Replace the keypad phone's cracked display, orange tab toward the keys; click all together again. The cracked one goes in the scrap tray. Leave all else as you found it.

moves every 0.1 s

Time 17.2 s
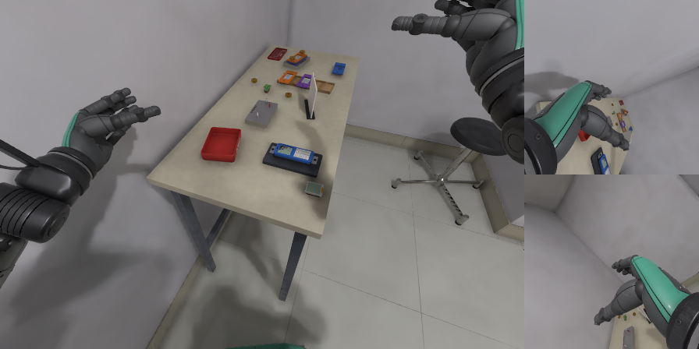C549 R557519343432493573572473564096t515488623i521606624m504606625r487607622l472604602e598595243 L449555336568492573571484431096t515512623i521394624m504394625r487393622l472396602e406595214

hold
B500498501
B500493504
B501486509
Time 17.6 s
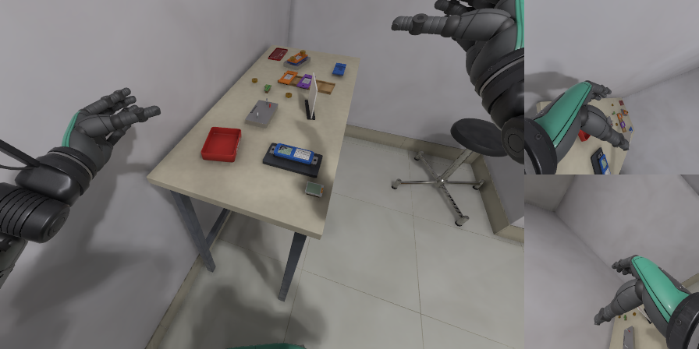C549 R557519343432493573572473564096t515488623i521606624m504606625r487607622l472604602e599595243 L449555336568492573571484431096t515512623i521394624m504394625r487393622l472396602e406594214

B501478514
B501470518
B502463522
B503457526
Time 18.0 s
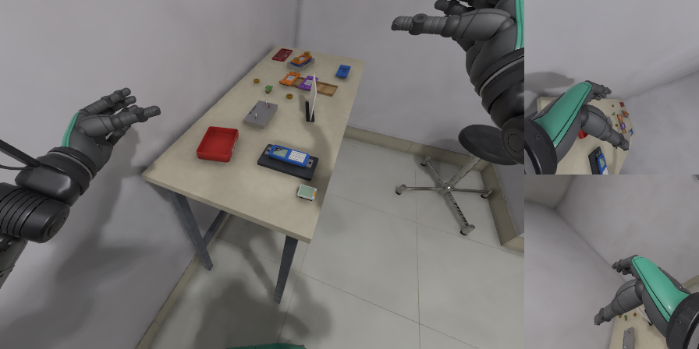C549 R557519343432493573572473564096t515488623i521606624m504606625r487607622l472604602e597595242 L449555336568492573571484431096t515512623i521394624m504394625r487393622l472396602e404594215

B503452529
L501500501 B503447532
B503442535
B504438538
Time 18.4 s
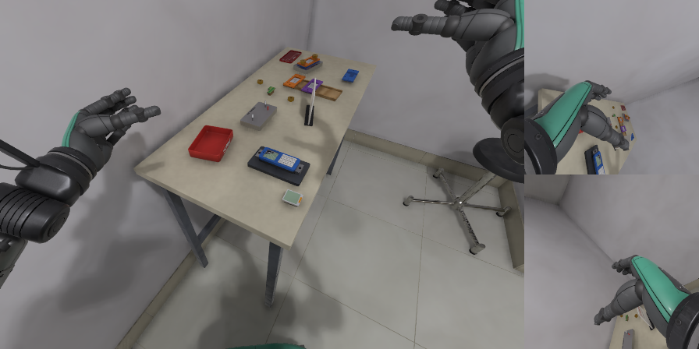C549 R557519343432493573572473564096t515488623i521606624m504606625r487607622l472604602e596595242 L449555336568492573571484431096t515512623i521394624m504394625r487393622l472396602e403594215

B504436540
B505434541
R500500501 B505433541
B505432541
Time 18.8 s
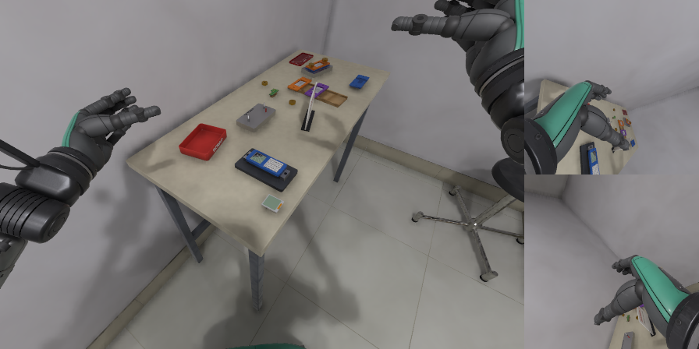C549 R557519343432493573572473564096t515488623i521606624m504606625r487607622l472604602e596595242 L449555336568492573571484431096t515512623i521394624m504394625r487393622l472396602e403594215

B505433541
B504434540
B504437538
B504440536
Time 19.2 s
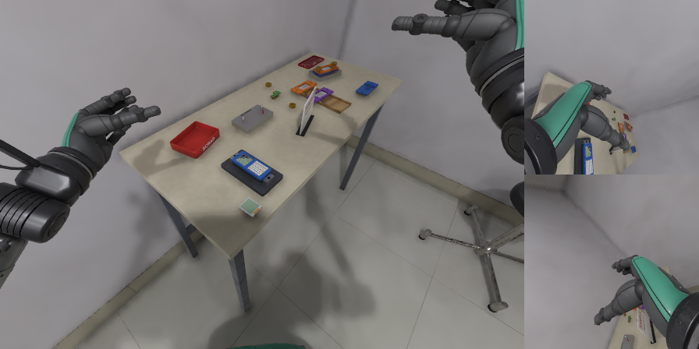C549 R557520343432493573572473564096t515488623i521606624m504606625r487607622l472604602e595595242 L449555336568492573571484431096t515512623i521394624m504394625r487393622l472396602e403594215

B504445534
B503449532
B502455528
B502460524
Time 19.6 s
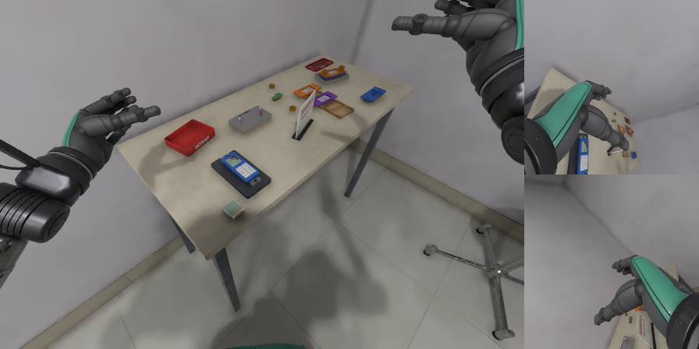C549 R557520343432493573572473564096t515488623i521606624m504606625r487607622l472604602e596595242 L449555336568492573571484431096t515512623i521394624m504394625r487393622l472396602e404594214

B502467520
B501474516
B501482511
B500489507
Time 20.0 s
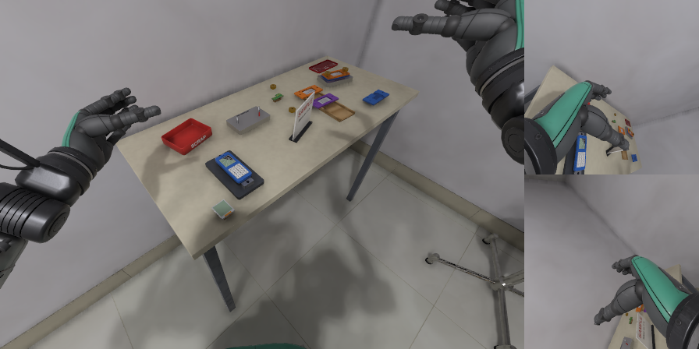C549 R557520343432493573572473564096t515488623i521606624m504606625r487607622l472604602e597595243 L449555336568492573571484431096t515512623i521394624m504394625r487393622l472396602e405595214

B502494504
B507490507
B517478514
B527465523
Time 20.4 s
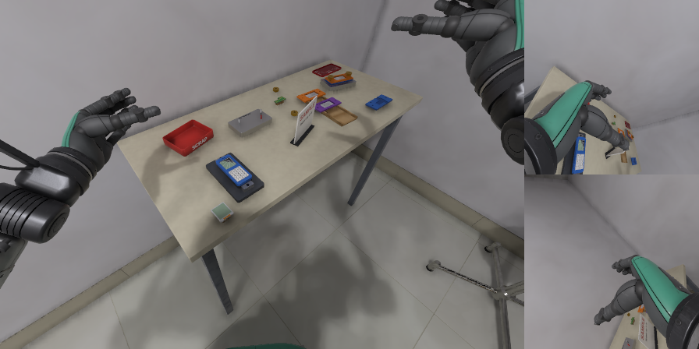C549 R557519343432493573572472564096t515488623i521606624m504606625r487607622l472604602e599595243 L449555336568491573571484431096t515512623i521394624m504394625r487393622l472396602e406595215

B535456528
B537454530
B534457529
B527465524
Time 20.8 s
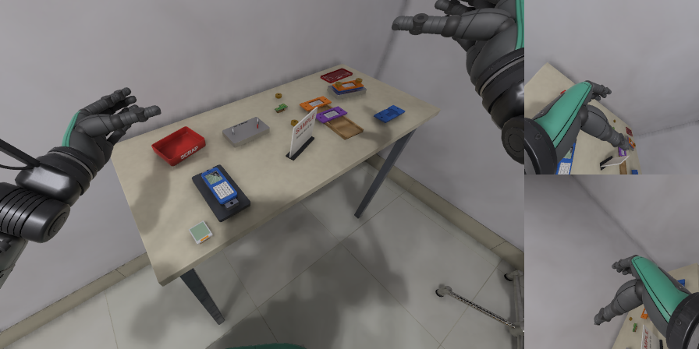C549 R557520343432493573572473564096t515488623i521606624m504606625r487607622l472604602e596594240 L449555336568493573571484432096t515512623i521394624m504394625r487393622l472396602e403594212

B518477516
B508490507
hold
hold
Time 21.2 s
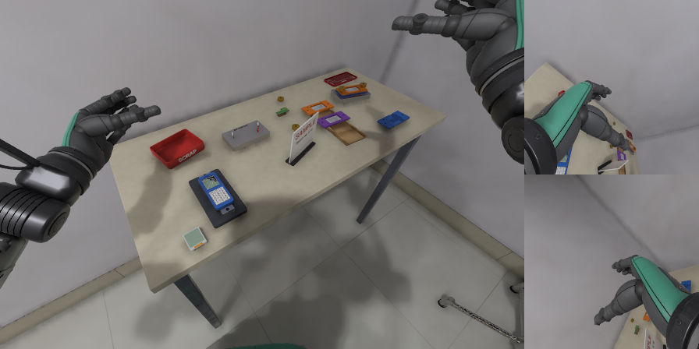C549 R557520343432493573572473564096t515488623i521606624m504606625r487607622l472604602e599595243 L449555336568492573571484431096t515512623i521394624m504394625r487393622l472396602e406595214

hold
hold
hold
hold
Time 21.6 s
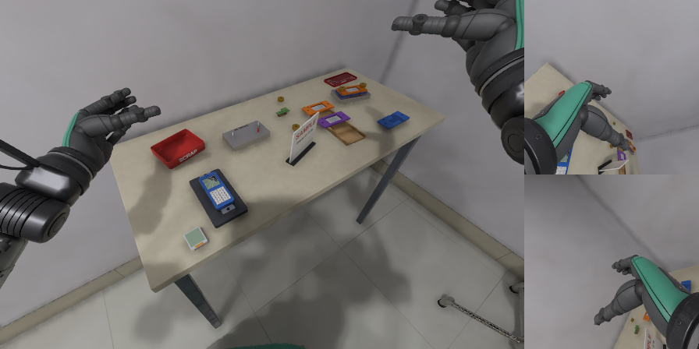C549 R557520343432493573572473564096t515488623i521606624m504606625r487607622l472604602e598595243 L449555336568492573571484431096t515512623i521394624m504394625r487393622l472396602e406594213

hold
hold
hold
hold
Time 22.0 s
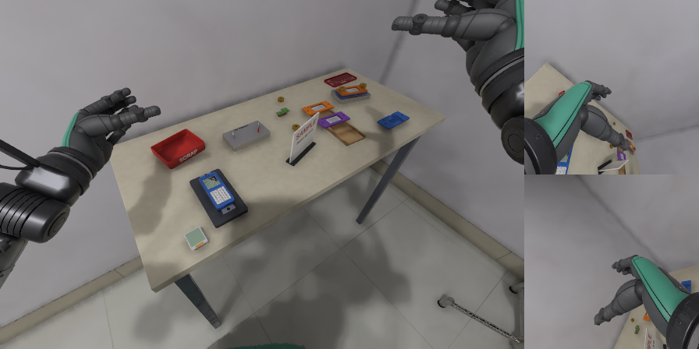C549 R557519343432493573572473564096t515488623i521606624m504606625r487607622l472604602e599595243 L449555336568492573571484431096t515512623i521394624m504394625r487393622l472396602e406594214

Lm500502500
Li498500500m500519499r500511501l500502501
Li496500500m500544485r500542494l502524507
Li495500500m502554462r502563467l506554496
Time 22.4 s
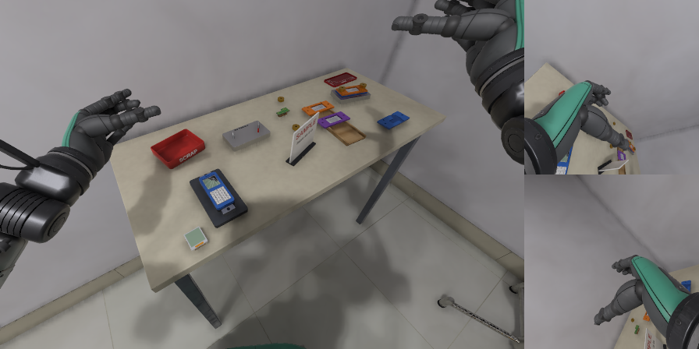C549 R557519343432493573572473564096t515488623i521606624m504606625r487607622l472604602e599595243 L449555336568492573571484431085t515512623i518395624m504430616r487425619l473413608e406595214

Lm502539457r503549448l507560468
Li498500500m502516471r502521458l504536455
Ll501510466
Lm500501494l500500487
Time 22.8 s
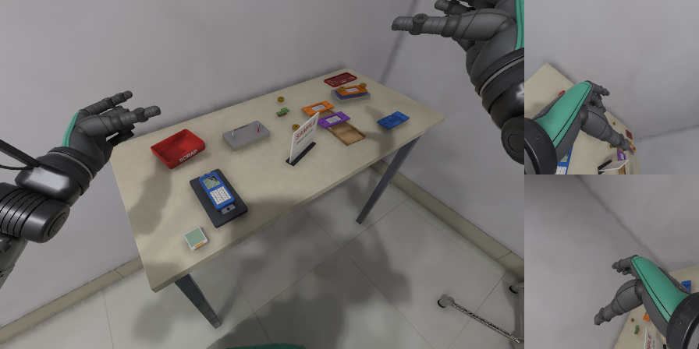C549 R557519343432493573572473564096t515488623i521606624m504606625r487607622l472604602e599595243 L449555336568492573571484431072t515512623i515395624m506457579r490461570l478462564e406595214

Lm500500495r500500498
Rt507504501i500503499m500501500 Lr500500498l501500498
Rt537527501i501509496m500509499r500504499 Lr500500498
Rt557557487i503525486m500522495r499513495l497504497 Lr500500498
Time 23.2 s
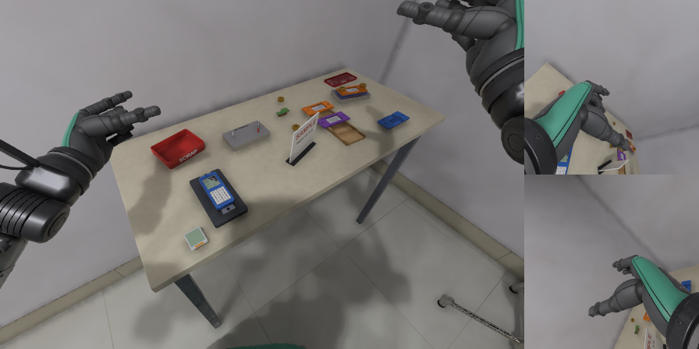C549 R557519343432493573572473564094t541503625i522611622m504613625r487609621l472605602e598595243 L449555336568492573571484431072t515512623i515394624m506456574r490461568l479462561e406594214

Rt548581466i505530479m500538483r497528485l494509493 Ll500499499
Rt508585454i504527478m500534480r496530480l490516486 Lr500499499
Rt485559465i503515485m501520484r496520485l491516485 Lr500499499l500499499
Rt480529483i501505495m501508492r498509492l495507493
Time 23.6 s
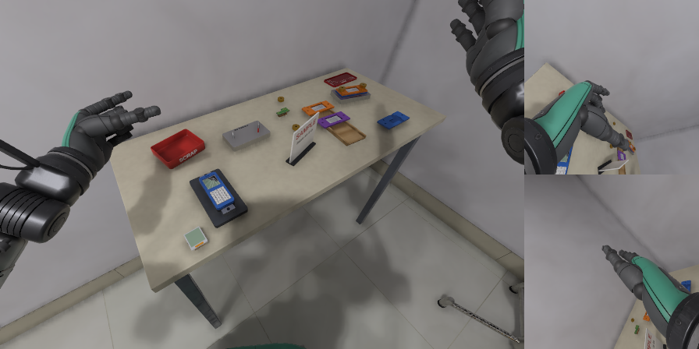C549 R557519343432493573572473564033t566597577i526640602m504651604r483642601l462620590e599595243 L449555336568492573571484431072t515512623i515394624m506456574r490460567l479461560e406595214

Rt488508496i499499501m500501499l498502497
Rt495493506i493476518m499479515r500489509l499498501
Rt493478512i491442526m499425519r503445521l502477513
Rt484465511i493423518m501400483r506408496l510438506
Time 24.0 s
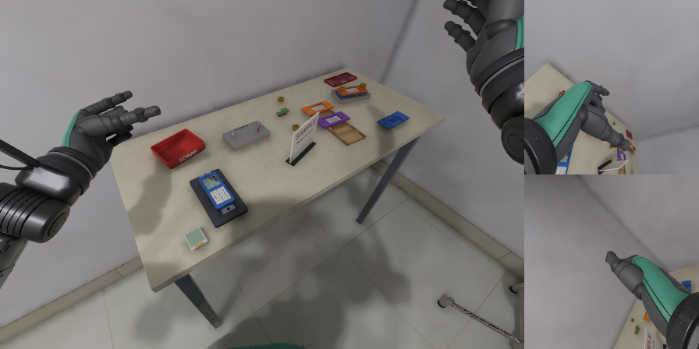C549 R557520343432493573572473564000t553587586i518595627m503597625r485604620l463602602e599595243 L449555336568492573571484431072t515512623i515394624m506456574r490460566l479461560e406595214

Rt471458500i498442504m503424454r507417456l515426476
Rt472464494i500472497m502470456r504458449l511452455
Rt483479494i500494499l507485465
Rt492491496i500496499m500499494l503500486
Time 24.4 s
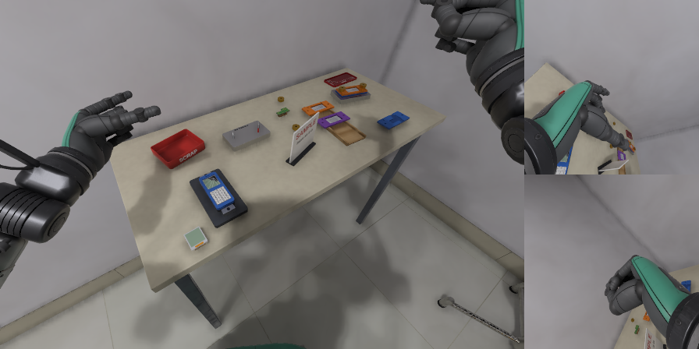C549 R557519343432493573572473564000t524546583i517553626m506544575r490540569l477538562e598595243 L449555336568492573571484431072t515512623i515394624m506456574r490460567l479461560e406595214

Rt498498498i500496499r500500497l501500496
R497504500501499498500t498498499i500496499 L501501500500502502500t500494502i500505502
R493510499503497495500t499499499l500500499 L502503500501504506500t500489502i500511502
R488518499504494491500t498499498 L503506501502507510500t500489501i500511501
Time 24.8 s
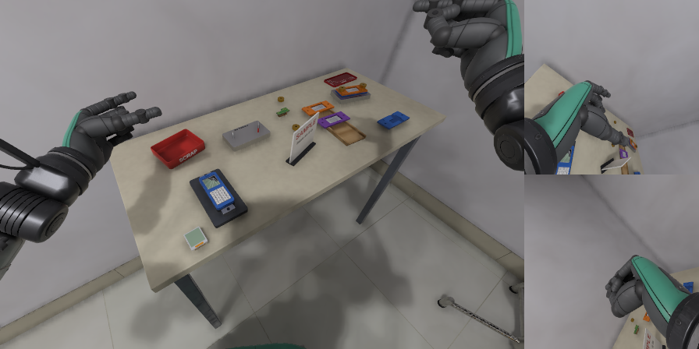C549 R555522343430494571569468565000t522544581i517548625m506543574r490540567l478539560e599595241 L450556336571495570569488429059t515504625i515403626m506456574r490460566l479461560e404593214

R484524499506491488500t499500499 L505509501503509513500t500490499i500512496
R481527499507490486500 L507510501502511515500t500492495i500510491
R480529499508490485500 L507510501502512516500t500490490i500512484
R480529499508490485500 L506510502503512517500t500488483i500509486
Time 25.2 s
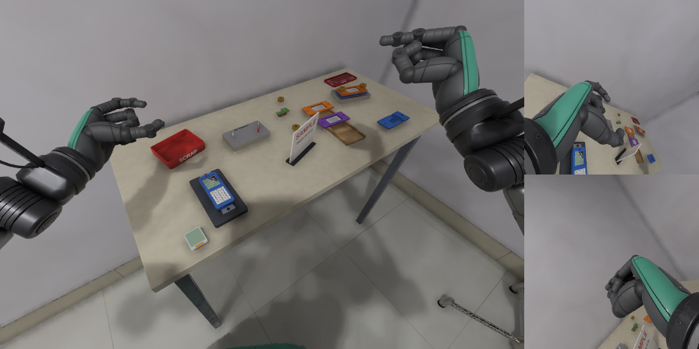C549 R547533342421502561552449569000t521544580i517548625m506543574r490540567l478539560e605591233 L453561336580509559559504419037t516490617i515420612m506456574r490460566l479461560e393582215

R480529499508490485500 L506510501503511516500t499495491i500503493
R479529499507490485500 L507510501503511516500t500496493i500501498
R479529499507490485500 L508510501503512516500t500497499i500503499r500500499l500500499
R480529499507490485500 L508510502503512516500t501488498i502511497m500500497r500500497l500500498
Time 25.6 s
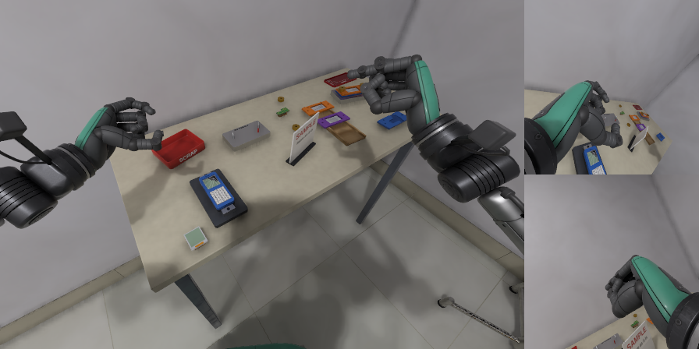C549 R539546341415513551530433568000t521544580i517548625m506543574r490540567l478539560e612585232 L456566336585525546542519411028t516484609i516424608m506456574r490460566l478461559e383569219

R480528499508490485500 L507510501502511516500t500497498i500502499m501500500r500500499l501500500
R480528499508490485500 L507510501502511516500t500502498i499496500m500500501r500500501l500500501
R479528499507490485500 L507509501503511517500i499494501l500500501
R481527499506491485500 L506509501503511515500
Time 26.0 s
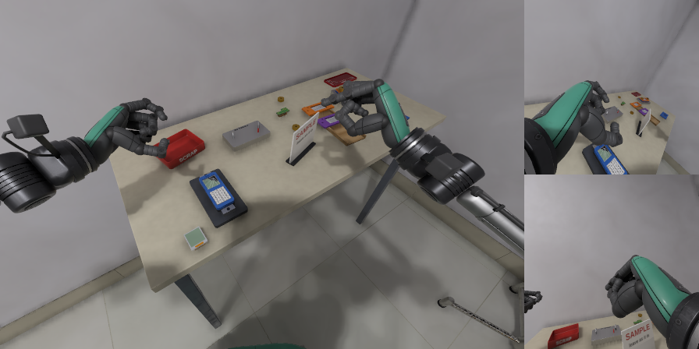C549 R530558340413526541507423563000t521544580i517548625m506543574r490540567l478539560e617578237 L459571336583543534523530407028t516483607i516423607m506456574r490460566l478461560e378554226

R483524500506491487500 L505508501502509513500
R484521500506492488500 L504507501502508512500
R484520499506492489500 L506507500502508512500e500480515
R484521498505493488500 L506508501502508513500e500482514
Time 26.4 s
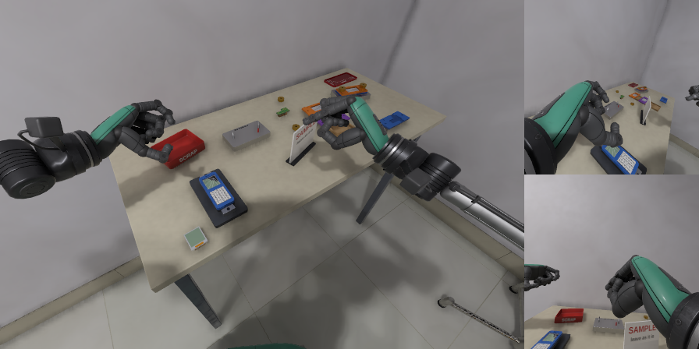C549 R524567340414537534487418555000t521544580i517548625m506543574r490540567l478539560e619573244 L461574336579556526506534406029t516483607i516423607m506456574r490460566l478461560e376544232

R483523499506492488500 L507509501502509514500e502485514
R481525499507491487500 L507509501502510515500e503491515
R479526499507490486500 L509510500502512516500
R478528498507491485500 L510511500503512516500
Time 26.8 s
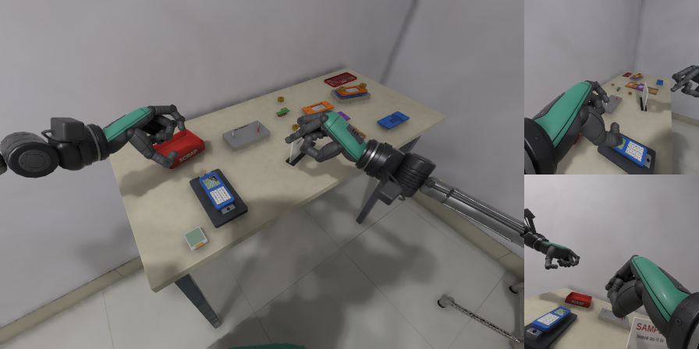C549 R516578339418550528465417544000t521544580i517548625m506543574r490540567l478539560e619570252 L463579336569571517485536408029t516483607i516423607m506456574r490460566l478461560e377541237

R478528498507491484500e494495522 L510510501503512516500
R478528498507490484500 L509510501503511516500
R477528498507490485500 L509510500503511517500
R474531496507490486500 L509511500503511517500
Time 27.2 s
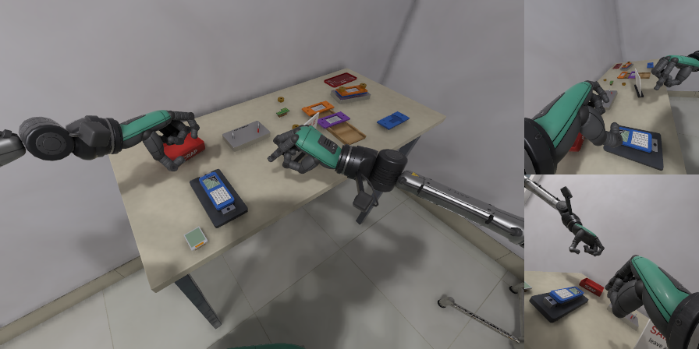C549 R507591338426563523444423530000t521544580i517548625m506543574r490540567l478539560e615568262 L466584336553584510463534413029t516483607i516423607m506456574r490460566l478461560e379541244

R469534493506492488500 L510511501503511516500
R464534489504495492500 L510510501503511516500
R465531487502498496500 L510511500503511516500
R471524487501499498500 L510511499502511516500
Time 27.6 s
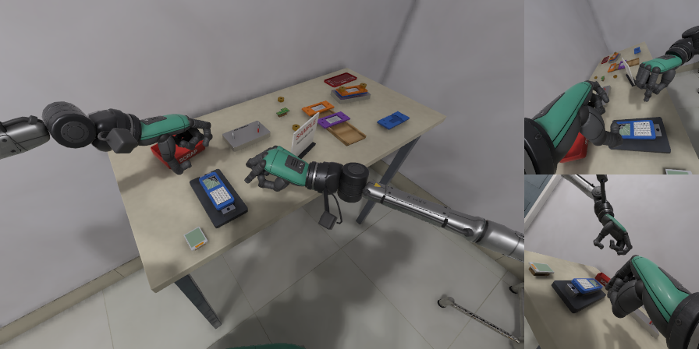C549 R494604334431569522435428522000t521544580i517548625m506543574r490540567l478539560e608572268 L470589336534594507443526422029t516483607i516423607m506456574r490460566l478461560e382541251

R481516491 L510511499502512516500
R491509496 L510511500503512516500
R498505499 L510512500503511516500e512494520
L511512500503511517500
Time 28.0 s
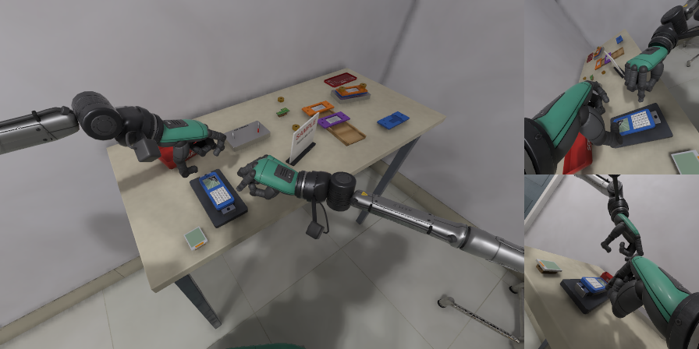C549 R490608332432569522434428522000t521544580i517548625m506543574r490540567l478539560e605576269 L473594336514599506427514433029t516483607i516423607m506456574r490460566l478461560e386540259

L510515500503511516500
R500500500 L510524499503510515500
L508531499502508512500
L505531499501505507500
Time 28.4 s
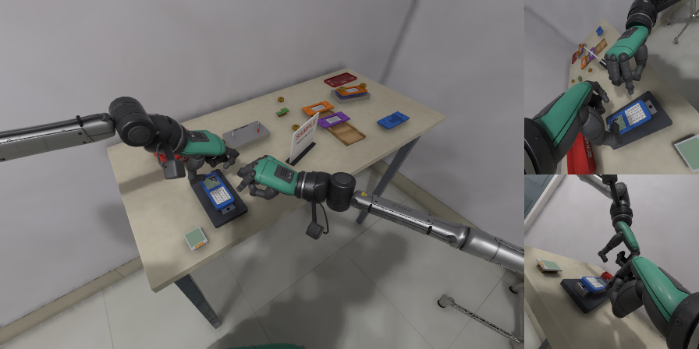C549 R490608332432569522434428522000t521544580i517548625m506543574r490540567l478539560e605576269 L475604336495600508417501444029t516483607i516423607m506456574r490460566l478461560e392541266

L501525499500503503500
L500514500
L500506500
L501502500
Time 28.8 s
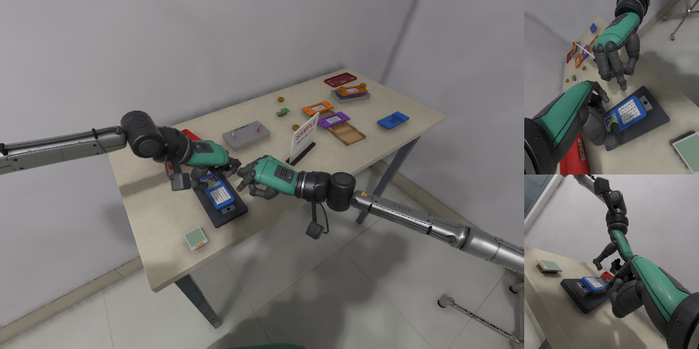C549 R490608332432569522434428522000t521544580i517548625m506543574r490540567l478539560e605576269 L475609336494599508417500445029t516483607i516423607m506456574r490460566l478461560e393543268

L500501499
hold
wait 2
R497509498 L499506496t499504504i499496504
R495518496 L498512493
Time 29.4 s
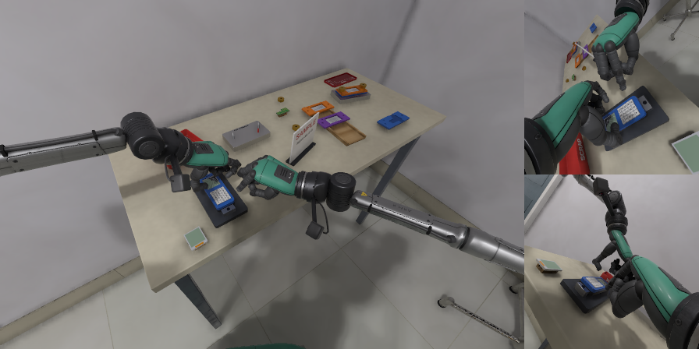C549 R490609332432569522434428522000t521544580i517548625m506543574r490540567l478539560e605577269 L475610336494599509417500445030t515484608i516422609m506456574r490460566l478461560e393544267

R496523496 L498515493
R498522498 L499511497i500499501
R501520499 L500508500
R502518499 L501506500e501498502
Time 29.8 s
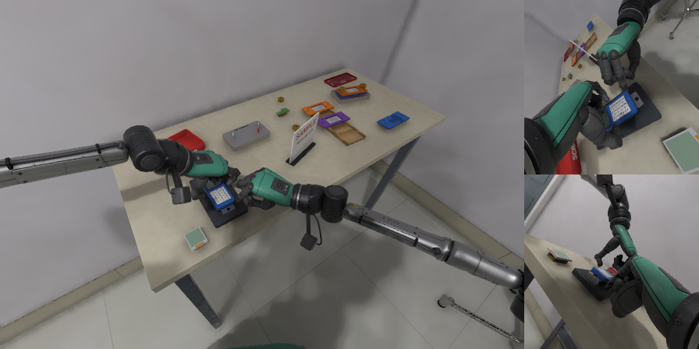C549 R489618331431569522434428522000t521544580i517548625m506543574r490540567l478539560e601582266 L475615334494599508417500445035t515487611i515419612m506456574r490460566l478461560e393546267

R502517499 L500504500e501498502
R502519499 L500503500
R501518500i501496499
Ri501494499 L500502502500500500500
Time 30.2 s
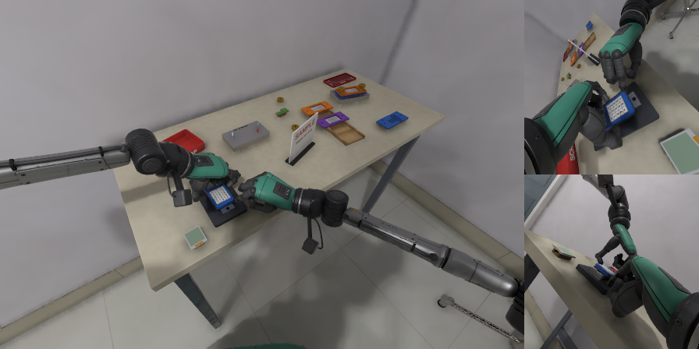C549 R490620331430568523435427521000t521544580i516557627m506543574r490540567l478539560e600585265 L475616335494599509417500445035t515487611i515418612m506456574r490460566l478461560e393545268

Ri501491498
R497515502i501489497 L499501502
Ri502488497
Ri502486496
Ri503484496
Ri503483495
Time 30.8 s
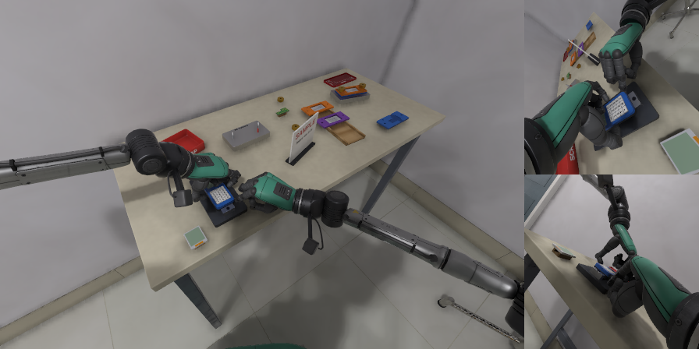C549 R490620331430567523436426521000t521544580i516558627m506543574r490540567l478539560e600585264 L475617334494599509417500445035t515487611i515418612m506456574r490460566l478461560e393545268

Ri503482495
L498501504
Ri503481494
Ri503480493
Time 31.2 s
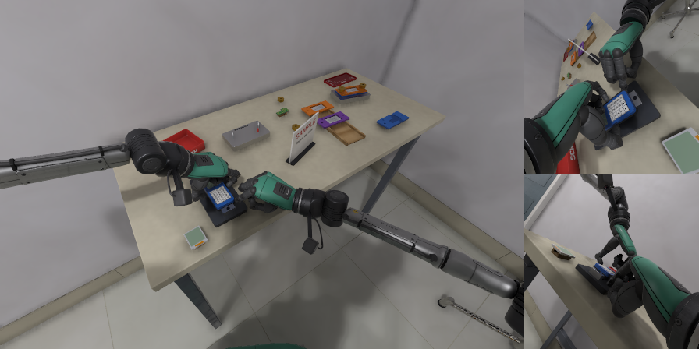C549 R490620331430567523436426521000t521544580i517556627m506543574r490540567l478539560e600585265 L475617335494599509417500445035t515487611i515418612m506456574r490460566l478461560e393545268

Ri502479493
Ri502479492 L499501502
Ri503478492
Ri504478491 Lt501496496i501504496
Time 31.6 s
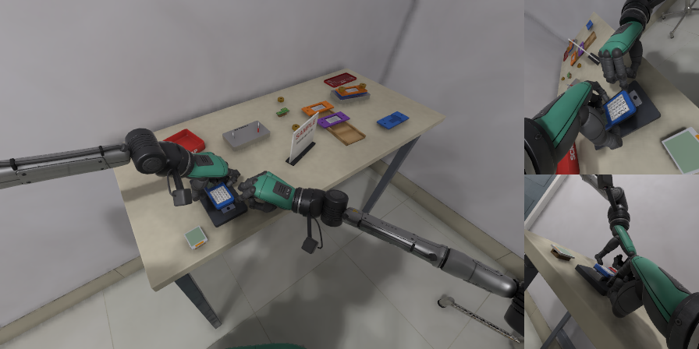C549 R489619331430567523436426521000t521544580i517554626m506543574r490540567l478539560e600585265 L475617335494599509417500445035t515487610i515419611m506456574r490460566l478461560e393545268

Ri504477490 Lt501495496i501505496
Ri504476490 Lt501496497i501505497
Ri505473488 Lt501496499i501504499
Lt501495500i500501500
Lt500497500i500501500
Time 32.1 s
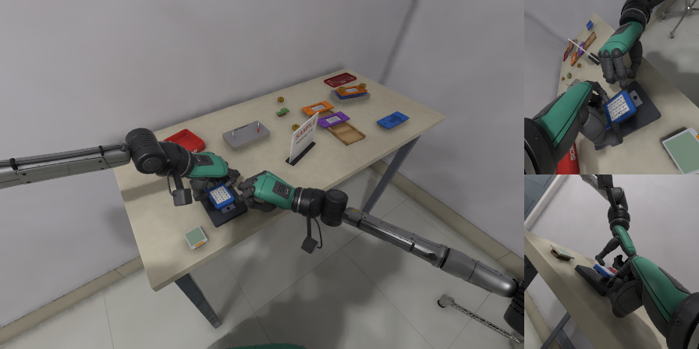C549 R489619331430567523436426521000t521544580i516553626m506543574r490540567l478539560e600585265 L475617335494599509417500445027t516482607i516424608m506456574r490460566l478461560e393545268

Ri506473488 Lt500497499i500505499m500500499r500500499l501500499
Ri506472487 L500501502t500497499m500500498r500500498
L500500502m500500497l500500498
Lr500499498
Lt500496499
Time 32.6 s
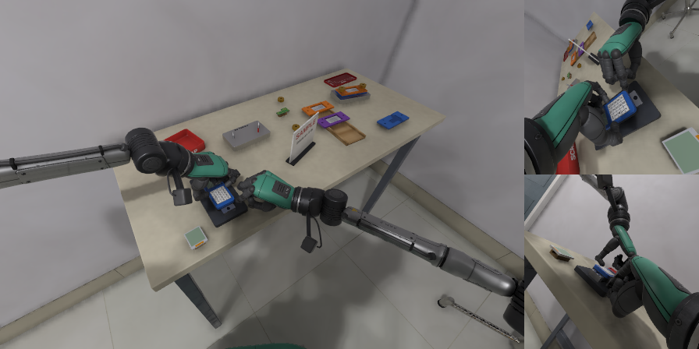C549 R489619331430567523436426521000t521544580i517551625m506543574r490540567l478539560e600585265 L475616335494599509417500445026t516481607i516424608m506456571r490459564l478461558e393545268

Ri506473487 L500499502i501505498
Lt500494499i501506498m500500499r500500499l501500499
Ri506473486 L500498502
Ri506472486 Lt500493498i501508497m500500499r500500499
Ri507471485 L500498502
Ri507470484 L500497502t500492497i501509497m500500499r500500499l500499499
hold
Ri507470483 L500496502t500491497i501511496m500500499r500500499
Ri507469483 L500495502
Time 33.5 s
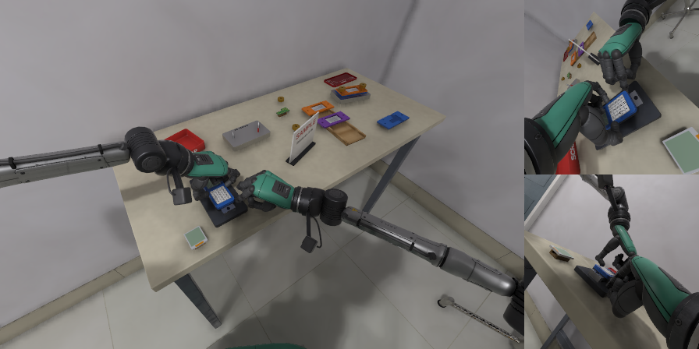C549 R489619331430567523436426521000t521544580i517550625m506543574r490540567l478539560e600585265 L475616335494599509417500445026t517481607i516424608m506456569r490459562l479460556e393545268

Lt500489497i502512496m500500499r500499499l500500499
L499500502
L499501502t500488496i502513496m500500499r500500499
L499500502
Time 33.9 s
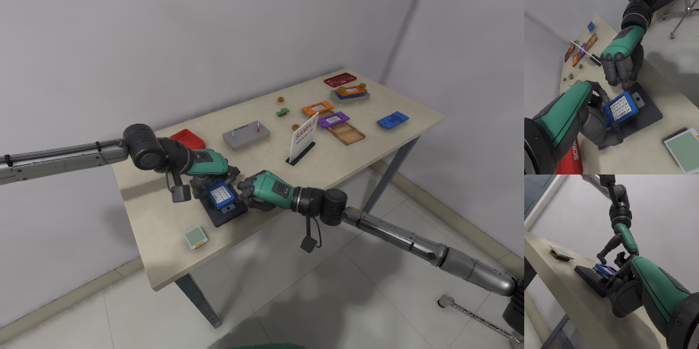C549 R489619331430567523436426521000t521544580i517550625m506543574r490540567l478539560e600585265 L475614335494599509417500445026t517481607i516424608m506456568r490459561l478460555e393545268

L500500501t500486496i502514495m500500499r500500499l500500499
L500499501
Lt500485495i502515494m500500499
L500499501
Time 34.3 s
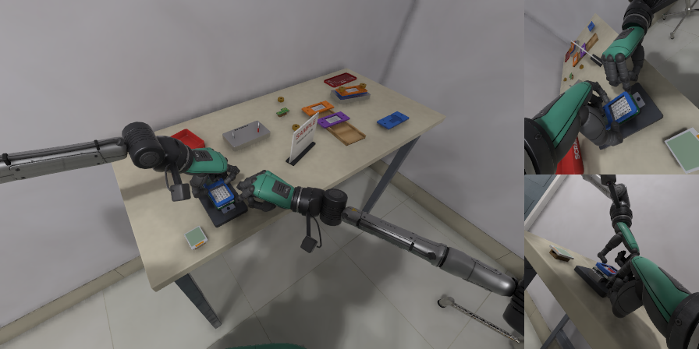C549 R489619331430567523436426521000t521544580i517550625m506543574r490540567l478539560e600585265 L475613335494599509417500445026t517481607i516424608m506456567r490459560l478460554e393544268

Lt500484495i503516494m500500499r500499499
Lt500483494i503517493l501499499
hold
L500501502t501482494i503518493m500499499r499500499
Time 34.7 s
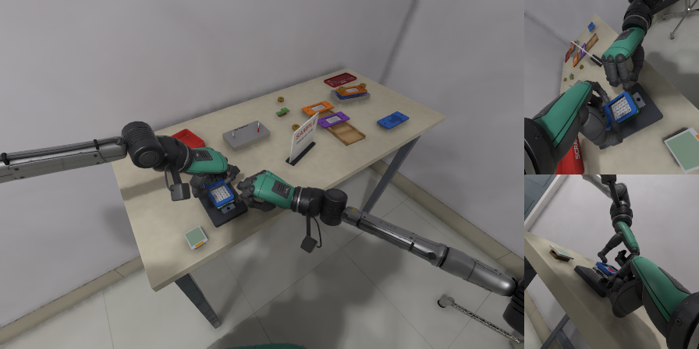C549 R489619331430567523436426521000t521544580i517550625m506543574r490540567l478539560e600585265 L475613335494599509417500445026t516481607i516424608m506456566r490458559l479459553e393544268

hold
Lt501481493i503519492
hold
Lt501479492i503521491m500500499r500500499l500500499
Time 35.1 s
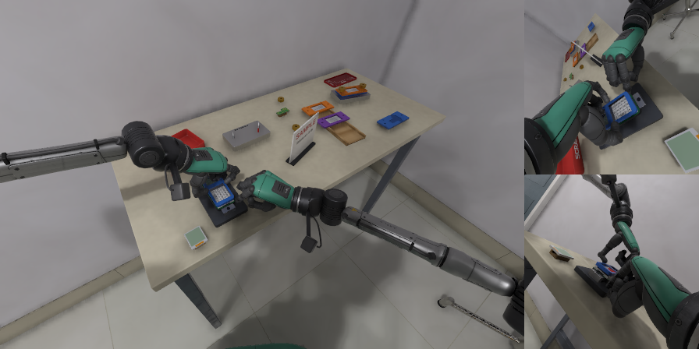C549 R489619331430567523436426521000t521544580i517550625m506543574r490540567l478539560e600585265 L475613335494599509417500445026t517481608i517424608m506455566r490458558l479459553e393544268

L501501501
hold
Lt501478491i504522490m500500499r500499499
hold
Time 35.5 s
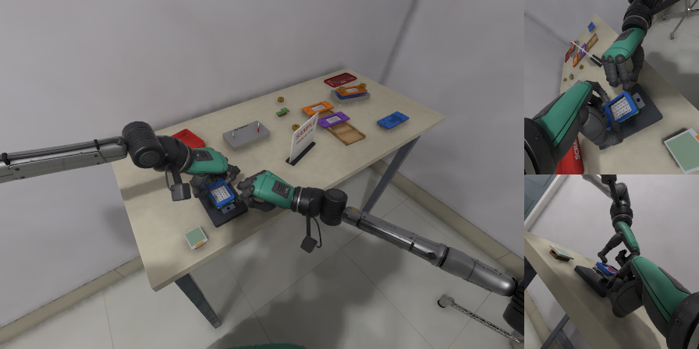C549 R489619331430567523436426521000t521544580i517550625m506543574r490540567l478539560e600585265 L475613335494599509417500445026t517481608i517424608m506455565r490458557l478459552e393544268

Lt501476490i504523489l500500499
hold
R502511500 L500497502t501480492i502521492m500500499r500500499
R501501500 L500493502t500483493i501518493l500499499
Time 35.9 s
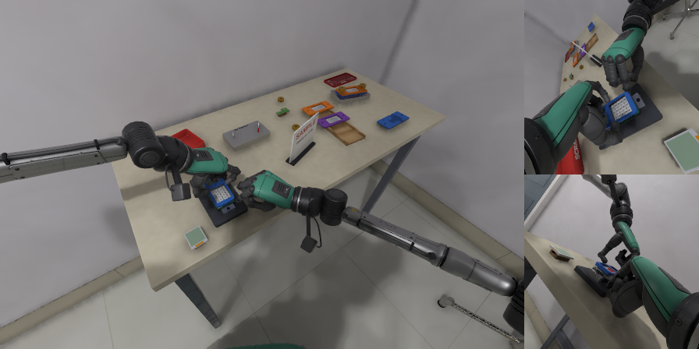C549 R489619331430568523436426521000t521544580i517550625m506543574r490540567l478539560e600584265 L475613335494599509417500445026t517481608i518424608m506455564r490457557l478459551e393544268

R504489502 L490490497t500485494i501516494
R509478503 L475490490498500499500t500487495i502514495
R520472508i505481486 L460493482497499499500t500488495
R529471511i500498499 L450497478496499499500i502513496
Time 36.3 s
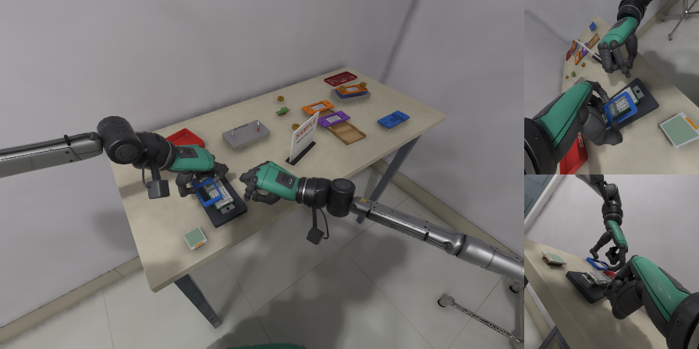C549 R492611332431569522434428522000t521542581i520531617m506543574r490540567l478539560e605577267 L466609331495600507417500444026t516481607i517424608m506455563r490457556l478458551e387542259

R531478512i498508505 L449509477496499499500t500489496
R525484510i498509505 L454520480497500499500i501512496e484499467
R515492507i499505502 L470531486497500499500t499490497
Ri500502501 L486532495t500490497
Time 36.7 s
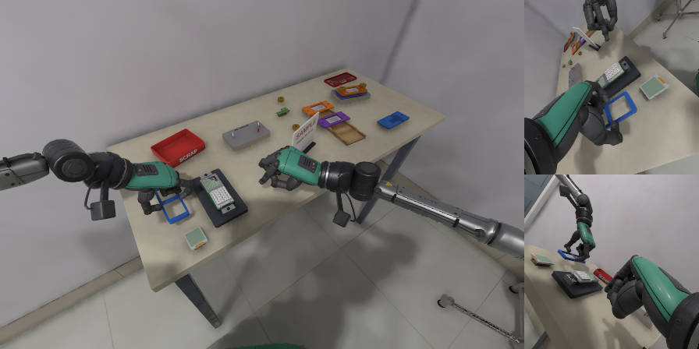C549 R503604337432569522434428522000t521543581i518542623m506543574r490540567l478539560e611571266 L449615323497600503417499444026t516481607i516424608m506455563r490457556l478458551e380542246

R501500501 L497528499
Ri500502501 L500517500
Ri499502501 L500508500t500490497
Ri499502501 Li502511496
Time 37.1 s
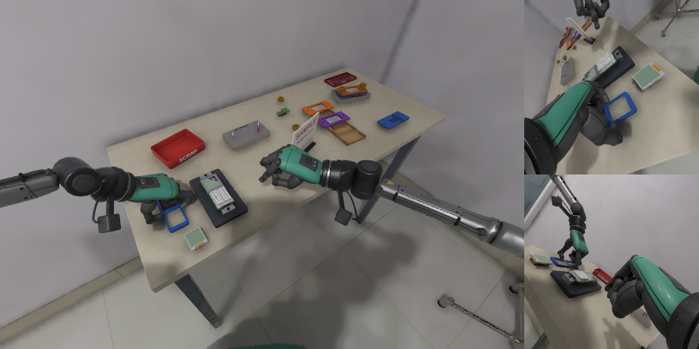C549 R503604337432569522434428522000t521544580i518545624m506543574r490540567l478539560e611571266 L448623322497600502417499444026t516481607i516424608m506455563r490457556l478458551e381544247

Ri499502501
Ri500502501
hold
Lt500493498i501507498
Lt500498500i500502500
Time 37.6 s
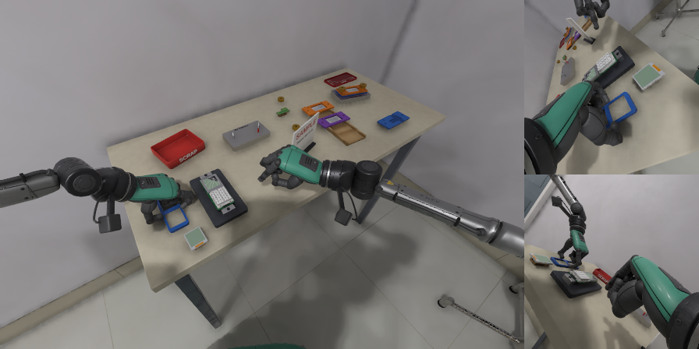C549 R503604337432569522434428522000t521544580i518548625m506543574r490540567l478539560e611571266 L449623322497600502417499444027t516481607i516424608m506455563r490457556l478458551e381544247

Lt500501500i500499500
Lt499502500i500498500
Lt499502501i500497500
Lt499504502i499496502m500500501r500500501l500500501
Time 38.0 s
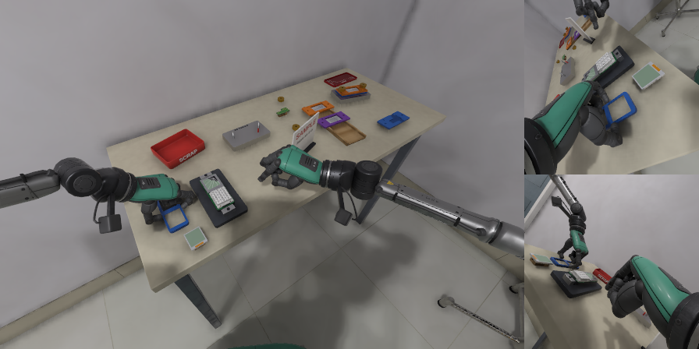C549 R503604337432569522434428522000t521544580i518548625m506543574r490540567l478539560e611571266 L449624322497600502417499444030t515483608i516422608m506455563r490457556l478458551e381545247

L500500500t500504504i499496504m500501505r500501502l501502503
Lt500504503m500500506r500502506l501503504
L500498500m500500506r500501504l501501503
L500491500m500500506l500500502
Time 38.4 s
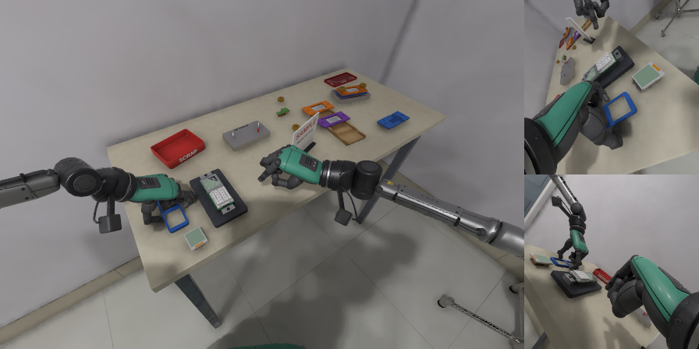C549 R503604337432569522434428522000t521544580i518548625m506543574r490540567l478539560e611571266 L449623322497600502417499444036t515488611i515418612m506456570r490459561l478460555e381545247

L502480500501500500500r500500502l500500502
L506467501502500501500
L513463503505500503500m500500501r500500502l501500502
L525473506510500507500r500500502
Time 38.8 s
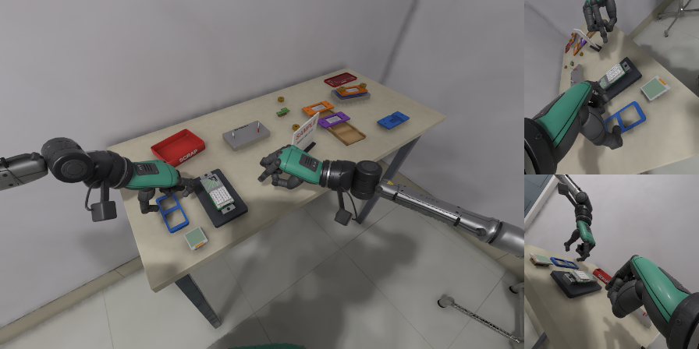C549 R503604337432569522434428522000t521544580i518548625m506543574r490540567l478539560e611571266 L452611323494600507417499444036t515488611i515418612m506456574r490459563l478460557e380542246

L536488508514501509500r500500502l500500502e510497522
L542497510516501510500r500500502l500500502
L542500510517501510500
L541502510517500510500r500501501
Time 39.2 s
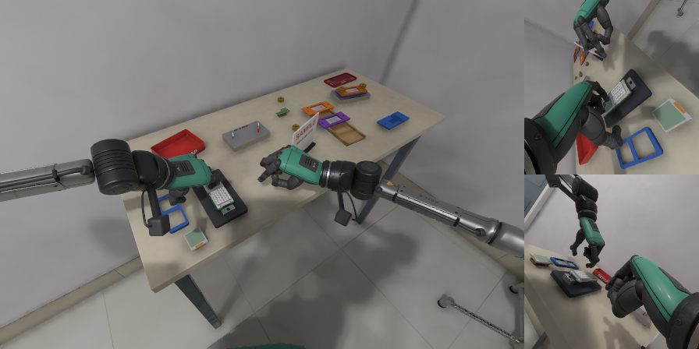C549 R503604337432569522434428522000t521544580i518548625m506543574r490540567l478539560e611572266 L467610328480594528417499445036t515488611i515418612m506456574r490459566l478460559e385543256

L537504509516500509500l501501501
L529508506512500507500
L518511504508500505500
L508510502
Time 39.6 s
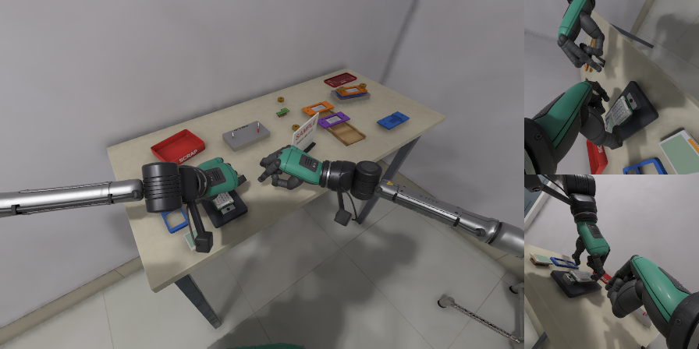C549 R503604337432569522434428522000t521544580i518548625m506543574r490540567l478539560e610572266 L477613331472587541417500444036t515488611i515418612m506456574r490460566l479461560e393549266

L501506501
L499503500
hold
hold
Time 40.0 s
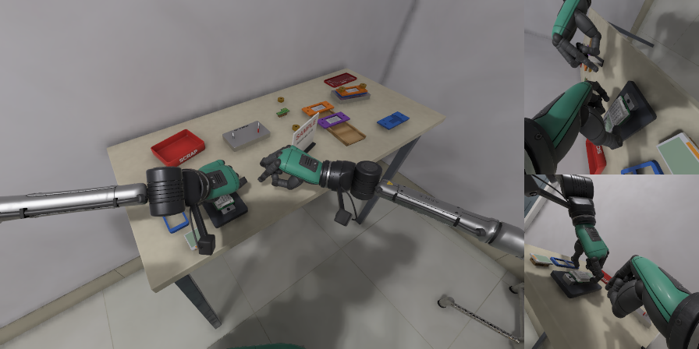C549 R503604337432569522434428522000t521544580i518548625m506543574r490540567l478539560e611572266 L477614332472587542417500444036t515488611i515418612m506456574r490460566l479461560e394551266

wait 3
L500499498
hold
L500499498
hold
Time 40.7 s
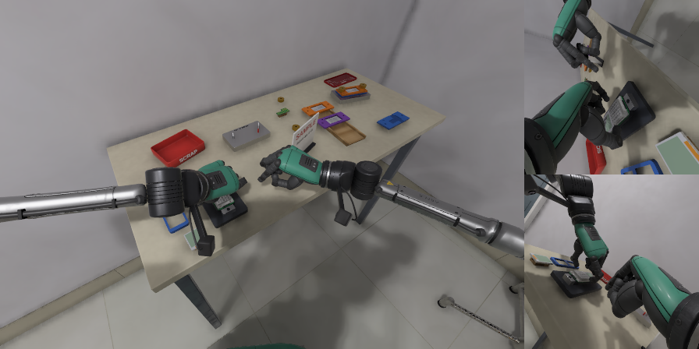C549 R503604337432569522434428522000t521544580i518548625m506543574r490540567l478539560e611572266 L477614331472587542417500444036t515488611i515418612m506456574r490460566l479461560e394551266

hold
hold
L500502501
L499505502500501500500
L499507501
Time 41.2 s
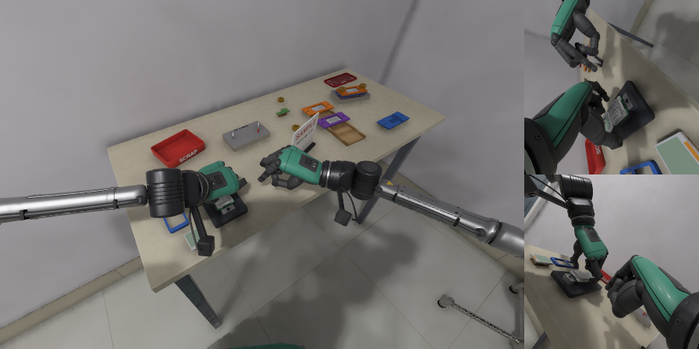C549 R503604337432569522434428522000t521544580i518548625m506543574r490540567l478539560e611572266 L477615332472587542416500445036t515488611i515418612m506456574r490460566l479461560e394551266

L500506500
L500504500
L500502500
hold
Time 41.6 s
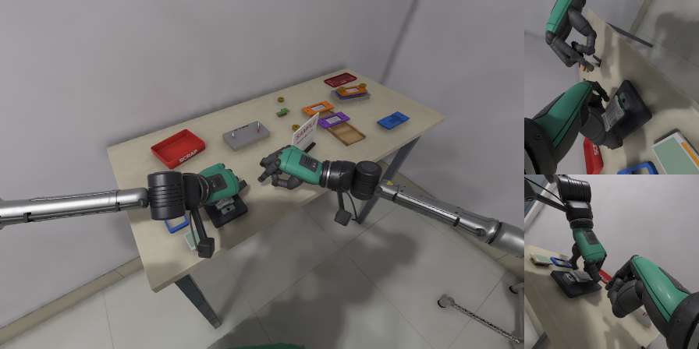C549 R503604337432569522434428522000t521544580i518548625m506543574r490540567l478539560e611572266 L477617331472587542416500445036t515488611i515418612m506456574r490460566l479461560e394552266

hold
L500500500
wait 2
Lt501495495i501505495
hold
Li501505497
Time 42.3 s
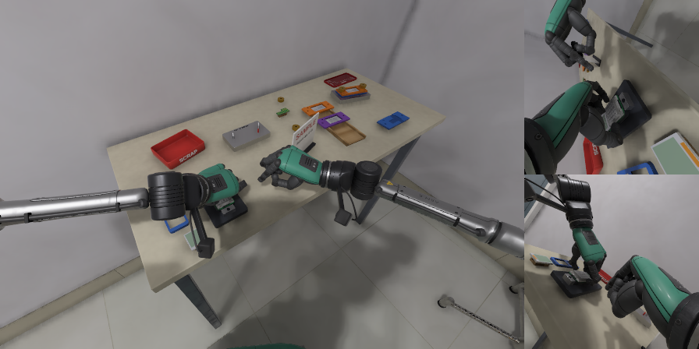C549 R503604337432569522434428522000t521544580i518548625m506543574r490540567l478539560e611572266 L477617332472587542416500445029t516483607i516423607m506456574r490460566l479461560e394552266

Lt500495499i500505500
Lt500495500i500505500
Li501505500
Lt501497500i501505500
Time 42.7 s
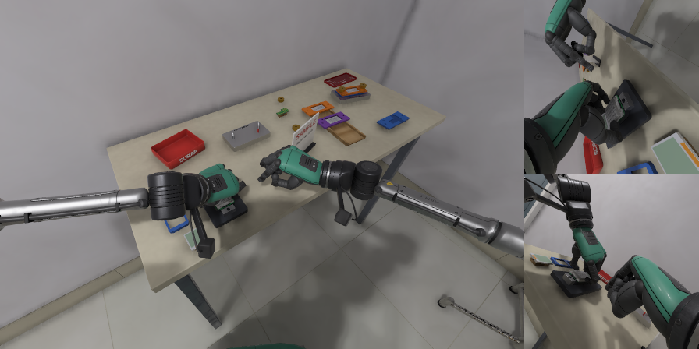C549 R503604337432569522434428522000t521544580i518548625m506543574r490540567l478539560e611572266 L477617332472587542416500445022t516479607i517428608m506456574r490460566l479461560e394552266

Lt500502500i500501500
Lt500499499i500503499m500500499r500500499l500499499
Lt500496498i501505497m500500497r500500497l500500497
Lt500495499i501506498l501500497
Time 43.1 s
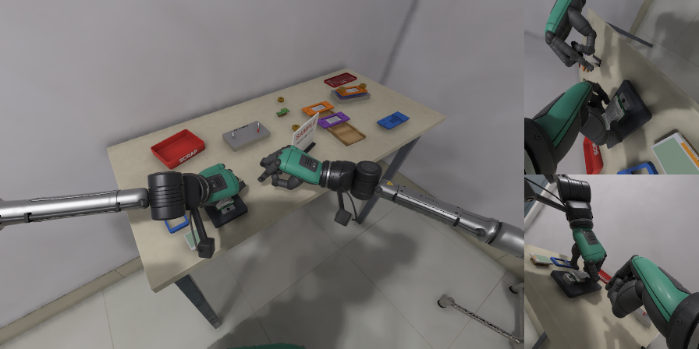C549 R503604337432569522434428522000t521544580i518548625m506543574r490540567l478539560e611572266 L477617332472587542416500445022t516479606i517428608m506456572r490460564l479461558e394552266

L500498500t500494499i501508498m500500497r500500497l501500497
L500497500m500500497r500500497l501499497
L500496500m500500497r500500497e500495502
L500494500m500500497r500500497l500500498
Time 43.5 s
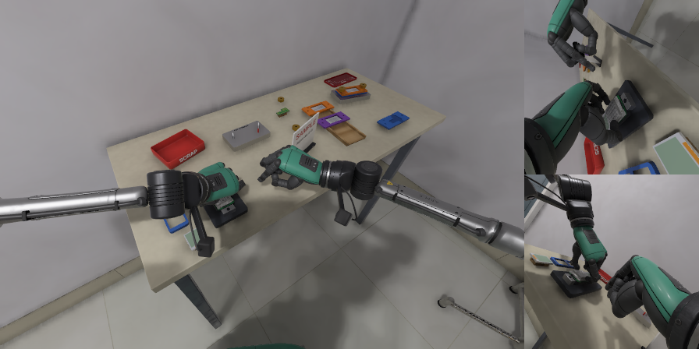C549 R503604337432569522434428522000t521544580i518548625m506543574r490540567l478539560e611571266 L477616332472587542416500445021t516479607i517429608m506456568r490460561l479460554e394551266

L500492500m500500497r500500497l500500498
L500492500t501494498m500500497l500500498
Lm500500497r500499498l500499498
L500499499t501495499i501505499
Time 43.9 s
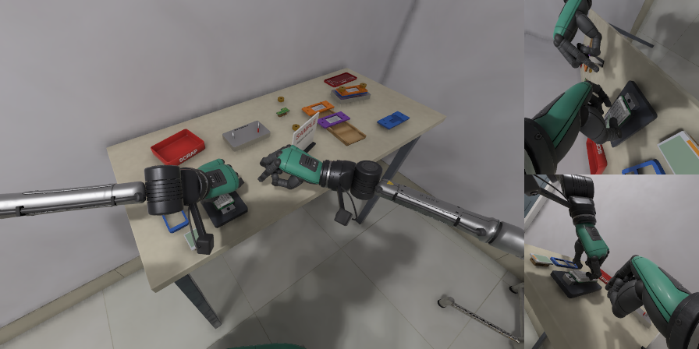C549 R503604337432569522434428522000t521544580i518548625m506543574r490540567l478539560e611571266 L477613332472587542416500445012t517473605i518436606m506456564r490460558l479460552e394549266

Lt500496499i500504499m500499498r500499499l500499499
Lt500499501i500502502m500500510r500500509l500501508
Lt500498501i500503502m500501511
Lt500497501i500503501l500501506
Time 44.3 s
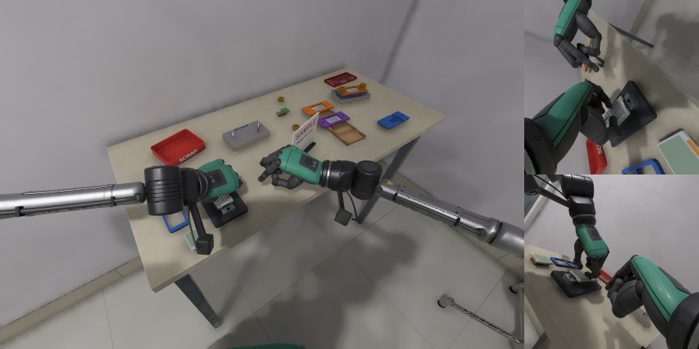C549 R503604337432569522434428522000t521544580i518548625m506543574r490540567l478539560e611571266 L477613331472587542416500445007t517470606i518439608m506457573r491460566l479461559e394549266

Lt500496500i500505500
Lt501496500i501505500
Lt500496500i500505500
Lt500497500i500505500
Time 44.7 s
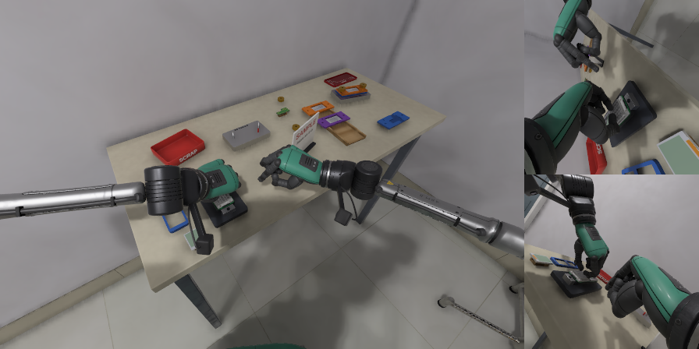C549 R503604337432569522434428522000t521544580i518548625m506543574r490540567l478539560e611571266 L477613331472587542416500445000t517465606i519445608m506457574r490460566l478461559e394549266

Lt500497500i501505500
Lt500497500
Lt500504500i499490500
Lt500510501i498484500
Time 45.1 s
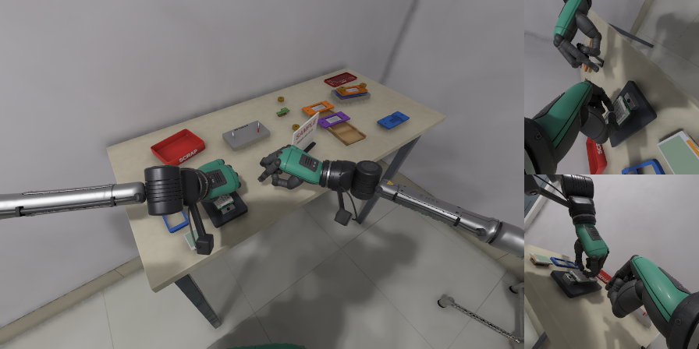C549 R503604337432569522434428522000t521544580i518548625m506543574r490540567l478539560e611571266 L477613331472587542416500445001t517465606i519443608m506457574r490460566l478461559e394549266

Lt499516500i497481499
Lt497517501i497482500
Lt498515504i498486504
Lt499509504
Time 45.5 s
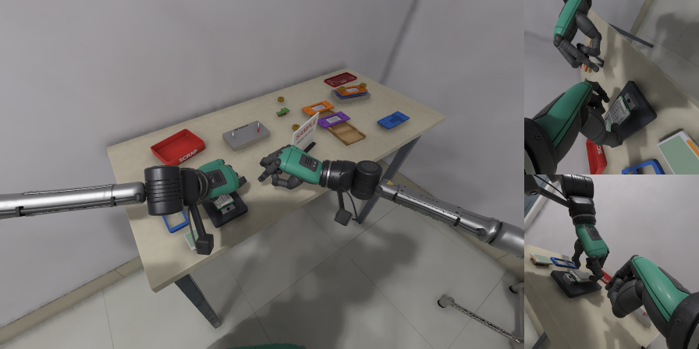C549 R503604337432569522434428522000t521544580i518548625m506543574r490540567l478539560e611571266 L477613331472587542416500445032t515485609i515421611m506457574r490460566l478461559e394549266

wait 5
L500500500
hold
hold
hold
L500503499
L500506499
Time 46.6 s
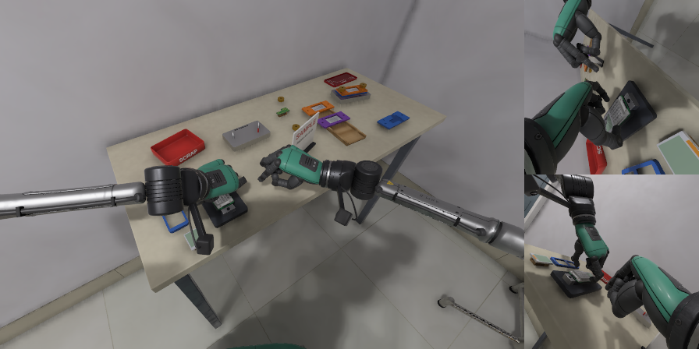C549 R503604337432569522434428522000t521544580i518548625m506543574r490540567l478539560e611571266 L477614331472587542416500445035t515488611i515419612m506457574r490460566l478461559e394550266

L500507499
L500505500
L500504500
L500503500
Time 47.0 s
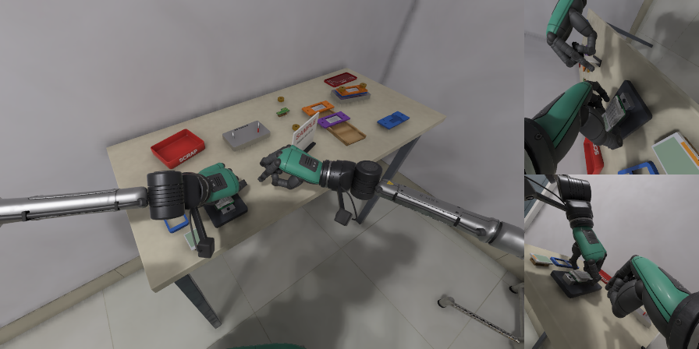C549 R503604337432569522434428522000t521544580i518548625m506543574r490540567l478539560e611571266 L477616331472586542416500445035t515488611i515419612m506457574r490460566l478461559e394551266

hold
hold
hold
Lt501495496i501505496
hold
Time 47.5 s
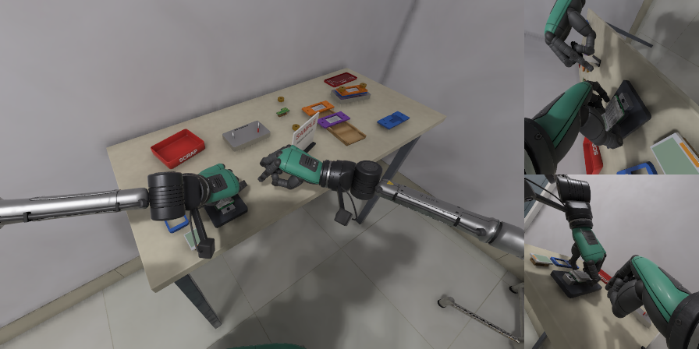C549 R503604337432569522434428522000t521544580i518548625m506543574r490540567l478539560e611571266 L477617331472587542416500445030t516485609i516422609m506457574r490460566l478461559e394551266

hold
Lt500497498i500503499
Lt500495500i500505500
Li500505500
Lt501497500i501505500
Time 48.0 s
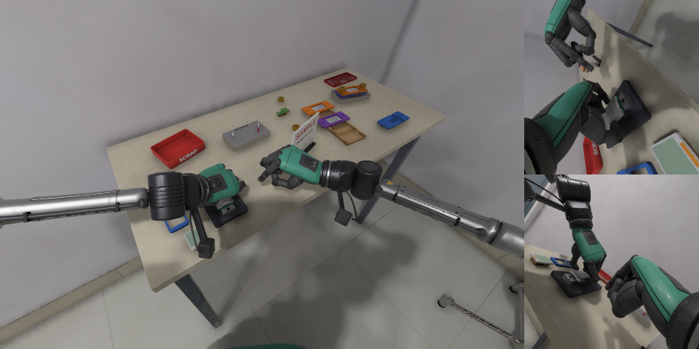C549 R503604337432569522434428522000t521544580i518548625m506543574r490540567l478539560e611571266 L477617331472587542416500445022t516479607i517428608m506457574r490460566l478461559e394551266

Lt500502499i500501499
Lt500499499i500503499m500500499r500500499l500500499
Lt500496499i501505498m500500497r500500497l501500497
Lt500495499i501506498
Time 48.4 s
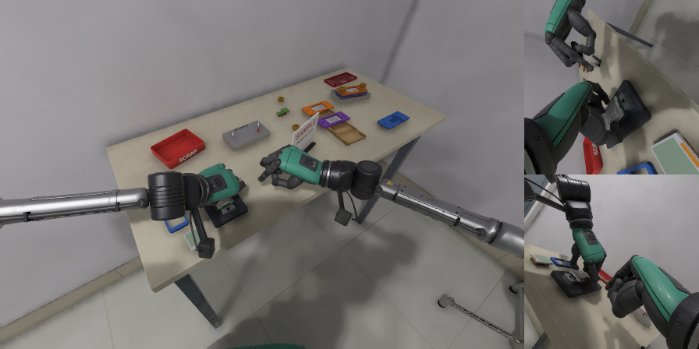C549 R503604337432569522434428522000t521544580i518548625m506543574r490540567l478539560e611571266 L477617331472587542416500445022t516480607i517429608m506457573r490460565l479461558e394551266

Lm500500497r500500497l501499497
Lt500494498i501508497m500500497r500500497
L500499500t501494498m500500497l500500498
L500497500m500500497r499500497l500500498
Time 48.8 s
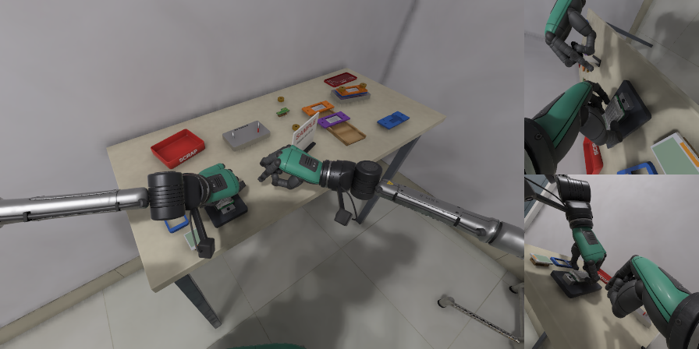C549 R503604337432569522434428522000t521544580i518548625m506543574r490540567l478539560e611571266 L477616331472587542416500445022t517480607i517429608m506457569r491460561l479460555e394551266

L500496500
L500494500i501508498m500500497r500500497l500499498
L500492500
L500492499m500500497r500499498l500499498
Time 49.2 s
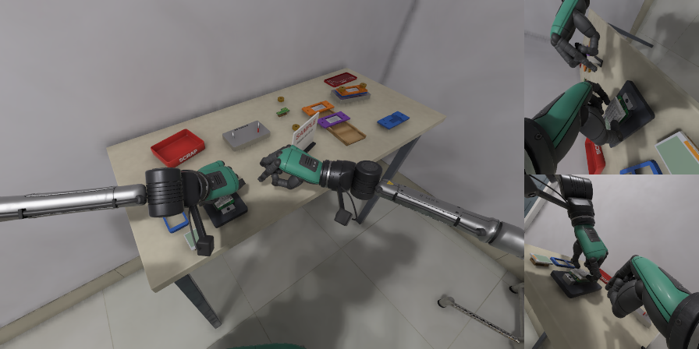C549 R503604337432569522434428522000t521544580i518548625m506543574r490540567l478539560e611571266 L477614331472587542416500445021t517479606i517430608m506457565r490460558l479459552e394550266

hold
Lt500496499i501505498m500499498r500499499l500499499
Lt499498499i500504498m500499500r500498499
Lm500499502r500499501l500500501
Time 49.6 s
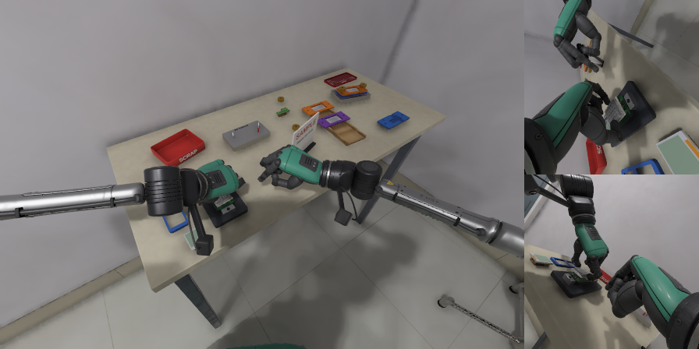C549 R503604337432569522434428522000t521544580i518548625m506543574r490540567l478539560e611571266 L477613331472587542416500445021t517479607i517429608m506456564r490458557l478458551e393550266

L499499501i501504499l501501502
L496493507m500500502r500500502
L492487515
L485488527499500501500
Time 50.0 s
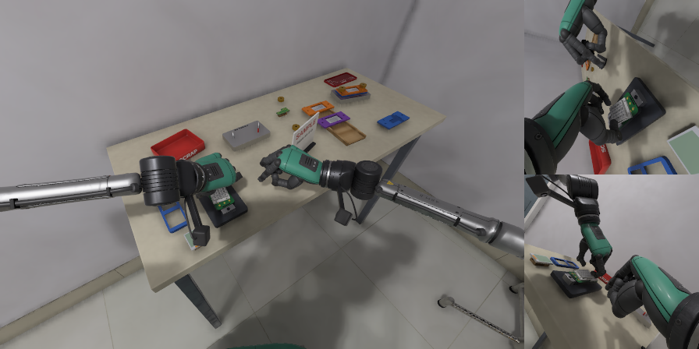C549 R503604337432569522434428522000t521544580i518548625m506543574r490540567l478539560e611571266 L475610335472587542416500445018t516477606i518433607m506456566r490458559l479459553e393548266

L478493537498501502500t501497500i500503499l500500501
L474497544498502502500t501496500i500503499l500500501e504487507
L474499545498502502500t501496501i500504501m500501508r500502507l500502506e506487509
L474501545499502502500t500496500i500504501
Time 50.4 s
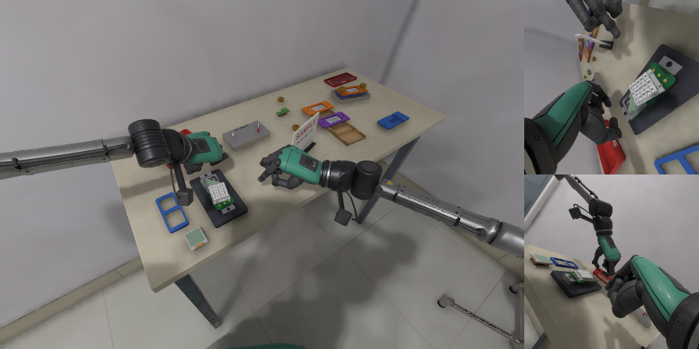C549 R503604337432569522434428522000t521544580i518548625m506543574r490540567l478539560e611571266 L465610352470587539415495447012t517473606i518436607m506457571r490459563l479461557e394543269

L476502540499501502500t500496500i500504501
L486502523i501505500
L495500508t501497500i501505500
Lt501497500i501505500
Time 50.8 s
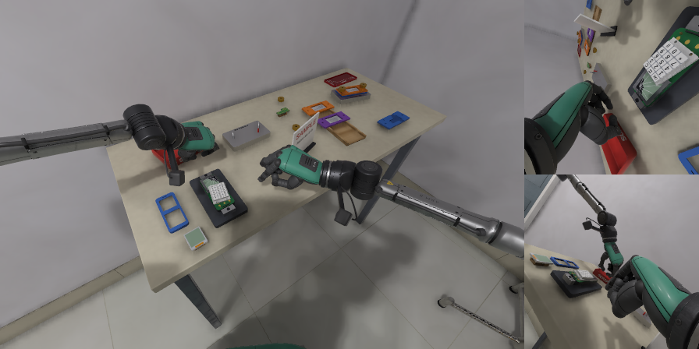C549 R503604337432569522434428522000t521544580i518548625m506543574r490540567l478539560e611571266 L459610360470587539415494448004t518469606i519442608m506457574r490460566l479461559e397542271

Lt500496500i500505500
Lt500496500i500505500
L500500500t500496500i501505500
Lt500497500
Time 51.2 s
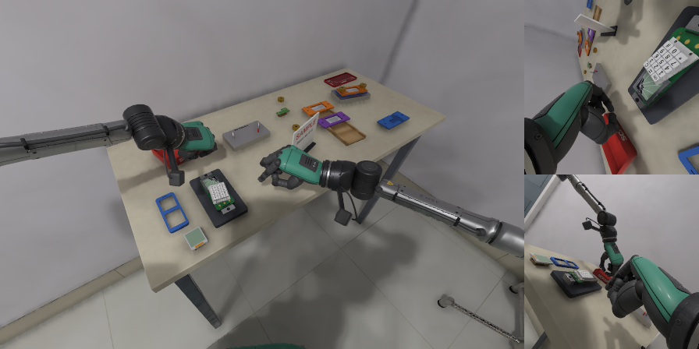C549 R503604337432569522434428522000t521544580i518548625m506543574r490540567l478539560e611571266 L459610360470587539415494448000t518464606i519448608m506457574r490460566l479461559e397542271

L502499496499501499500t500503500i499491500
L508497487498502498500t500510501i498484499
L514496476496504497500t499515500i497481499
L521497464493505495500t498516502i497482500
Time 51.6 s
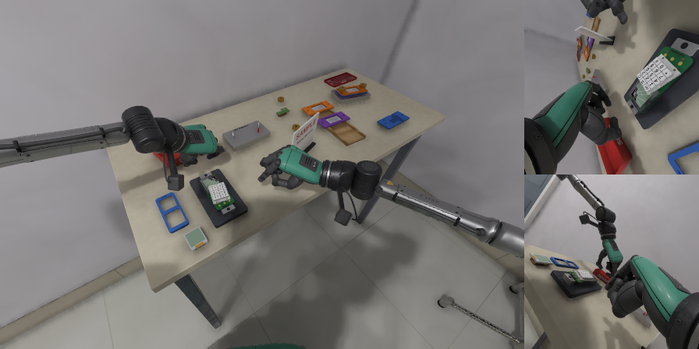C549 R503604337432569522434428522000t521544580i518548625m506543574r490540567l478539560e611571266 L463609354474589537413494451017t517476607i517430607m506457574r490460566l479461559e396542270

L525498457491506494500t498512501
L527500454491507493500t498506500
L524502459492506494500t499502499e494498494
L518506469494505495500t500501499
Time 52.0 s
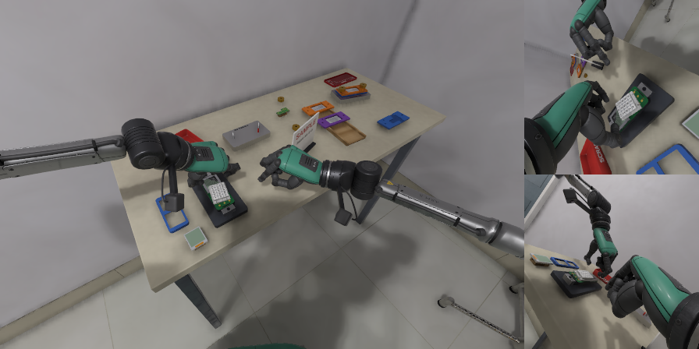C549 R503604337432569522434428522000t521544580i518548625m506543574r490540567l478539560e611571266 L474610337484595529409497459030t515484607i516422608m506457574r490460566l479461559e393542267

L511508481496503497500
L505508492
L502505498
hold
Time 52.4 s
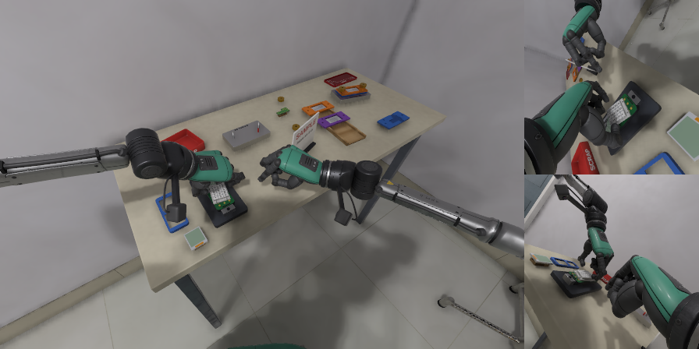C549 R503604337432569522434428522000t521544580i518548625m506543574r490540567l478539560e611571266 L476613333487596527408498461031t516485607i516422608m506457574r490460566l479461559e392543267

hold
hold
L500502500
L500504500
L499506500
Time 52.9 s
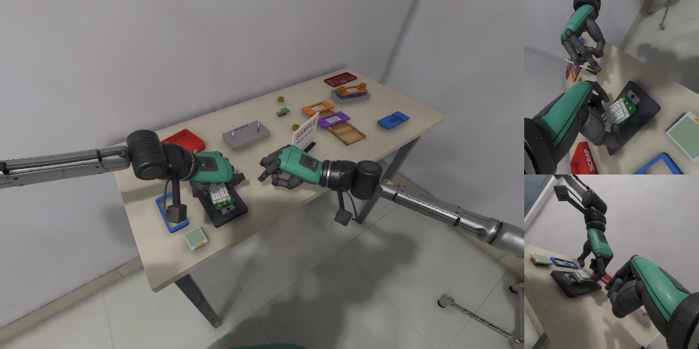C549 R503604337432569522434428522000t521544580i518548625m506543574r490540567l478539560e611571266 L476614333487596526408498461031t516485607i516422608m506457574r490460566l479461559e393543267

L499506501
L499506501
L500506500
L500504500
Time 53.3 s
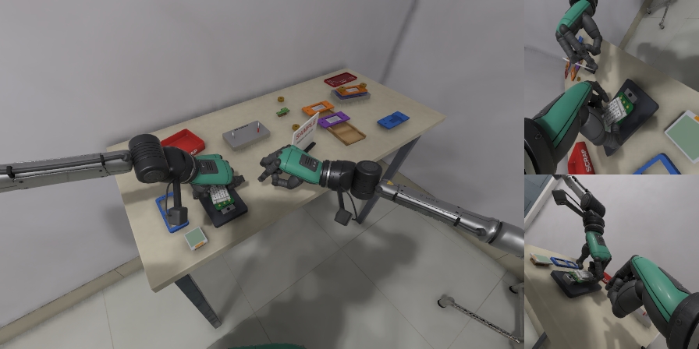C549 R503604337432569522434428522000t521544580i518548625m506543574r490540567l478539560e611571266 L476616334487596526408498461031t516485607i516422608m506457574r490460566l479461559e393544267

L500503500
hold
hold
hold
Lt500497500i500503500
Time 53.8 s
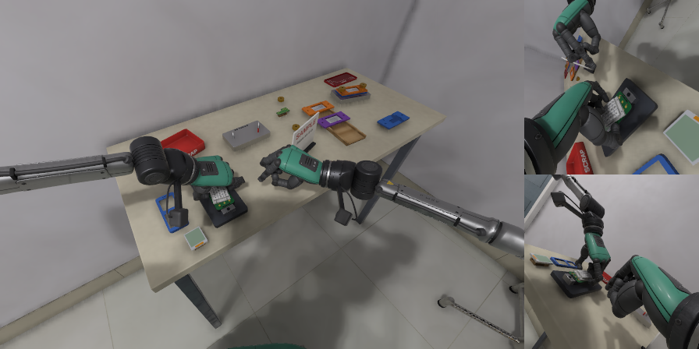C549 R503604337432569522434428522000t521544580i518548625m506543574r490540567l478539560e611571266 L476617334487596526408498461030t516485607i516422608m506457574r490460566l479461559e393545267

Lt501495499i501505499
Li501504500
Lt501495500i501505500
Li500505500
Lt500501500i500501500
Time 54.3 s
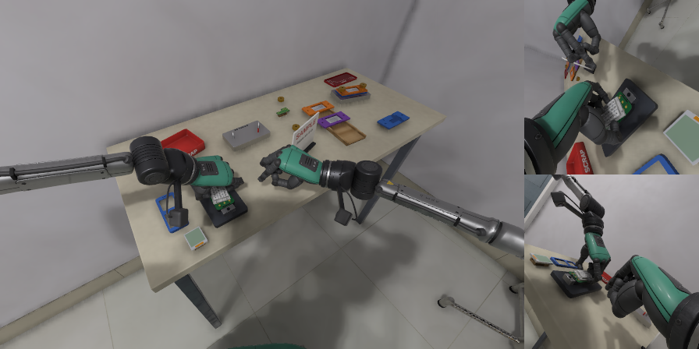C549 R503604337432569522434428522000t521544580i518548625m506543574r490540567l478539560e611571266 L476617334487596527408498461023t516480607i516427608m506457574r490460566l479461559e393545267

Lt500498499i500503499m500500499r500500499l500499499
Lm500500497r500500497l500499498
Lt500496499i500504499l501500497
Lt501496499i501505499m500500497r500500497l501500498
L500499500t501495499m500500497r500500497l500500498
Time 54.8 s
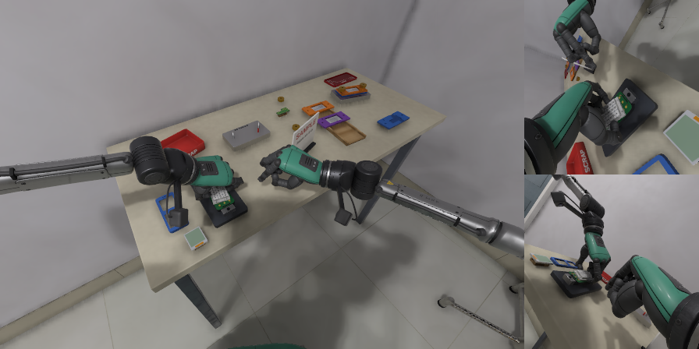C549 R503604337432569522434428522000t521544580i518548625m506543574r490540567l478539560e611571266 L476617334487596527408498461023t516480606i517428608m506456571r490460563l479461557e393545267

L500498500i501506498m500500497l500499498
L500496500t500494499i501507498m500500497r500499498l500499498
L500495500t500493498m500500497r499499498l500499498
L500494500t500492498i501508498m500500497r499499498l500499498
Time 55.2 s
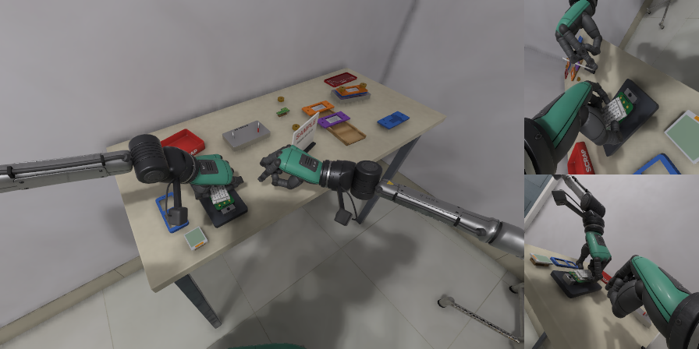C549 R503604337432569522434428522000t521544580i518548625m506543574r490540567l478539560e611571266 L476616334487596527408498461023t517480607i517428608m506456567r490459560l479459554e393544267

L500494500
L500493500i501508497m500499498r500499498l500499498
hold
hold
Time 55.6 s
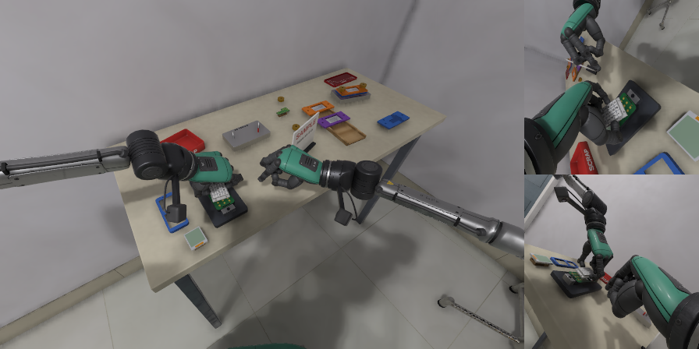C549 R503604337432569522434428522000t521544580i518548625m506543574r490540567l478539560e611571266 L476613334487596526408498461023t517480607i517428608m506456564r490458557l478458552e393543267

Lm500499499r500499498
hold
hold
L495492508498499499500
L488486518496497498500
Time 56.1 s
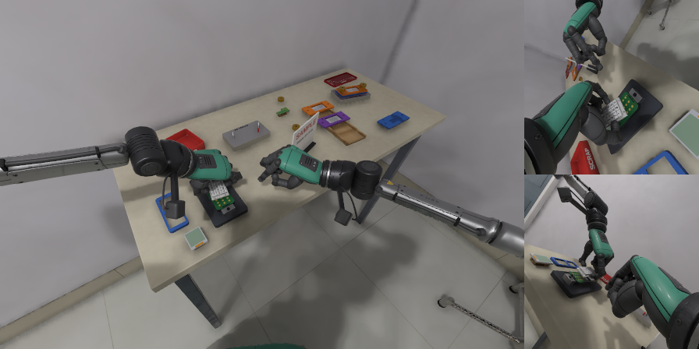C549 R503604337432569522434428522000t521544580i518548625m506543574r490540567l478539560e611571266 L475612336487596525408498460023t517480607i517428608m506455563r490457556l478458551e393543267

L479486534493495496500
L473494545491493495500
L469498552490491494500
L468503551490491494500
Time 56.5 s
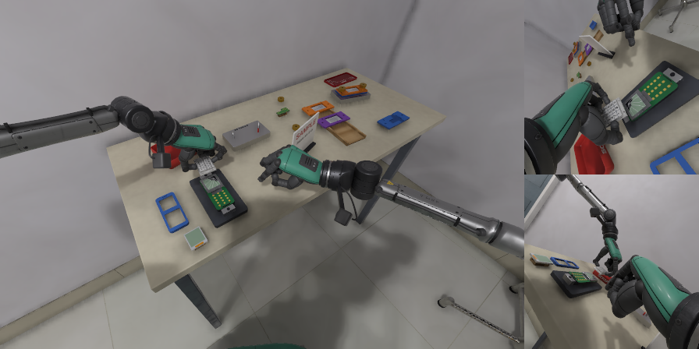C549 R503604337432569522434428522000t521544580i518548625m506543574r490540567l478539560e611571266 L464609353493599512413499451023t517480607i517428608m506455563r490457556l478458551e396543270

L472515544491492495500
L478528535493494496500e525517517
L487536520
L494534508
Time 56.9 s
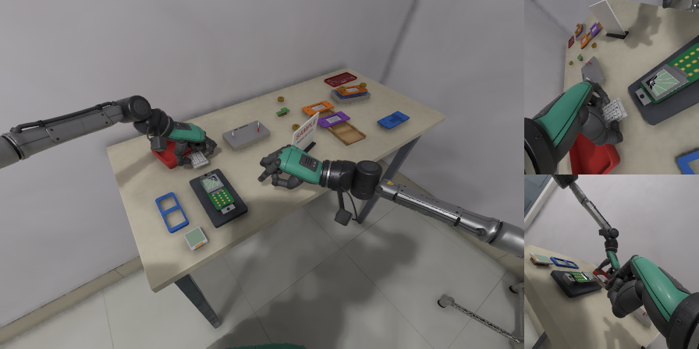C549 R503604337432569522434428522000t521544580i518548625m506543574r490540567l478539560e611571266 L457620364497600503416499446023t517480607i517428608m506455563r490457556l478458551e405549277

L499525500
L500514499
hold
hold
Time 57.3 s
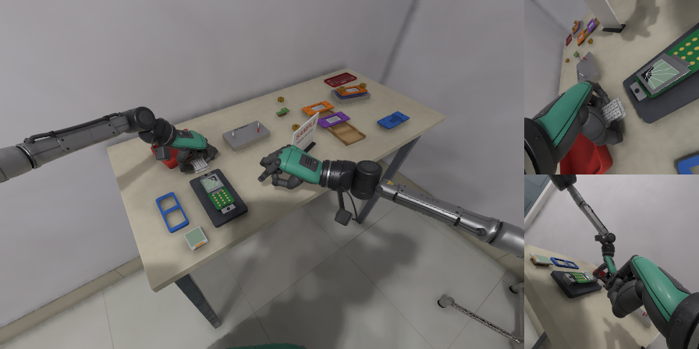C549 R503604337432569522434428522000t521544580i518548625m506543574r490540567l478539560e611571266 L457624365497600504416500446024t517480607i517428608m506455563r490457556l478458551e407553278

hold
Lt499494498i501506498
Lt500498500i501502500
Lt500501500i500499500
Lt500502500
Lt499503500i499498500
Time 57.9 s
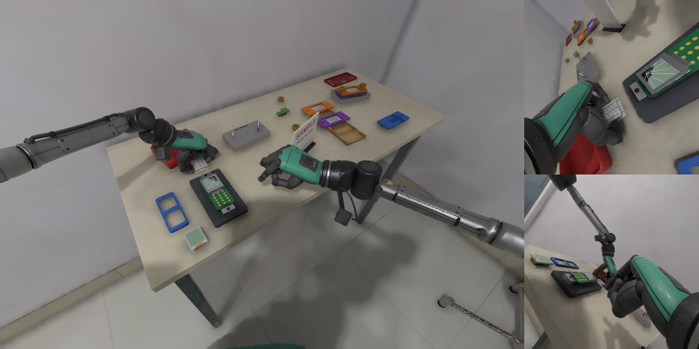C549 R503604337432569522434428522000t521544580i518548625m506543574r490540567l478539560e611571266 L457625365497600504416500446025t517481607i517427607m506455563r490457556l478458551e407553277

L499502499i499497500
Lt499505502i499493501m500501502r500501501l500501501
Li499493501m500501505r500503503l500500503
Li499494500m500500506r500502506l500501504
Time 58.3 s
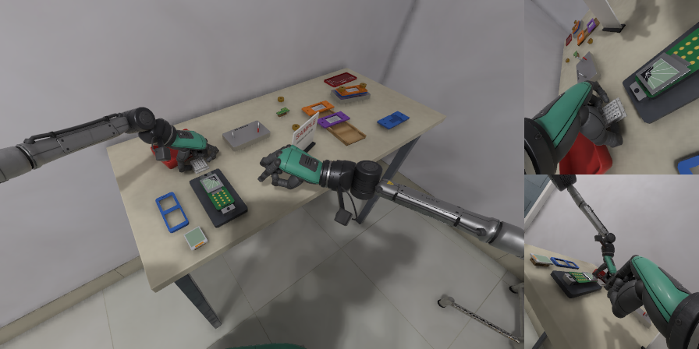C549 R503604337432569522434428522000t521544580i518548625m506543574r490540567l478539560e611571266 L457625365497600504416500446030t516484608i516422608m506456565r490459557l478459552e407553277

Lt500504501m500500506r500501504
L499502499i500499500m500501505r500500503l501502504
L499495499i500502500m500501504r500500502
L499486499r500500502l501501503
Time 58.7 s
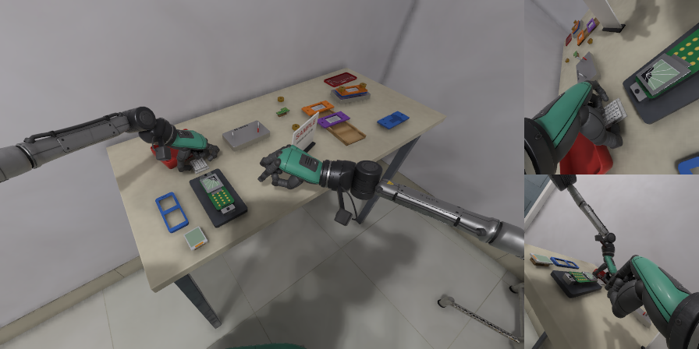C549 R503604337432569522434428522000t521544580i518548625m506543574r490540567l478539560e611571266 L457624365497600503416499446033t515486608i516420607m506456573r490460562l478461557e406553277

L501470497t500500499m500500502r500500502
R499500499 L505460491t500498499i500501500r500500502e486478494
R493503498 L514465476502500500500r500500502l500500501e479476488
R486507497 L523478461502499501500t500498499
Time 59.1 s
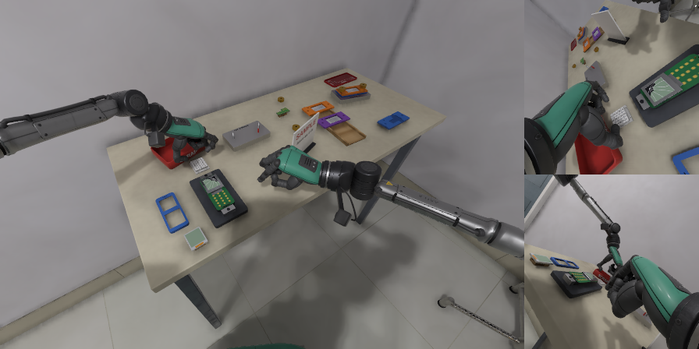C549 R502605337432569522434428522000t521544580i518548625m506543574r490540567l478539560e610572266 L459612361497600505416500446032t515486607i516421607m506456574r490460565l479461559e401545275

R480510496 L528493452502500501500
R479510496 L527501454503500501500
R478510495500501500500 L521510464
R479510496 L514513478501500500500
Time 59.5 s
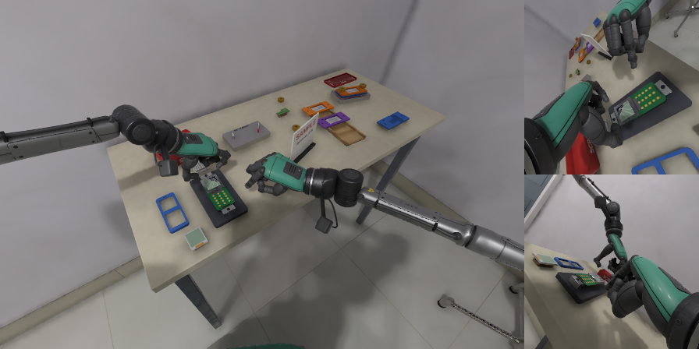C549 R494609335432569522434428522000t521544580i518548625m506543574r490540567l478539560e606576268 L469611344495599509416500445030t516484607i516422607m506456574r490460566l479461560e394542269

R481509496 L506511490
R484508497 L502507497
R490504498 L500504499
Le501497502
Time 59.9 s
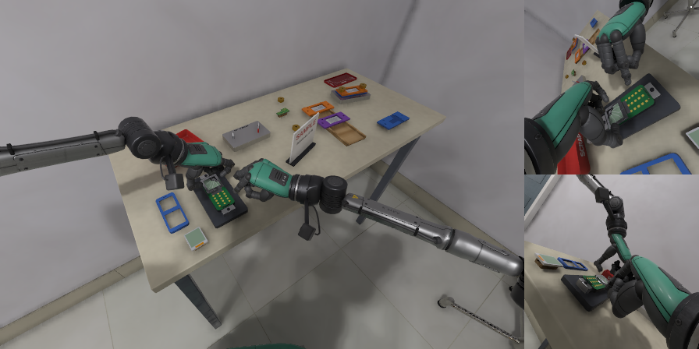C549 R487612334432569523434428522000t521544580i518548625m506543574r490540567l478539560e602579270 L471615341495599509416500445030t516484607i516422607m506456574r490460566l479461560e394543268

hold
L500499501
hold
hold
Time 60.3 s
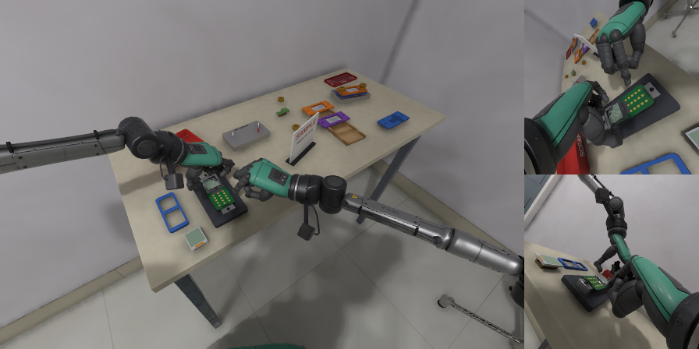C549 R487612334432569523434428522000t521544580i518548625m506543574r490540567l478539560e602579270 L471615341495599509416500445030t516484607i516422607m506456574r490460566l479461560e394542269

hold
R500507499 L500502499
R500514498 L499504499
R500517498 L499505499
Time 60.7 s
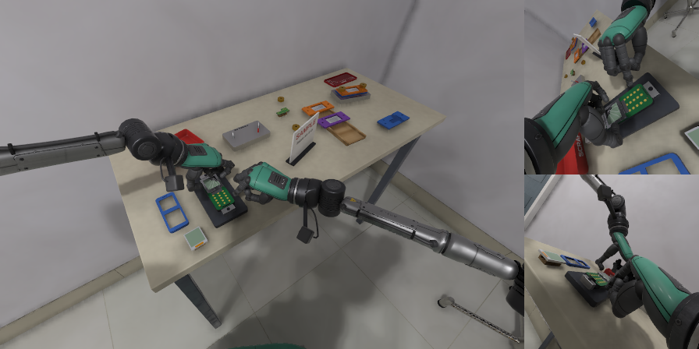C549 R487615333432569523434428522000t521544580i518548625m506543574r490540567l478539560e601580269 L470616341495599509416500445030t516484607i516422607m506456574r490460566l479461560e394543269

R500516499 L499505499
R501515500 L500504499
R501514499 L500503500
R502516499500501499500
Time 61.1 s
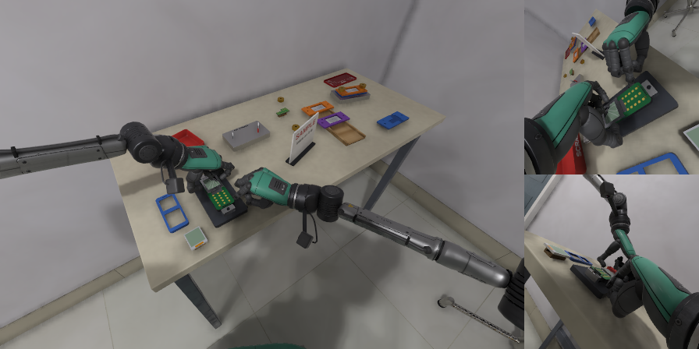C549 R487619333431568523435427522000t521544580i517552626m506543574r490540567l478539560e599584268 L470617341495599509416500445030t516484607i516422607m506456574r490460566l479461560e394543269

R501519500i500497499
R500518501i500493498 L500501501
Ri501490497
Ri502487496
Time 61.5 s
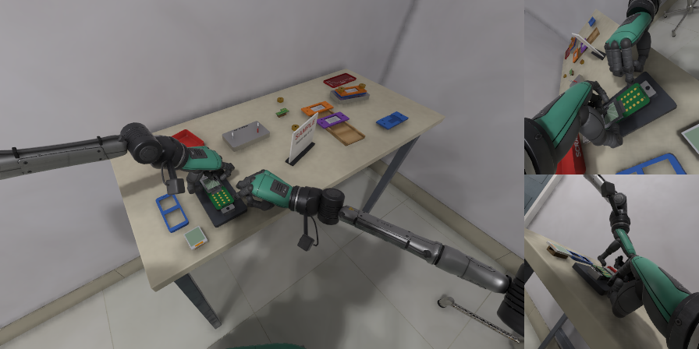C549 R488620333430568524436426521000t521544580i516558627m506543574r490540567l478539560e598585266 L470617341495599509416500445030t516484607i516422607m506456574r490460566l479461560e394544270

Ri502486496
Ri502484495
Ri503483495
Ri503482494
Ri503481494 L498502504
Ri503481493 L498502505
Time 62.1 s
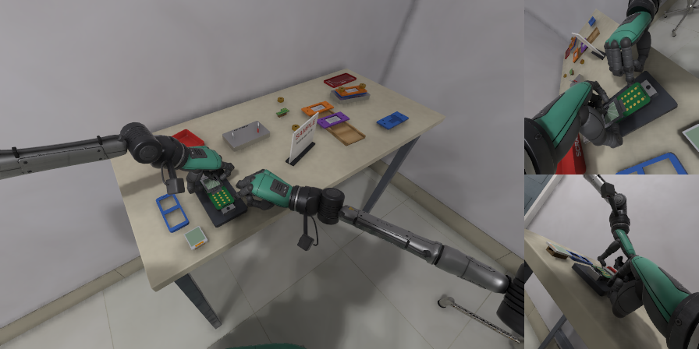C549 R488620333430567524436426521000t521544580i516556627m506543574r490540567l478539560e598585266 L470617342495599509416500445030t516484607i516422607m506456574r490460566l479461560e394544270

Ri503480493
Ri504479493
Ri504479492
Ri504478492
Ri504478491 Lt501497499i501503500
Ri504479492 Lt501495499i501505500
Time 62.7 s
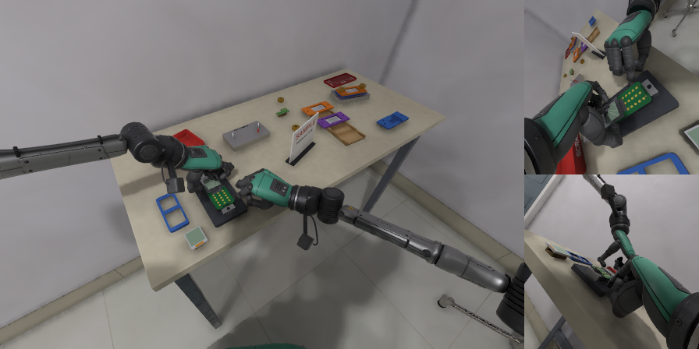C549 R488619334430567524436426521000t521544580i516554626m506543574r490540567l478539560e598585267 L470617342495599509416500445029t516483607i516422607m506456574r490460566l479461560e394544270

Ri504478491 Lt501495500
Ri504478491 Lt500496500i500505500
Ri504477490 Lt500502500i500501500
Ri505476490 Lt500498499i500504499m500500499r500500499l500500499
Ri504475489 Lt500497499m500500498
Ri505475489 Lm500500497r500499498l501500498
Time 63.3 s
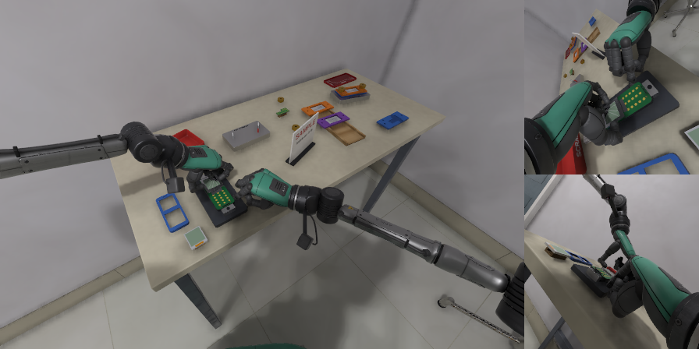C549 R488619334430567524436426521000t521544580i517552626m506543574r490540567l478539560e598585267 L470617342495599509416501445024t516480606i516426608m506456573r490460565l478461559e394544270

Ri505474488 L499501502t500496500i501505499
Ri505474488 L499500502t500495499i501506498m500500498l500500498
Ri506473487 Lr500500499
Ri506472487 L499500502t500494499i501507498m500500499
Ri506472486 L499499502
Ri506471486 Lt500493498i501509497m500500499r500500499l501499499
L499498502t500492497i501510496
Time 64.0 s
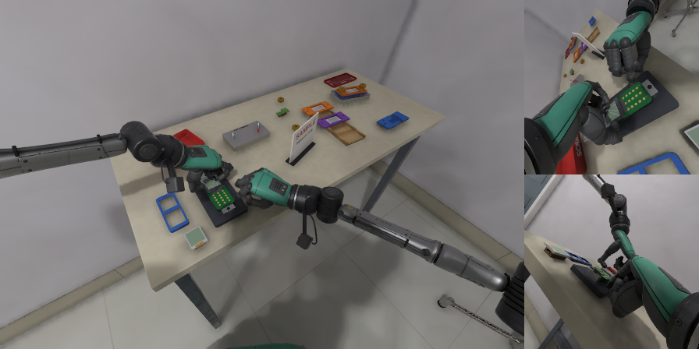C549 R487619334430567524436426521000t521544580i517550625m506543574r490540567l478539560e598585267 L470617342495599509416500445024t517479607i516426608m506456570r490459562l479460556e394544270

Lt500491497i501511496m500500499r500499498
Ri506472486 L500497502i502512496m500500499l500500499
Lt500490497m500500499
L500496502i502513495m500500499
Ri506473485 Lt501489496i502514494m500500499
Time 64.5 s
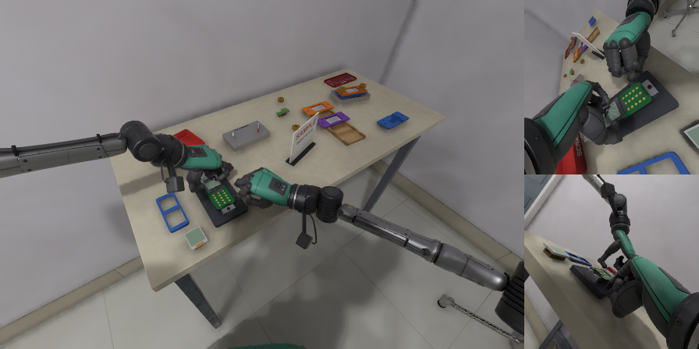C549 R487619334430567524436426521000t521544580i517549625m506543574r490540567l478539560e598585267 L470616342495599509416500445023t517480607i517426608m506456568r490459561l479460555e394543269

L500495502
Ri506473486 Lt500487496i502514495m500500499r500500499l500500499
Ri506472485 L500499502t500485495
Ri506471484 Li502515494m500500499
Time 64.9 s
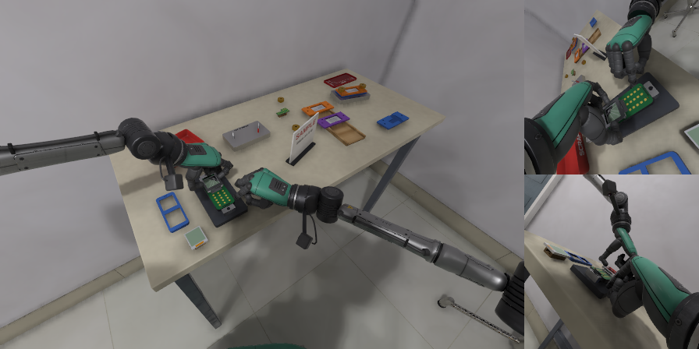C549 R487619334430567524436426521000t521544580i517550625m506543574r490540567l478539560e598585267 L470615342495599509416500445024t517480607i516426608m506456567r490459560l478460554e394543269

L500499502
Ri506470484 L500499502t501484494i503516493r499500499l500499499
hold
L500499502t501483494i503518493m500500499r500499499
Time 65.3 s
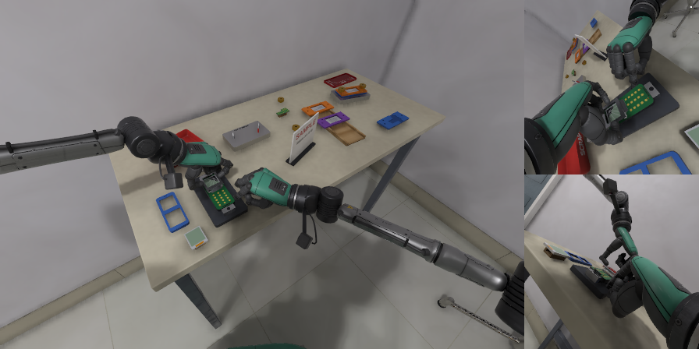C549 R487619334430567524436426521000t521544580i517550625m506543574r490540567l478539560e598585267 L470614342495599509416500445024t517480607i517426608m506456567r490459559l478459553e394543269

hold
Lt501481493i503519492
Ri506471483
hold
Ri507470483 Lt501480492i504520491m500499499r500500499l500500499
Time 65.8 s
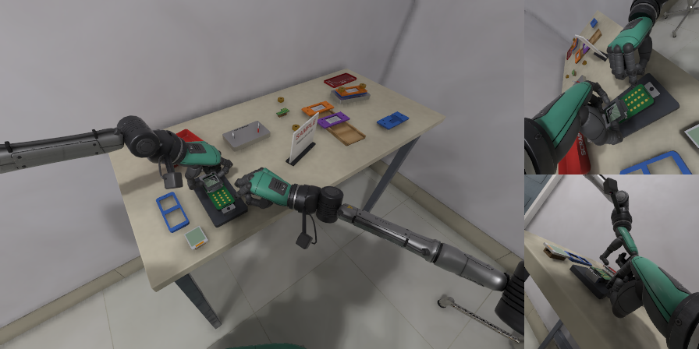C549 R487619334430567524436426521000t521544580i517550625m506543574r490540567l478539560e598585267 L470614342495599509416501445024t517480607i516426608m506456566r490458559l478459553e394543269

hold
Lt501478492i504522490m500499498
hold
L501501502t501477491i503523489r499499499
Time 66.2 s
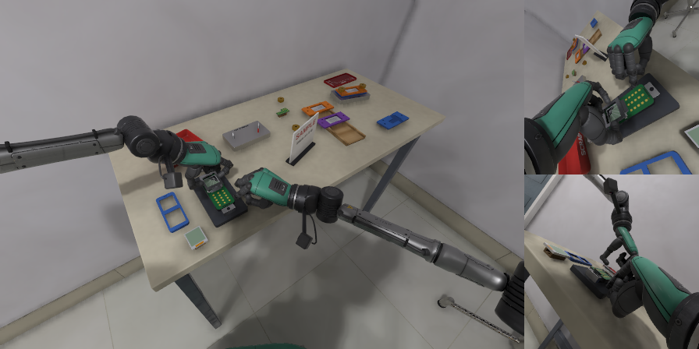C549 R487619334430567524436426521000t521544580i517550625m506543574r490540567l478539560e598585267 L470614342495599509416501445024t517480607i518426608m506455564r490458558l478459552e394543269

hold
Lt502476489i504524488l501499499
hold
hold
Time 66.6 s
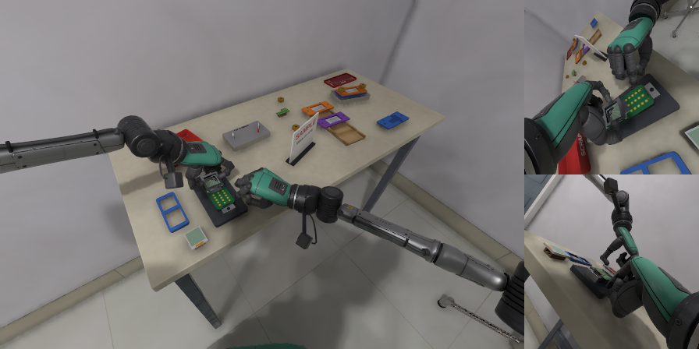C549 R487619334430567524436426521000t521544580i517550625m506543574r490540567l478539560e598585267 L470614342495599509416501445023t517479607i521426609m506455564r489457557l478458551e394543269

R502509500 L493493504t502478490i500523488m500500499r500500499l500500499
R502498501 L483487507499499500500t501481493i499520491
R505486502 L467487511499498500500t500484493i498518492
R511477504i505477485 L455493513499498500500t500486494i499516493
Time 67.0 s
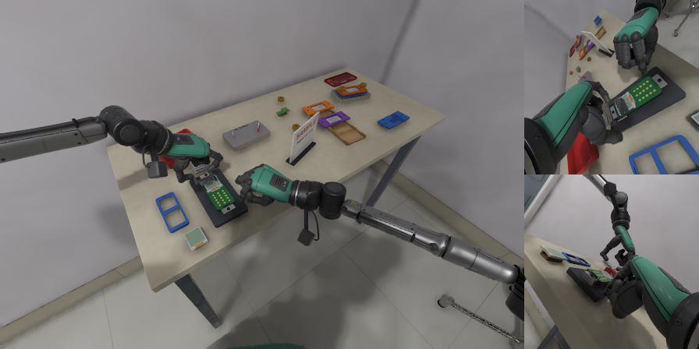C549 R489615333432569523434428523000t521542581i520532617m506543574r490540567l478539560e601581268 L462610344495600508417500444024t517479607i517426609m506455563r490457556l478458551e392541266

R521470509i503487491 L447498514499498500500t501487495i501515494
R530470512i498508505 L447503514498497500500t500488495i502514495e492500489
R537472515i497514507 L455517512t500488496i502513495
R538473515500499500500i498512505 L467530510499498501500t500489496
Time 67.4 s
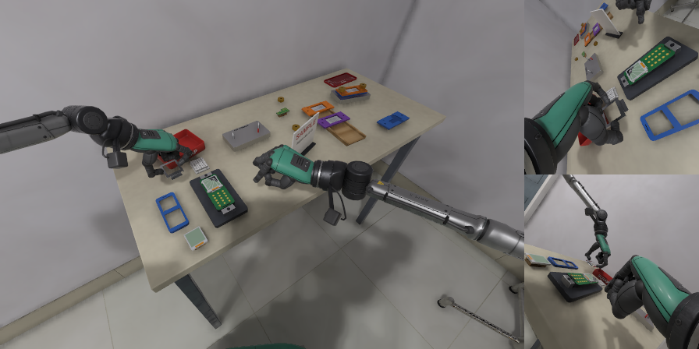C549 R501603339432570524434428523000t521543581i518544623m506543574r490540567l478539560e609572268 L442613349495600506419499442024t517480607i516426608m506455563r490457556l478458551e388542261

R538474516 L482535505i502512495
R536475514i500502501 L493530502
R529480511 L500521500i502511496
R521485508 L501513499
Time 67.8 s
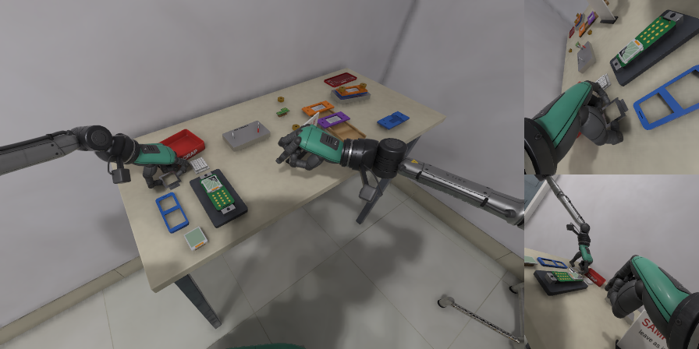C549 R514594344432570523434428522000t521544580i518546624m506543574r490540567l478539560e615564267 L439624350494600506419499441024t517480607i517426608m506455563r490457556l478458551e390547262

R511493504i499502501
R504498502 Lt500490497
hold
hold
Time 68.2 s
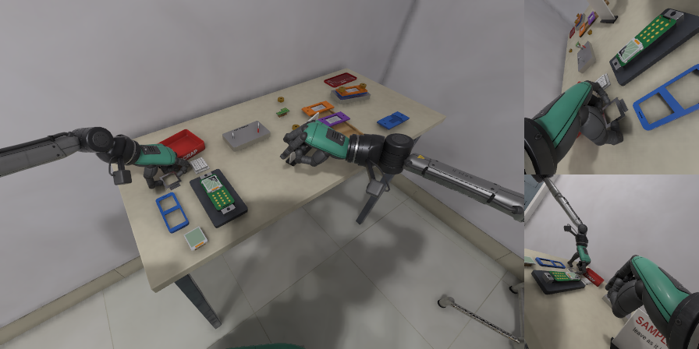C549 R515593345432570523434428522000t521544580i517548625m506543574r490540567l478539560e615563266 L439624350494600506419499441025t517480607i517426608m506455563r490457556l478458551e390548262

hold
Lt500495499i501506499
Lt500499500i500501500
Lt500501500i500499500
Lt500502500i500498500
Lt500503500i500497500
Lt498503500i499497500
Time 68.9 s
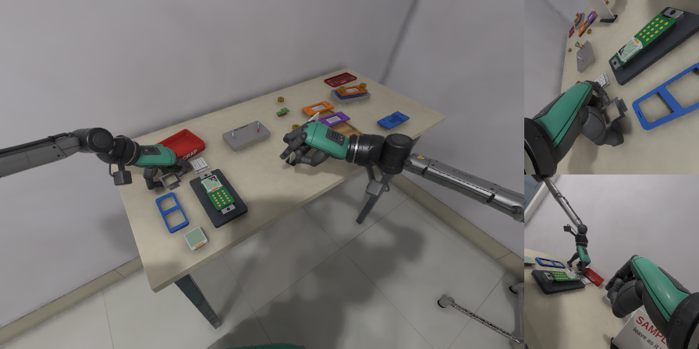C549 R515593345432570523434428522000t521544580i517548625m506543574r490540567l478539560e615563266 L439625350494600506419499441028t517483607i517424608m506455563r490457556l478458551e390548262

Lt499502500i499497500
Lt500501500
L500497500i500498500
L500491500i500498501
L501480500i500500501m500501503r500501502l500501501
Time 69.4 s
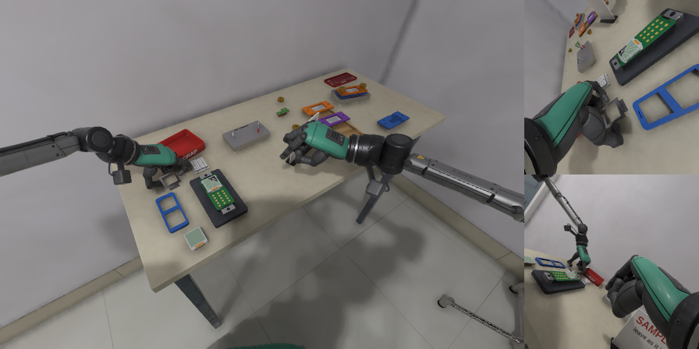C549 R515593345432570523434428522000t521544580i517548625m506543574r490540567l478539560e615563266 L439624350494600506419499441031t517484607i516421608m506455563r490457556l478458551e390547262

L502469500i500501500m500501507r500501504l501503503e495485497
L512465497501501500500t499500500m500502507l501502505
L528471492502502501500i500501499m500500506r500501506
L542482488503502502500m500500504l500500502
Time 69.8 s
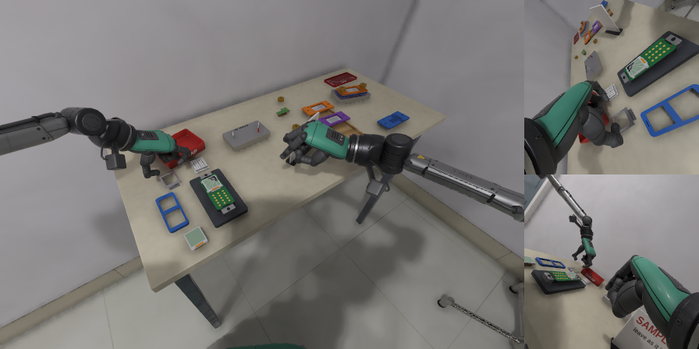C549 R515593345432570523434428522000t521544580i517548625m506543574r490540567l478539560e615563266 L444612348494600507419499442029t516484607i516422608m506457571r490459561l478461555e388542261

L549492487503502502500m500500503r500501504l500499503
L550499486504502501500m500500502r500500502e509495512
L548504486504503501500r500500502l501500502
L539507488503502501500
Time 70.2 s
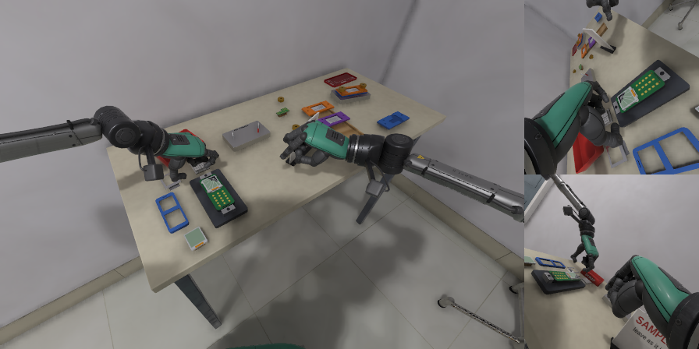C549 R515593345432570523434428522000t521544580i517548625m506543574r490540567l478539560e615563266 L463610344491599513417500444029t516484607i516422607m506457574r490459565l478460558e391540265

L526512492l500501501
L513512496501500500500
L504510498l500500501
L501505500
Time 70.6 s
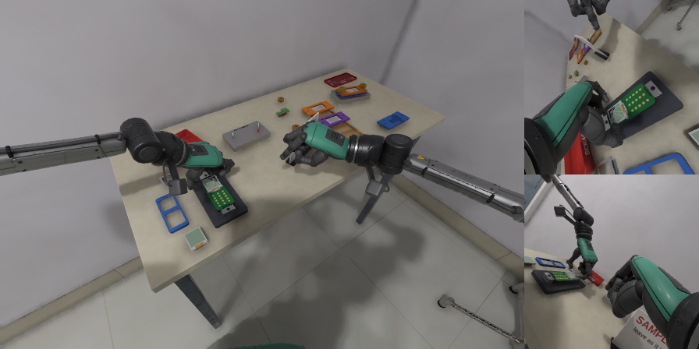C549 R515593345432570523434428522000t521544580i517548625m506543574r490540567l478539560e615563266 L470615342491599514417500445029t516484607i516422607m506457574r490459566l478461559e394542268

hold
L500500500
hold
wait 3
L499499498
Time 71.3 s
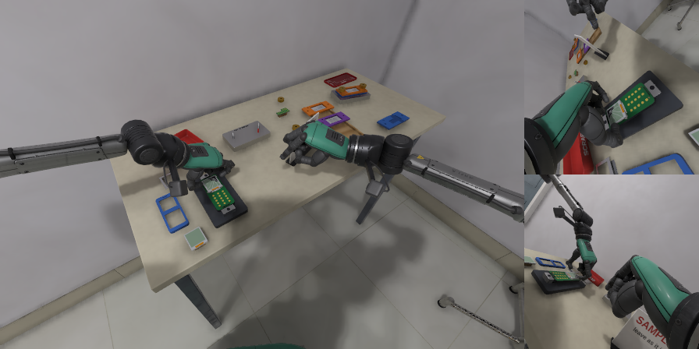C549 R515593345432570523434428522000t521544580i517548625m506543574r490540567l478539560e615563266 L470615342491599515417500445029t516484607i516422607m506457574r490459566l478461560e394543268

hold
hold
hold
L500502500500501500500t500496499i500504500
L500504500t500497500i500503500
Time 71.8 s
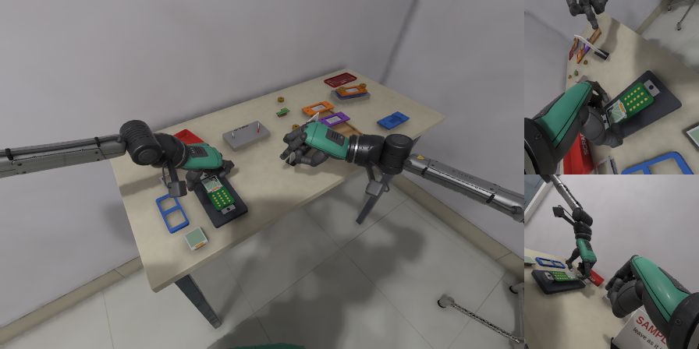C549 R515593345432570523434428522000t521544580i517548625m506543574r490540567l478539560e615563266 L470615341491599515417500445028t516483607i516423607m506457574r490459566l478461560e394543268

L500505499t501489498i502510497m500500498r500500498l501500498
L500505499t500498500i500502500m500500501r500501500l501500500
L500504500t501491498i501509498m500500499r500500499l500500499
L500503500t500503501i499497502m500500501r500500501l500500501
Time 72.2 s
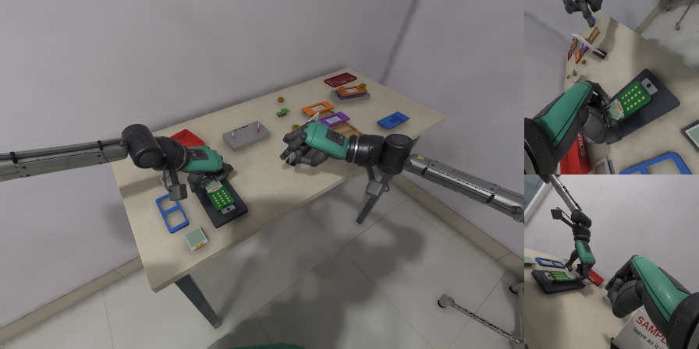C549 R515593345432570523434428522000t521544580i517548625m506543574r490540567l478539560e615563266 L470617341491599515416500445017t516476606i517431606m506457574r490460565l479461559e394543268

L500502500
Lt500506501i499493502
Lt500504501i499494502
Li500499500
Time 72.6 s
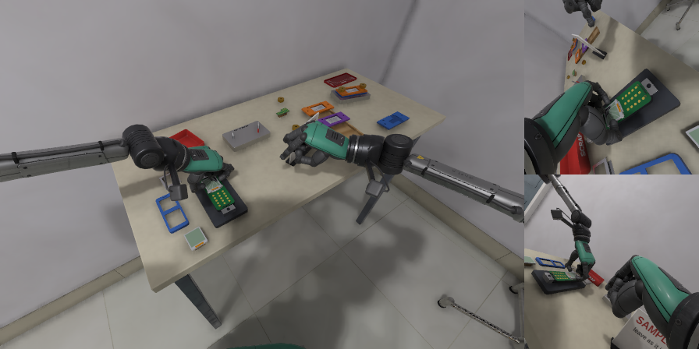C549 R515593345432570523434428522000t521544580i517548625m506543574r490540567l478539560e615563267 L470617341491599515416501445022t516478605i516426608m506457574r490460566l479461559e394544268

Lt501503502
hold
Lt501504502i500501500
Lt500502501i500502500
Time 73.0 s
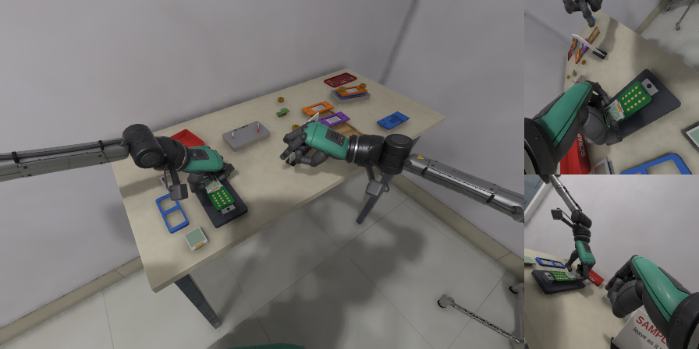C549 R515593345432570523434428522000t521544580i517548625m506543574r490540567l478539560e615563266 L470617341491599515416500445022t516479606i517427608m506457574r490460566l479461559e394543268

R500499500 Lt501497501i501505500
hold
Lt500495499i500502500
Lt500499499
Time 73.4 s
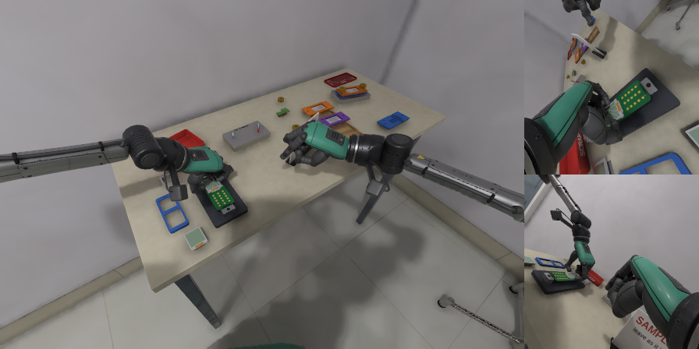C549 R515593345432570523434428522000t521544580i517548625m506543574r490540567l478539560e615563266 L470618341491599515416500445020t517478607i517429608m506457574r490460566l479461559e394544268

Lt500497498i501504498m500500498r500500498l500500499
Li501505498m500500497r500500497l500500497
L500499500t500496499i501506498m500500497r500500497
L500498500t500495499m500500497r500500497l501499497
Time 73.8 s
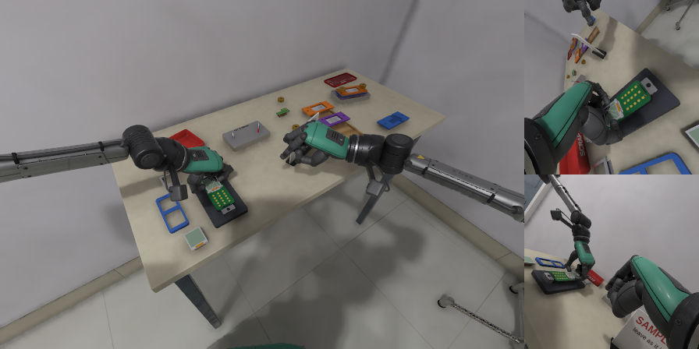C549 R516593345432570523434428522000t521544580i517548625m506543574r490540567l478539560e615563266 L470618341491599515416500445020t517478606i517429608m506456571r490460563l478461557e394544268

L500497500i501507498m500500497r500500497
L500495500t500494498m500500497r500500497l501499498
L500493500
L500492500i501507497m500500497r500499497l500500498
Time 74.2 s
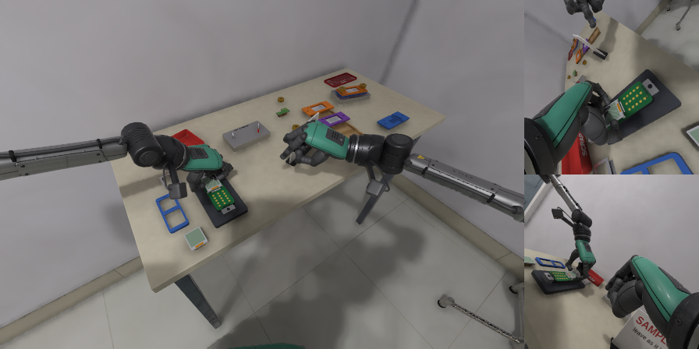C549 R516593345432570523434428522000t521544580i517548625m506543574r490540567l478539560e615563266 L470616341491599515416501445020t517478607i517430608m506456568r490460560l479459554e394543268

L500494499
Lm500500497r500499497l500500498
hold
hold
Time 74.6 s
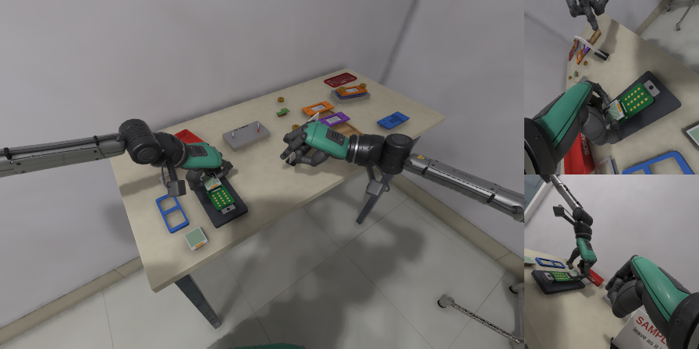C549 R516593345432570523434428522000t521544580i517548625m506543574r490540567l478539560e615563266 L470614341491599515416500445020t517478607i517430608m506456564r490459557l478459552e393542268

L496491505500497500500m500499498r500499499l500499499
L491483511499494500500e499490500
L483483521499488499500
L478491528499484499500
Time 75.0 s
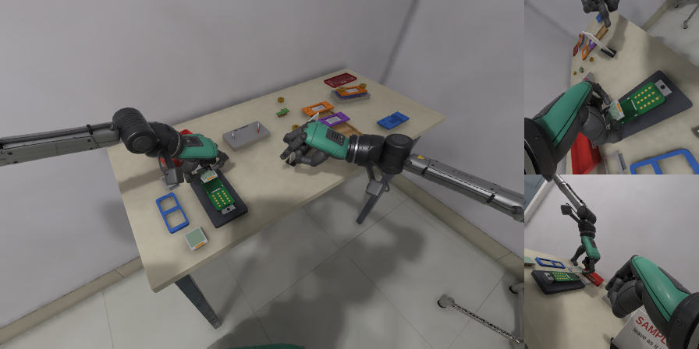C549 R515593345432570523434428522000t521544580i517548625m506543574r490540567l478539560e615563266 L467610345490599513421500439020t517478607i517430608m506455563r490458556l478458551e393540268

L474498533499481499500
L473499534499481499500
L472500534499480498500
L473500533499480498500e508499508
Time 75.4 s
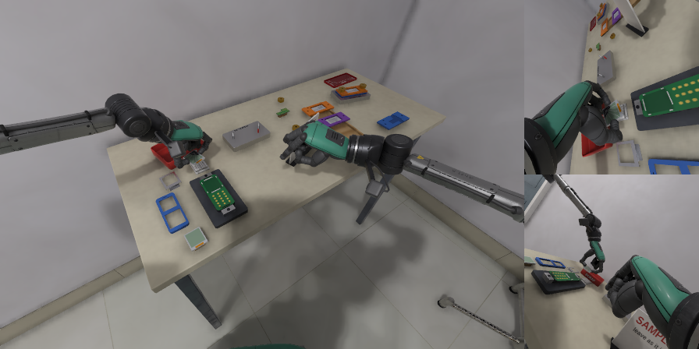C549 R515593345432570523434428522000t521544580i517548625m506543574r490540567l478539560e615563266 L456609358489599508440500420020t517478607i517430608m506455562r490458556l478458551e396541270

L473500533500480499500
L473500533500481499500
L473500533499481499500
L475501531499482499500
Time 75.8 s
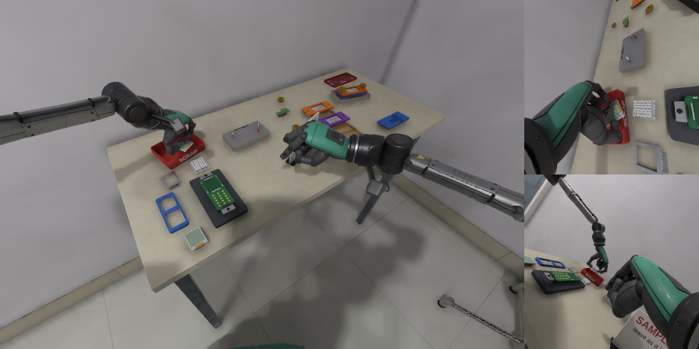C549 R516593345432570523434428522000t521544580i517548625m506543574r490540567l478539560e615563266 L445609371490599504464500407020t517478607i517430608m506455562r490458556l478458551e400541275

L481504524500486500500
L486508516500490500500
L493508508
L497505503
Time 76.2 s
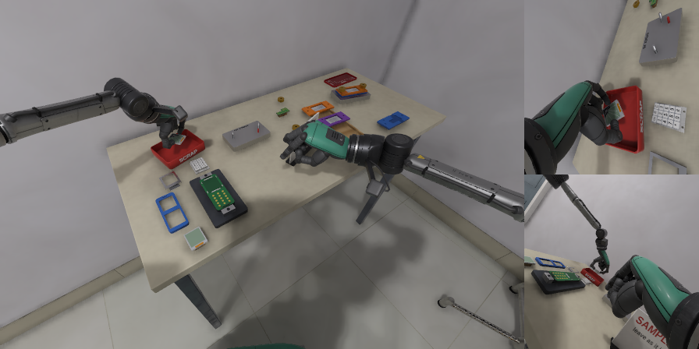C549 R516593345432570523434428522000t521544580i517548625m506543574r490540567l478539560e615563266 L439612379490599502478500402020t517478607i517430608m506455562r490458556l478458551e405543278

L500503500
hold
hold
hold
hold
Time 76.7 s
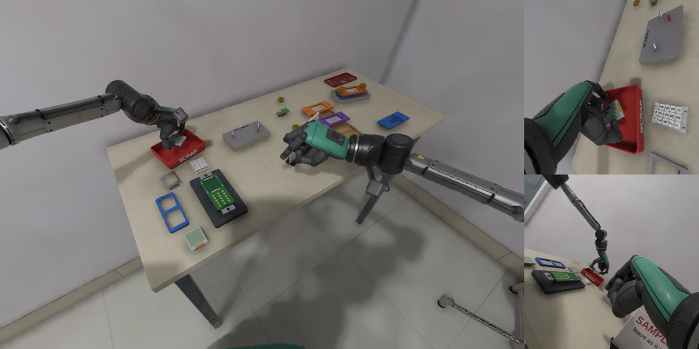C549 R516593345432570523434428522000t521544580i517548625m506543574r490540567l478539560e615563266 L439612379490599502478500402020t517478607i517430608m506455562r490458556l478458551e405544278

L500509500
L499518501500499500500
L499524501e507508503
L499522501e506507503
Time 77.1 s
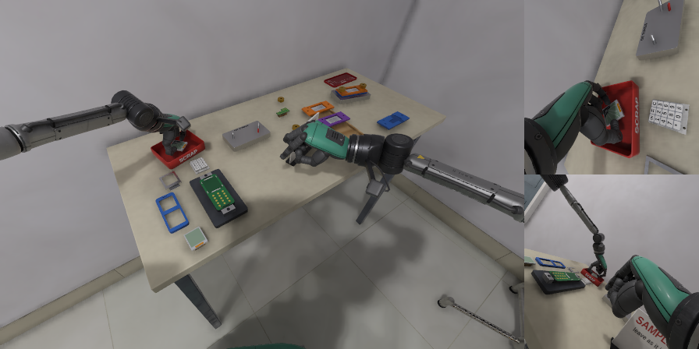C549 R516593345432570523434428522000t521544580i517548625m506543574r490540567l478539560e615563266 L438619379490599502479500402020t517478607i517430608m506455562r490458556l478458551e407546279

L500518500
L500512499
hold
hold
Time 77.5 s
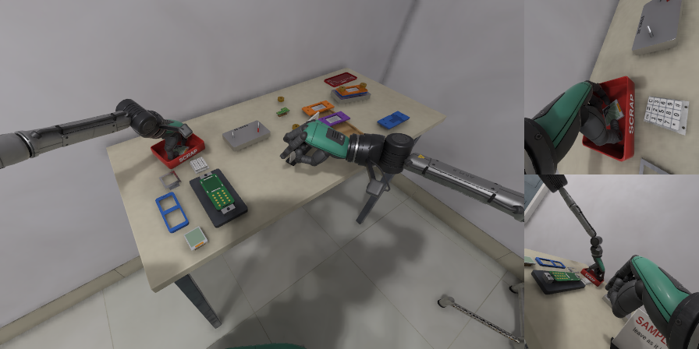C549 R516593345432570523434428522000t521544580i517548625m506543574r490540567l478539560e615563266 L439623379490599502479500402020t517478607i517430608m506455562r490458556l478458551e408548280

hold
L500501500t500495499i501506498r500499500
Lt500498500i500502500
Lt500501500i500499500r500501500
Lt500502500i500498500r500501500
Lt500503500i500497500
Lt500503500i500497500
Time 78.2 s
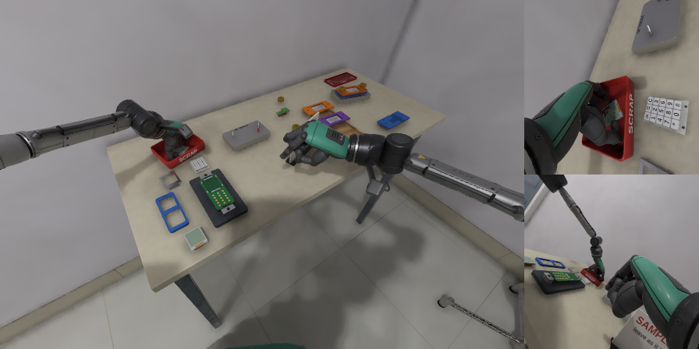C549 R516593345432570523434428522000t521544580i517548625m506543574r490540567l478539560e615563266 L439624379490599502479500402024t517480607i517428608m506455562r490458556l478458551e408548280

Lt499503500i499496500
Li499496500
L500498500t500501500
L500494500i500499500
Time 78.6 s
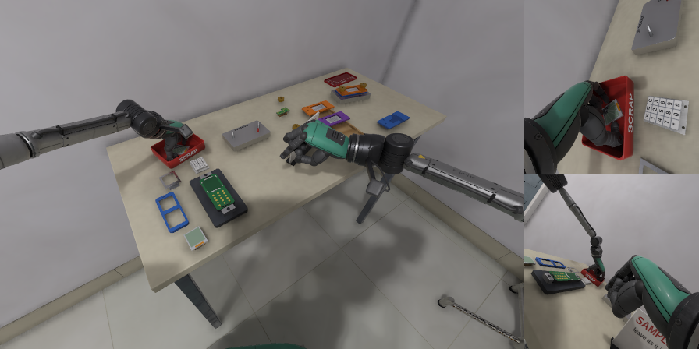C549 R516593345432570523434428522000t521544580i517548625m506543574r490540567l478539560e615563266 L439623379490599502479500402028t516483607i516424608m506455562r490458556l478458551e408548280

L500489500m500500502r500500501l500501501
L500486500m500501506r500502503l501502503
L500485500r500501506l501502505
L500485500t499500500m500500506
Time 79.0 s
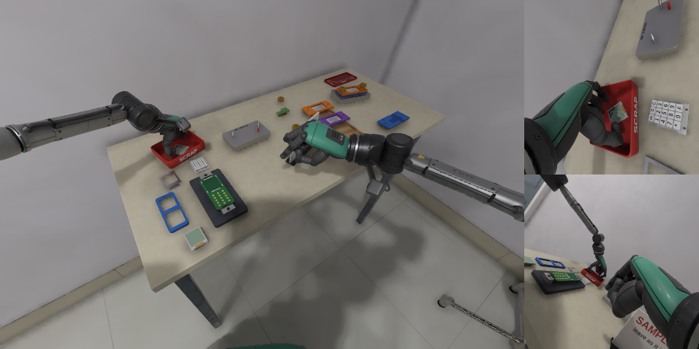C549 R516593345432570523434428522000t521544580i517548625m506543574r490540567l478539560e615563266 L439618379490599502479500402028t517483607i516424608m506456568r491460561l479461555e407546279

L500484499m500500506r500500503
L501478499r500500502l500500502
L502472495500502500500m500500503r500500502
L507474479500506500500l500500502e481484487
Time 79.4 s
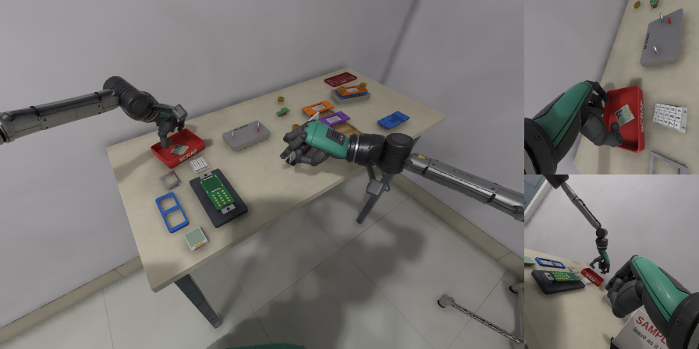C549 R516593345432570523434428522000t521544580i517548625m506543574r490540567l478539560e615563266 L439609378490599502477500403028t516483607i516424608m506456574r491460564l479461558e404543278

L514481461501511501500r499500502l500500502e472485479
L518490448501514501500e469489473
L519497444501516501500r500500502
L519500444500516501500r500500501
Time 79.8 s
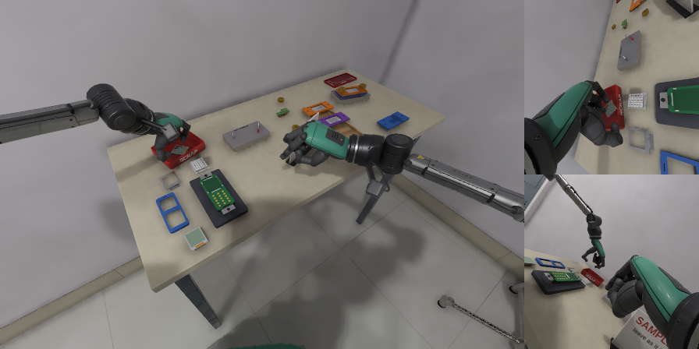C549 R516593345432570523434428522000t521544580i517548625m506543574r490540567l478539560e615563266 L446606358489599507459502409028t516483607i516424608m506456574r490460566l478461559e393538268

L520501444500516501500
L520500444500516501500
L520500444500516501500e483497475
L520500443500516501500e485496476
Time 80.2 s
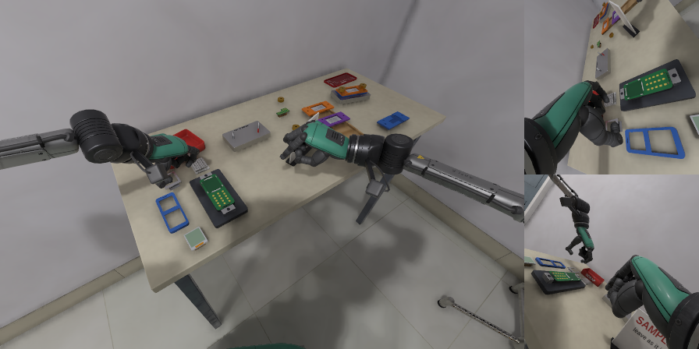C549 R515593345432570523434428522000t521544580i517548625m506543574r490540567l478539560e615563266 L454606336489599510440501420028t516483607i516424608m506456574r490460566l478461559e385538257

L520500443500516501500
L520501444500516501500
L519503445500516502500
L517513450500514501500
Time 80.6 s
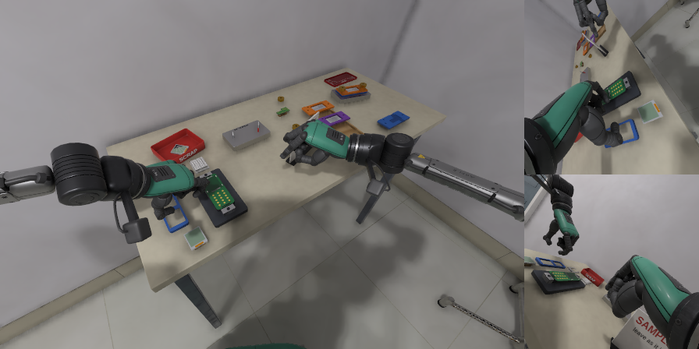C549 R516593345432570523434428522000t521544580i517548625m506543574r490540567l478539560e616563266 L462606314489598514424501434028t516483607i516424608m506456574r490460566l478461559e380538247

L514523458500512501500
L509528474499508500500
L505526489
L501517498
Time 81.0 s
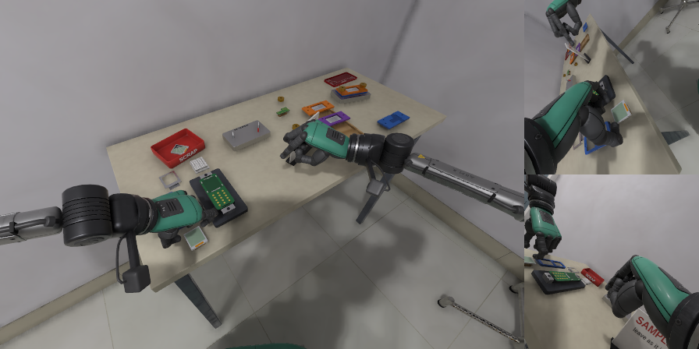C549 R516593345432570523434428522000t521544580i517548625m506543574r490540567l478539560e616563266 L465616306490599514419500442028t516483607i516424608m506456574r490460566l478461559e380542245

L500509500500500500500
L500503499
Le501498502
L500500500
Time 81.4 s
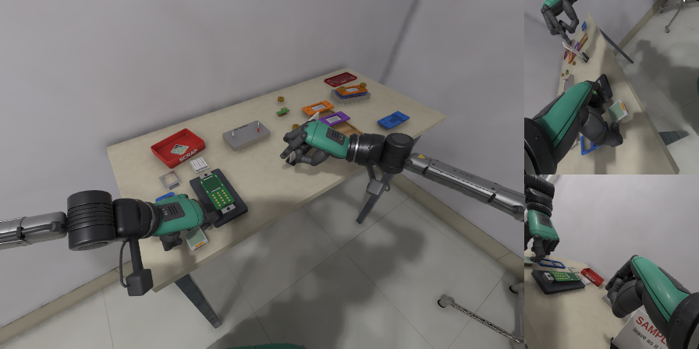C549 R516593345432570523434428522000t521544580i517548625m506543574r490540567l478539560e616563266 L465618305490599514419500442028t516483607i516424608m506456574r490460566l478461559e380542245

hold
hold
hold
L502501499
L503502499
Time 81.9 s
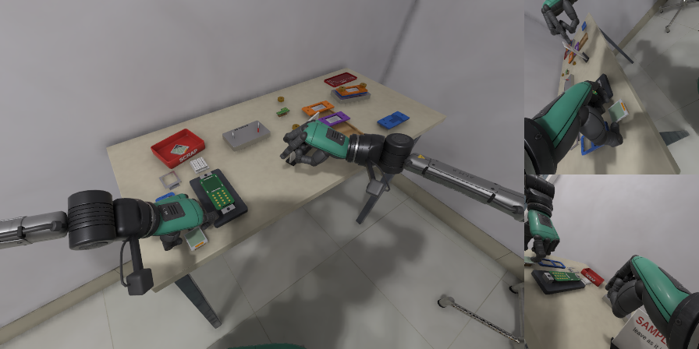C549 R516593345432570523434428522000t521544580i517548625m506543574r490540567l478539560e615563266 L465618306490599514419500442028t516483607i516424608m506456574r490460566l478461559e380542246

L503505500
L501507500
L500507500
L499506500
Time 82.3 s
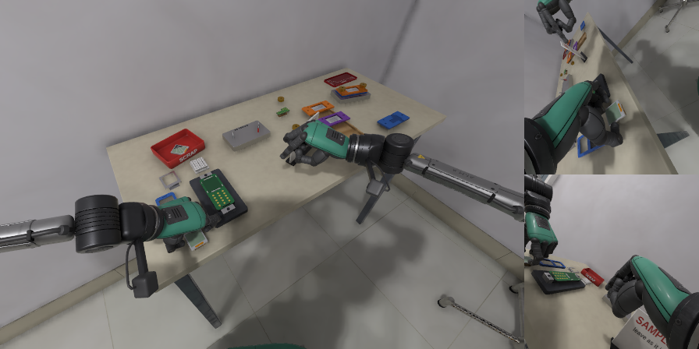C549 R515593345432570523434428522000t521544580i517548625m506543574r490540567l478539560e615563266 L466620305490599514419500442028t516483607i516424608m506456574r490460566l478461559e381543247

L500504500
L500503500
hold
hold
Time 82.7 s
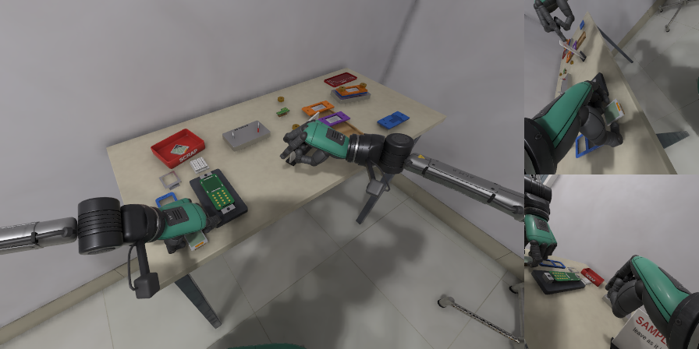C549 R516593345432570523434428522000t521544580i517548625m506543574r490540567l478539560e615563266 L466622306490599514419500442028t516483607i516424608m506456574r490460566l478461559e381544247

hold
Lt501494500i501505500
hold
Li500505500
Li500505500
Lt500503500i500501500
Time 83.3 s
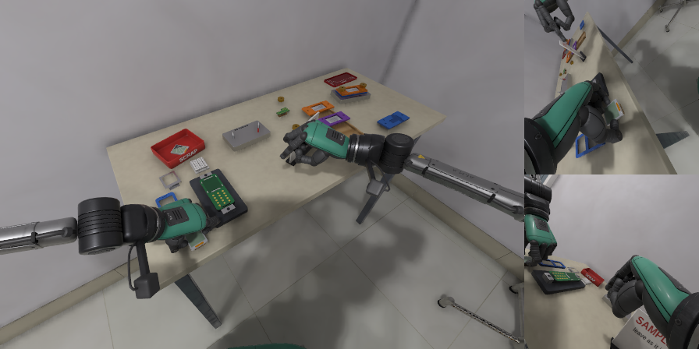C549 R516593345432570523434428522000t521544580i517548625m506543574r490540567l478539560e615563266 L466622306490599514419500442020t517478607i517429608m506456574r490460566l478461559e381544247

Lt500499499i501503499m500500499r500500499l501500499
Lm500500497r500500497l501500498
L500499499t500496499i500505499l501500497
L500497499t500496499i500505499m500500497r500500497
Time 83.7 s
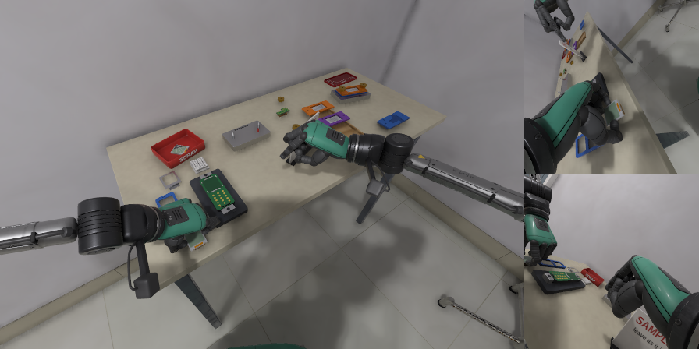C549 R516593345432570523434428522000t521544580i517548625m506543574r490540567l478539560e615563266 L466622305490599514419500442020t517478607i517430608m506456572r490460564l479461557e381544247

L500496500t500495498i501506498m500500497r500500497l500500498
L500494500t500494498i501507497m500500497l500499498
L500492500i501508497m500500497r500499497l500499498
L500493500
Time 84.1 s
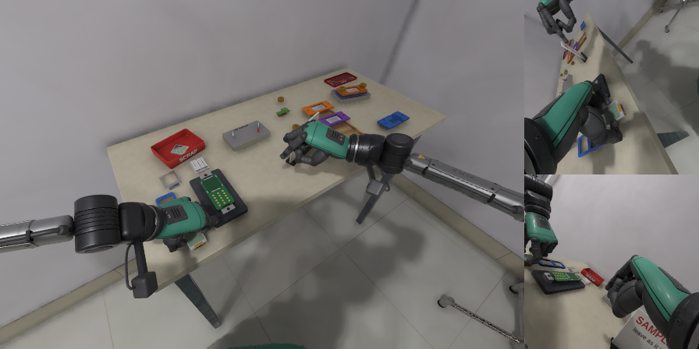C549 R516593345432570523434428522000t521544580i517548625m506543574r490540567l478539560e615563266 L466619305490599514419500442020t517478607i517430608m506456568r490459560l479460555e380543246

Lt500492498i501509497m500500497r500499498l500499498
hold
Lm500500497r500499498l500499498
L500499500
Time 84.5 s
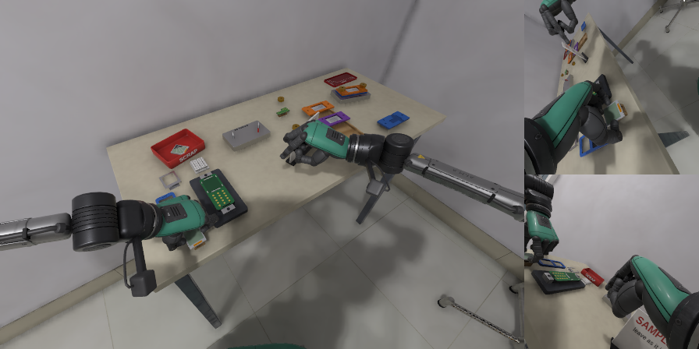C549 R516593345432570523434428522000t521544580i517548625m506543574r490540567l478539560e615563266 L466619305490599514419500442020t517478607i517430608m507456564r490458558l478459552e380543246

L500497501
L501488503t501491497i502509496m500499499r500499498l500500499
L501478508
L503475524498501499500
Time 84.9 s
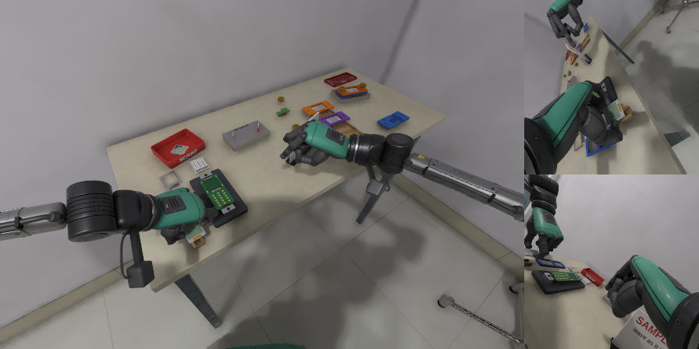C549 R516593345432570523434428522000t521544580i517548625m506543574r490540567l478539560e615563266 L466613308490599514419500442020t517478607i517430608m506455563r490457556l478459551e380541247

L506479540497502499500e512487527
L508488552496502498500e518489536
L508495556496502498500e522495537
L507502555497502498500e525501536
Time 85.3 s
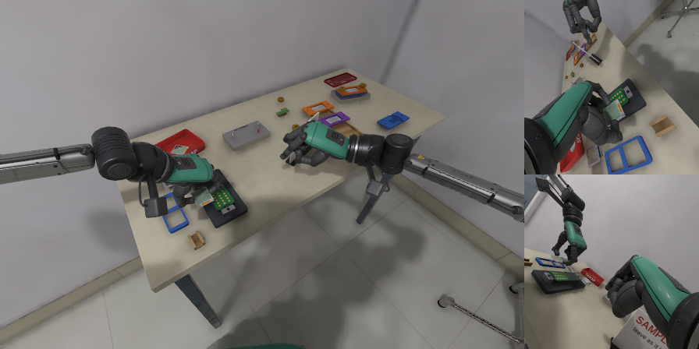C549 R515593345432570523434428522000t521544580i517548625m506543574r490540567l478539560e615563266 L469609328493599508417499444020t517478607i518430608m506455563r490457556l478459551e386538259

L507505551497501498500e525503532
L505511536498501498500e520505524
L502515521e513508514
L500514508
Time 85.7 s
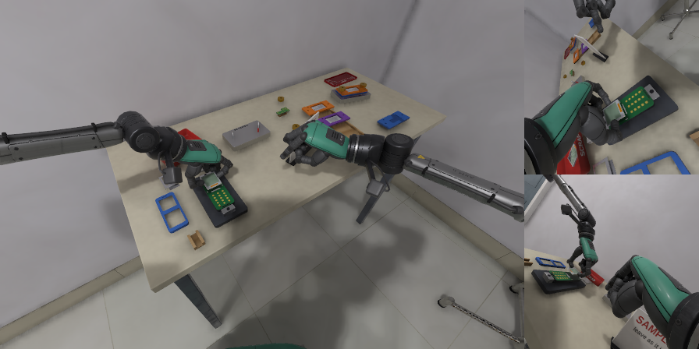C549 R515593345432570523434428522000t521544580i517548625m506543574r490540567l478539560e615563266 L470614341495600505416499445020t517478607i518430608m506455563r490457556l478459551e394539269

L500507503
L500503499
hold
hold
L500500500
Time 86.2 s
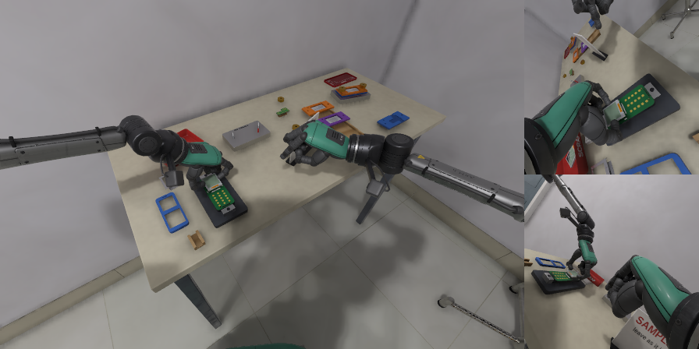C549 R516593345432570523434428522000t521544580i517548625m506543574r490540567l478539560e615563266 L471615341495600506416499445020t517478607i518430608m506455563r490457556l478459551e395541270

hold
L500500500
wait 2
L499500501
L499501501
L499503500
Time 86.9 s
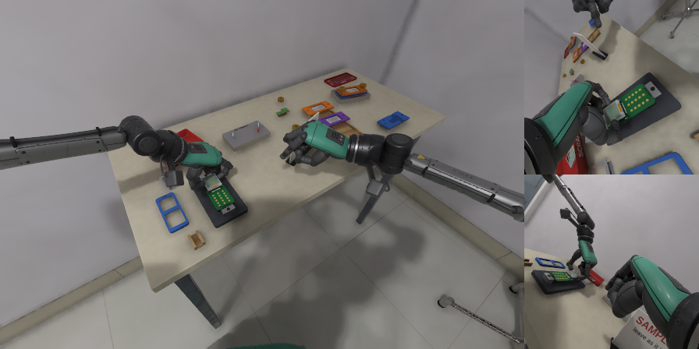C549 R515593345432570523434428522000t521544580i517548625m506543574r490540567l478539560e615563266 L470616342495600506416499445020t517478607i518430608m506455563r490457556l478459551e395541270

L500504500499499500500
L500504500
L500502500
L500501499
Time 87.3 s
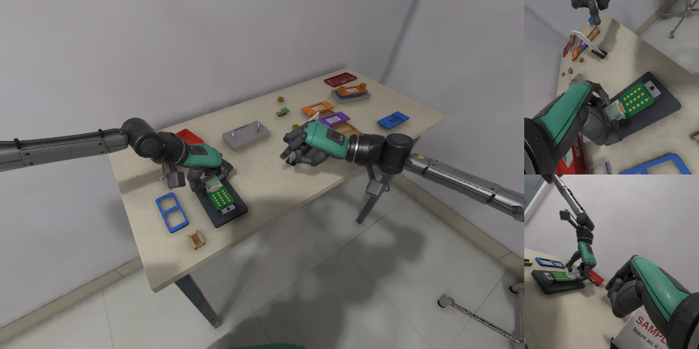C549 R515593345432570523434428522000t521544580i517548625m506543574r490540567l478539560e615563266 L470617342495600505417499445020t517478607i518430608m506455563r490457556l478459551e395541270

L500501499
hold
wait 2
Lt500496498i501505498
Lt500499500i500501500
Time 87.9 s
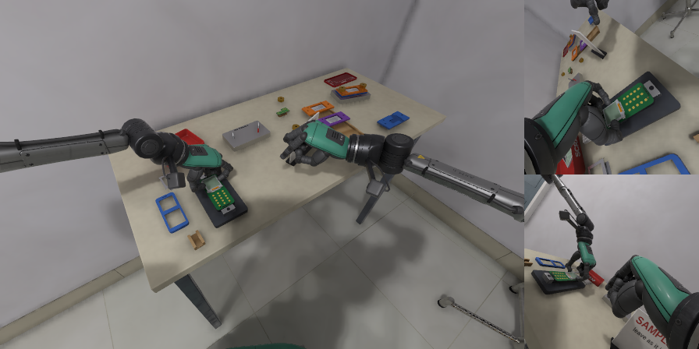C549 R516593345432570523434428522000t521544580i517548625m506543574r490540567l478539560e615563266 L470617341495600505417499445021t517478607i518430608m506455563r490457556l478459551e395542270

Lt500501500i500499500
Lt500502500i500498500
Lt500503500i500497500
Lt499506500i499493500m500501504r500502502l501501502
Li499493500m500501506r500502506l501502505
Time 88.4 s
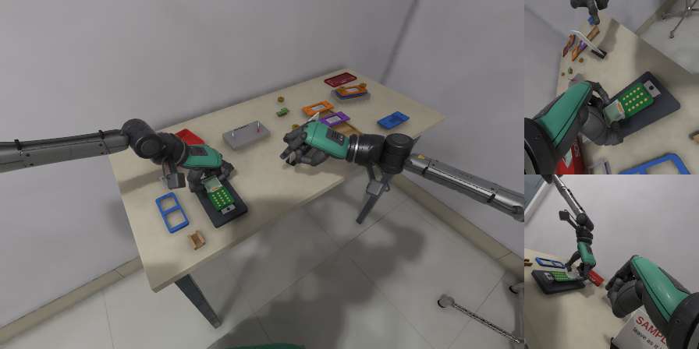C549 R516593345432570523434428522000t521544580i517548625m506543574r490540567l478539560e615563266 L470617341495600505417499445026t517482607i517426608m507456564r490458556l478459551e395542270

Lt499503500i499495500m500500506r500500505l500501504
Lm500500506r500501503l500501502
Lm500500505r500500502l500500502
L500496499
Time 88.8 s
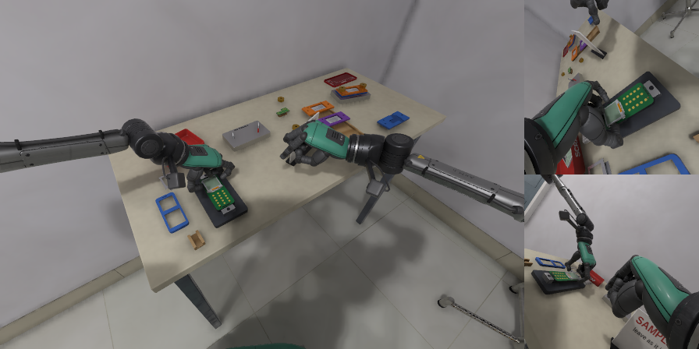C549 R516593345432570523434428522000t521544580i517548625m506543574r490540567l478539560e615563266 L470617341495600505417499445031t516485607i516422608m506456572r490459562l478461556e395542270

L500490499m500500502r500500502
L495484501501500500500r500500502l500500502
L485480504502500501500
L472482507502500501500r500500502
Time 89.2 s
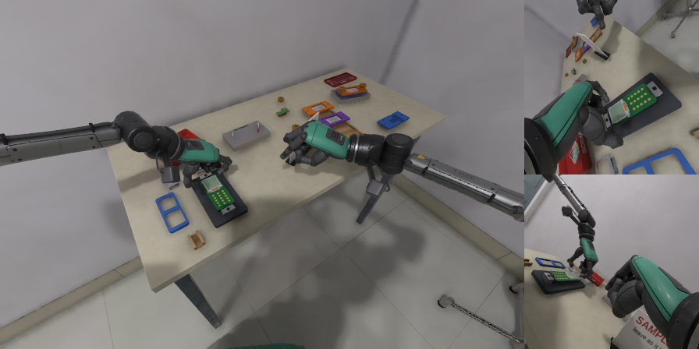C549 R515593345432570523434428522000t521544580i517548625m506543574r490540567l478539560e615563266 L468612342494600507417499445031t516485607i516421608m506456574r490459564l478461558e393540268

L460489510503500502500l501500501
L452497512504500502500
L450502512504500502500e487500483
L455510511503500502500
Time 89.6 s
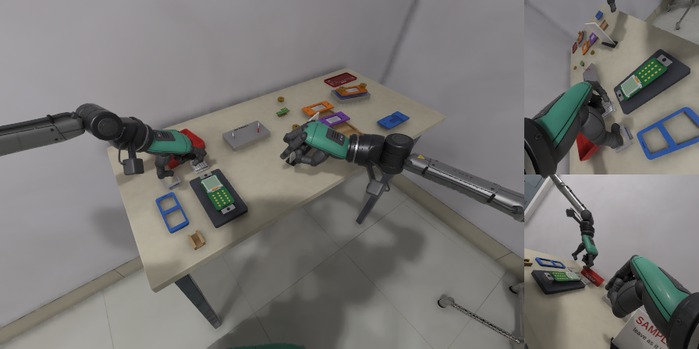C549 R516593345432570523434428522000t521544580i517548625m506543574r490540567l478539560e615563266 L451610346492599511417500445031t516485607i516421608m506456574r490459566l479461559e388540261

L463521509503500502500
L475529506
L487526503
L497518501
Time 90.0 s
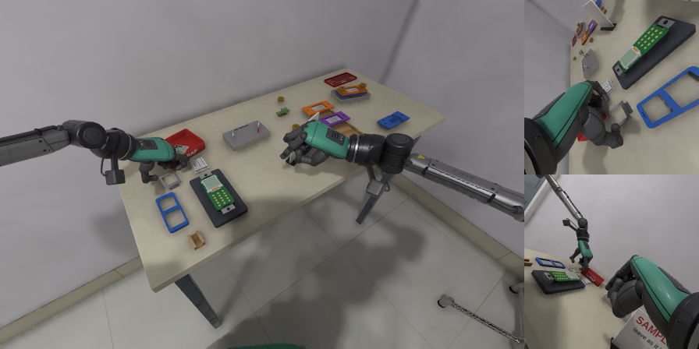C549 R516593345432570523434428522000t521544580i517548625m506543574r490540567l478539560e616563266 L439619349491599514417500445031t516485607i516421608m506456574r490459566l479461559e387543260

L500511500
L500505500
hold
hold
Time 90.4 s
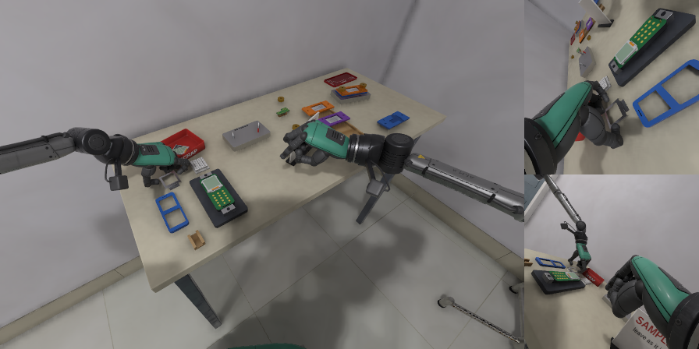C549 R516593345432570523434428522000t521544580i517548625m506543574r490540567l478539560e615563266 L439622349491599514417500445031t516485607i516421608m506456574r490459566l479461559e388545260

hold
L500501500500496500500
L500502501501493500500
L501503501
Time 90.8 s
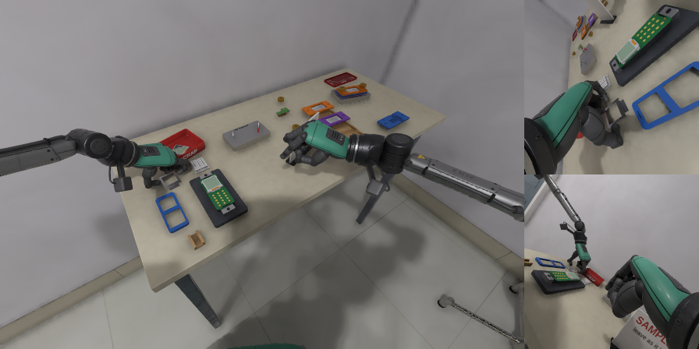C549 R516593345432570523434428522000t521544580i517548625m506543574r490540567l478539560e615563266 L439622349490598514420500440031t516485607i516421608m506456574r490459566l479461559e388544260

L500503501500498500500
L500505500
L500505500
L500504500
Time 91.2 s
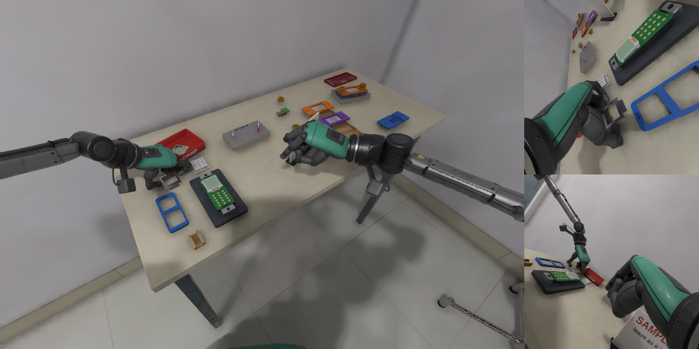C549 R516593345432570523434428522000t521544580i517548625m506543574r490540567l478539560e615563266 L439624350490599513420500440031t516485607i516421608m506456574r490459566l479461559e388545261

L500502500
L500501500
hold
Li499500500
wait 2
Lt500495499i500505500
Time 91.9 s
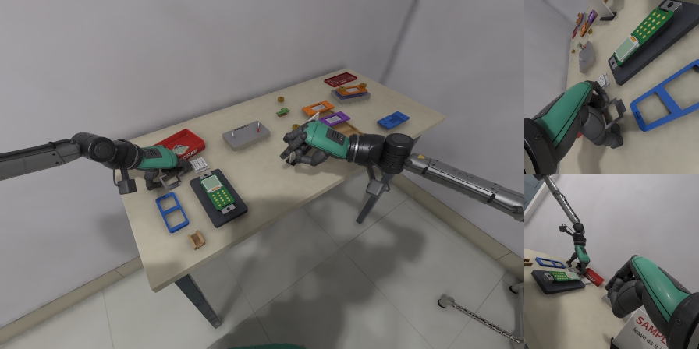C549 R516593345432570523434428522000t521544580i517548625m506543574r490540567l478539560e615563266 L439625350490599514420500440031t516485607i516422608m506456574r490459566l479461559e388545261

hold
Li501505500
Lt500497500
Li500503499
Lt500497499i500504498m500500497r500500498l500500498
Lr500500497
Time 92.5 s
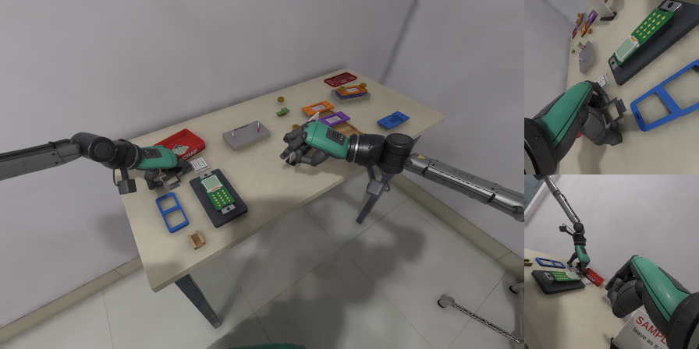C549 R516593345432570523434428522000t521544580i517548625m506543574r490540567l478539560e615563266 L439625350490599514420500440024t516481607i516426607m506456572r490459564l479460558e388545261

L500499500t501496499m500500497l500500497
L500498500i501505499m500500497r499500497
L500496500t501495499m500500497l500499498
L500494500t500494499i501506499m500500497r500500497l500499498
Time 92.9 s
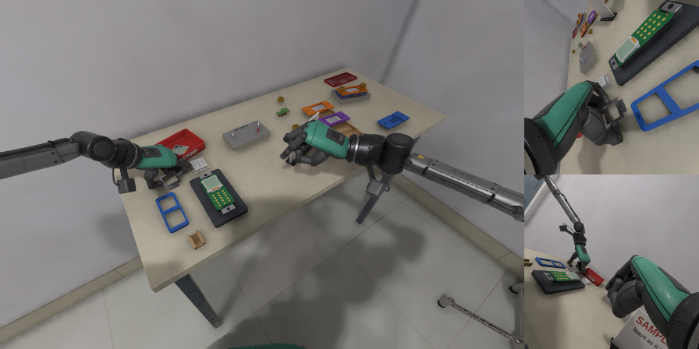C549 R516593345432570523434428522000t521544580i517548625m506543574r490540567l478539560e615563266 L439624350490599513420500440024t517481607i517427607m507456568r490459561l478460555e388545261

L500492500e499493500
L500493500t500493498i501507498m500500497r500499498l500499498
Lt500494498i500506498m500500497r500499498l500499498
L500499499t500496499i500504499r500499498
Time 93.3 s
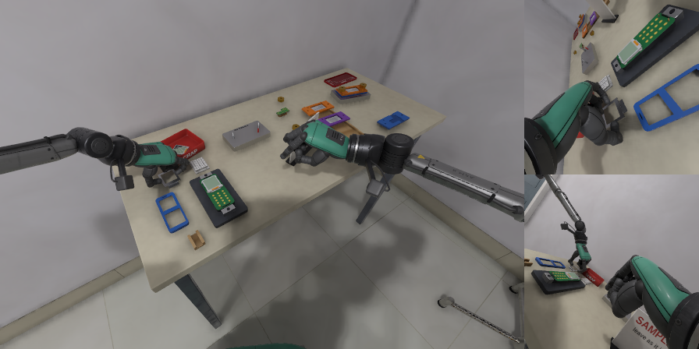C549 R516593345432570523434428522000t521544580i517548625m506543574r490540567l478539560e615563266 L439622350490599514420500440024t516481607i516427608m507456565r490458558l478459553e388543261

Lm500499499
hold
L500497500
L501488500
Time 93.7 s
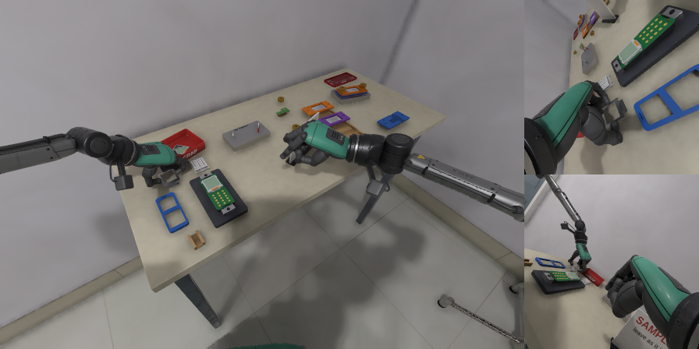C549 R516593345432570523434428522000t521544580i517548625m506543574r490540567l478539560e615563266 L439621349490599513420500440025t516481607i516427608m507455564r490458558l478459552e388543260

L505477499
L517469495500501499500
L530470491499502499500
L543479488497502499500
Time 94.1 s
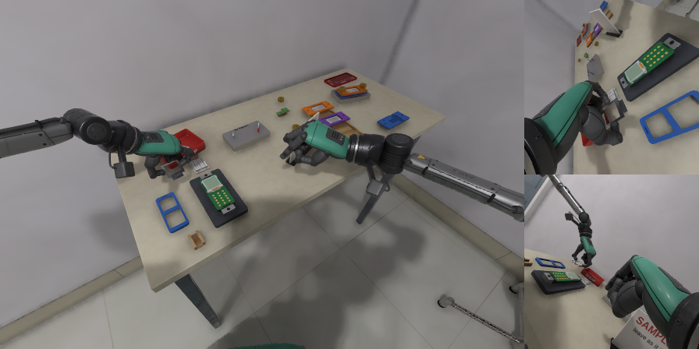C549 R516593345432570523434428522000t521544580i517548625m506543574r490540567l478539560e616563266 L447610347491599513419500441025t516481607i516427608m507455564r490458558l478459552e387540260

L550492486497503499500e511494516
L552501485497503498500e515496520
R500500500 L547505486497503498500
L535509490
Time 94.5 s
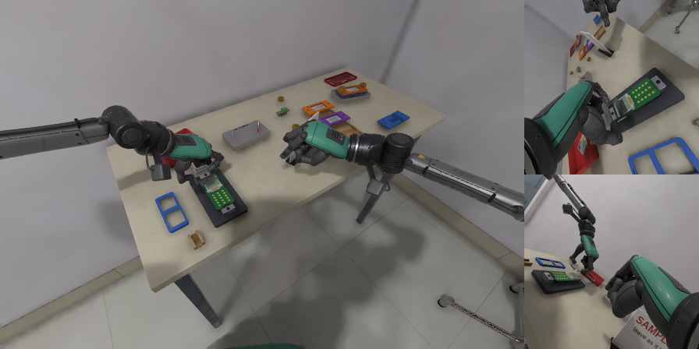C549 R515593345432570523434428522000t521544580i517548625m506543574r490540567l478539560e615563266 L467610342493599509417499444025t516481607i516427608m507455564r490458558l478459552e392538266

L521512494499502499500
L509511497
L502507499
hold
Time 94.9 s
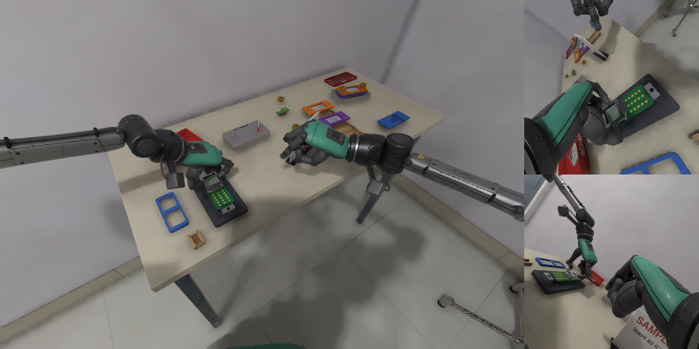C549 R516593345432570523434428522000t521544580i517548625m506543574r490540567l478539560e616563266 L471614341494599509417499445025t516481607i516427608m507455564r490458558l478459552e394540269

L500501500
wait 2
L500501500
L500501499499500500500
L500502499
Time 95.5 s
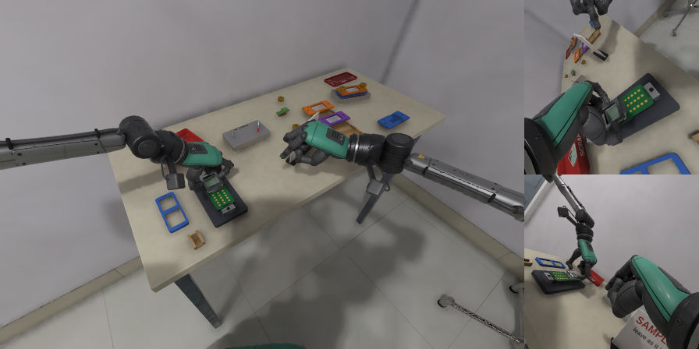C549 R515593345432570523434428522000t521544580i517548625m506543574r490540567l478539560e616563266 L471615341494599508417499445025t516481607i516427608m507455564r490458558l478459552e395540269

L500503500
L500505500
L500505500
hold
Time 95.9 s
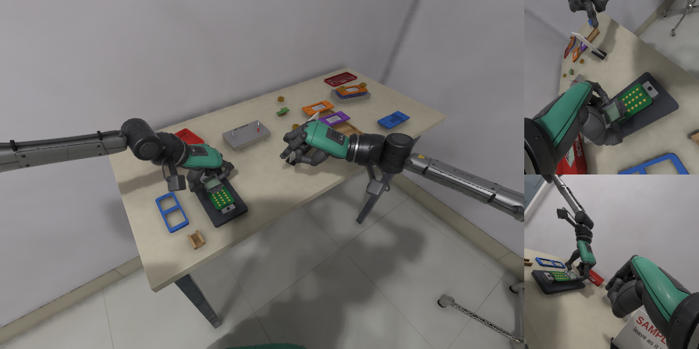C549 R515593345432570523434428522000t521544580i517548625m506543574r490540567l478539560e616563266 L471616341494599508417499445025t516481607i516427608m507455564r490458558l478459552e395541270

L500501500
Lm500500501
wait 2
L500504500t500491497i501509497
L500506500500499500500t501485495i503515494
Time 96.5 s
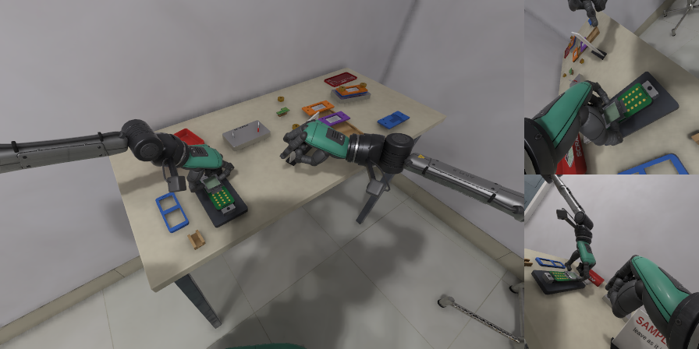C549 R515593345432570523434428522000t521544580i517548625m506543574r490540567l478539560e616563266 L471617341494599508417499445025t516481607i516427607m506455565r490458558l478459552e395541270

L500509499t502478492i504520491m500500499
L500512499t502476491i504523489r500499499
L500514499m500500498l500500499
L500514500t502476492
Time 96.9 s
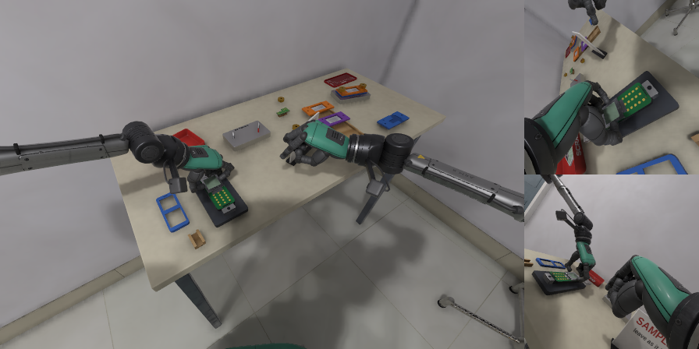C549 R515593345432570523434428522000t521544580i517548625m506543574r490540567l478539560e615563267 L471617342494599509417500444025t516480606i516426607m507455564r490457557l478458552e395542271

L500514500r499499499
hold
L500510500
L500506499
L500502500
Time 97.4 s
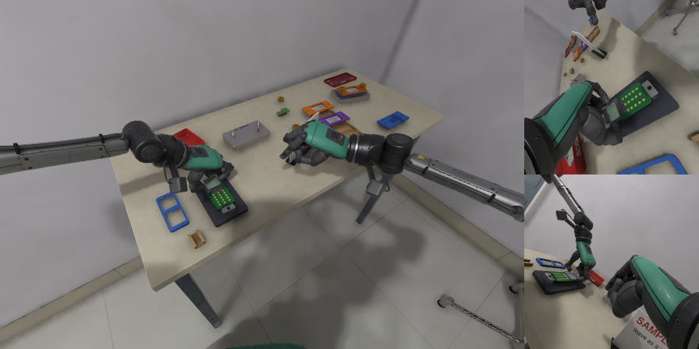C549 R515593345432570523434428522000t521544580i517548625m506543574r490540567l478539560e615563267 L471617341493599509417499444025t516480606i516426607m507455563r489457556l478458551e395542270

L500499500
L500498500
hold
Lt502480492i504519491m500500499r500500499l501499499
Lt501484495i502515494m500499498r500499498l500499498
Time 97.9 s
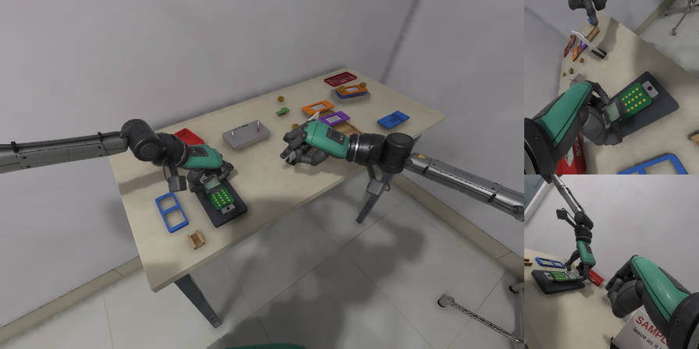C549 R515593345432570523434428522000t521544580i517548625m506543574r490540567l478539560e616563266 L470617341493599507417499444024t516480607i516427608m507455563r490457556l478458551e395541269

Lt501489496i502511496l500499499
hold
Lt501491497i502510497m500500501r500500501
Lt500497499i500503499r500500501
Lt499500500i499500500m500501500r500501500
Lt499501500i499498500m500500499r500500499
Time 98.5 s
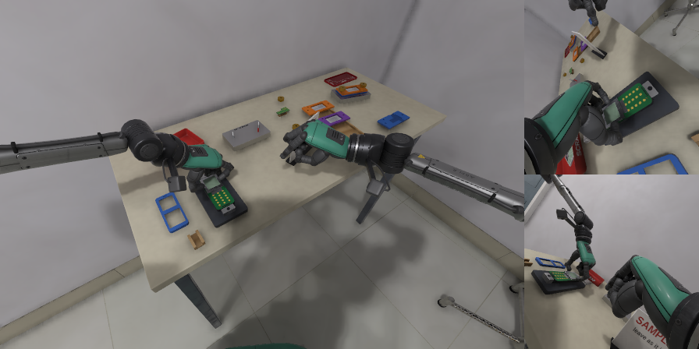C549 R515593345432570523434428522000t521544580i517548625m506543574r490540567l478539560e616563266 L471617341494599508417499444025t516481607i516427608m507455562r490457555l477457550e395541269

Lt500502500i500497500
Lt500504500i500496500m500500501r500500501l500501501
Lt500504500i500496499m500502506r500503503l501503505
Lt500502500m500502508r500502504l501504504
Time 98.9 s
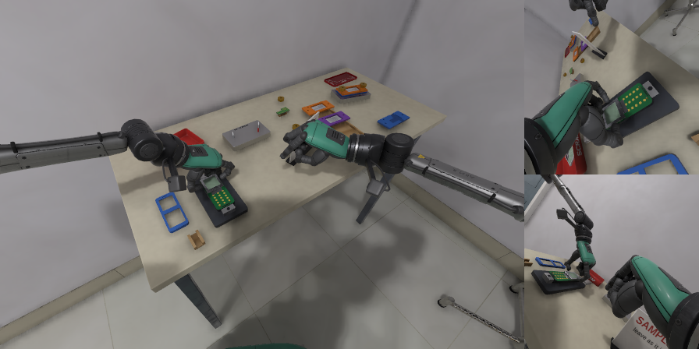C549 R515593345432570523434428522000t521544580i517548625m506543574r490540567l478539560e616563266 L470616341494599508417499444031t516485607i516422608m507456565r490458557l478460553e395541269

Lm500499507r500502507l501501503
Lm500500506l501502503
L500499499m500500505l501500505
L500493499i500501500r500500502
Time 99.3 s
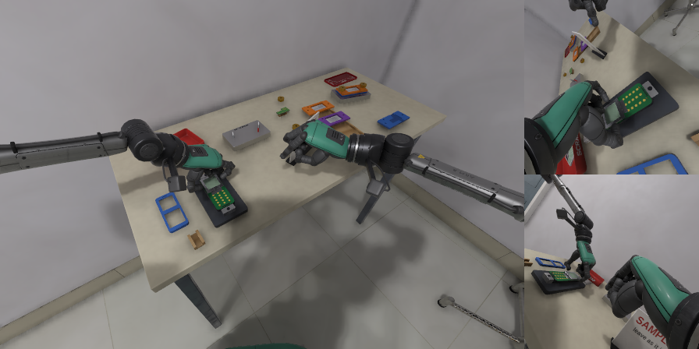C549 R515593345432570523434428522000t521544580i517548625m506543574r490540567l478539560e616563266 L470616341494599508417499444031t516485607i516421607m507456573r490460563l479461558e395541269

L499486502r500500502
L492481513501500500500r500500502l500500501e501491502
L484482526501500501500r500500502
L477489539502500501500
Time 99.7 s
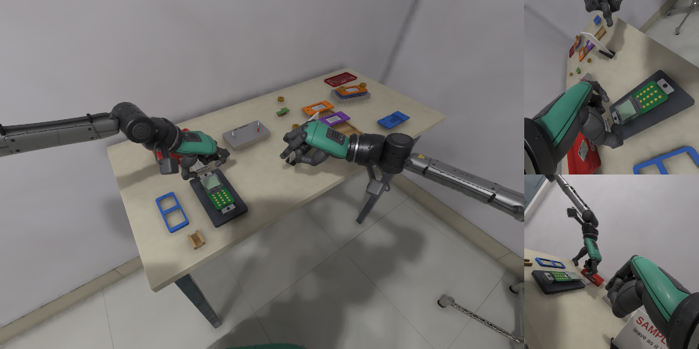C549 R515593345432570523434428522000t521544580i517548625m506543574r490540567l478539560e615563266 L466609348493599509417499444031t516485607i516422607m507456574r490460566l479461559e395539270

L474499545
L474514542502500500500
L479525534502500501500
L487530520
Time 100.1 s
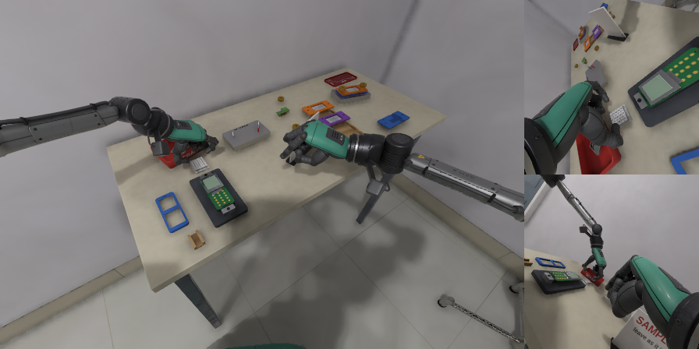C549 R515593345432570523434428522000t521544580i517548625m506543574r490540567l478539560e616563266 L457615363493599511417500444031t516485607i516422607m507456574r490460566l478461559e400544274

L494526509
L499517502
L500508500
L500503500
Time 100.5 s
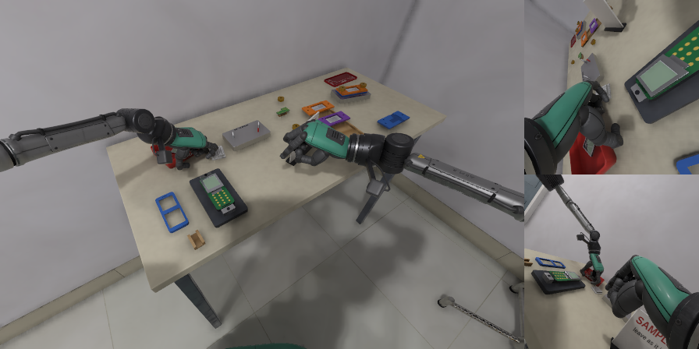C549 R515593345432570523434428522000t521544580i517548625m506543574r490540567l478539560e616563266 L456621364492599511417500444031t516485607i516422607m507456574r490460566l479461559e403548276

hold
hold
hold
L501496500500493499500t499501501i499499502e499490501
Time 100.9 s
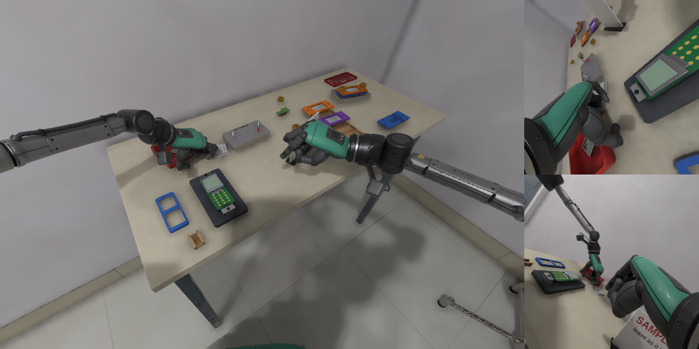C549 R515593345432570523434428522000t521544580i517548625m506543574r490540567l478539560e616563266 L456622364492599511417500444031t516485607i516422607m507456574r490460566l478461559e403549276

L502492502500485499500t499504506i499495508e498483502
L504489504500480499500i499495507
L507492505500480499500
L509492508500480499500t500501502
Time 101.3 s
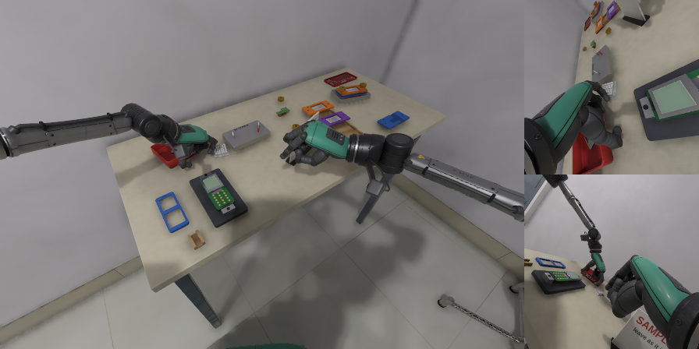C549 R515593345432570523434428522000t521544580i517548625m506543574r490540567l478539560e615563266 L458619366491599509435501424038t515489613i515417615m507456574r490460566l479461559e403542277

L509494510499480499500t500501501
L510495511499479499500
L511496511500479500500
L512496512500479500500
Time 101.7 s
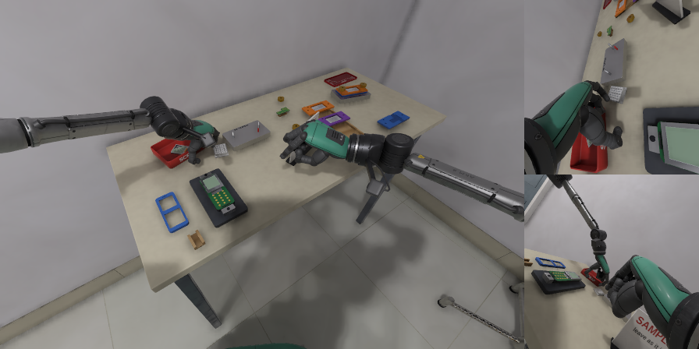C549 R515593345432570523434428522000t521544580i517548625m506543574r490540567l478539560e616563266 L462617370489599506459501409038t515490614i515417615m507456574r490460566l479461559e408540281

L511497512500480499500
L511499512499480499500e522500511
L511501512499479499500e525501512
L511501511500479500500e526502511
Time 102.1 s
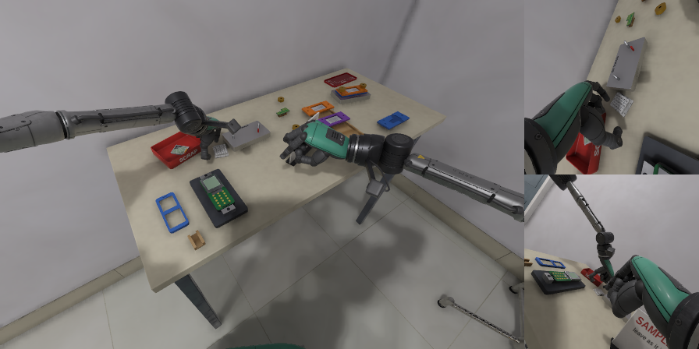C549 R515593345432570523434428522000t521544580i517548625m506543574r490540567l478539560e615563266 L466617375489599502486500401038t515490614i515417615m507456574r490460566l479461559e417540286

L510503510500480500500e525505509
L508504509500480500500e526505509
L506506507500480499500
L505507505500480500500
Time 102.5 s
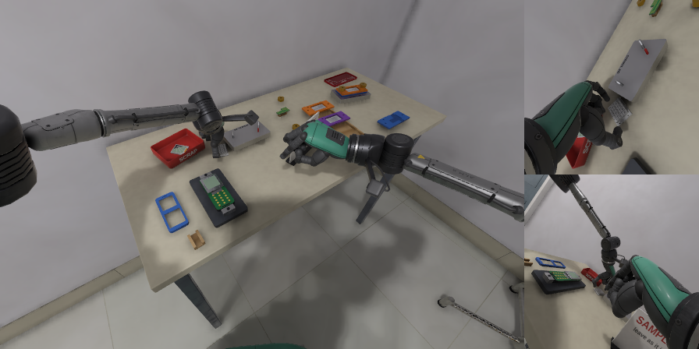C549 R515593345432570523434428522000t521544580i517548625m506543574r490540567l478539560e615563266 L469618379490599499514500401038t515490614i515417615m507456574r490460566l479461559e427543289

L503507503500481500500
L502507501500487500500
L500505500
L500502500
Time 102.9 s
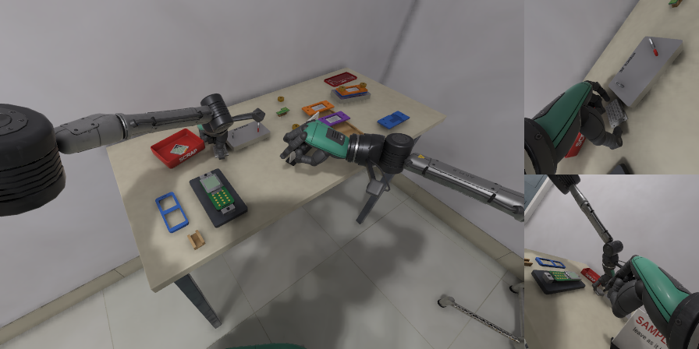C549 R515593345432570523434428522000t521544580i517548625m506543574r490540567l478539560e615563266 L470621379490599497529500404038t515490614i515417615m507456574r490460566l479461559e433545291

hold
hold
L498501500
L497503501
L497504501
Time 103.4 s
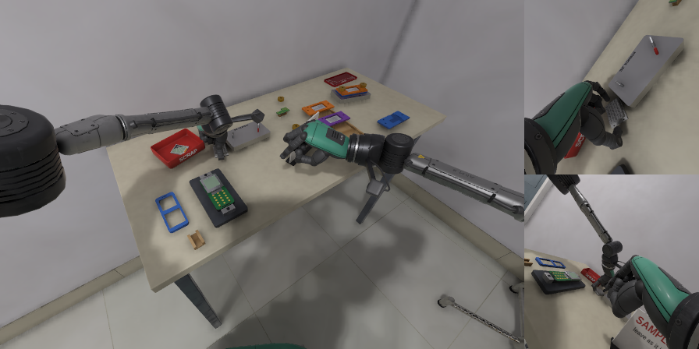C549 R515593345432570523434428522000t521544580i517548625m506543574r490540567l478539560e615563266 L469621379490599497528500404038t515490614i515417615m507456574r490460566l479461559e433546290

L499505500
L500505499
L500506499
hold
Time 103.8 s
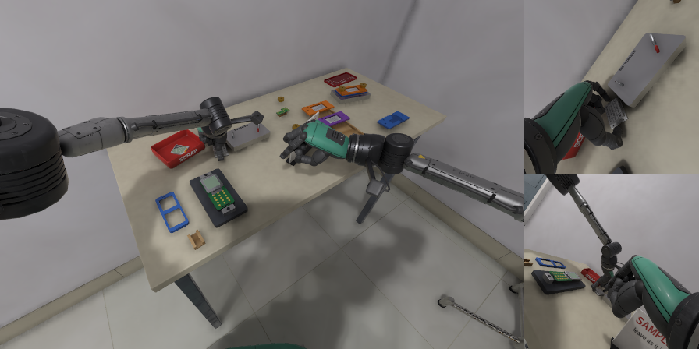C549 R515593345432570523434428522000t521544580i517548625m506543574r490540567l478539560e615563267 L469622380490599498528501404038t515490614i515416615m507456574r490460566l479461559e433547291

L500507499499501500500
hold
hold
L500507499i501501501
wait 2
Lt501494493i501506493
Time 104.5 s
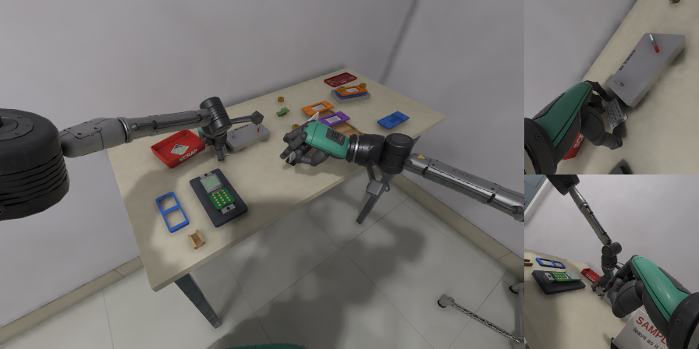C549 R515593345432570523434428522000t521544580i517548625m506543574r490540567l478539560e615563267 L469622380490599498528501404038t515490613i515416614m507456574r490460566l479461559e433547291

hold
L500506500i501505495
Lt501496498i501505499
Lt500499500i500501500
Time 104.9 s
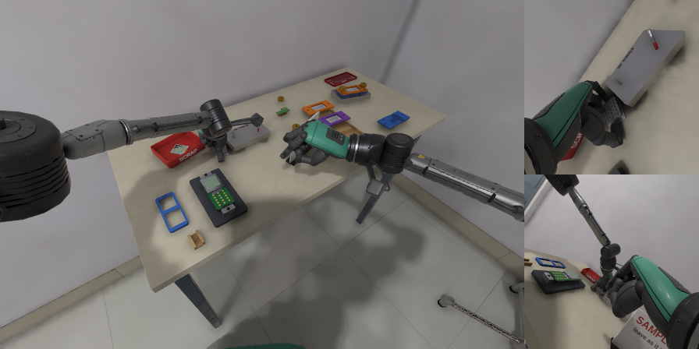C549 R515593345432570523434428522000t521544580i517548625m506543574r490540567l478539560e616563266 L469624379490599497528500404029t516483607i516422607m507456574r490460566l479461559e434547290

Lt500497500i500503500m500500499r500500499l500500499
Lt500496500i501504499m500500497r500500497l501499498
Lt501495499i501505499l501500497
L500500500m500500497r500500497l501500497
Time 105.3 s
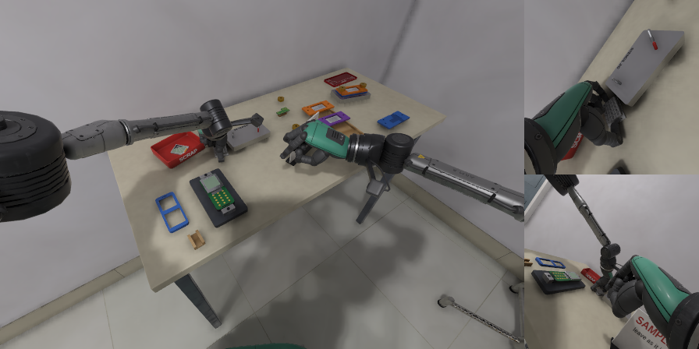C549 R515593345432570523434428522000t521544580i517548625m506543574r490540567l478539560e615563266 L469624379490599497528500404029t516483607i516423607m507456571r490460564l479461557e434547290

L500499500m500500497r500500497l500500498
L500498500t500495499i500506499m500500497r500499498
L500497500m500500497r500499498l500499498
L500496500t500494498i501507498m500500497r500499498
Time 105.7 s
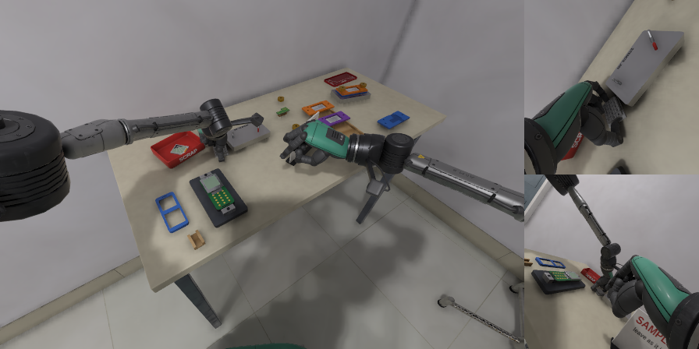C549 R515593345432570523434428522000t521544580i517548625m506543574r490540567l478539560e615563266 L469624379490599497528500404028t517483607i516422608m507456568r490459561l479460555e433547290

L500495500
L500496500t499493498i501509497m500499498r500499498l500499498
hold
Lt499493498m500499498r500499497l500499498
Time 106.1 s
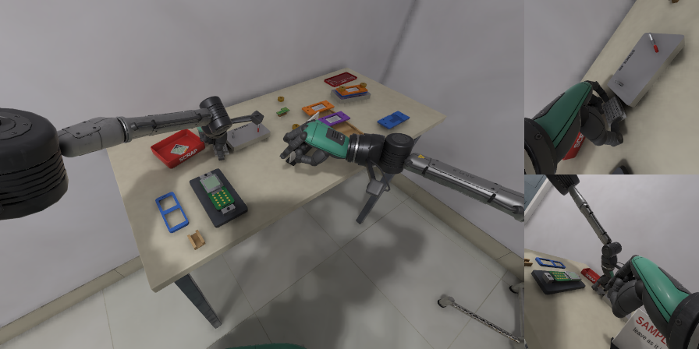C549 R515593345432570523434428522000t521544580i517548625m506543574r490540567l478539560e615563266 L469622379490599497528500404028t517482607i516422608m507455565r490458558l478459553e433546290

hold
hold
L501499496500496499500
L502498491501493498500
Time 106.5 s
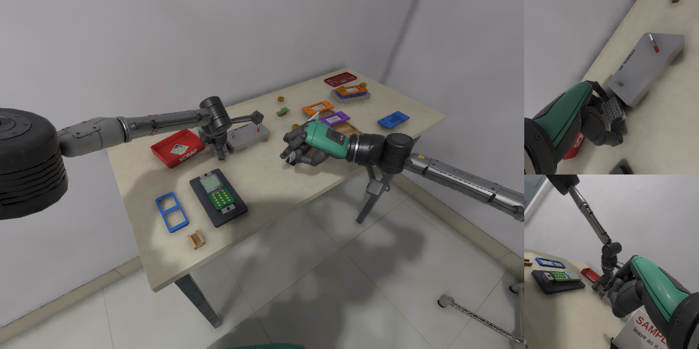C549 R515593345432570523434428522000t521544580i517548625m506543574r490540567l478539560e616563266 L469622379490599497529500404029t516482607i516422608m507455564r490458556l478458551e433546290

L504498485501491497500e493494499
L505500481501491497500
L506501478500491497500
L505502478500491497500
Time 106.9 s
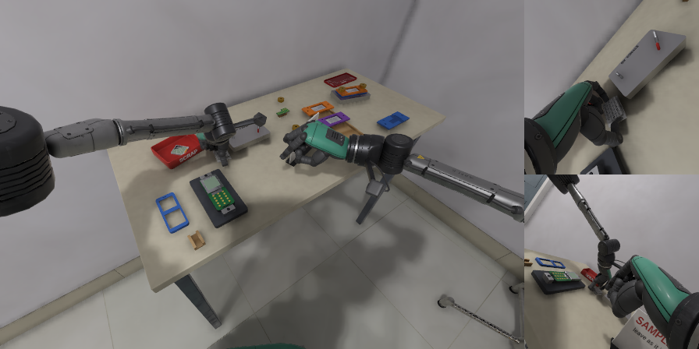C549 R515593345432570523434428522000t521544580i517548625m506543574r490540567l478539560e615563266 L471623372495600498541500409029t516482607i516422608m507455564r490458556l478458551e430545290

L505501483500491497500
L503502488500491497500
L502503493500494498500
L501504497
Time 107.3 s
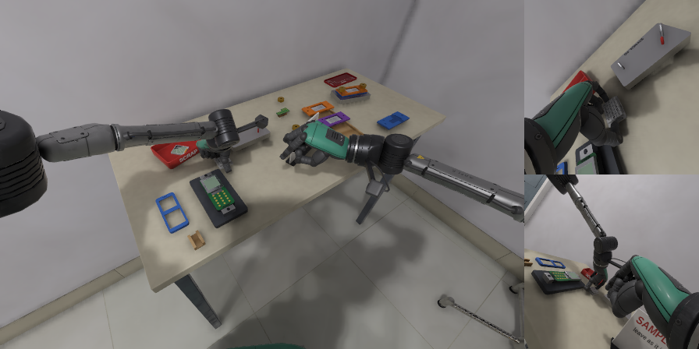C549 R515593345432570523434428522000t521544580i517548625m506543574r490540567l478539560e615563266 L473624367499600498551499414029t516482607i516422608m507455564r490458556l478458551e428546289

L500503500
L500502500
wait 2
Lt500496499i501505499
Lt500501500i500501500
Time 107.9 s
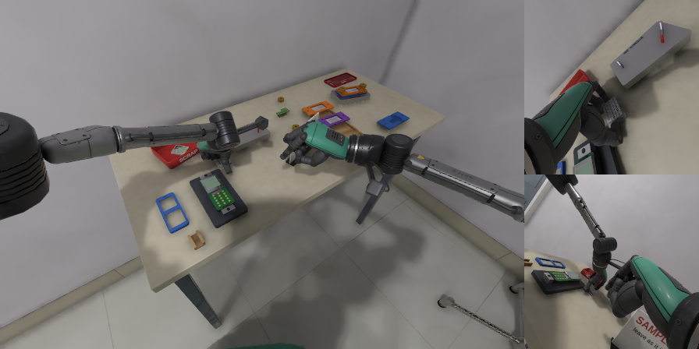C549 R515593345432570523434428522000t521544580i517548625m506543574r490540567l478539560e615563266 L473624367499600498551499414029t516482607i516422608m507455564r490458556l478458551e428546289

Li500499500
Lt500502500i499498502
Lt499502502i499497504
Lt499503503i499496505
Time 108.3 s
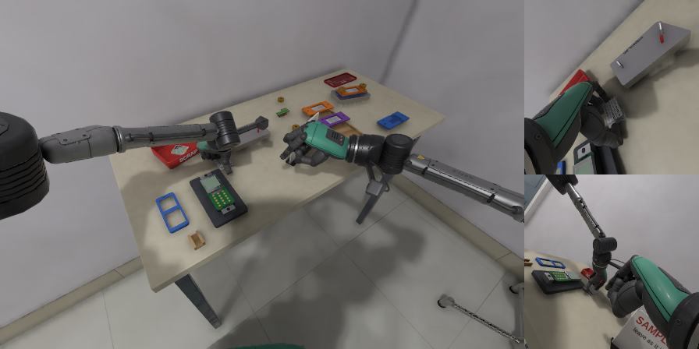C549 R515593345432570523434428522000t521544580i517548625m506543574r490540567l478539560e615563267 L473624367499600498551499414032t516485608i516422610m507455564r490458556l478458551e428546289

Lt499504504i499494507
Li499493507
Li499492506
Li500491504
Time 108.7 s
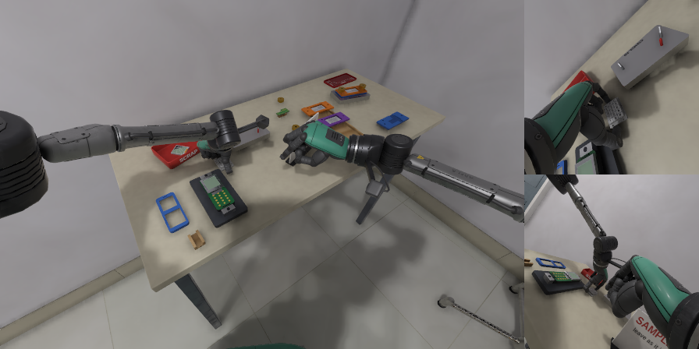C549 R515593345432570523434428522000t521544580i517548625m506543574r490540567l478539560e615563267 L473623367499600499551500414035t515488612i515421615m507455564r490458556l478458551e428546290

Li500490503
L498505501i500489502
L498502501i500488502
L498497501i500488502
L498492501499504500500i499490501
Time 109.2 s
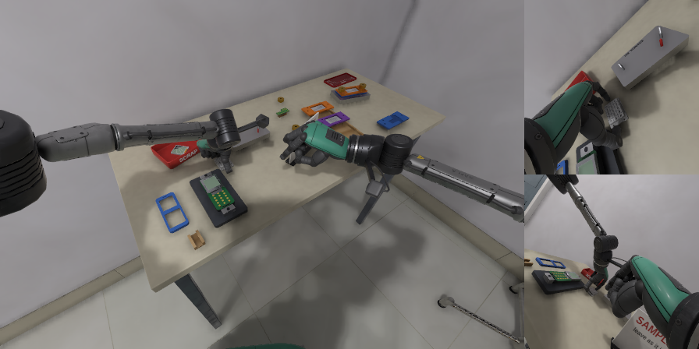C549 R515593345432570523434428522000t521544580i517548625m506543574r490540567l478539560e615563267 L473622367499600499551499414039t515488612i515413617m507455564r490458556l478458551e427545289

L499489501500512501500i499495500e489489498
L500488500500518501500t500500501i500505497m500501503r500502502l500501502e486488497
L500490500500520501500i501509497m500502507r500501504l500501503e485490496
L500492500501520501500m500502508r500501503
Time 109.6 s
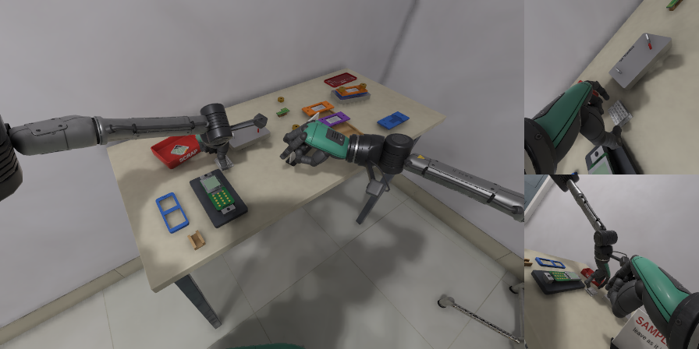C549 R515593345432570523434428522000t521544580i517548625m506543574r490540567l478539560e615563266 L473618367497600499532500405038t515488612i515414614m507456567r490459559l478459553e423541288

L500494500501520502500m500500506r500501506l501503503
L500495500501520502500m500500504l501502503
L501495501501520501500r500500504l501501503
L501496500501520501500r500500502
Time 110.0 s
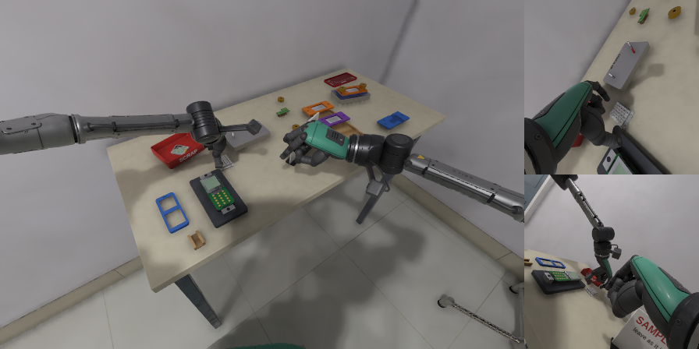C549 R515593345432570523434428522000t521544580i517548625m506543574r490540567l478539560e615563266 L473616367494600501505501400036t515488613i515417614m507457574r490460564l479462557e417540286

L501496500501520501500l500500502
L501497500501521501500e492494497
L501498501501520502500
L501500500501520502500l500499501
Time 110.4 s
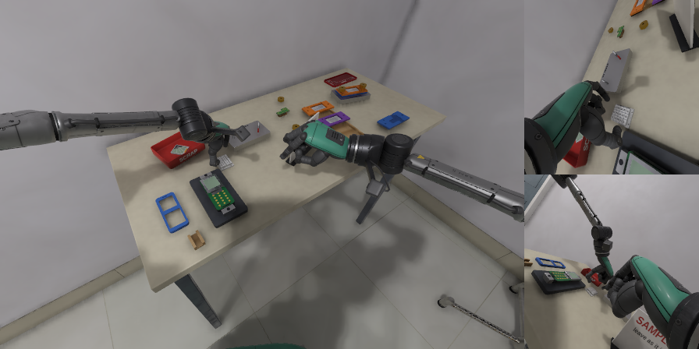C549 R515593345432570523434428522000t521544580i517548625m506543574r490540567l478539560e615563266 L473615367493600504476502403036t515488613i515417614m507457574r491460565l479462559e414538284

L501501500501520501500
L500502500500520501500
L500502500500520502500
L500503501501520502500
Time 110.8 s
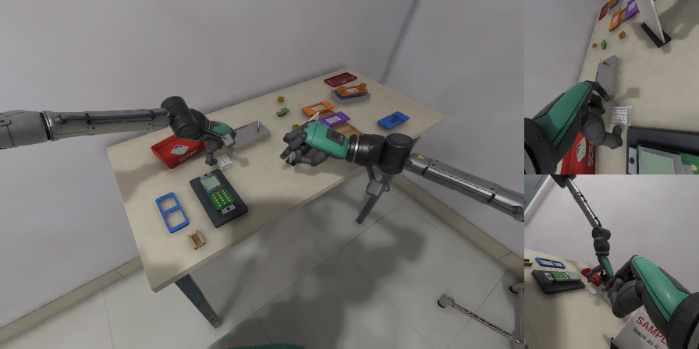C549 R515593345432570523434428522000t521544580i517548625m506543574r490540567l478539560e616563266 L474616368492599506451501413036t515488613i515417614m507457574r491460565l479461560e413538284

L501504501501521501500
L500505500501521501500
L500506500501520502500
L499507500501520502500
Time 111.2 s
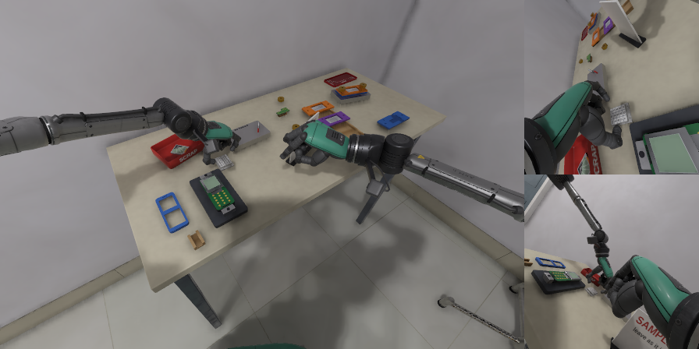C549 R515593345432570523434428522000t521544580i517548625m506543574r490540567l478539560e615563266 L474618368492599509428501430036t515488613i515417614m507457574r491460565l479461560e412542283

L500509500501520502500
L500509500501517501500
L500507500
hold
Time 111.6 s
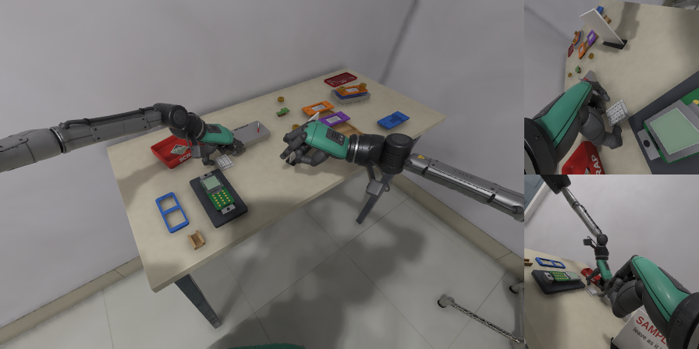C549 R515593345432570523434428522000t521544580i517548625m506543574r490540567l478539560e615563266 L474621368493599512415500448036t515488613i515417614m507457574r491460565l479461560e414548283

L500501499
L500501499500500501500
hold
hold
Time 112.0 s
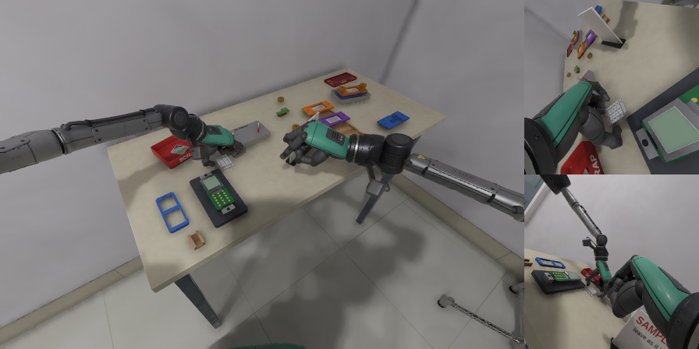C549 R515593345432570523434428522000t521544580i517548625m506543574r490540567l478539560e615563266 L474622368493599512415500448036t515488613i515417614m507457574r491460565l479461560e414548283

hold
L500502500t500497495i500504495
L499504500t500493499i500508499m500500499l500500499
L499506500t500499498i500501498m499500500l501500500
L500505500t500496500i500504499
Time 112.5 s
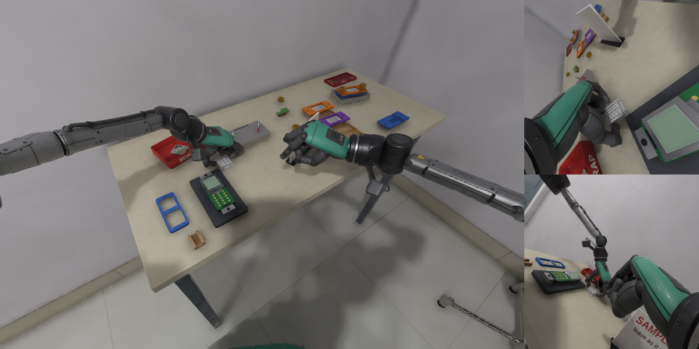C549 R515593345432570523434428522000t521544580i517548625m506543574r490540567l478539560e615563266 L474623368493599512415500448029t515484610i515423612m506457573r491460565l479461559e415549283

L501504499t501486497i502514495m500500498r499499498l500500498
L500502499t500499500i500501499m500500501r500500501l499500500
Lt501493495i501507495m500500499r500500499l500500499
L499502500t500506497i499493498m500500501r500500501l500500501
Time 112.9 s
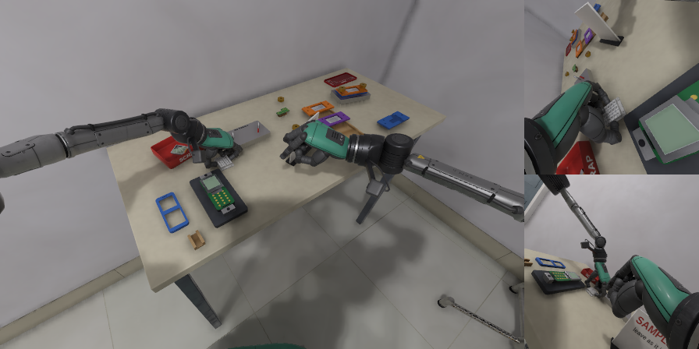C549 R515593345432570523434428522000t521544580i517548625m506543574r490540567l478539560e615563266 L474624368493599512415500448022t515479609i516427608m506457573r490460565l478461559e415550283

Lt500507498i499492499r500500501
Li499492500
Lt500502500i500498500
Li500501500
hold
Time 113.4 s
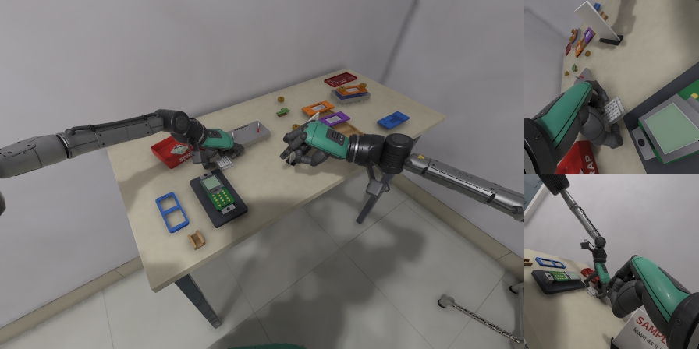C549 R515593345432570523434428522000t521544580i517548625m506543574r490540567l478539560e615563266 L474625368493599512415500448031t516485607i516420607m506457574r490460566l478461559e415550283

Lt501495499i501506500
hold
Lt501495499i501505500
Lt500496500i500505500
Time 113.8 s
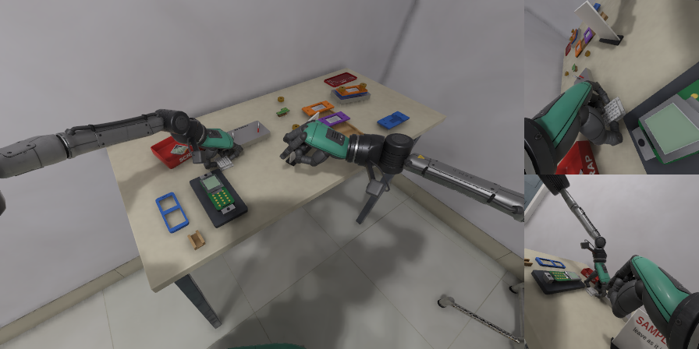C549 R515593345432570523434428522000t521544580i517548625m506543574r490540567l478539560e615563266 L474625368493599512415500448024t516480606i517426607m506457574r490460566l478461559e415550283

Lt500497500i500505500
Lt500501500i500501500
Lt500498499i500503499m500500499r500500499l501500499
Lt500495499i501505498m500500497r500500497l501500497
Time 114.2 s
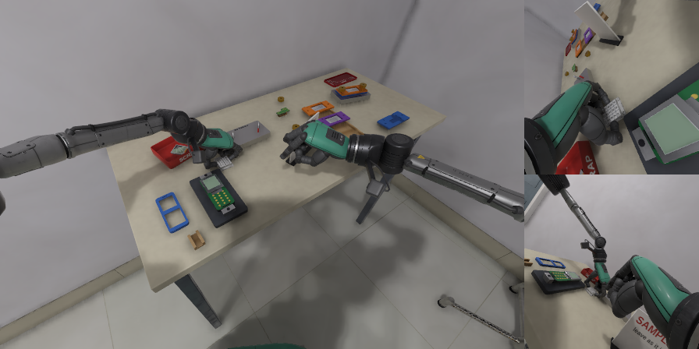C549 R515593345432570523434428522000t521544580i517548625m506543574r490540567l478539560e615563266 L474624368493599512415500448023t516480606i517428607m506457574r490460566l479461559e415550283

Lt500494499i501506498
L500498500t500493498i501508498m500500497r500500497l501500497
L500497500t501492498m500500497r500500497
L501496500m500500497r500500497l500500498
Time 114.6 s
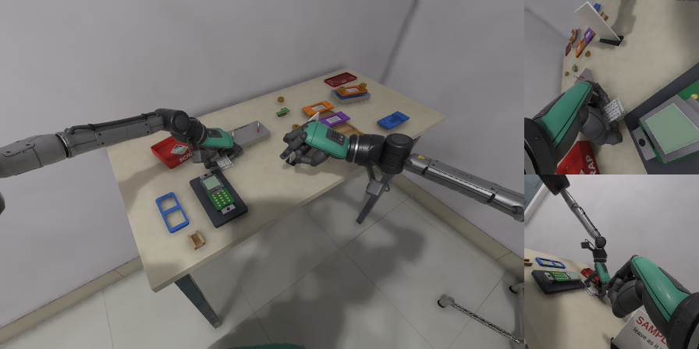C549 R515593345432570523434428522000t521544580i517548625m506543574r490540567l478539560e615563266 L474624368493599512415500448023t516480607i517428608m506457569r490460562l479461555e415550283

L500494500m500500497r500500497l500500498e499494501
L500492500
L500492500m500500497r500499497l500499498
hold
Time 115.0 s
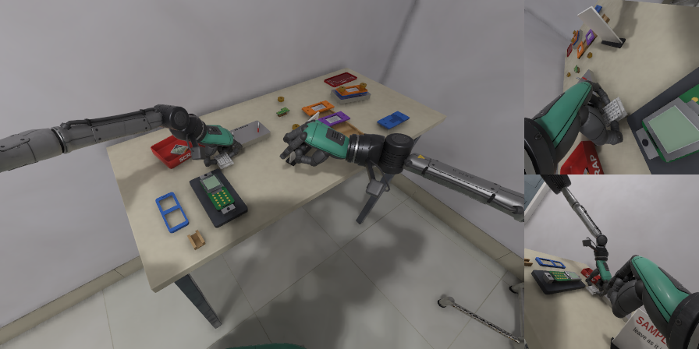C549 R515593345432570523434428522000t521544580i517548625m506543574r490540567l478539560e615563266 L474621368493599512415500448022t517480607i517428608m506457566r491460559l479460553e414548283

Lm500499497l500499498
Lr499499499l500499499
hold
L500498499
L500487498t500492497m500499499r500498499l500499499
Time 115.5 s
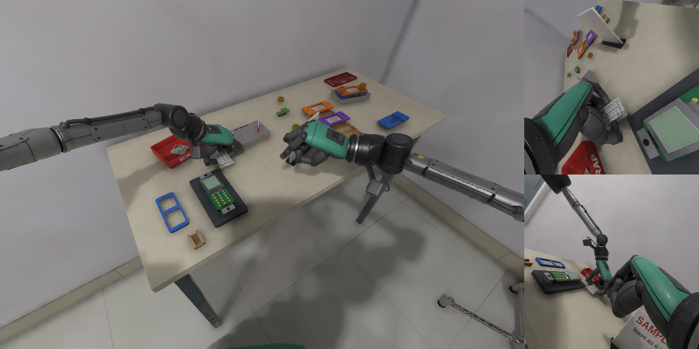C549 R515593345432570523434428522000t521544580i517548625m506543574r490540567l478539560e615563266 L474621368493599512415500448023t517480607i517428608m506456563r490459557l478459551e414547283

L500475493
L502468479500500499500
L504472461499499499500e471474485
L504482448498499499500e469476481
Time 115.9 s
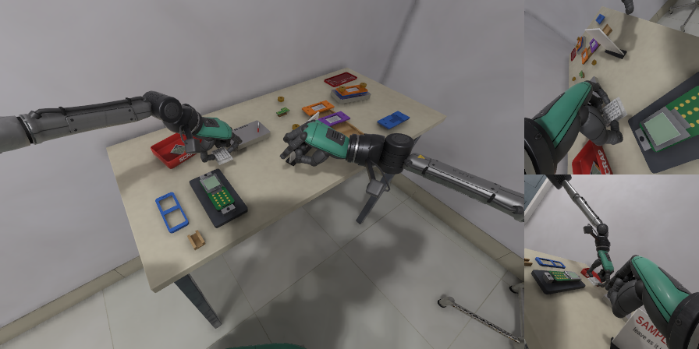C549 R515593345432570523434428522000t521544580i517548625m506543574r490540567l478539560e615563266 L475611360493599512415500447023t517480607i516428608m506455562r490457556l478458551e406540280

L505493443498499499500e471483479
L505501441497499499500e474490478
L505505445e478494480
L504510459498500499500e486500486
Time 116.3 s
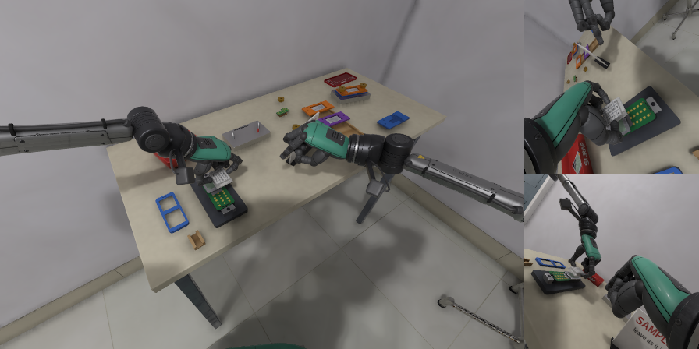C549 R515593345432570523434428522000t521544580i517548625m506543574r490540567l478539560e615563266 L476610338494599510416500446023t517480607i516428608m506455562r490457556l478458550e396535271

L503515474498500499500e493505493
L501513489e498504498
L500509496
L500503500
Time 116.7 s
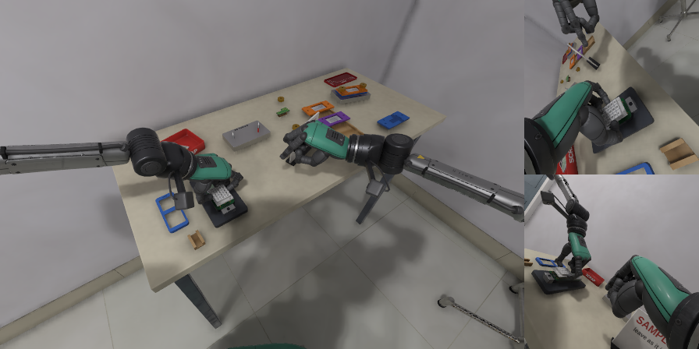C549 R515593345432570523434428522000t521544580i517548625m506543574r490540567l478539560e615563266 L477615331495600508416500446023t517480607i516428608m506455562r490457556l478458550e394536269

hold
hold
L500500500
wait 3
L500499500500500499500
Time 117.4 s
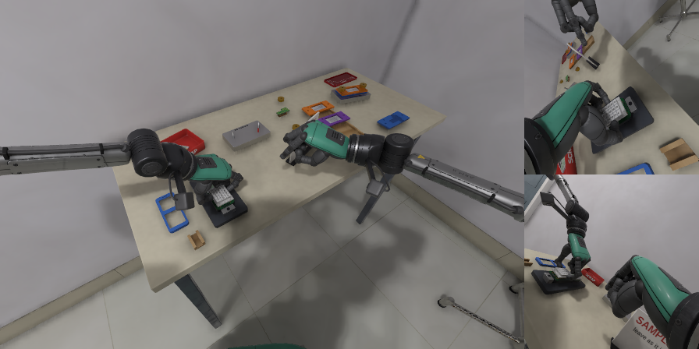C549 R515593345432570523434428522000t521544580i517548625m506543574r490540567l478539560e615563266 L477615331495600508416500446023t517480607i516428608m506455562r490457556l478458550e394536269

L500500500500501498500
L499501500
L499503500500500499500t499493498i502509497
L500505500
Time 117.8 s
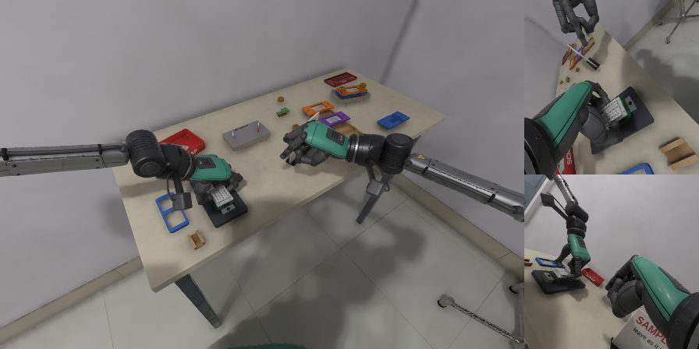C549 R515593345432570523434428522000t521544580i517548625m506543574r490540567l478539560e615563266 L477616331497600508416501446023t517480607i517428608m506455562r490457556l478458550e394537269

L500505499
L500504499
hold
hold
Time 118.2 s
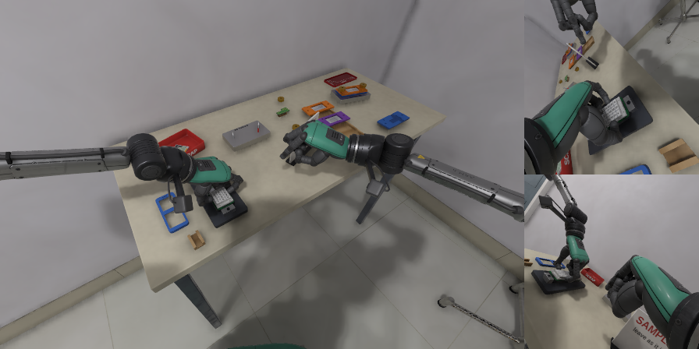C549 R515593345432570523434428522000t521544580i517548625m506543574r490540567l478539560e615563266 L477617331497600508416502446023t516479607i517428608m506455562r490457556l478458550e394538269

L500501500
hold
hold
L500500499500499500500
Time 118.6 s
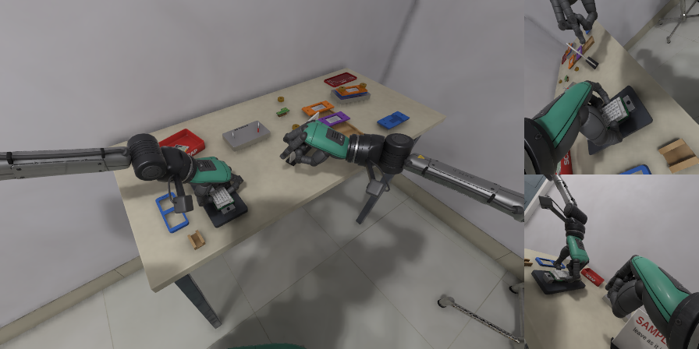C549 R515593345432570523434428522000t521544580i517548625m506543574r490540567l478539560e615563266 L477617331497600508416502446023t516479607i517428608m506455562r490457556l478458550e394538269

L499500499500498500500
L499500499500498500500
hold
L500500500
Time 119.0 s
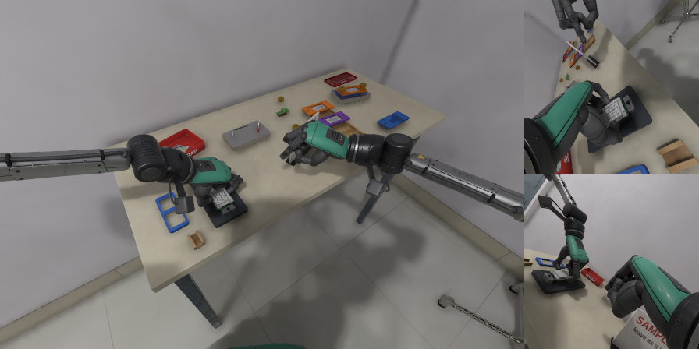C549 R515593345432570523434428522000t521544580i517548625m506543574r490540567l478539560e615563266 L477617331497600508417502444023t516479607i517428608m506455562r490457556l478458550e394538269

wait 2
Lt500496499i500505498
Lt499500500i500501500
Lt500501500i500499500
Lt500502500i500498500
Lt500503500i500497500
Lt500504500i500496500m500500501r500500501l500500501
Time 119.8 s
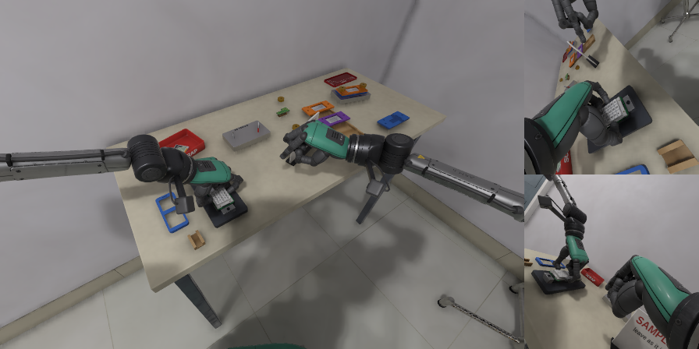C549 R515593345432570523434428522000t521544580i517548625m506543574r490540567l478539560e615563266 L477617331497600508417502444026t516482607i517426608m506455562r490457556l478458550e394538269

Lt499507505i499493504m500501505r500502504l500502504
Lt499505504i498494504m500502507r500501503l501503504
Lm500502508r500502506l500501503
Li499499500m500500506r500500504l500500502
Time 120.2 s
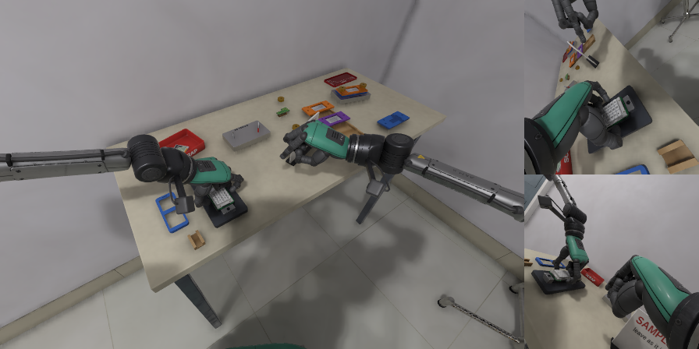C549 R515593345432570523434428522000t521544580i517548625m506543574r490540567l478539560e615563266 L477617331497600508417502444035t515488611i515419612m506457570r490459560l478460555e394538269

L500495500m500500504r500500504l500500502
L500488500r500500502
L491481498501500501500m500500501r500500502l500500502
L476480493503500502500
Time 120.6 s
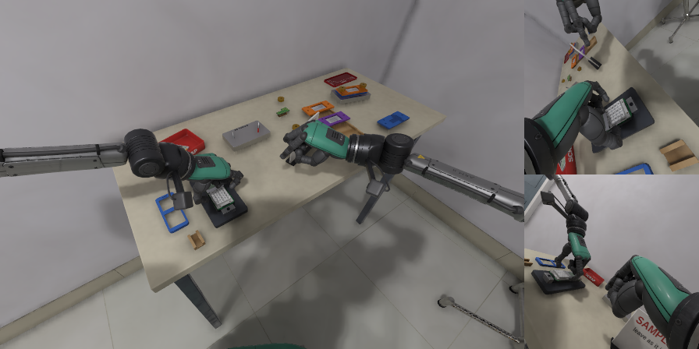C549 R515593345432570523434428522000t521544580i517548625m506543574r490540567l478539560e615563266 L476613331496600508417502444035t515488611i515419612m506457573r490459564l478460557e393536268

L460484489505500504500r500501501l501500502
L449492486506500505500m500500501r500501501e472494459
L446503486506500506500e475498458
L450516488506500505500l500501501e480503462
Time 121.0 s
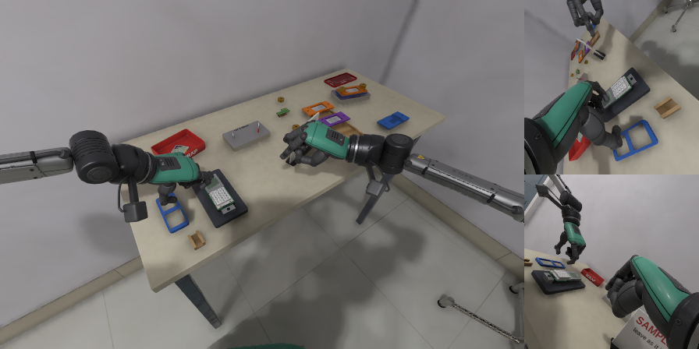C549 R515593345432570523434428522000t521544580i517548625m506543574r490540567l478539560e615563266 L458610326490598516417501444035t515488611i515419612m506457574r490460566l479460559e383534253

L462525491504500504500
L479528495
L492522498
L499513499
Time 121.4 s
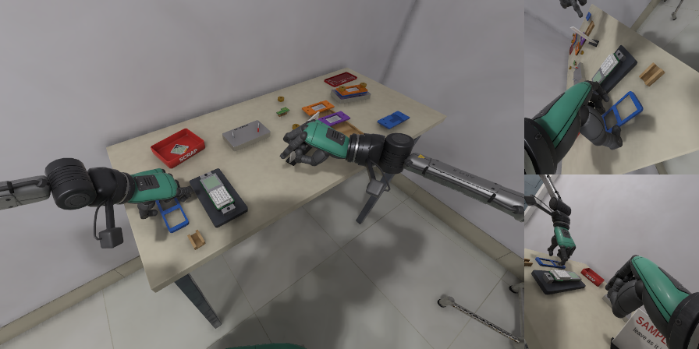C549 R516593345432570523434428522000t521544580i517548625m506543574r490540567l478539560e616563266 L447619324487597520417500445035t515488611i515419612m506457575r490460566l479461559e380537246

L500505500501500501500
hold
L501500500500500500500
hold
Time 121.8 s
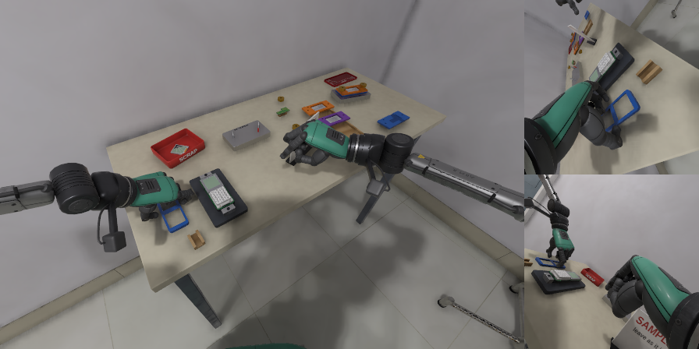C549 R516593345432570523434428522000t521544580i517548625m506543574r490540567l478539560e616563266 L447621324487597520417500445035t515488611i515419612m506457575r490460566l479461559e380538247

L500500500
hold
hold
L499500501
L498501503
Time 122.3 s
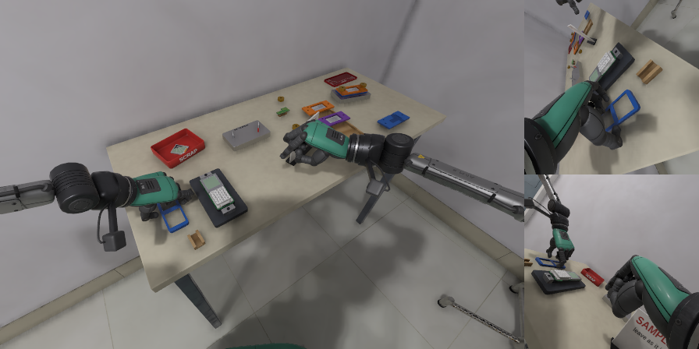C549 R515593345432570523434428522000t521544580i517548625m506543574r490540567l478539560e616563266 L447621324487597520417500445035t515488611i515419612m506457575r490460566l479461559e380538247

L499503503
L500504501
L500505499
L499504499
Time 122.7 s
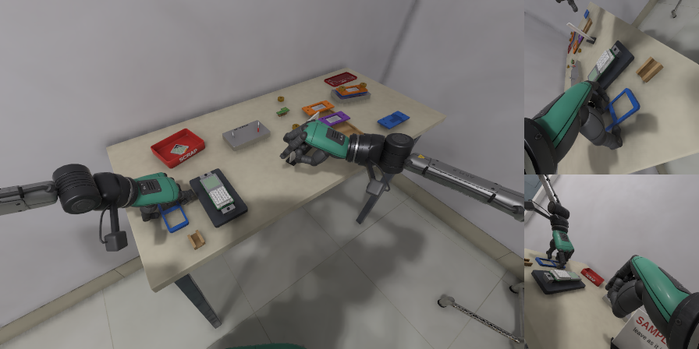C549 R515593345432570523434428522000t521544580i517548625m506543574r490540567l478539560e615563266 L447623324487597520417500445035t515488611i515419612m506457575r490460566l479461559e380538247

L500504500
L500503500
hold
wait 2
Lt501495496i501505496
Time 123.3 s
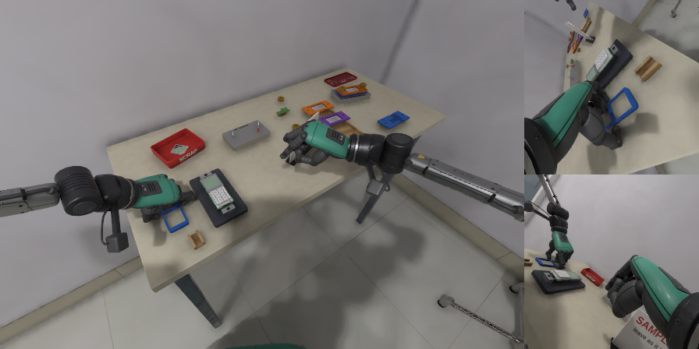C549 R515593345432570523434428522000t521544580i517548625m506543574r490540567l478539560e615563266 L447624324487597520417500445035t515488611i515418612m506457575r490460566l479461559e380538248

hold
Lt501496497i501504497
Lt501496499i501503499
Lt501498500i500501500
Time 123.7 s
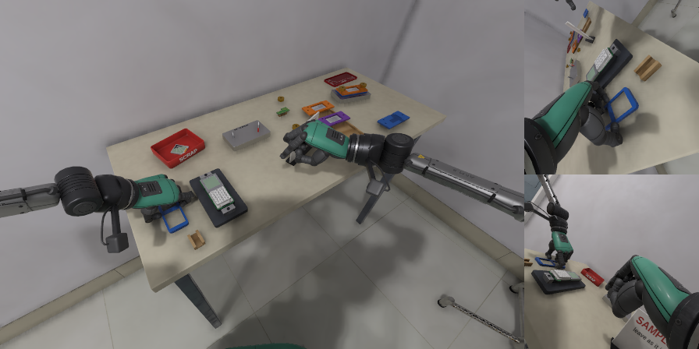C549 R515593345432570523434428522000t521544580i517548625m506543574r490540567l478539560e616563266 L447624324487597520417500445027t516482607i516424608m506457575r490460566l479461559e381539248

Lt500497499i500503499m500500499
L500500500t500496499i500504499m500500497r500500498l501499498
Li501505499r500500497
Lm500500497r500500497l501500497
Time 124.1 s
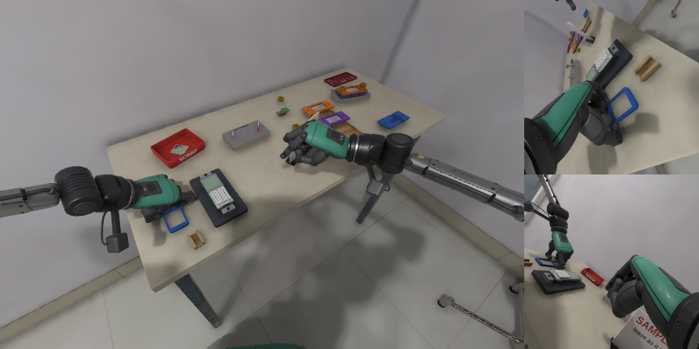C549 R515593345432570523434428522000t521544580i517548625m506543574r490540567l478539560e615563266 L447624324487597520417500445026t516482607i516424608m506457572r490460564l479460558e380538248

L500499500t500496499m500500497r500500497l500500498
L500497500t500495499i500506499m500500497l500500498
L500495500t500494499m500500497r500499498l500499498
L500494500t500493499i501507498m500500497r500499498l500499498
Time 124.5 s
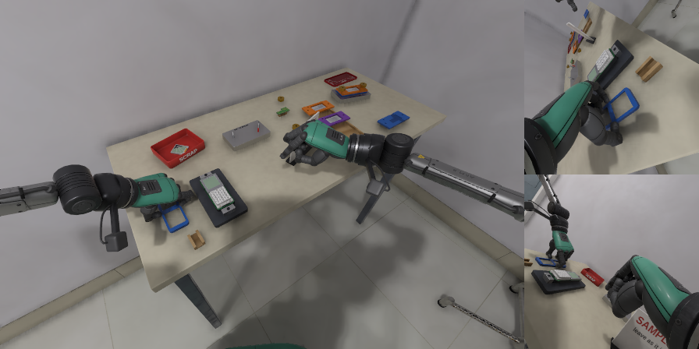C549 R515593345432570523434428522000t521544580i517548625m506543574r490540567l478539560e616563266 L447622324487597520417500445026t516482607i516424608m506457568r490460561l479460555e380538247

L500493500
L500493500t500492498i501509497m500499498r500499498l500499498
hold
Lt501491498m500499498r499499497l500499498
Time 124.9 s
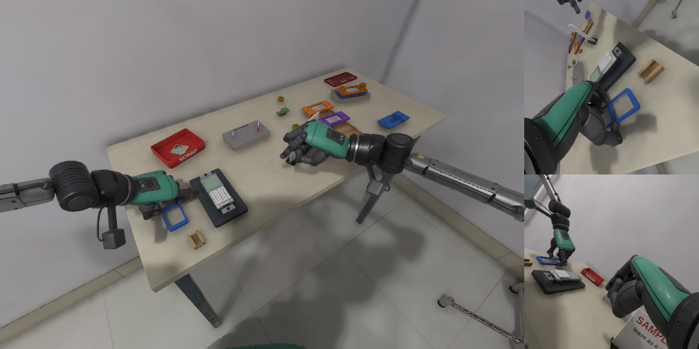C549 R515593345432570523434428522000t521544580i517548625m506543574r490540567l478539560e616563266 L447621324487597520417500445027t516482607i516424608m506456565r490458559l478459553e380538247

hold
Lm500499498
L500498500r500499499l500500499
L501490500
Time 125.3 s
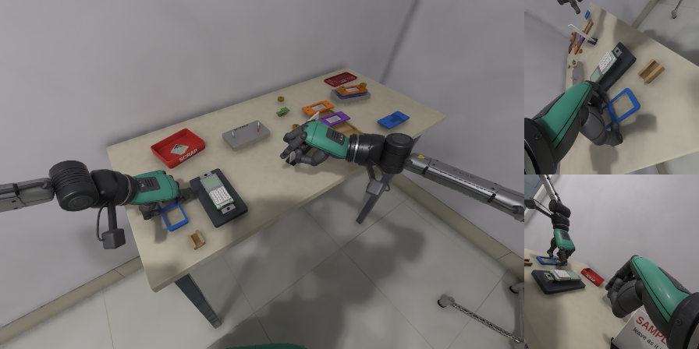C549 R515593345432570523434428522000t521544580i517548625m506543574r490540567l478539560e616563266 L447620324487597520417500445027t516482607i516424608m506455563r490458556l478458551e380538247

L504480502
L514472506499500499500
L526472511497500498500e509489520
L537480517496500498500e517489534
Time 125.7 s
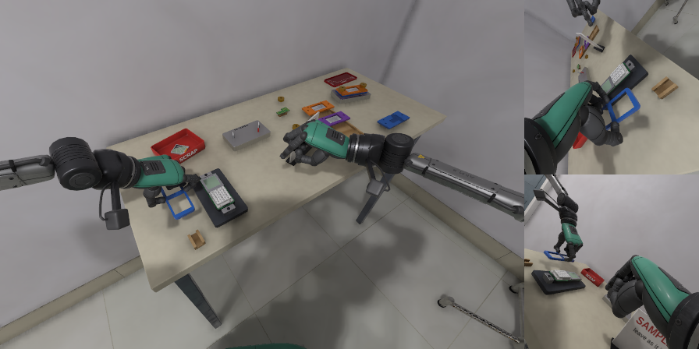C549 R516593345432570523434428522000t521544580i517548625m506543574r490540567l478539560e616563267 L454610328488598518417500445027t516482607i516424608m506455563r490457556l478458551e381535249

L543492520496501498500
L544500520496501497500
L541504517497501497500
L529507512498500498500
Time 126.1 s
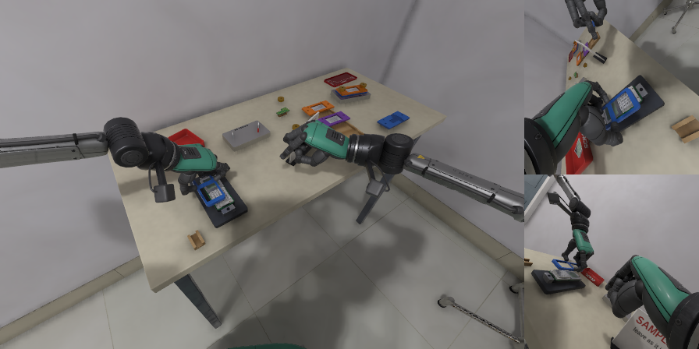C549 R515593345432570523434428522000t521544580i517548625m506543574r490540567l478539560e615563266 L470610335492599513416500446027t516482607i516424608m506455563r490457556l478458551e390534265

L518510508
L507509504500500499500
L502506501
hold
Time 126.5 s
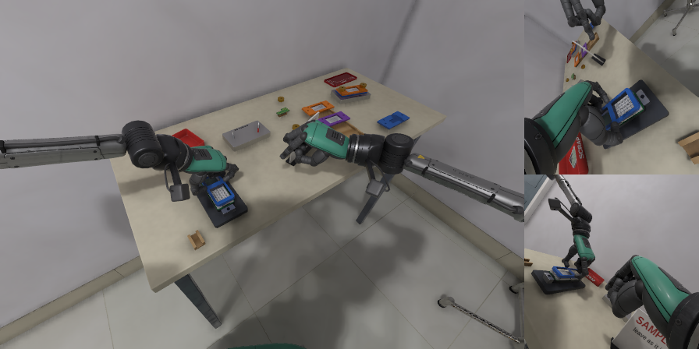C549 R515593345432570523434428522000t521544580i517548625m506543574r490540567l478539560e615563266 L473614337492599512416500445027t516482607i516424608m506455563r490457556l478458551e394536269

L500501499
hold
hold
L500500500
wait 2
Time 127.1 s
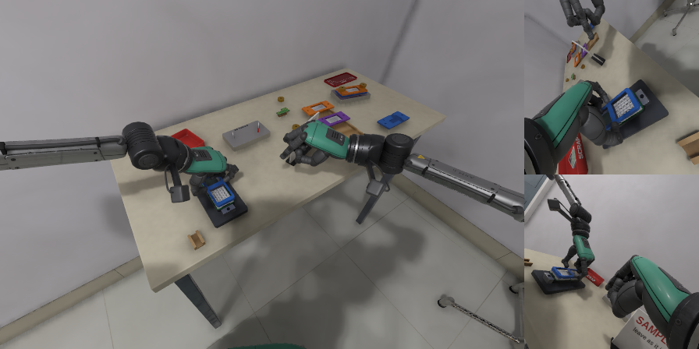C549 R515593345432570523434428522000t521544580i517548625m506543574r490540567l478539560e615563266 L474614337493599512416501446027t516482607i516424608m506455563r490457556l478458551e394536269

L498500499501500497500
L497501498502501495500
L497502498
L499503499501500498500
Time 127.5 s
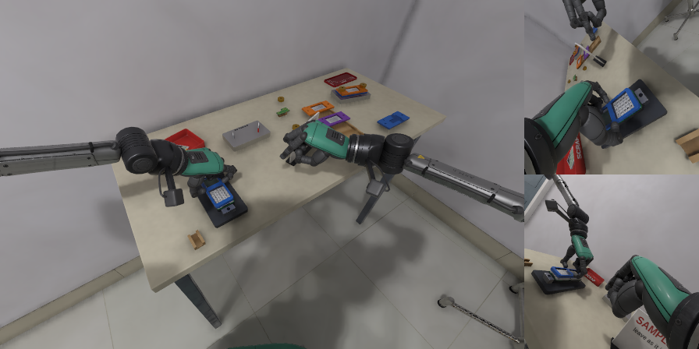C549 R516593345432570523434428522000t521544580i517548625m506543574r490540567l478539560e616563266 L473614336497599514416505446027t516482607i516424608m506455563r490457556l478458551e393537267

L500503500t499491498
L500503501
hold
L501501500499500501500
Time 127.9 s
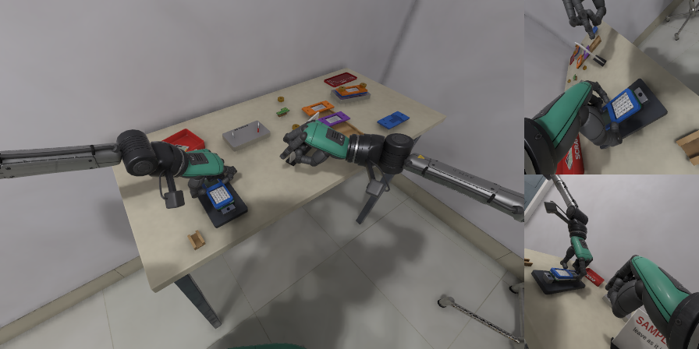C549 R515593345432570523434428522000t521544580i517548625m506543574r490540567l478539560e615563266 L473615336498599514416506446027t515482607i516424608m506455563r490457556l478458551e392538267

L501501500498500502500
L501502500498500503500
L501502500498500503500
L500503500498500503500
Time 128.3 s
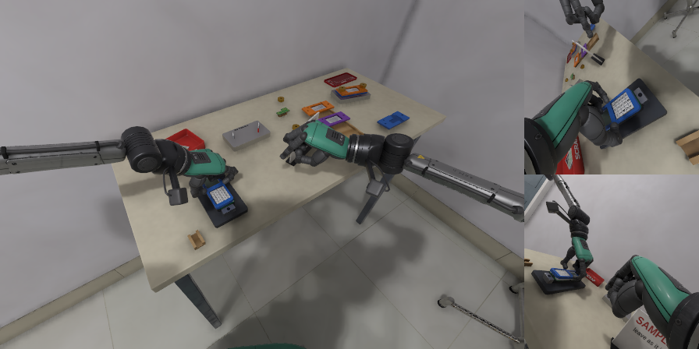C549 R515593345432570523434428522000t521544580i517548625m506543574r490540567l478539560e615563266 L473616336494599512416502446028t515482607i516425607m506455563r490457556l478458551e394538269

hold
hold
L500501500
L501501500499499501500e503497503
Le503497503
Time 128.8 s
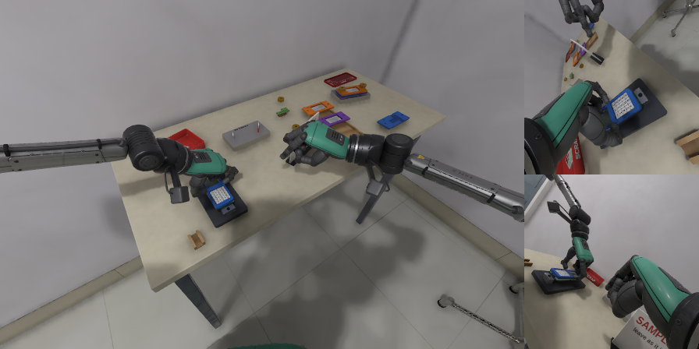C549 R515593345432570523434428522000t521544580i517548625m506543574r490540567l478539560e615563266 L473616337493599511416500445028t515482607i516425607m506455563r490457556l478458551e394537270

L501502500
L500501500
hold
hold
hold
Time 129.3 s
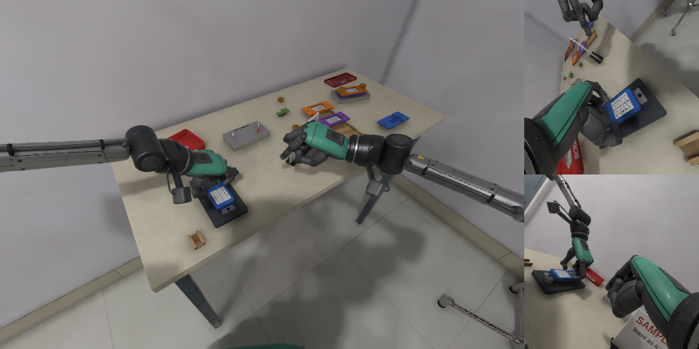C549 R515593345432570523434428522000t521544580i517548625m506543574r490540567l478539560e615563266 L473616336492599510417499445027t515482607i516425607m506455563r490457556l478458551e395537270

L500503500t502488496i502510497
L500506500t502481494i503517494m500501501r500500501l501500501
L500509500t503475491i504523490
L500511500m501500500r500499500
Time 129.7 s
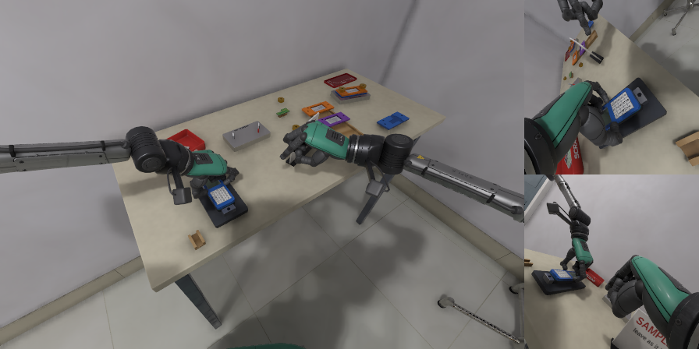C549 R515593345432570523434428522000t521544580i517548625m506543574r490540567l478539560e615563267 L473617337493599511417500445027t516481607i516424608m506455564r490457557l479458552e395537271

L500513500l500500499
L501514500m500500499r500500499
hold
hold
L500510501
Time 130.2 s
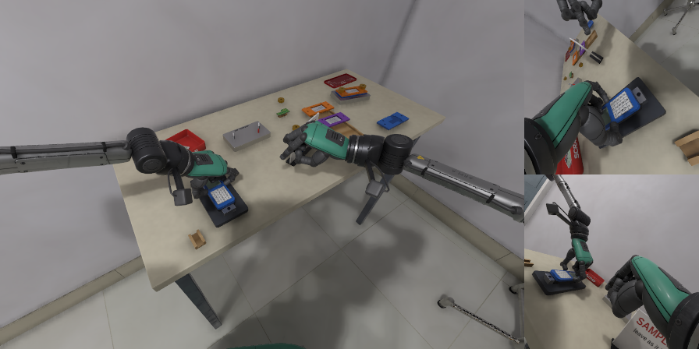C549 R516593345432570523434428522000t521544580i517548625m506543574r490540567l478539560e616563267 L473617337492599512417500445027t515481606i516424608m506455563r490457556l478458551e395538271

L500506500
L501502501
L501499501
L501499501
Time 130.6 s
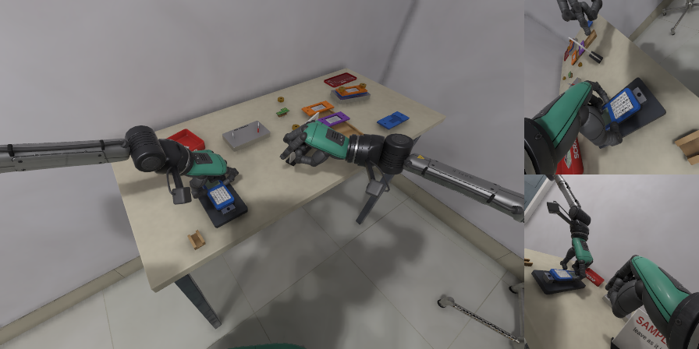C549 R515593345432570523434428522000t521544580i517548625m506543574r490540567l478539560e615563266 L473616336492599510416499445026t515481607i516424608m506455563r490457556l478458551e395537270

L501499501
L501499501501499499500
hold
hold
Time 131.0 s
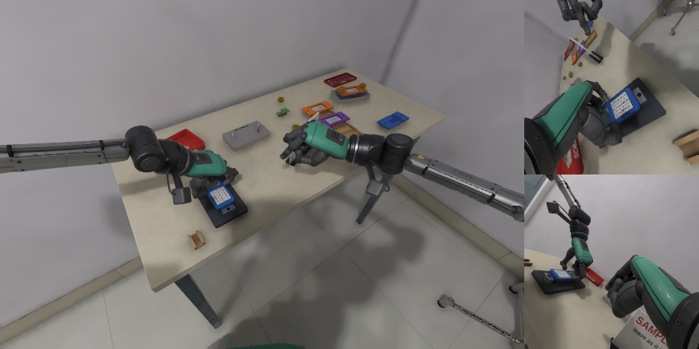C549 R515593345432570523434428522000t521544580i517548625m506543574r490540567l478539560e615563266 L473616336492599510417499445026t515481608i516424608m506455563r490457556l478458551e395537270

hold
Lt501487496i502513495
Lt500501500i500501500
Li500499500
Lt500502500i500498500
Lt498502500i499496500
Lt498503500i499496502
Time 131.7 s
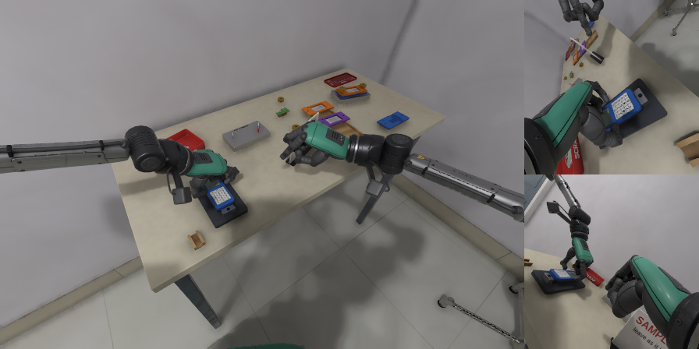C549 R515593345432570523434428522000t521544580i517548625m506543574r490540567l478539560e615563266 L473616337493599511417500444030t515484608i516421609m506455563r490457556l478458551e395537270

Lt499507505i499494507m500501504r500501502l500501503
Lt501505504i500497504m500502507r500502506
Lt501503503i500499502m500502507r500500505l501502506
Lm500500506r500501503l500501504
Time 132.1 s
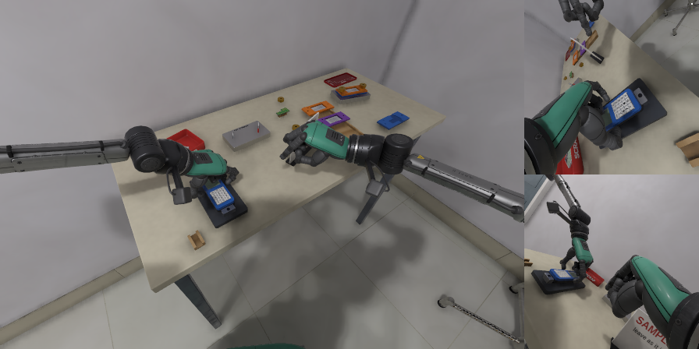C549 R515593345432570523434428522000t521544580i517548625m506543574r490540567l478539560e615563266 L473616337493599511417500444037t515489612i515417614m506458570r490458561l479460556e395537270

L500495499m500499504r500500502l500500503
L500487499m500499503r500500502l500500502
L498475499501500501500r500500502e496487496
L495462497504500502500r500500502e492481491
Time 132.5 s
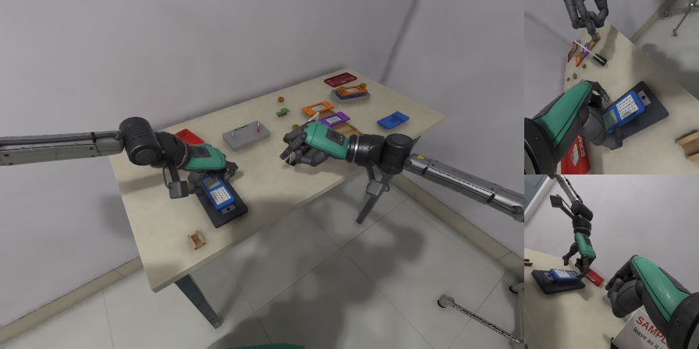C549 R515593345432570523434428522000t521544580i517548625m506543574r490540567l478539560e615563266 L473610336492599512417500444037t515489612i515417614m506456574r490459564l478460558e394535269

L488460492508500505500l501500501
L481470487512501508500r500501501
L475482483515500511500r500501501
L473487483517500511500r500501501
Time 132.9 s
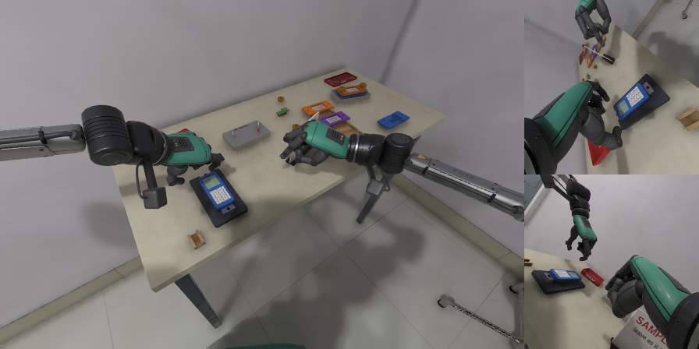C549 R516593345432570523434428522000t521544580i517548625m506543574r490540567l478539560e615563266 L465598331481594529417500444037t515489612i515417614m506456574r490460565l479460559e387530260

L473488483517500511500
L474489484516500511500
L477490486514500510500
L482493489511500508500
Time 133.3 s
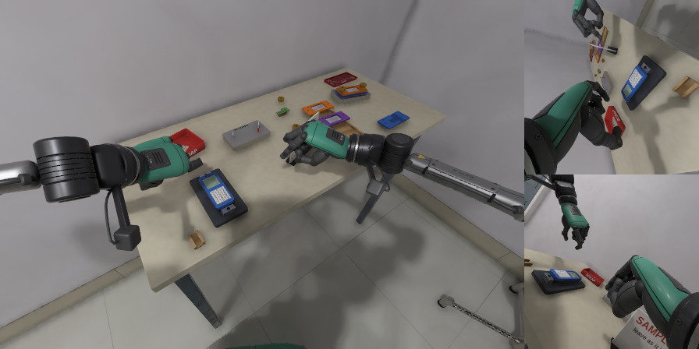C549 R515593345432570523434428522000t521544580i517548625m506543574r490540567l478539560e616563266 L454593326469582548417500445037t515489612i515417614m506456574r490460566l479460559e380532247

L489495493507500505500
hold
hold
hold
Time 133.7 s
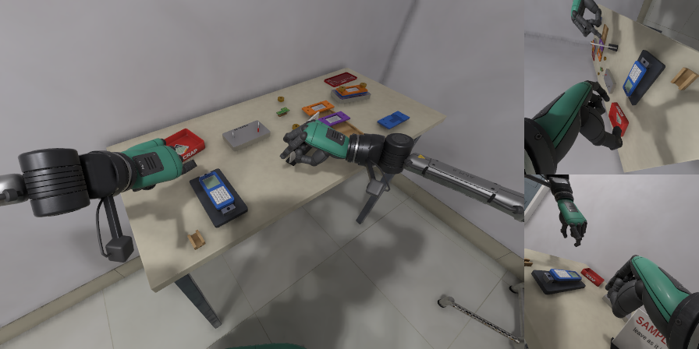C549 R515593345432570523434428522000t521544580i517548625m506543574r490540567l478539560e615563266 L452592325466579551417500445037t515489612i515417614m506456574r490460566l479460559e379533243

L500500500
hold
hold
hold
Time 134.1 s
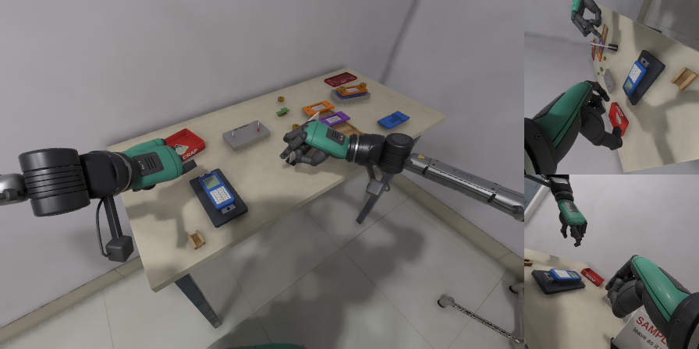C549 R515593345432570523434428522000t521544580i517548625m506543574r490540567l478539560e615563266 L452592325466579551417500445037t515489612i515417614m506456574r490460566l479460559e379533243

hold
hold
hold
hold
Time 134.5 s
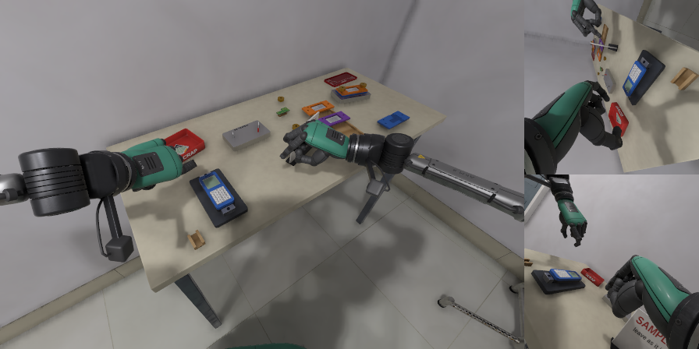C549 R515593345432570523434428522000t521544580i517548625m506543574r490540567l478539560e615563266 L452592325466579551417500445037t515489612i515417614m506456574r490460566l479460559e379533243

done
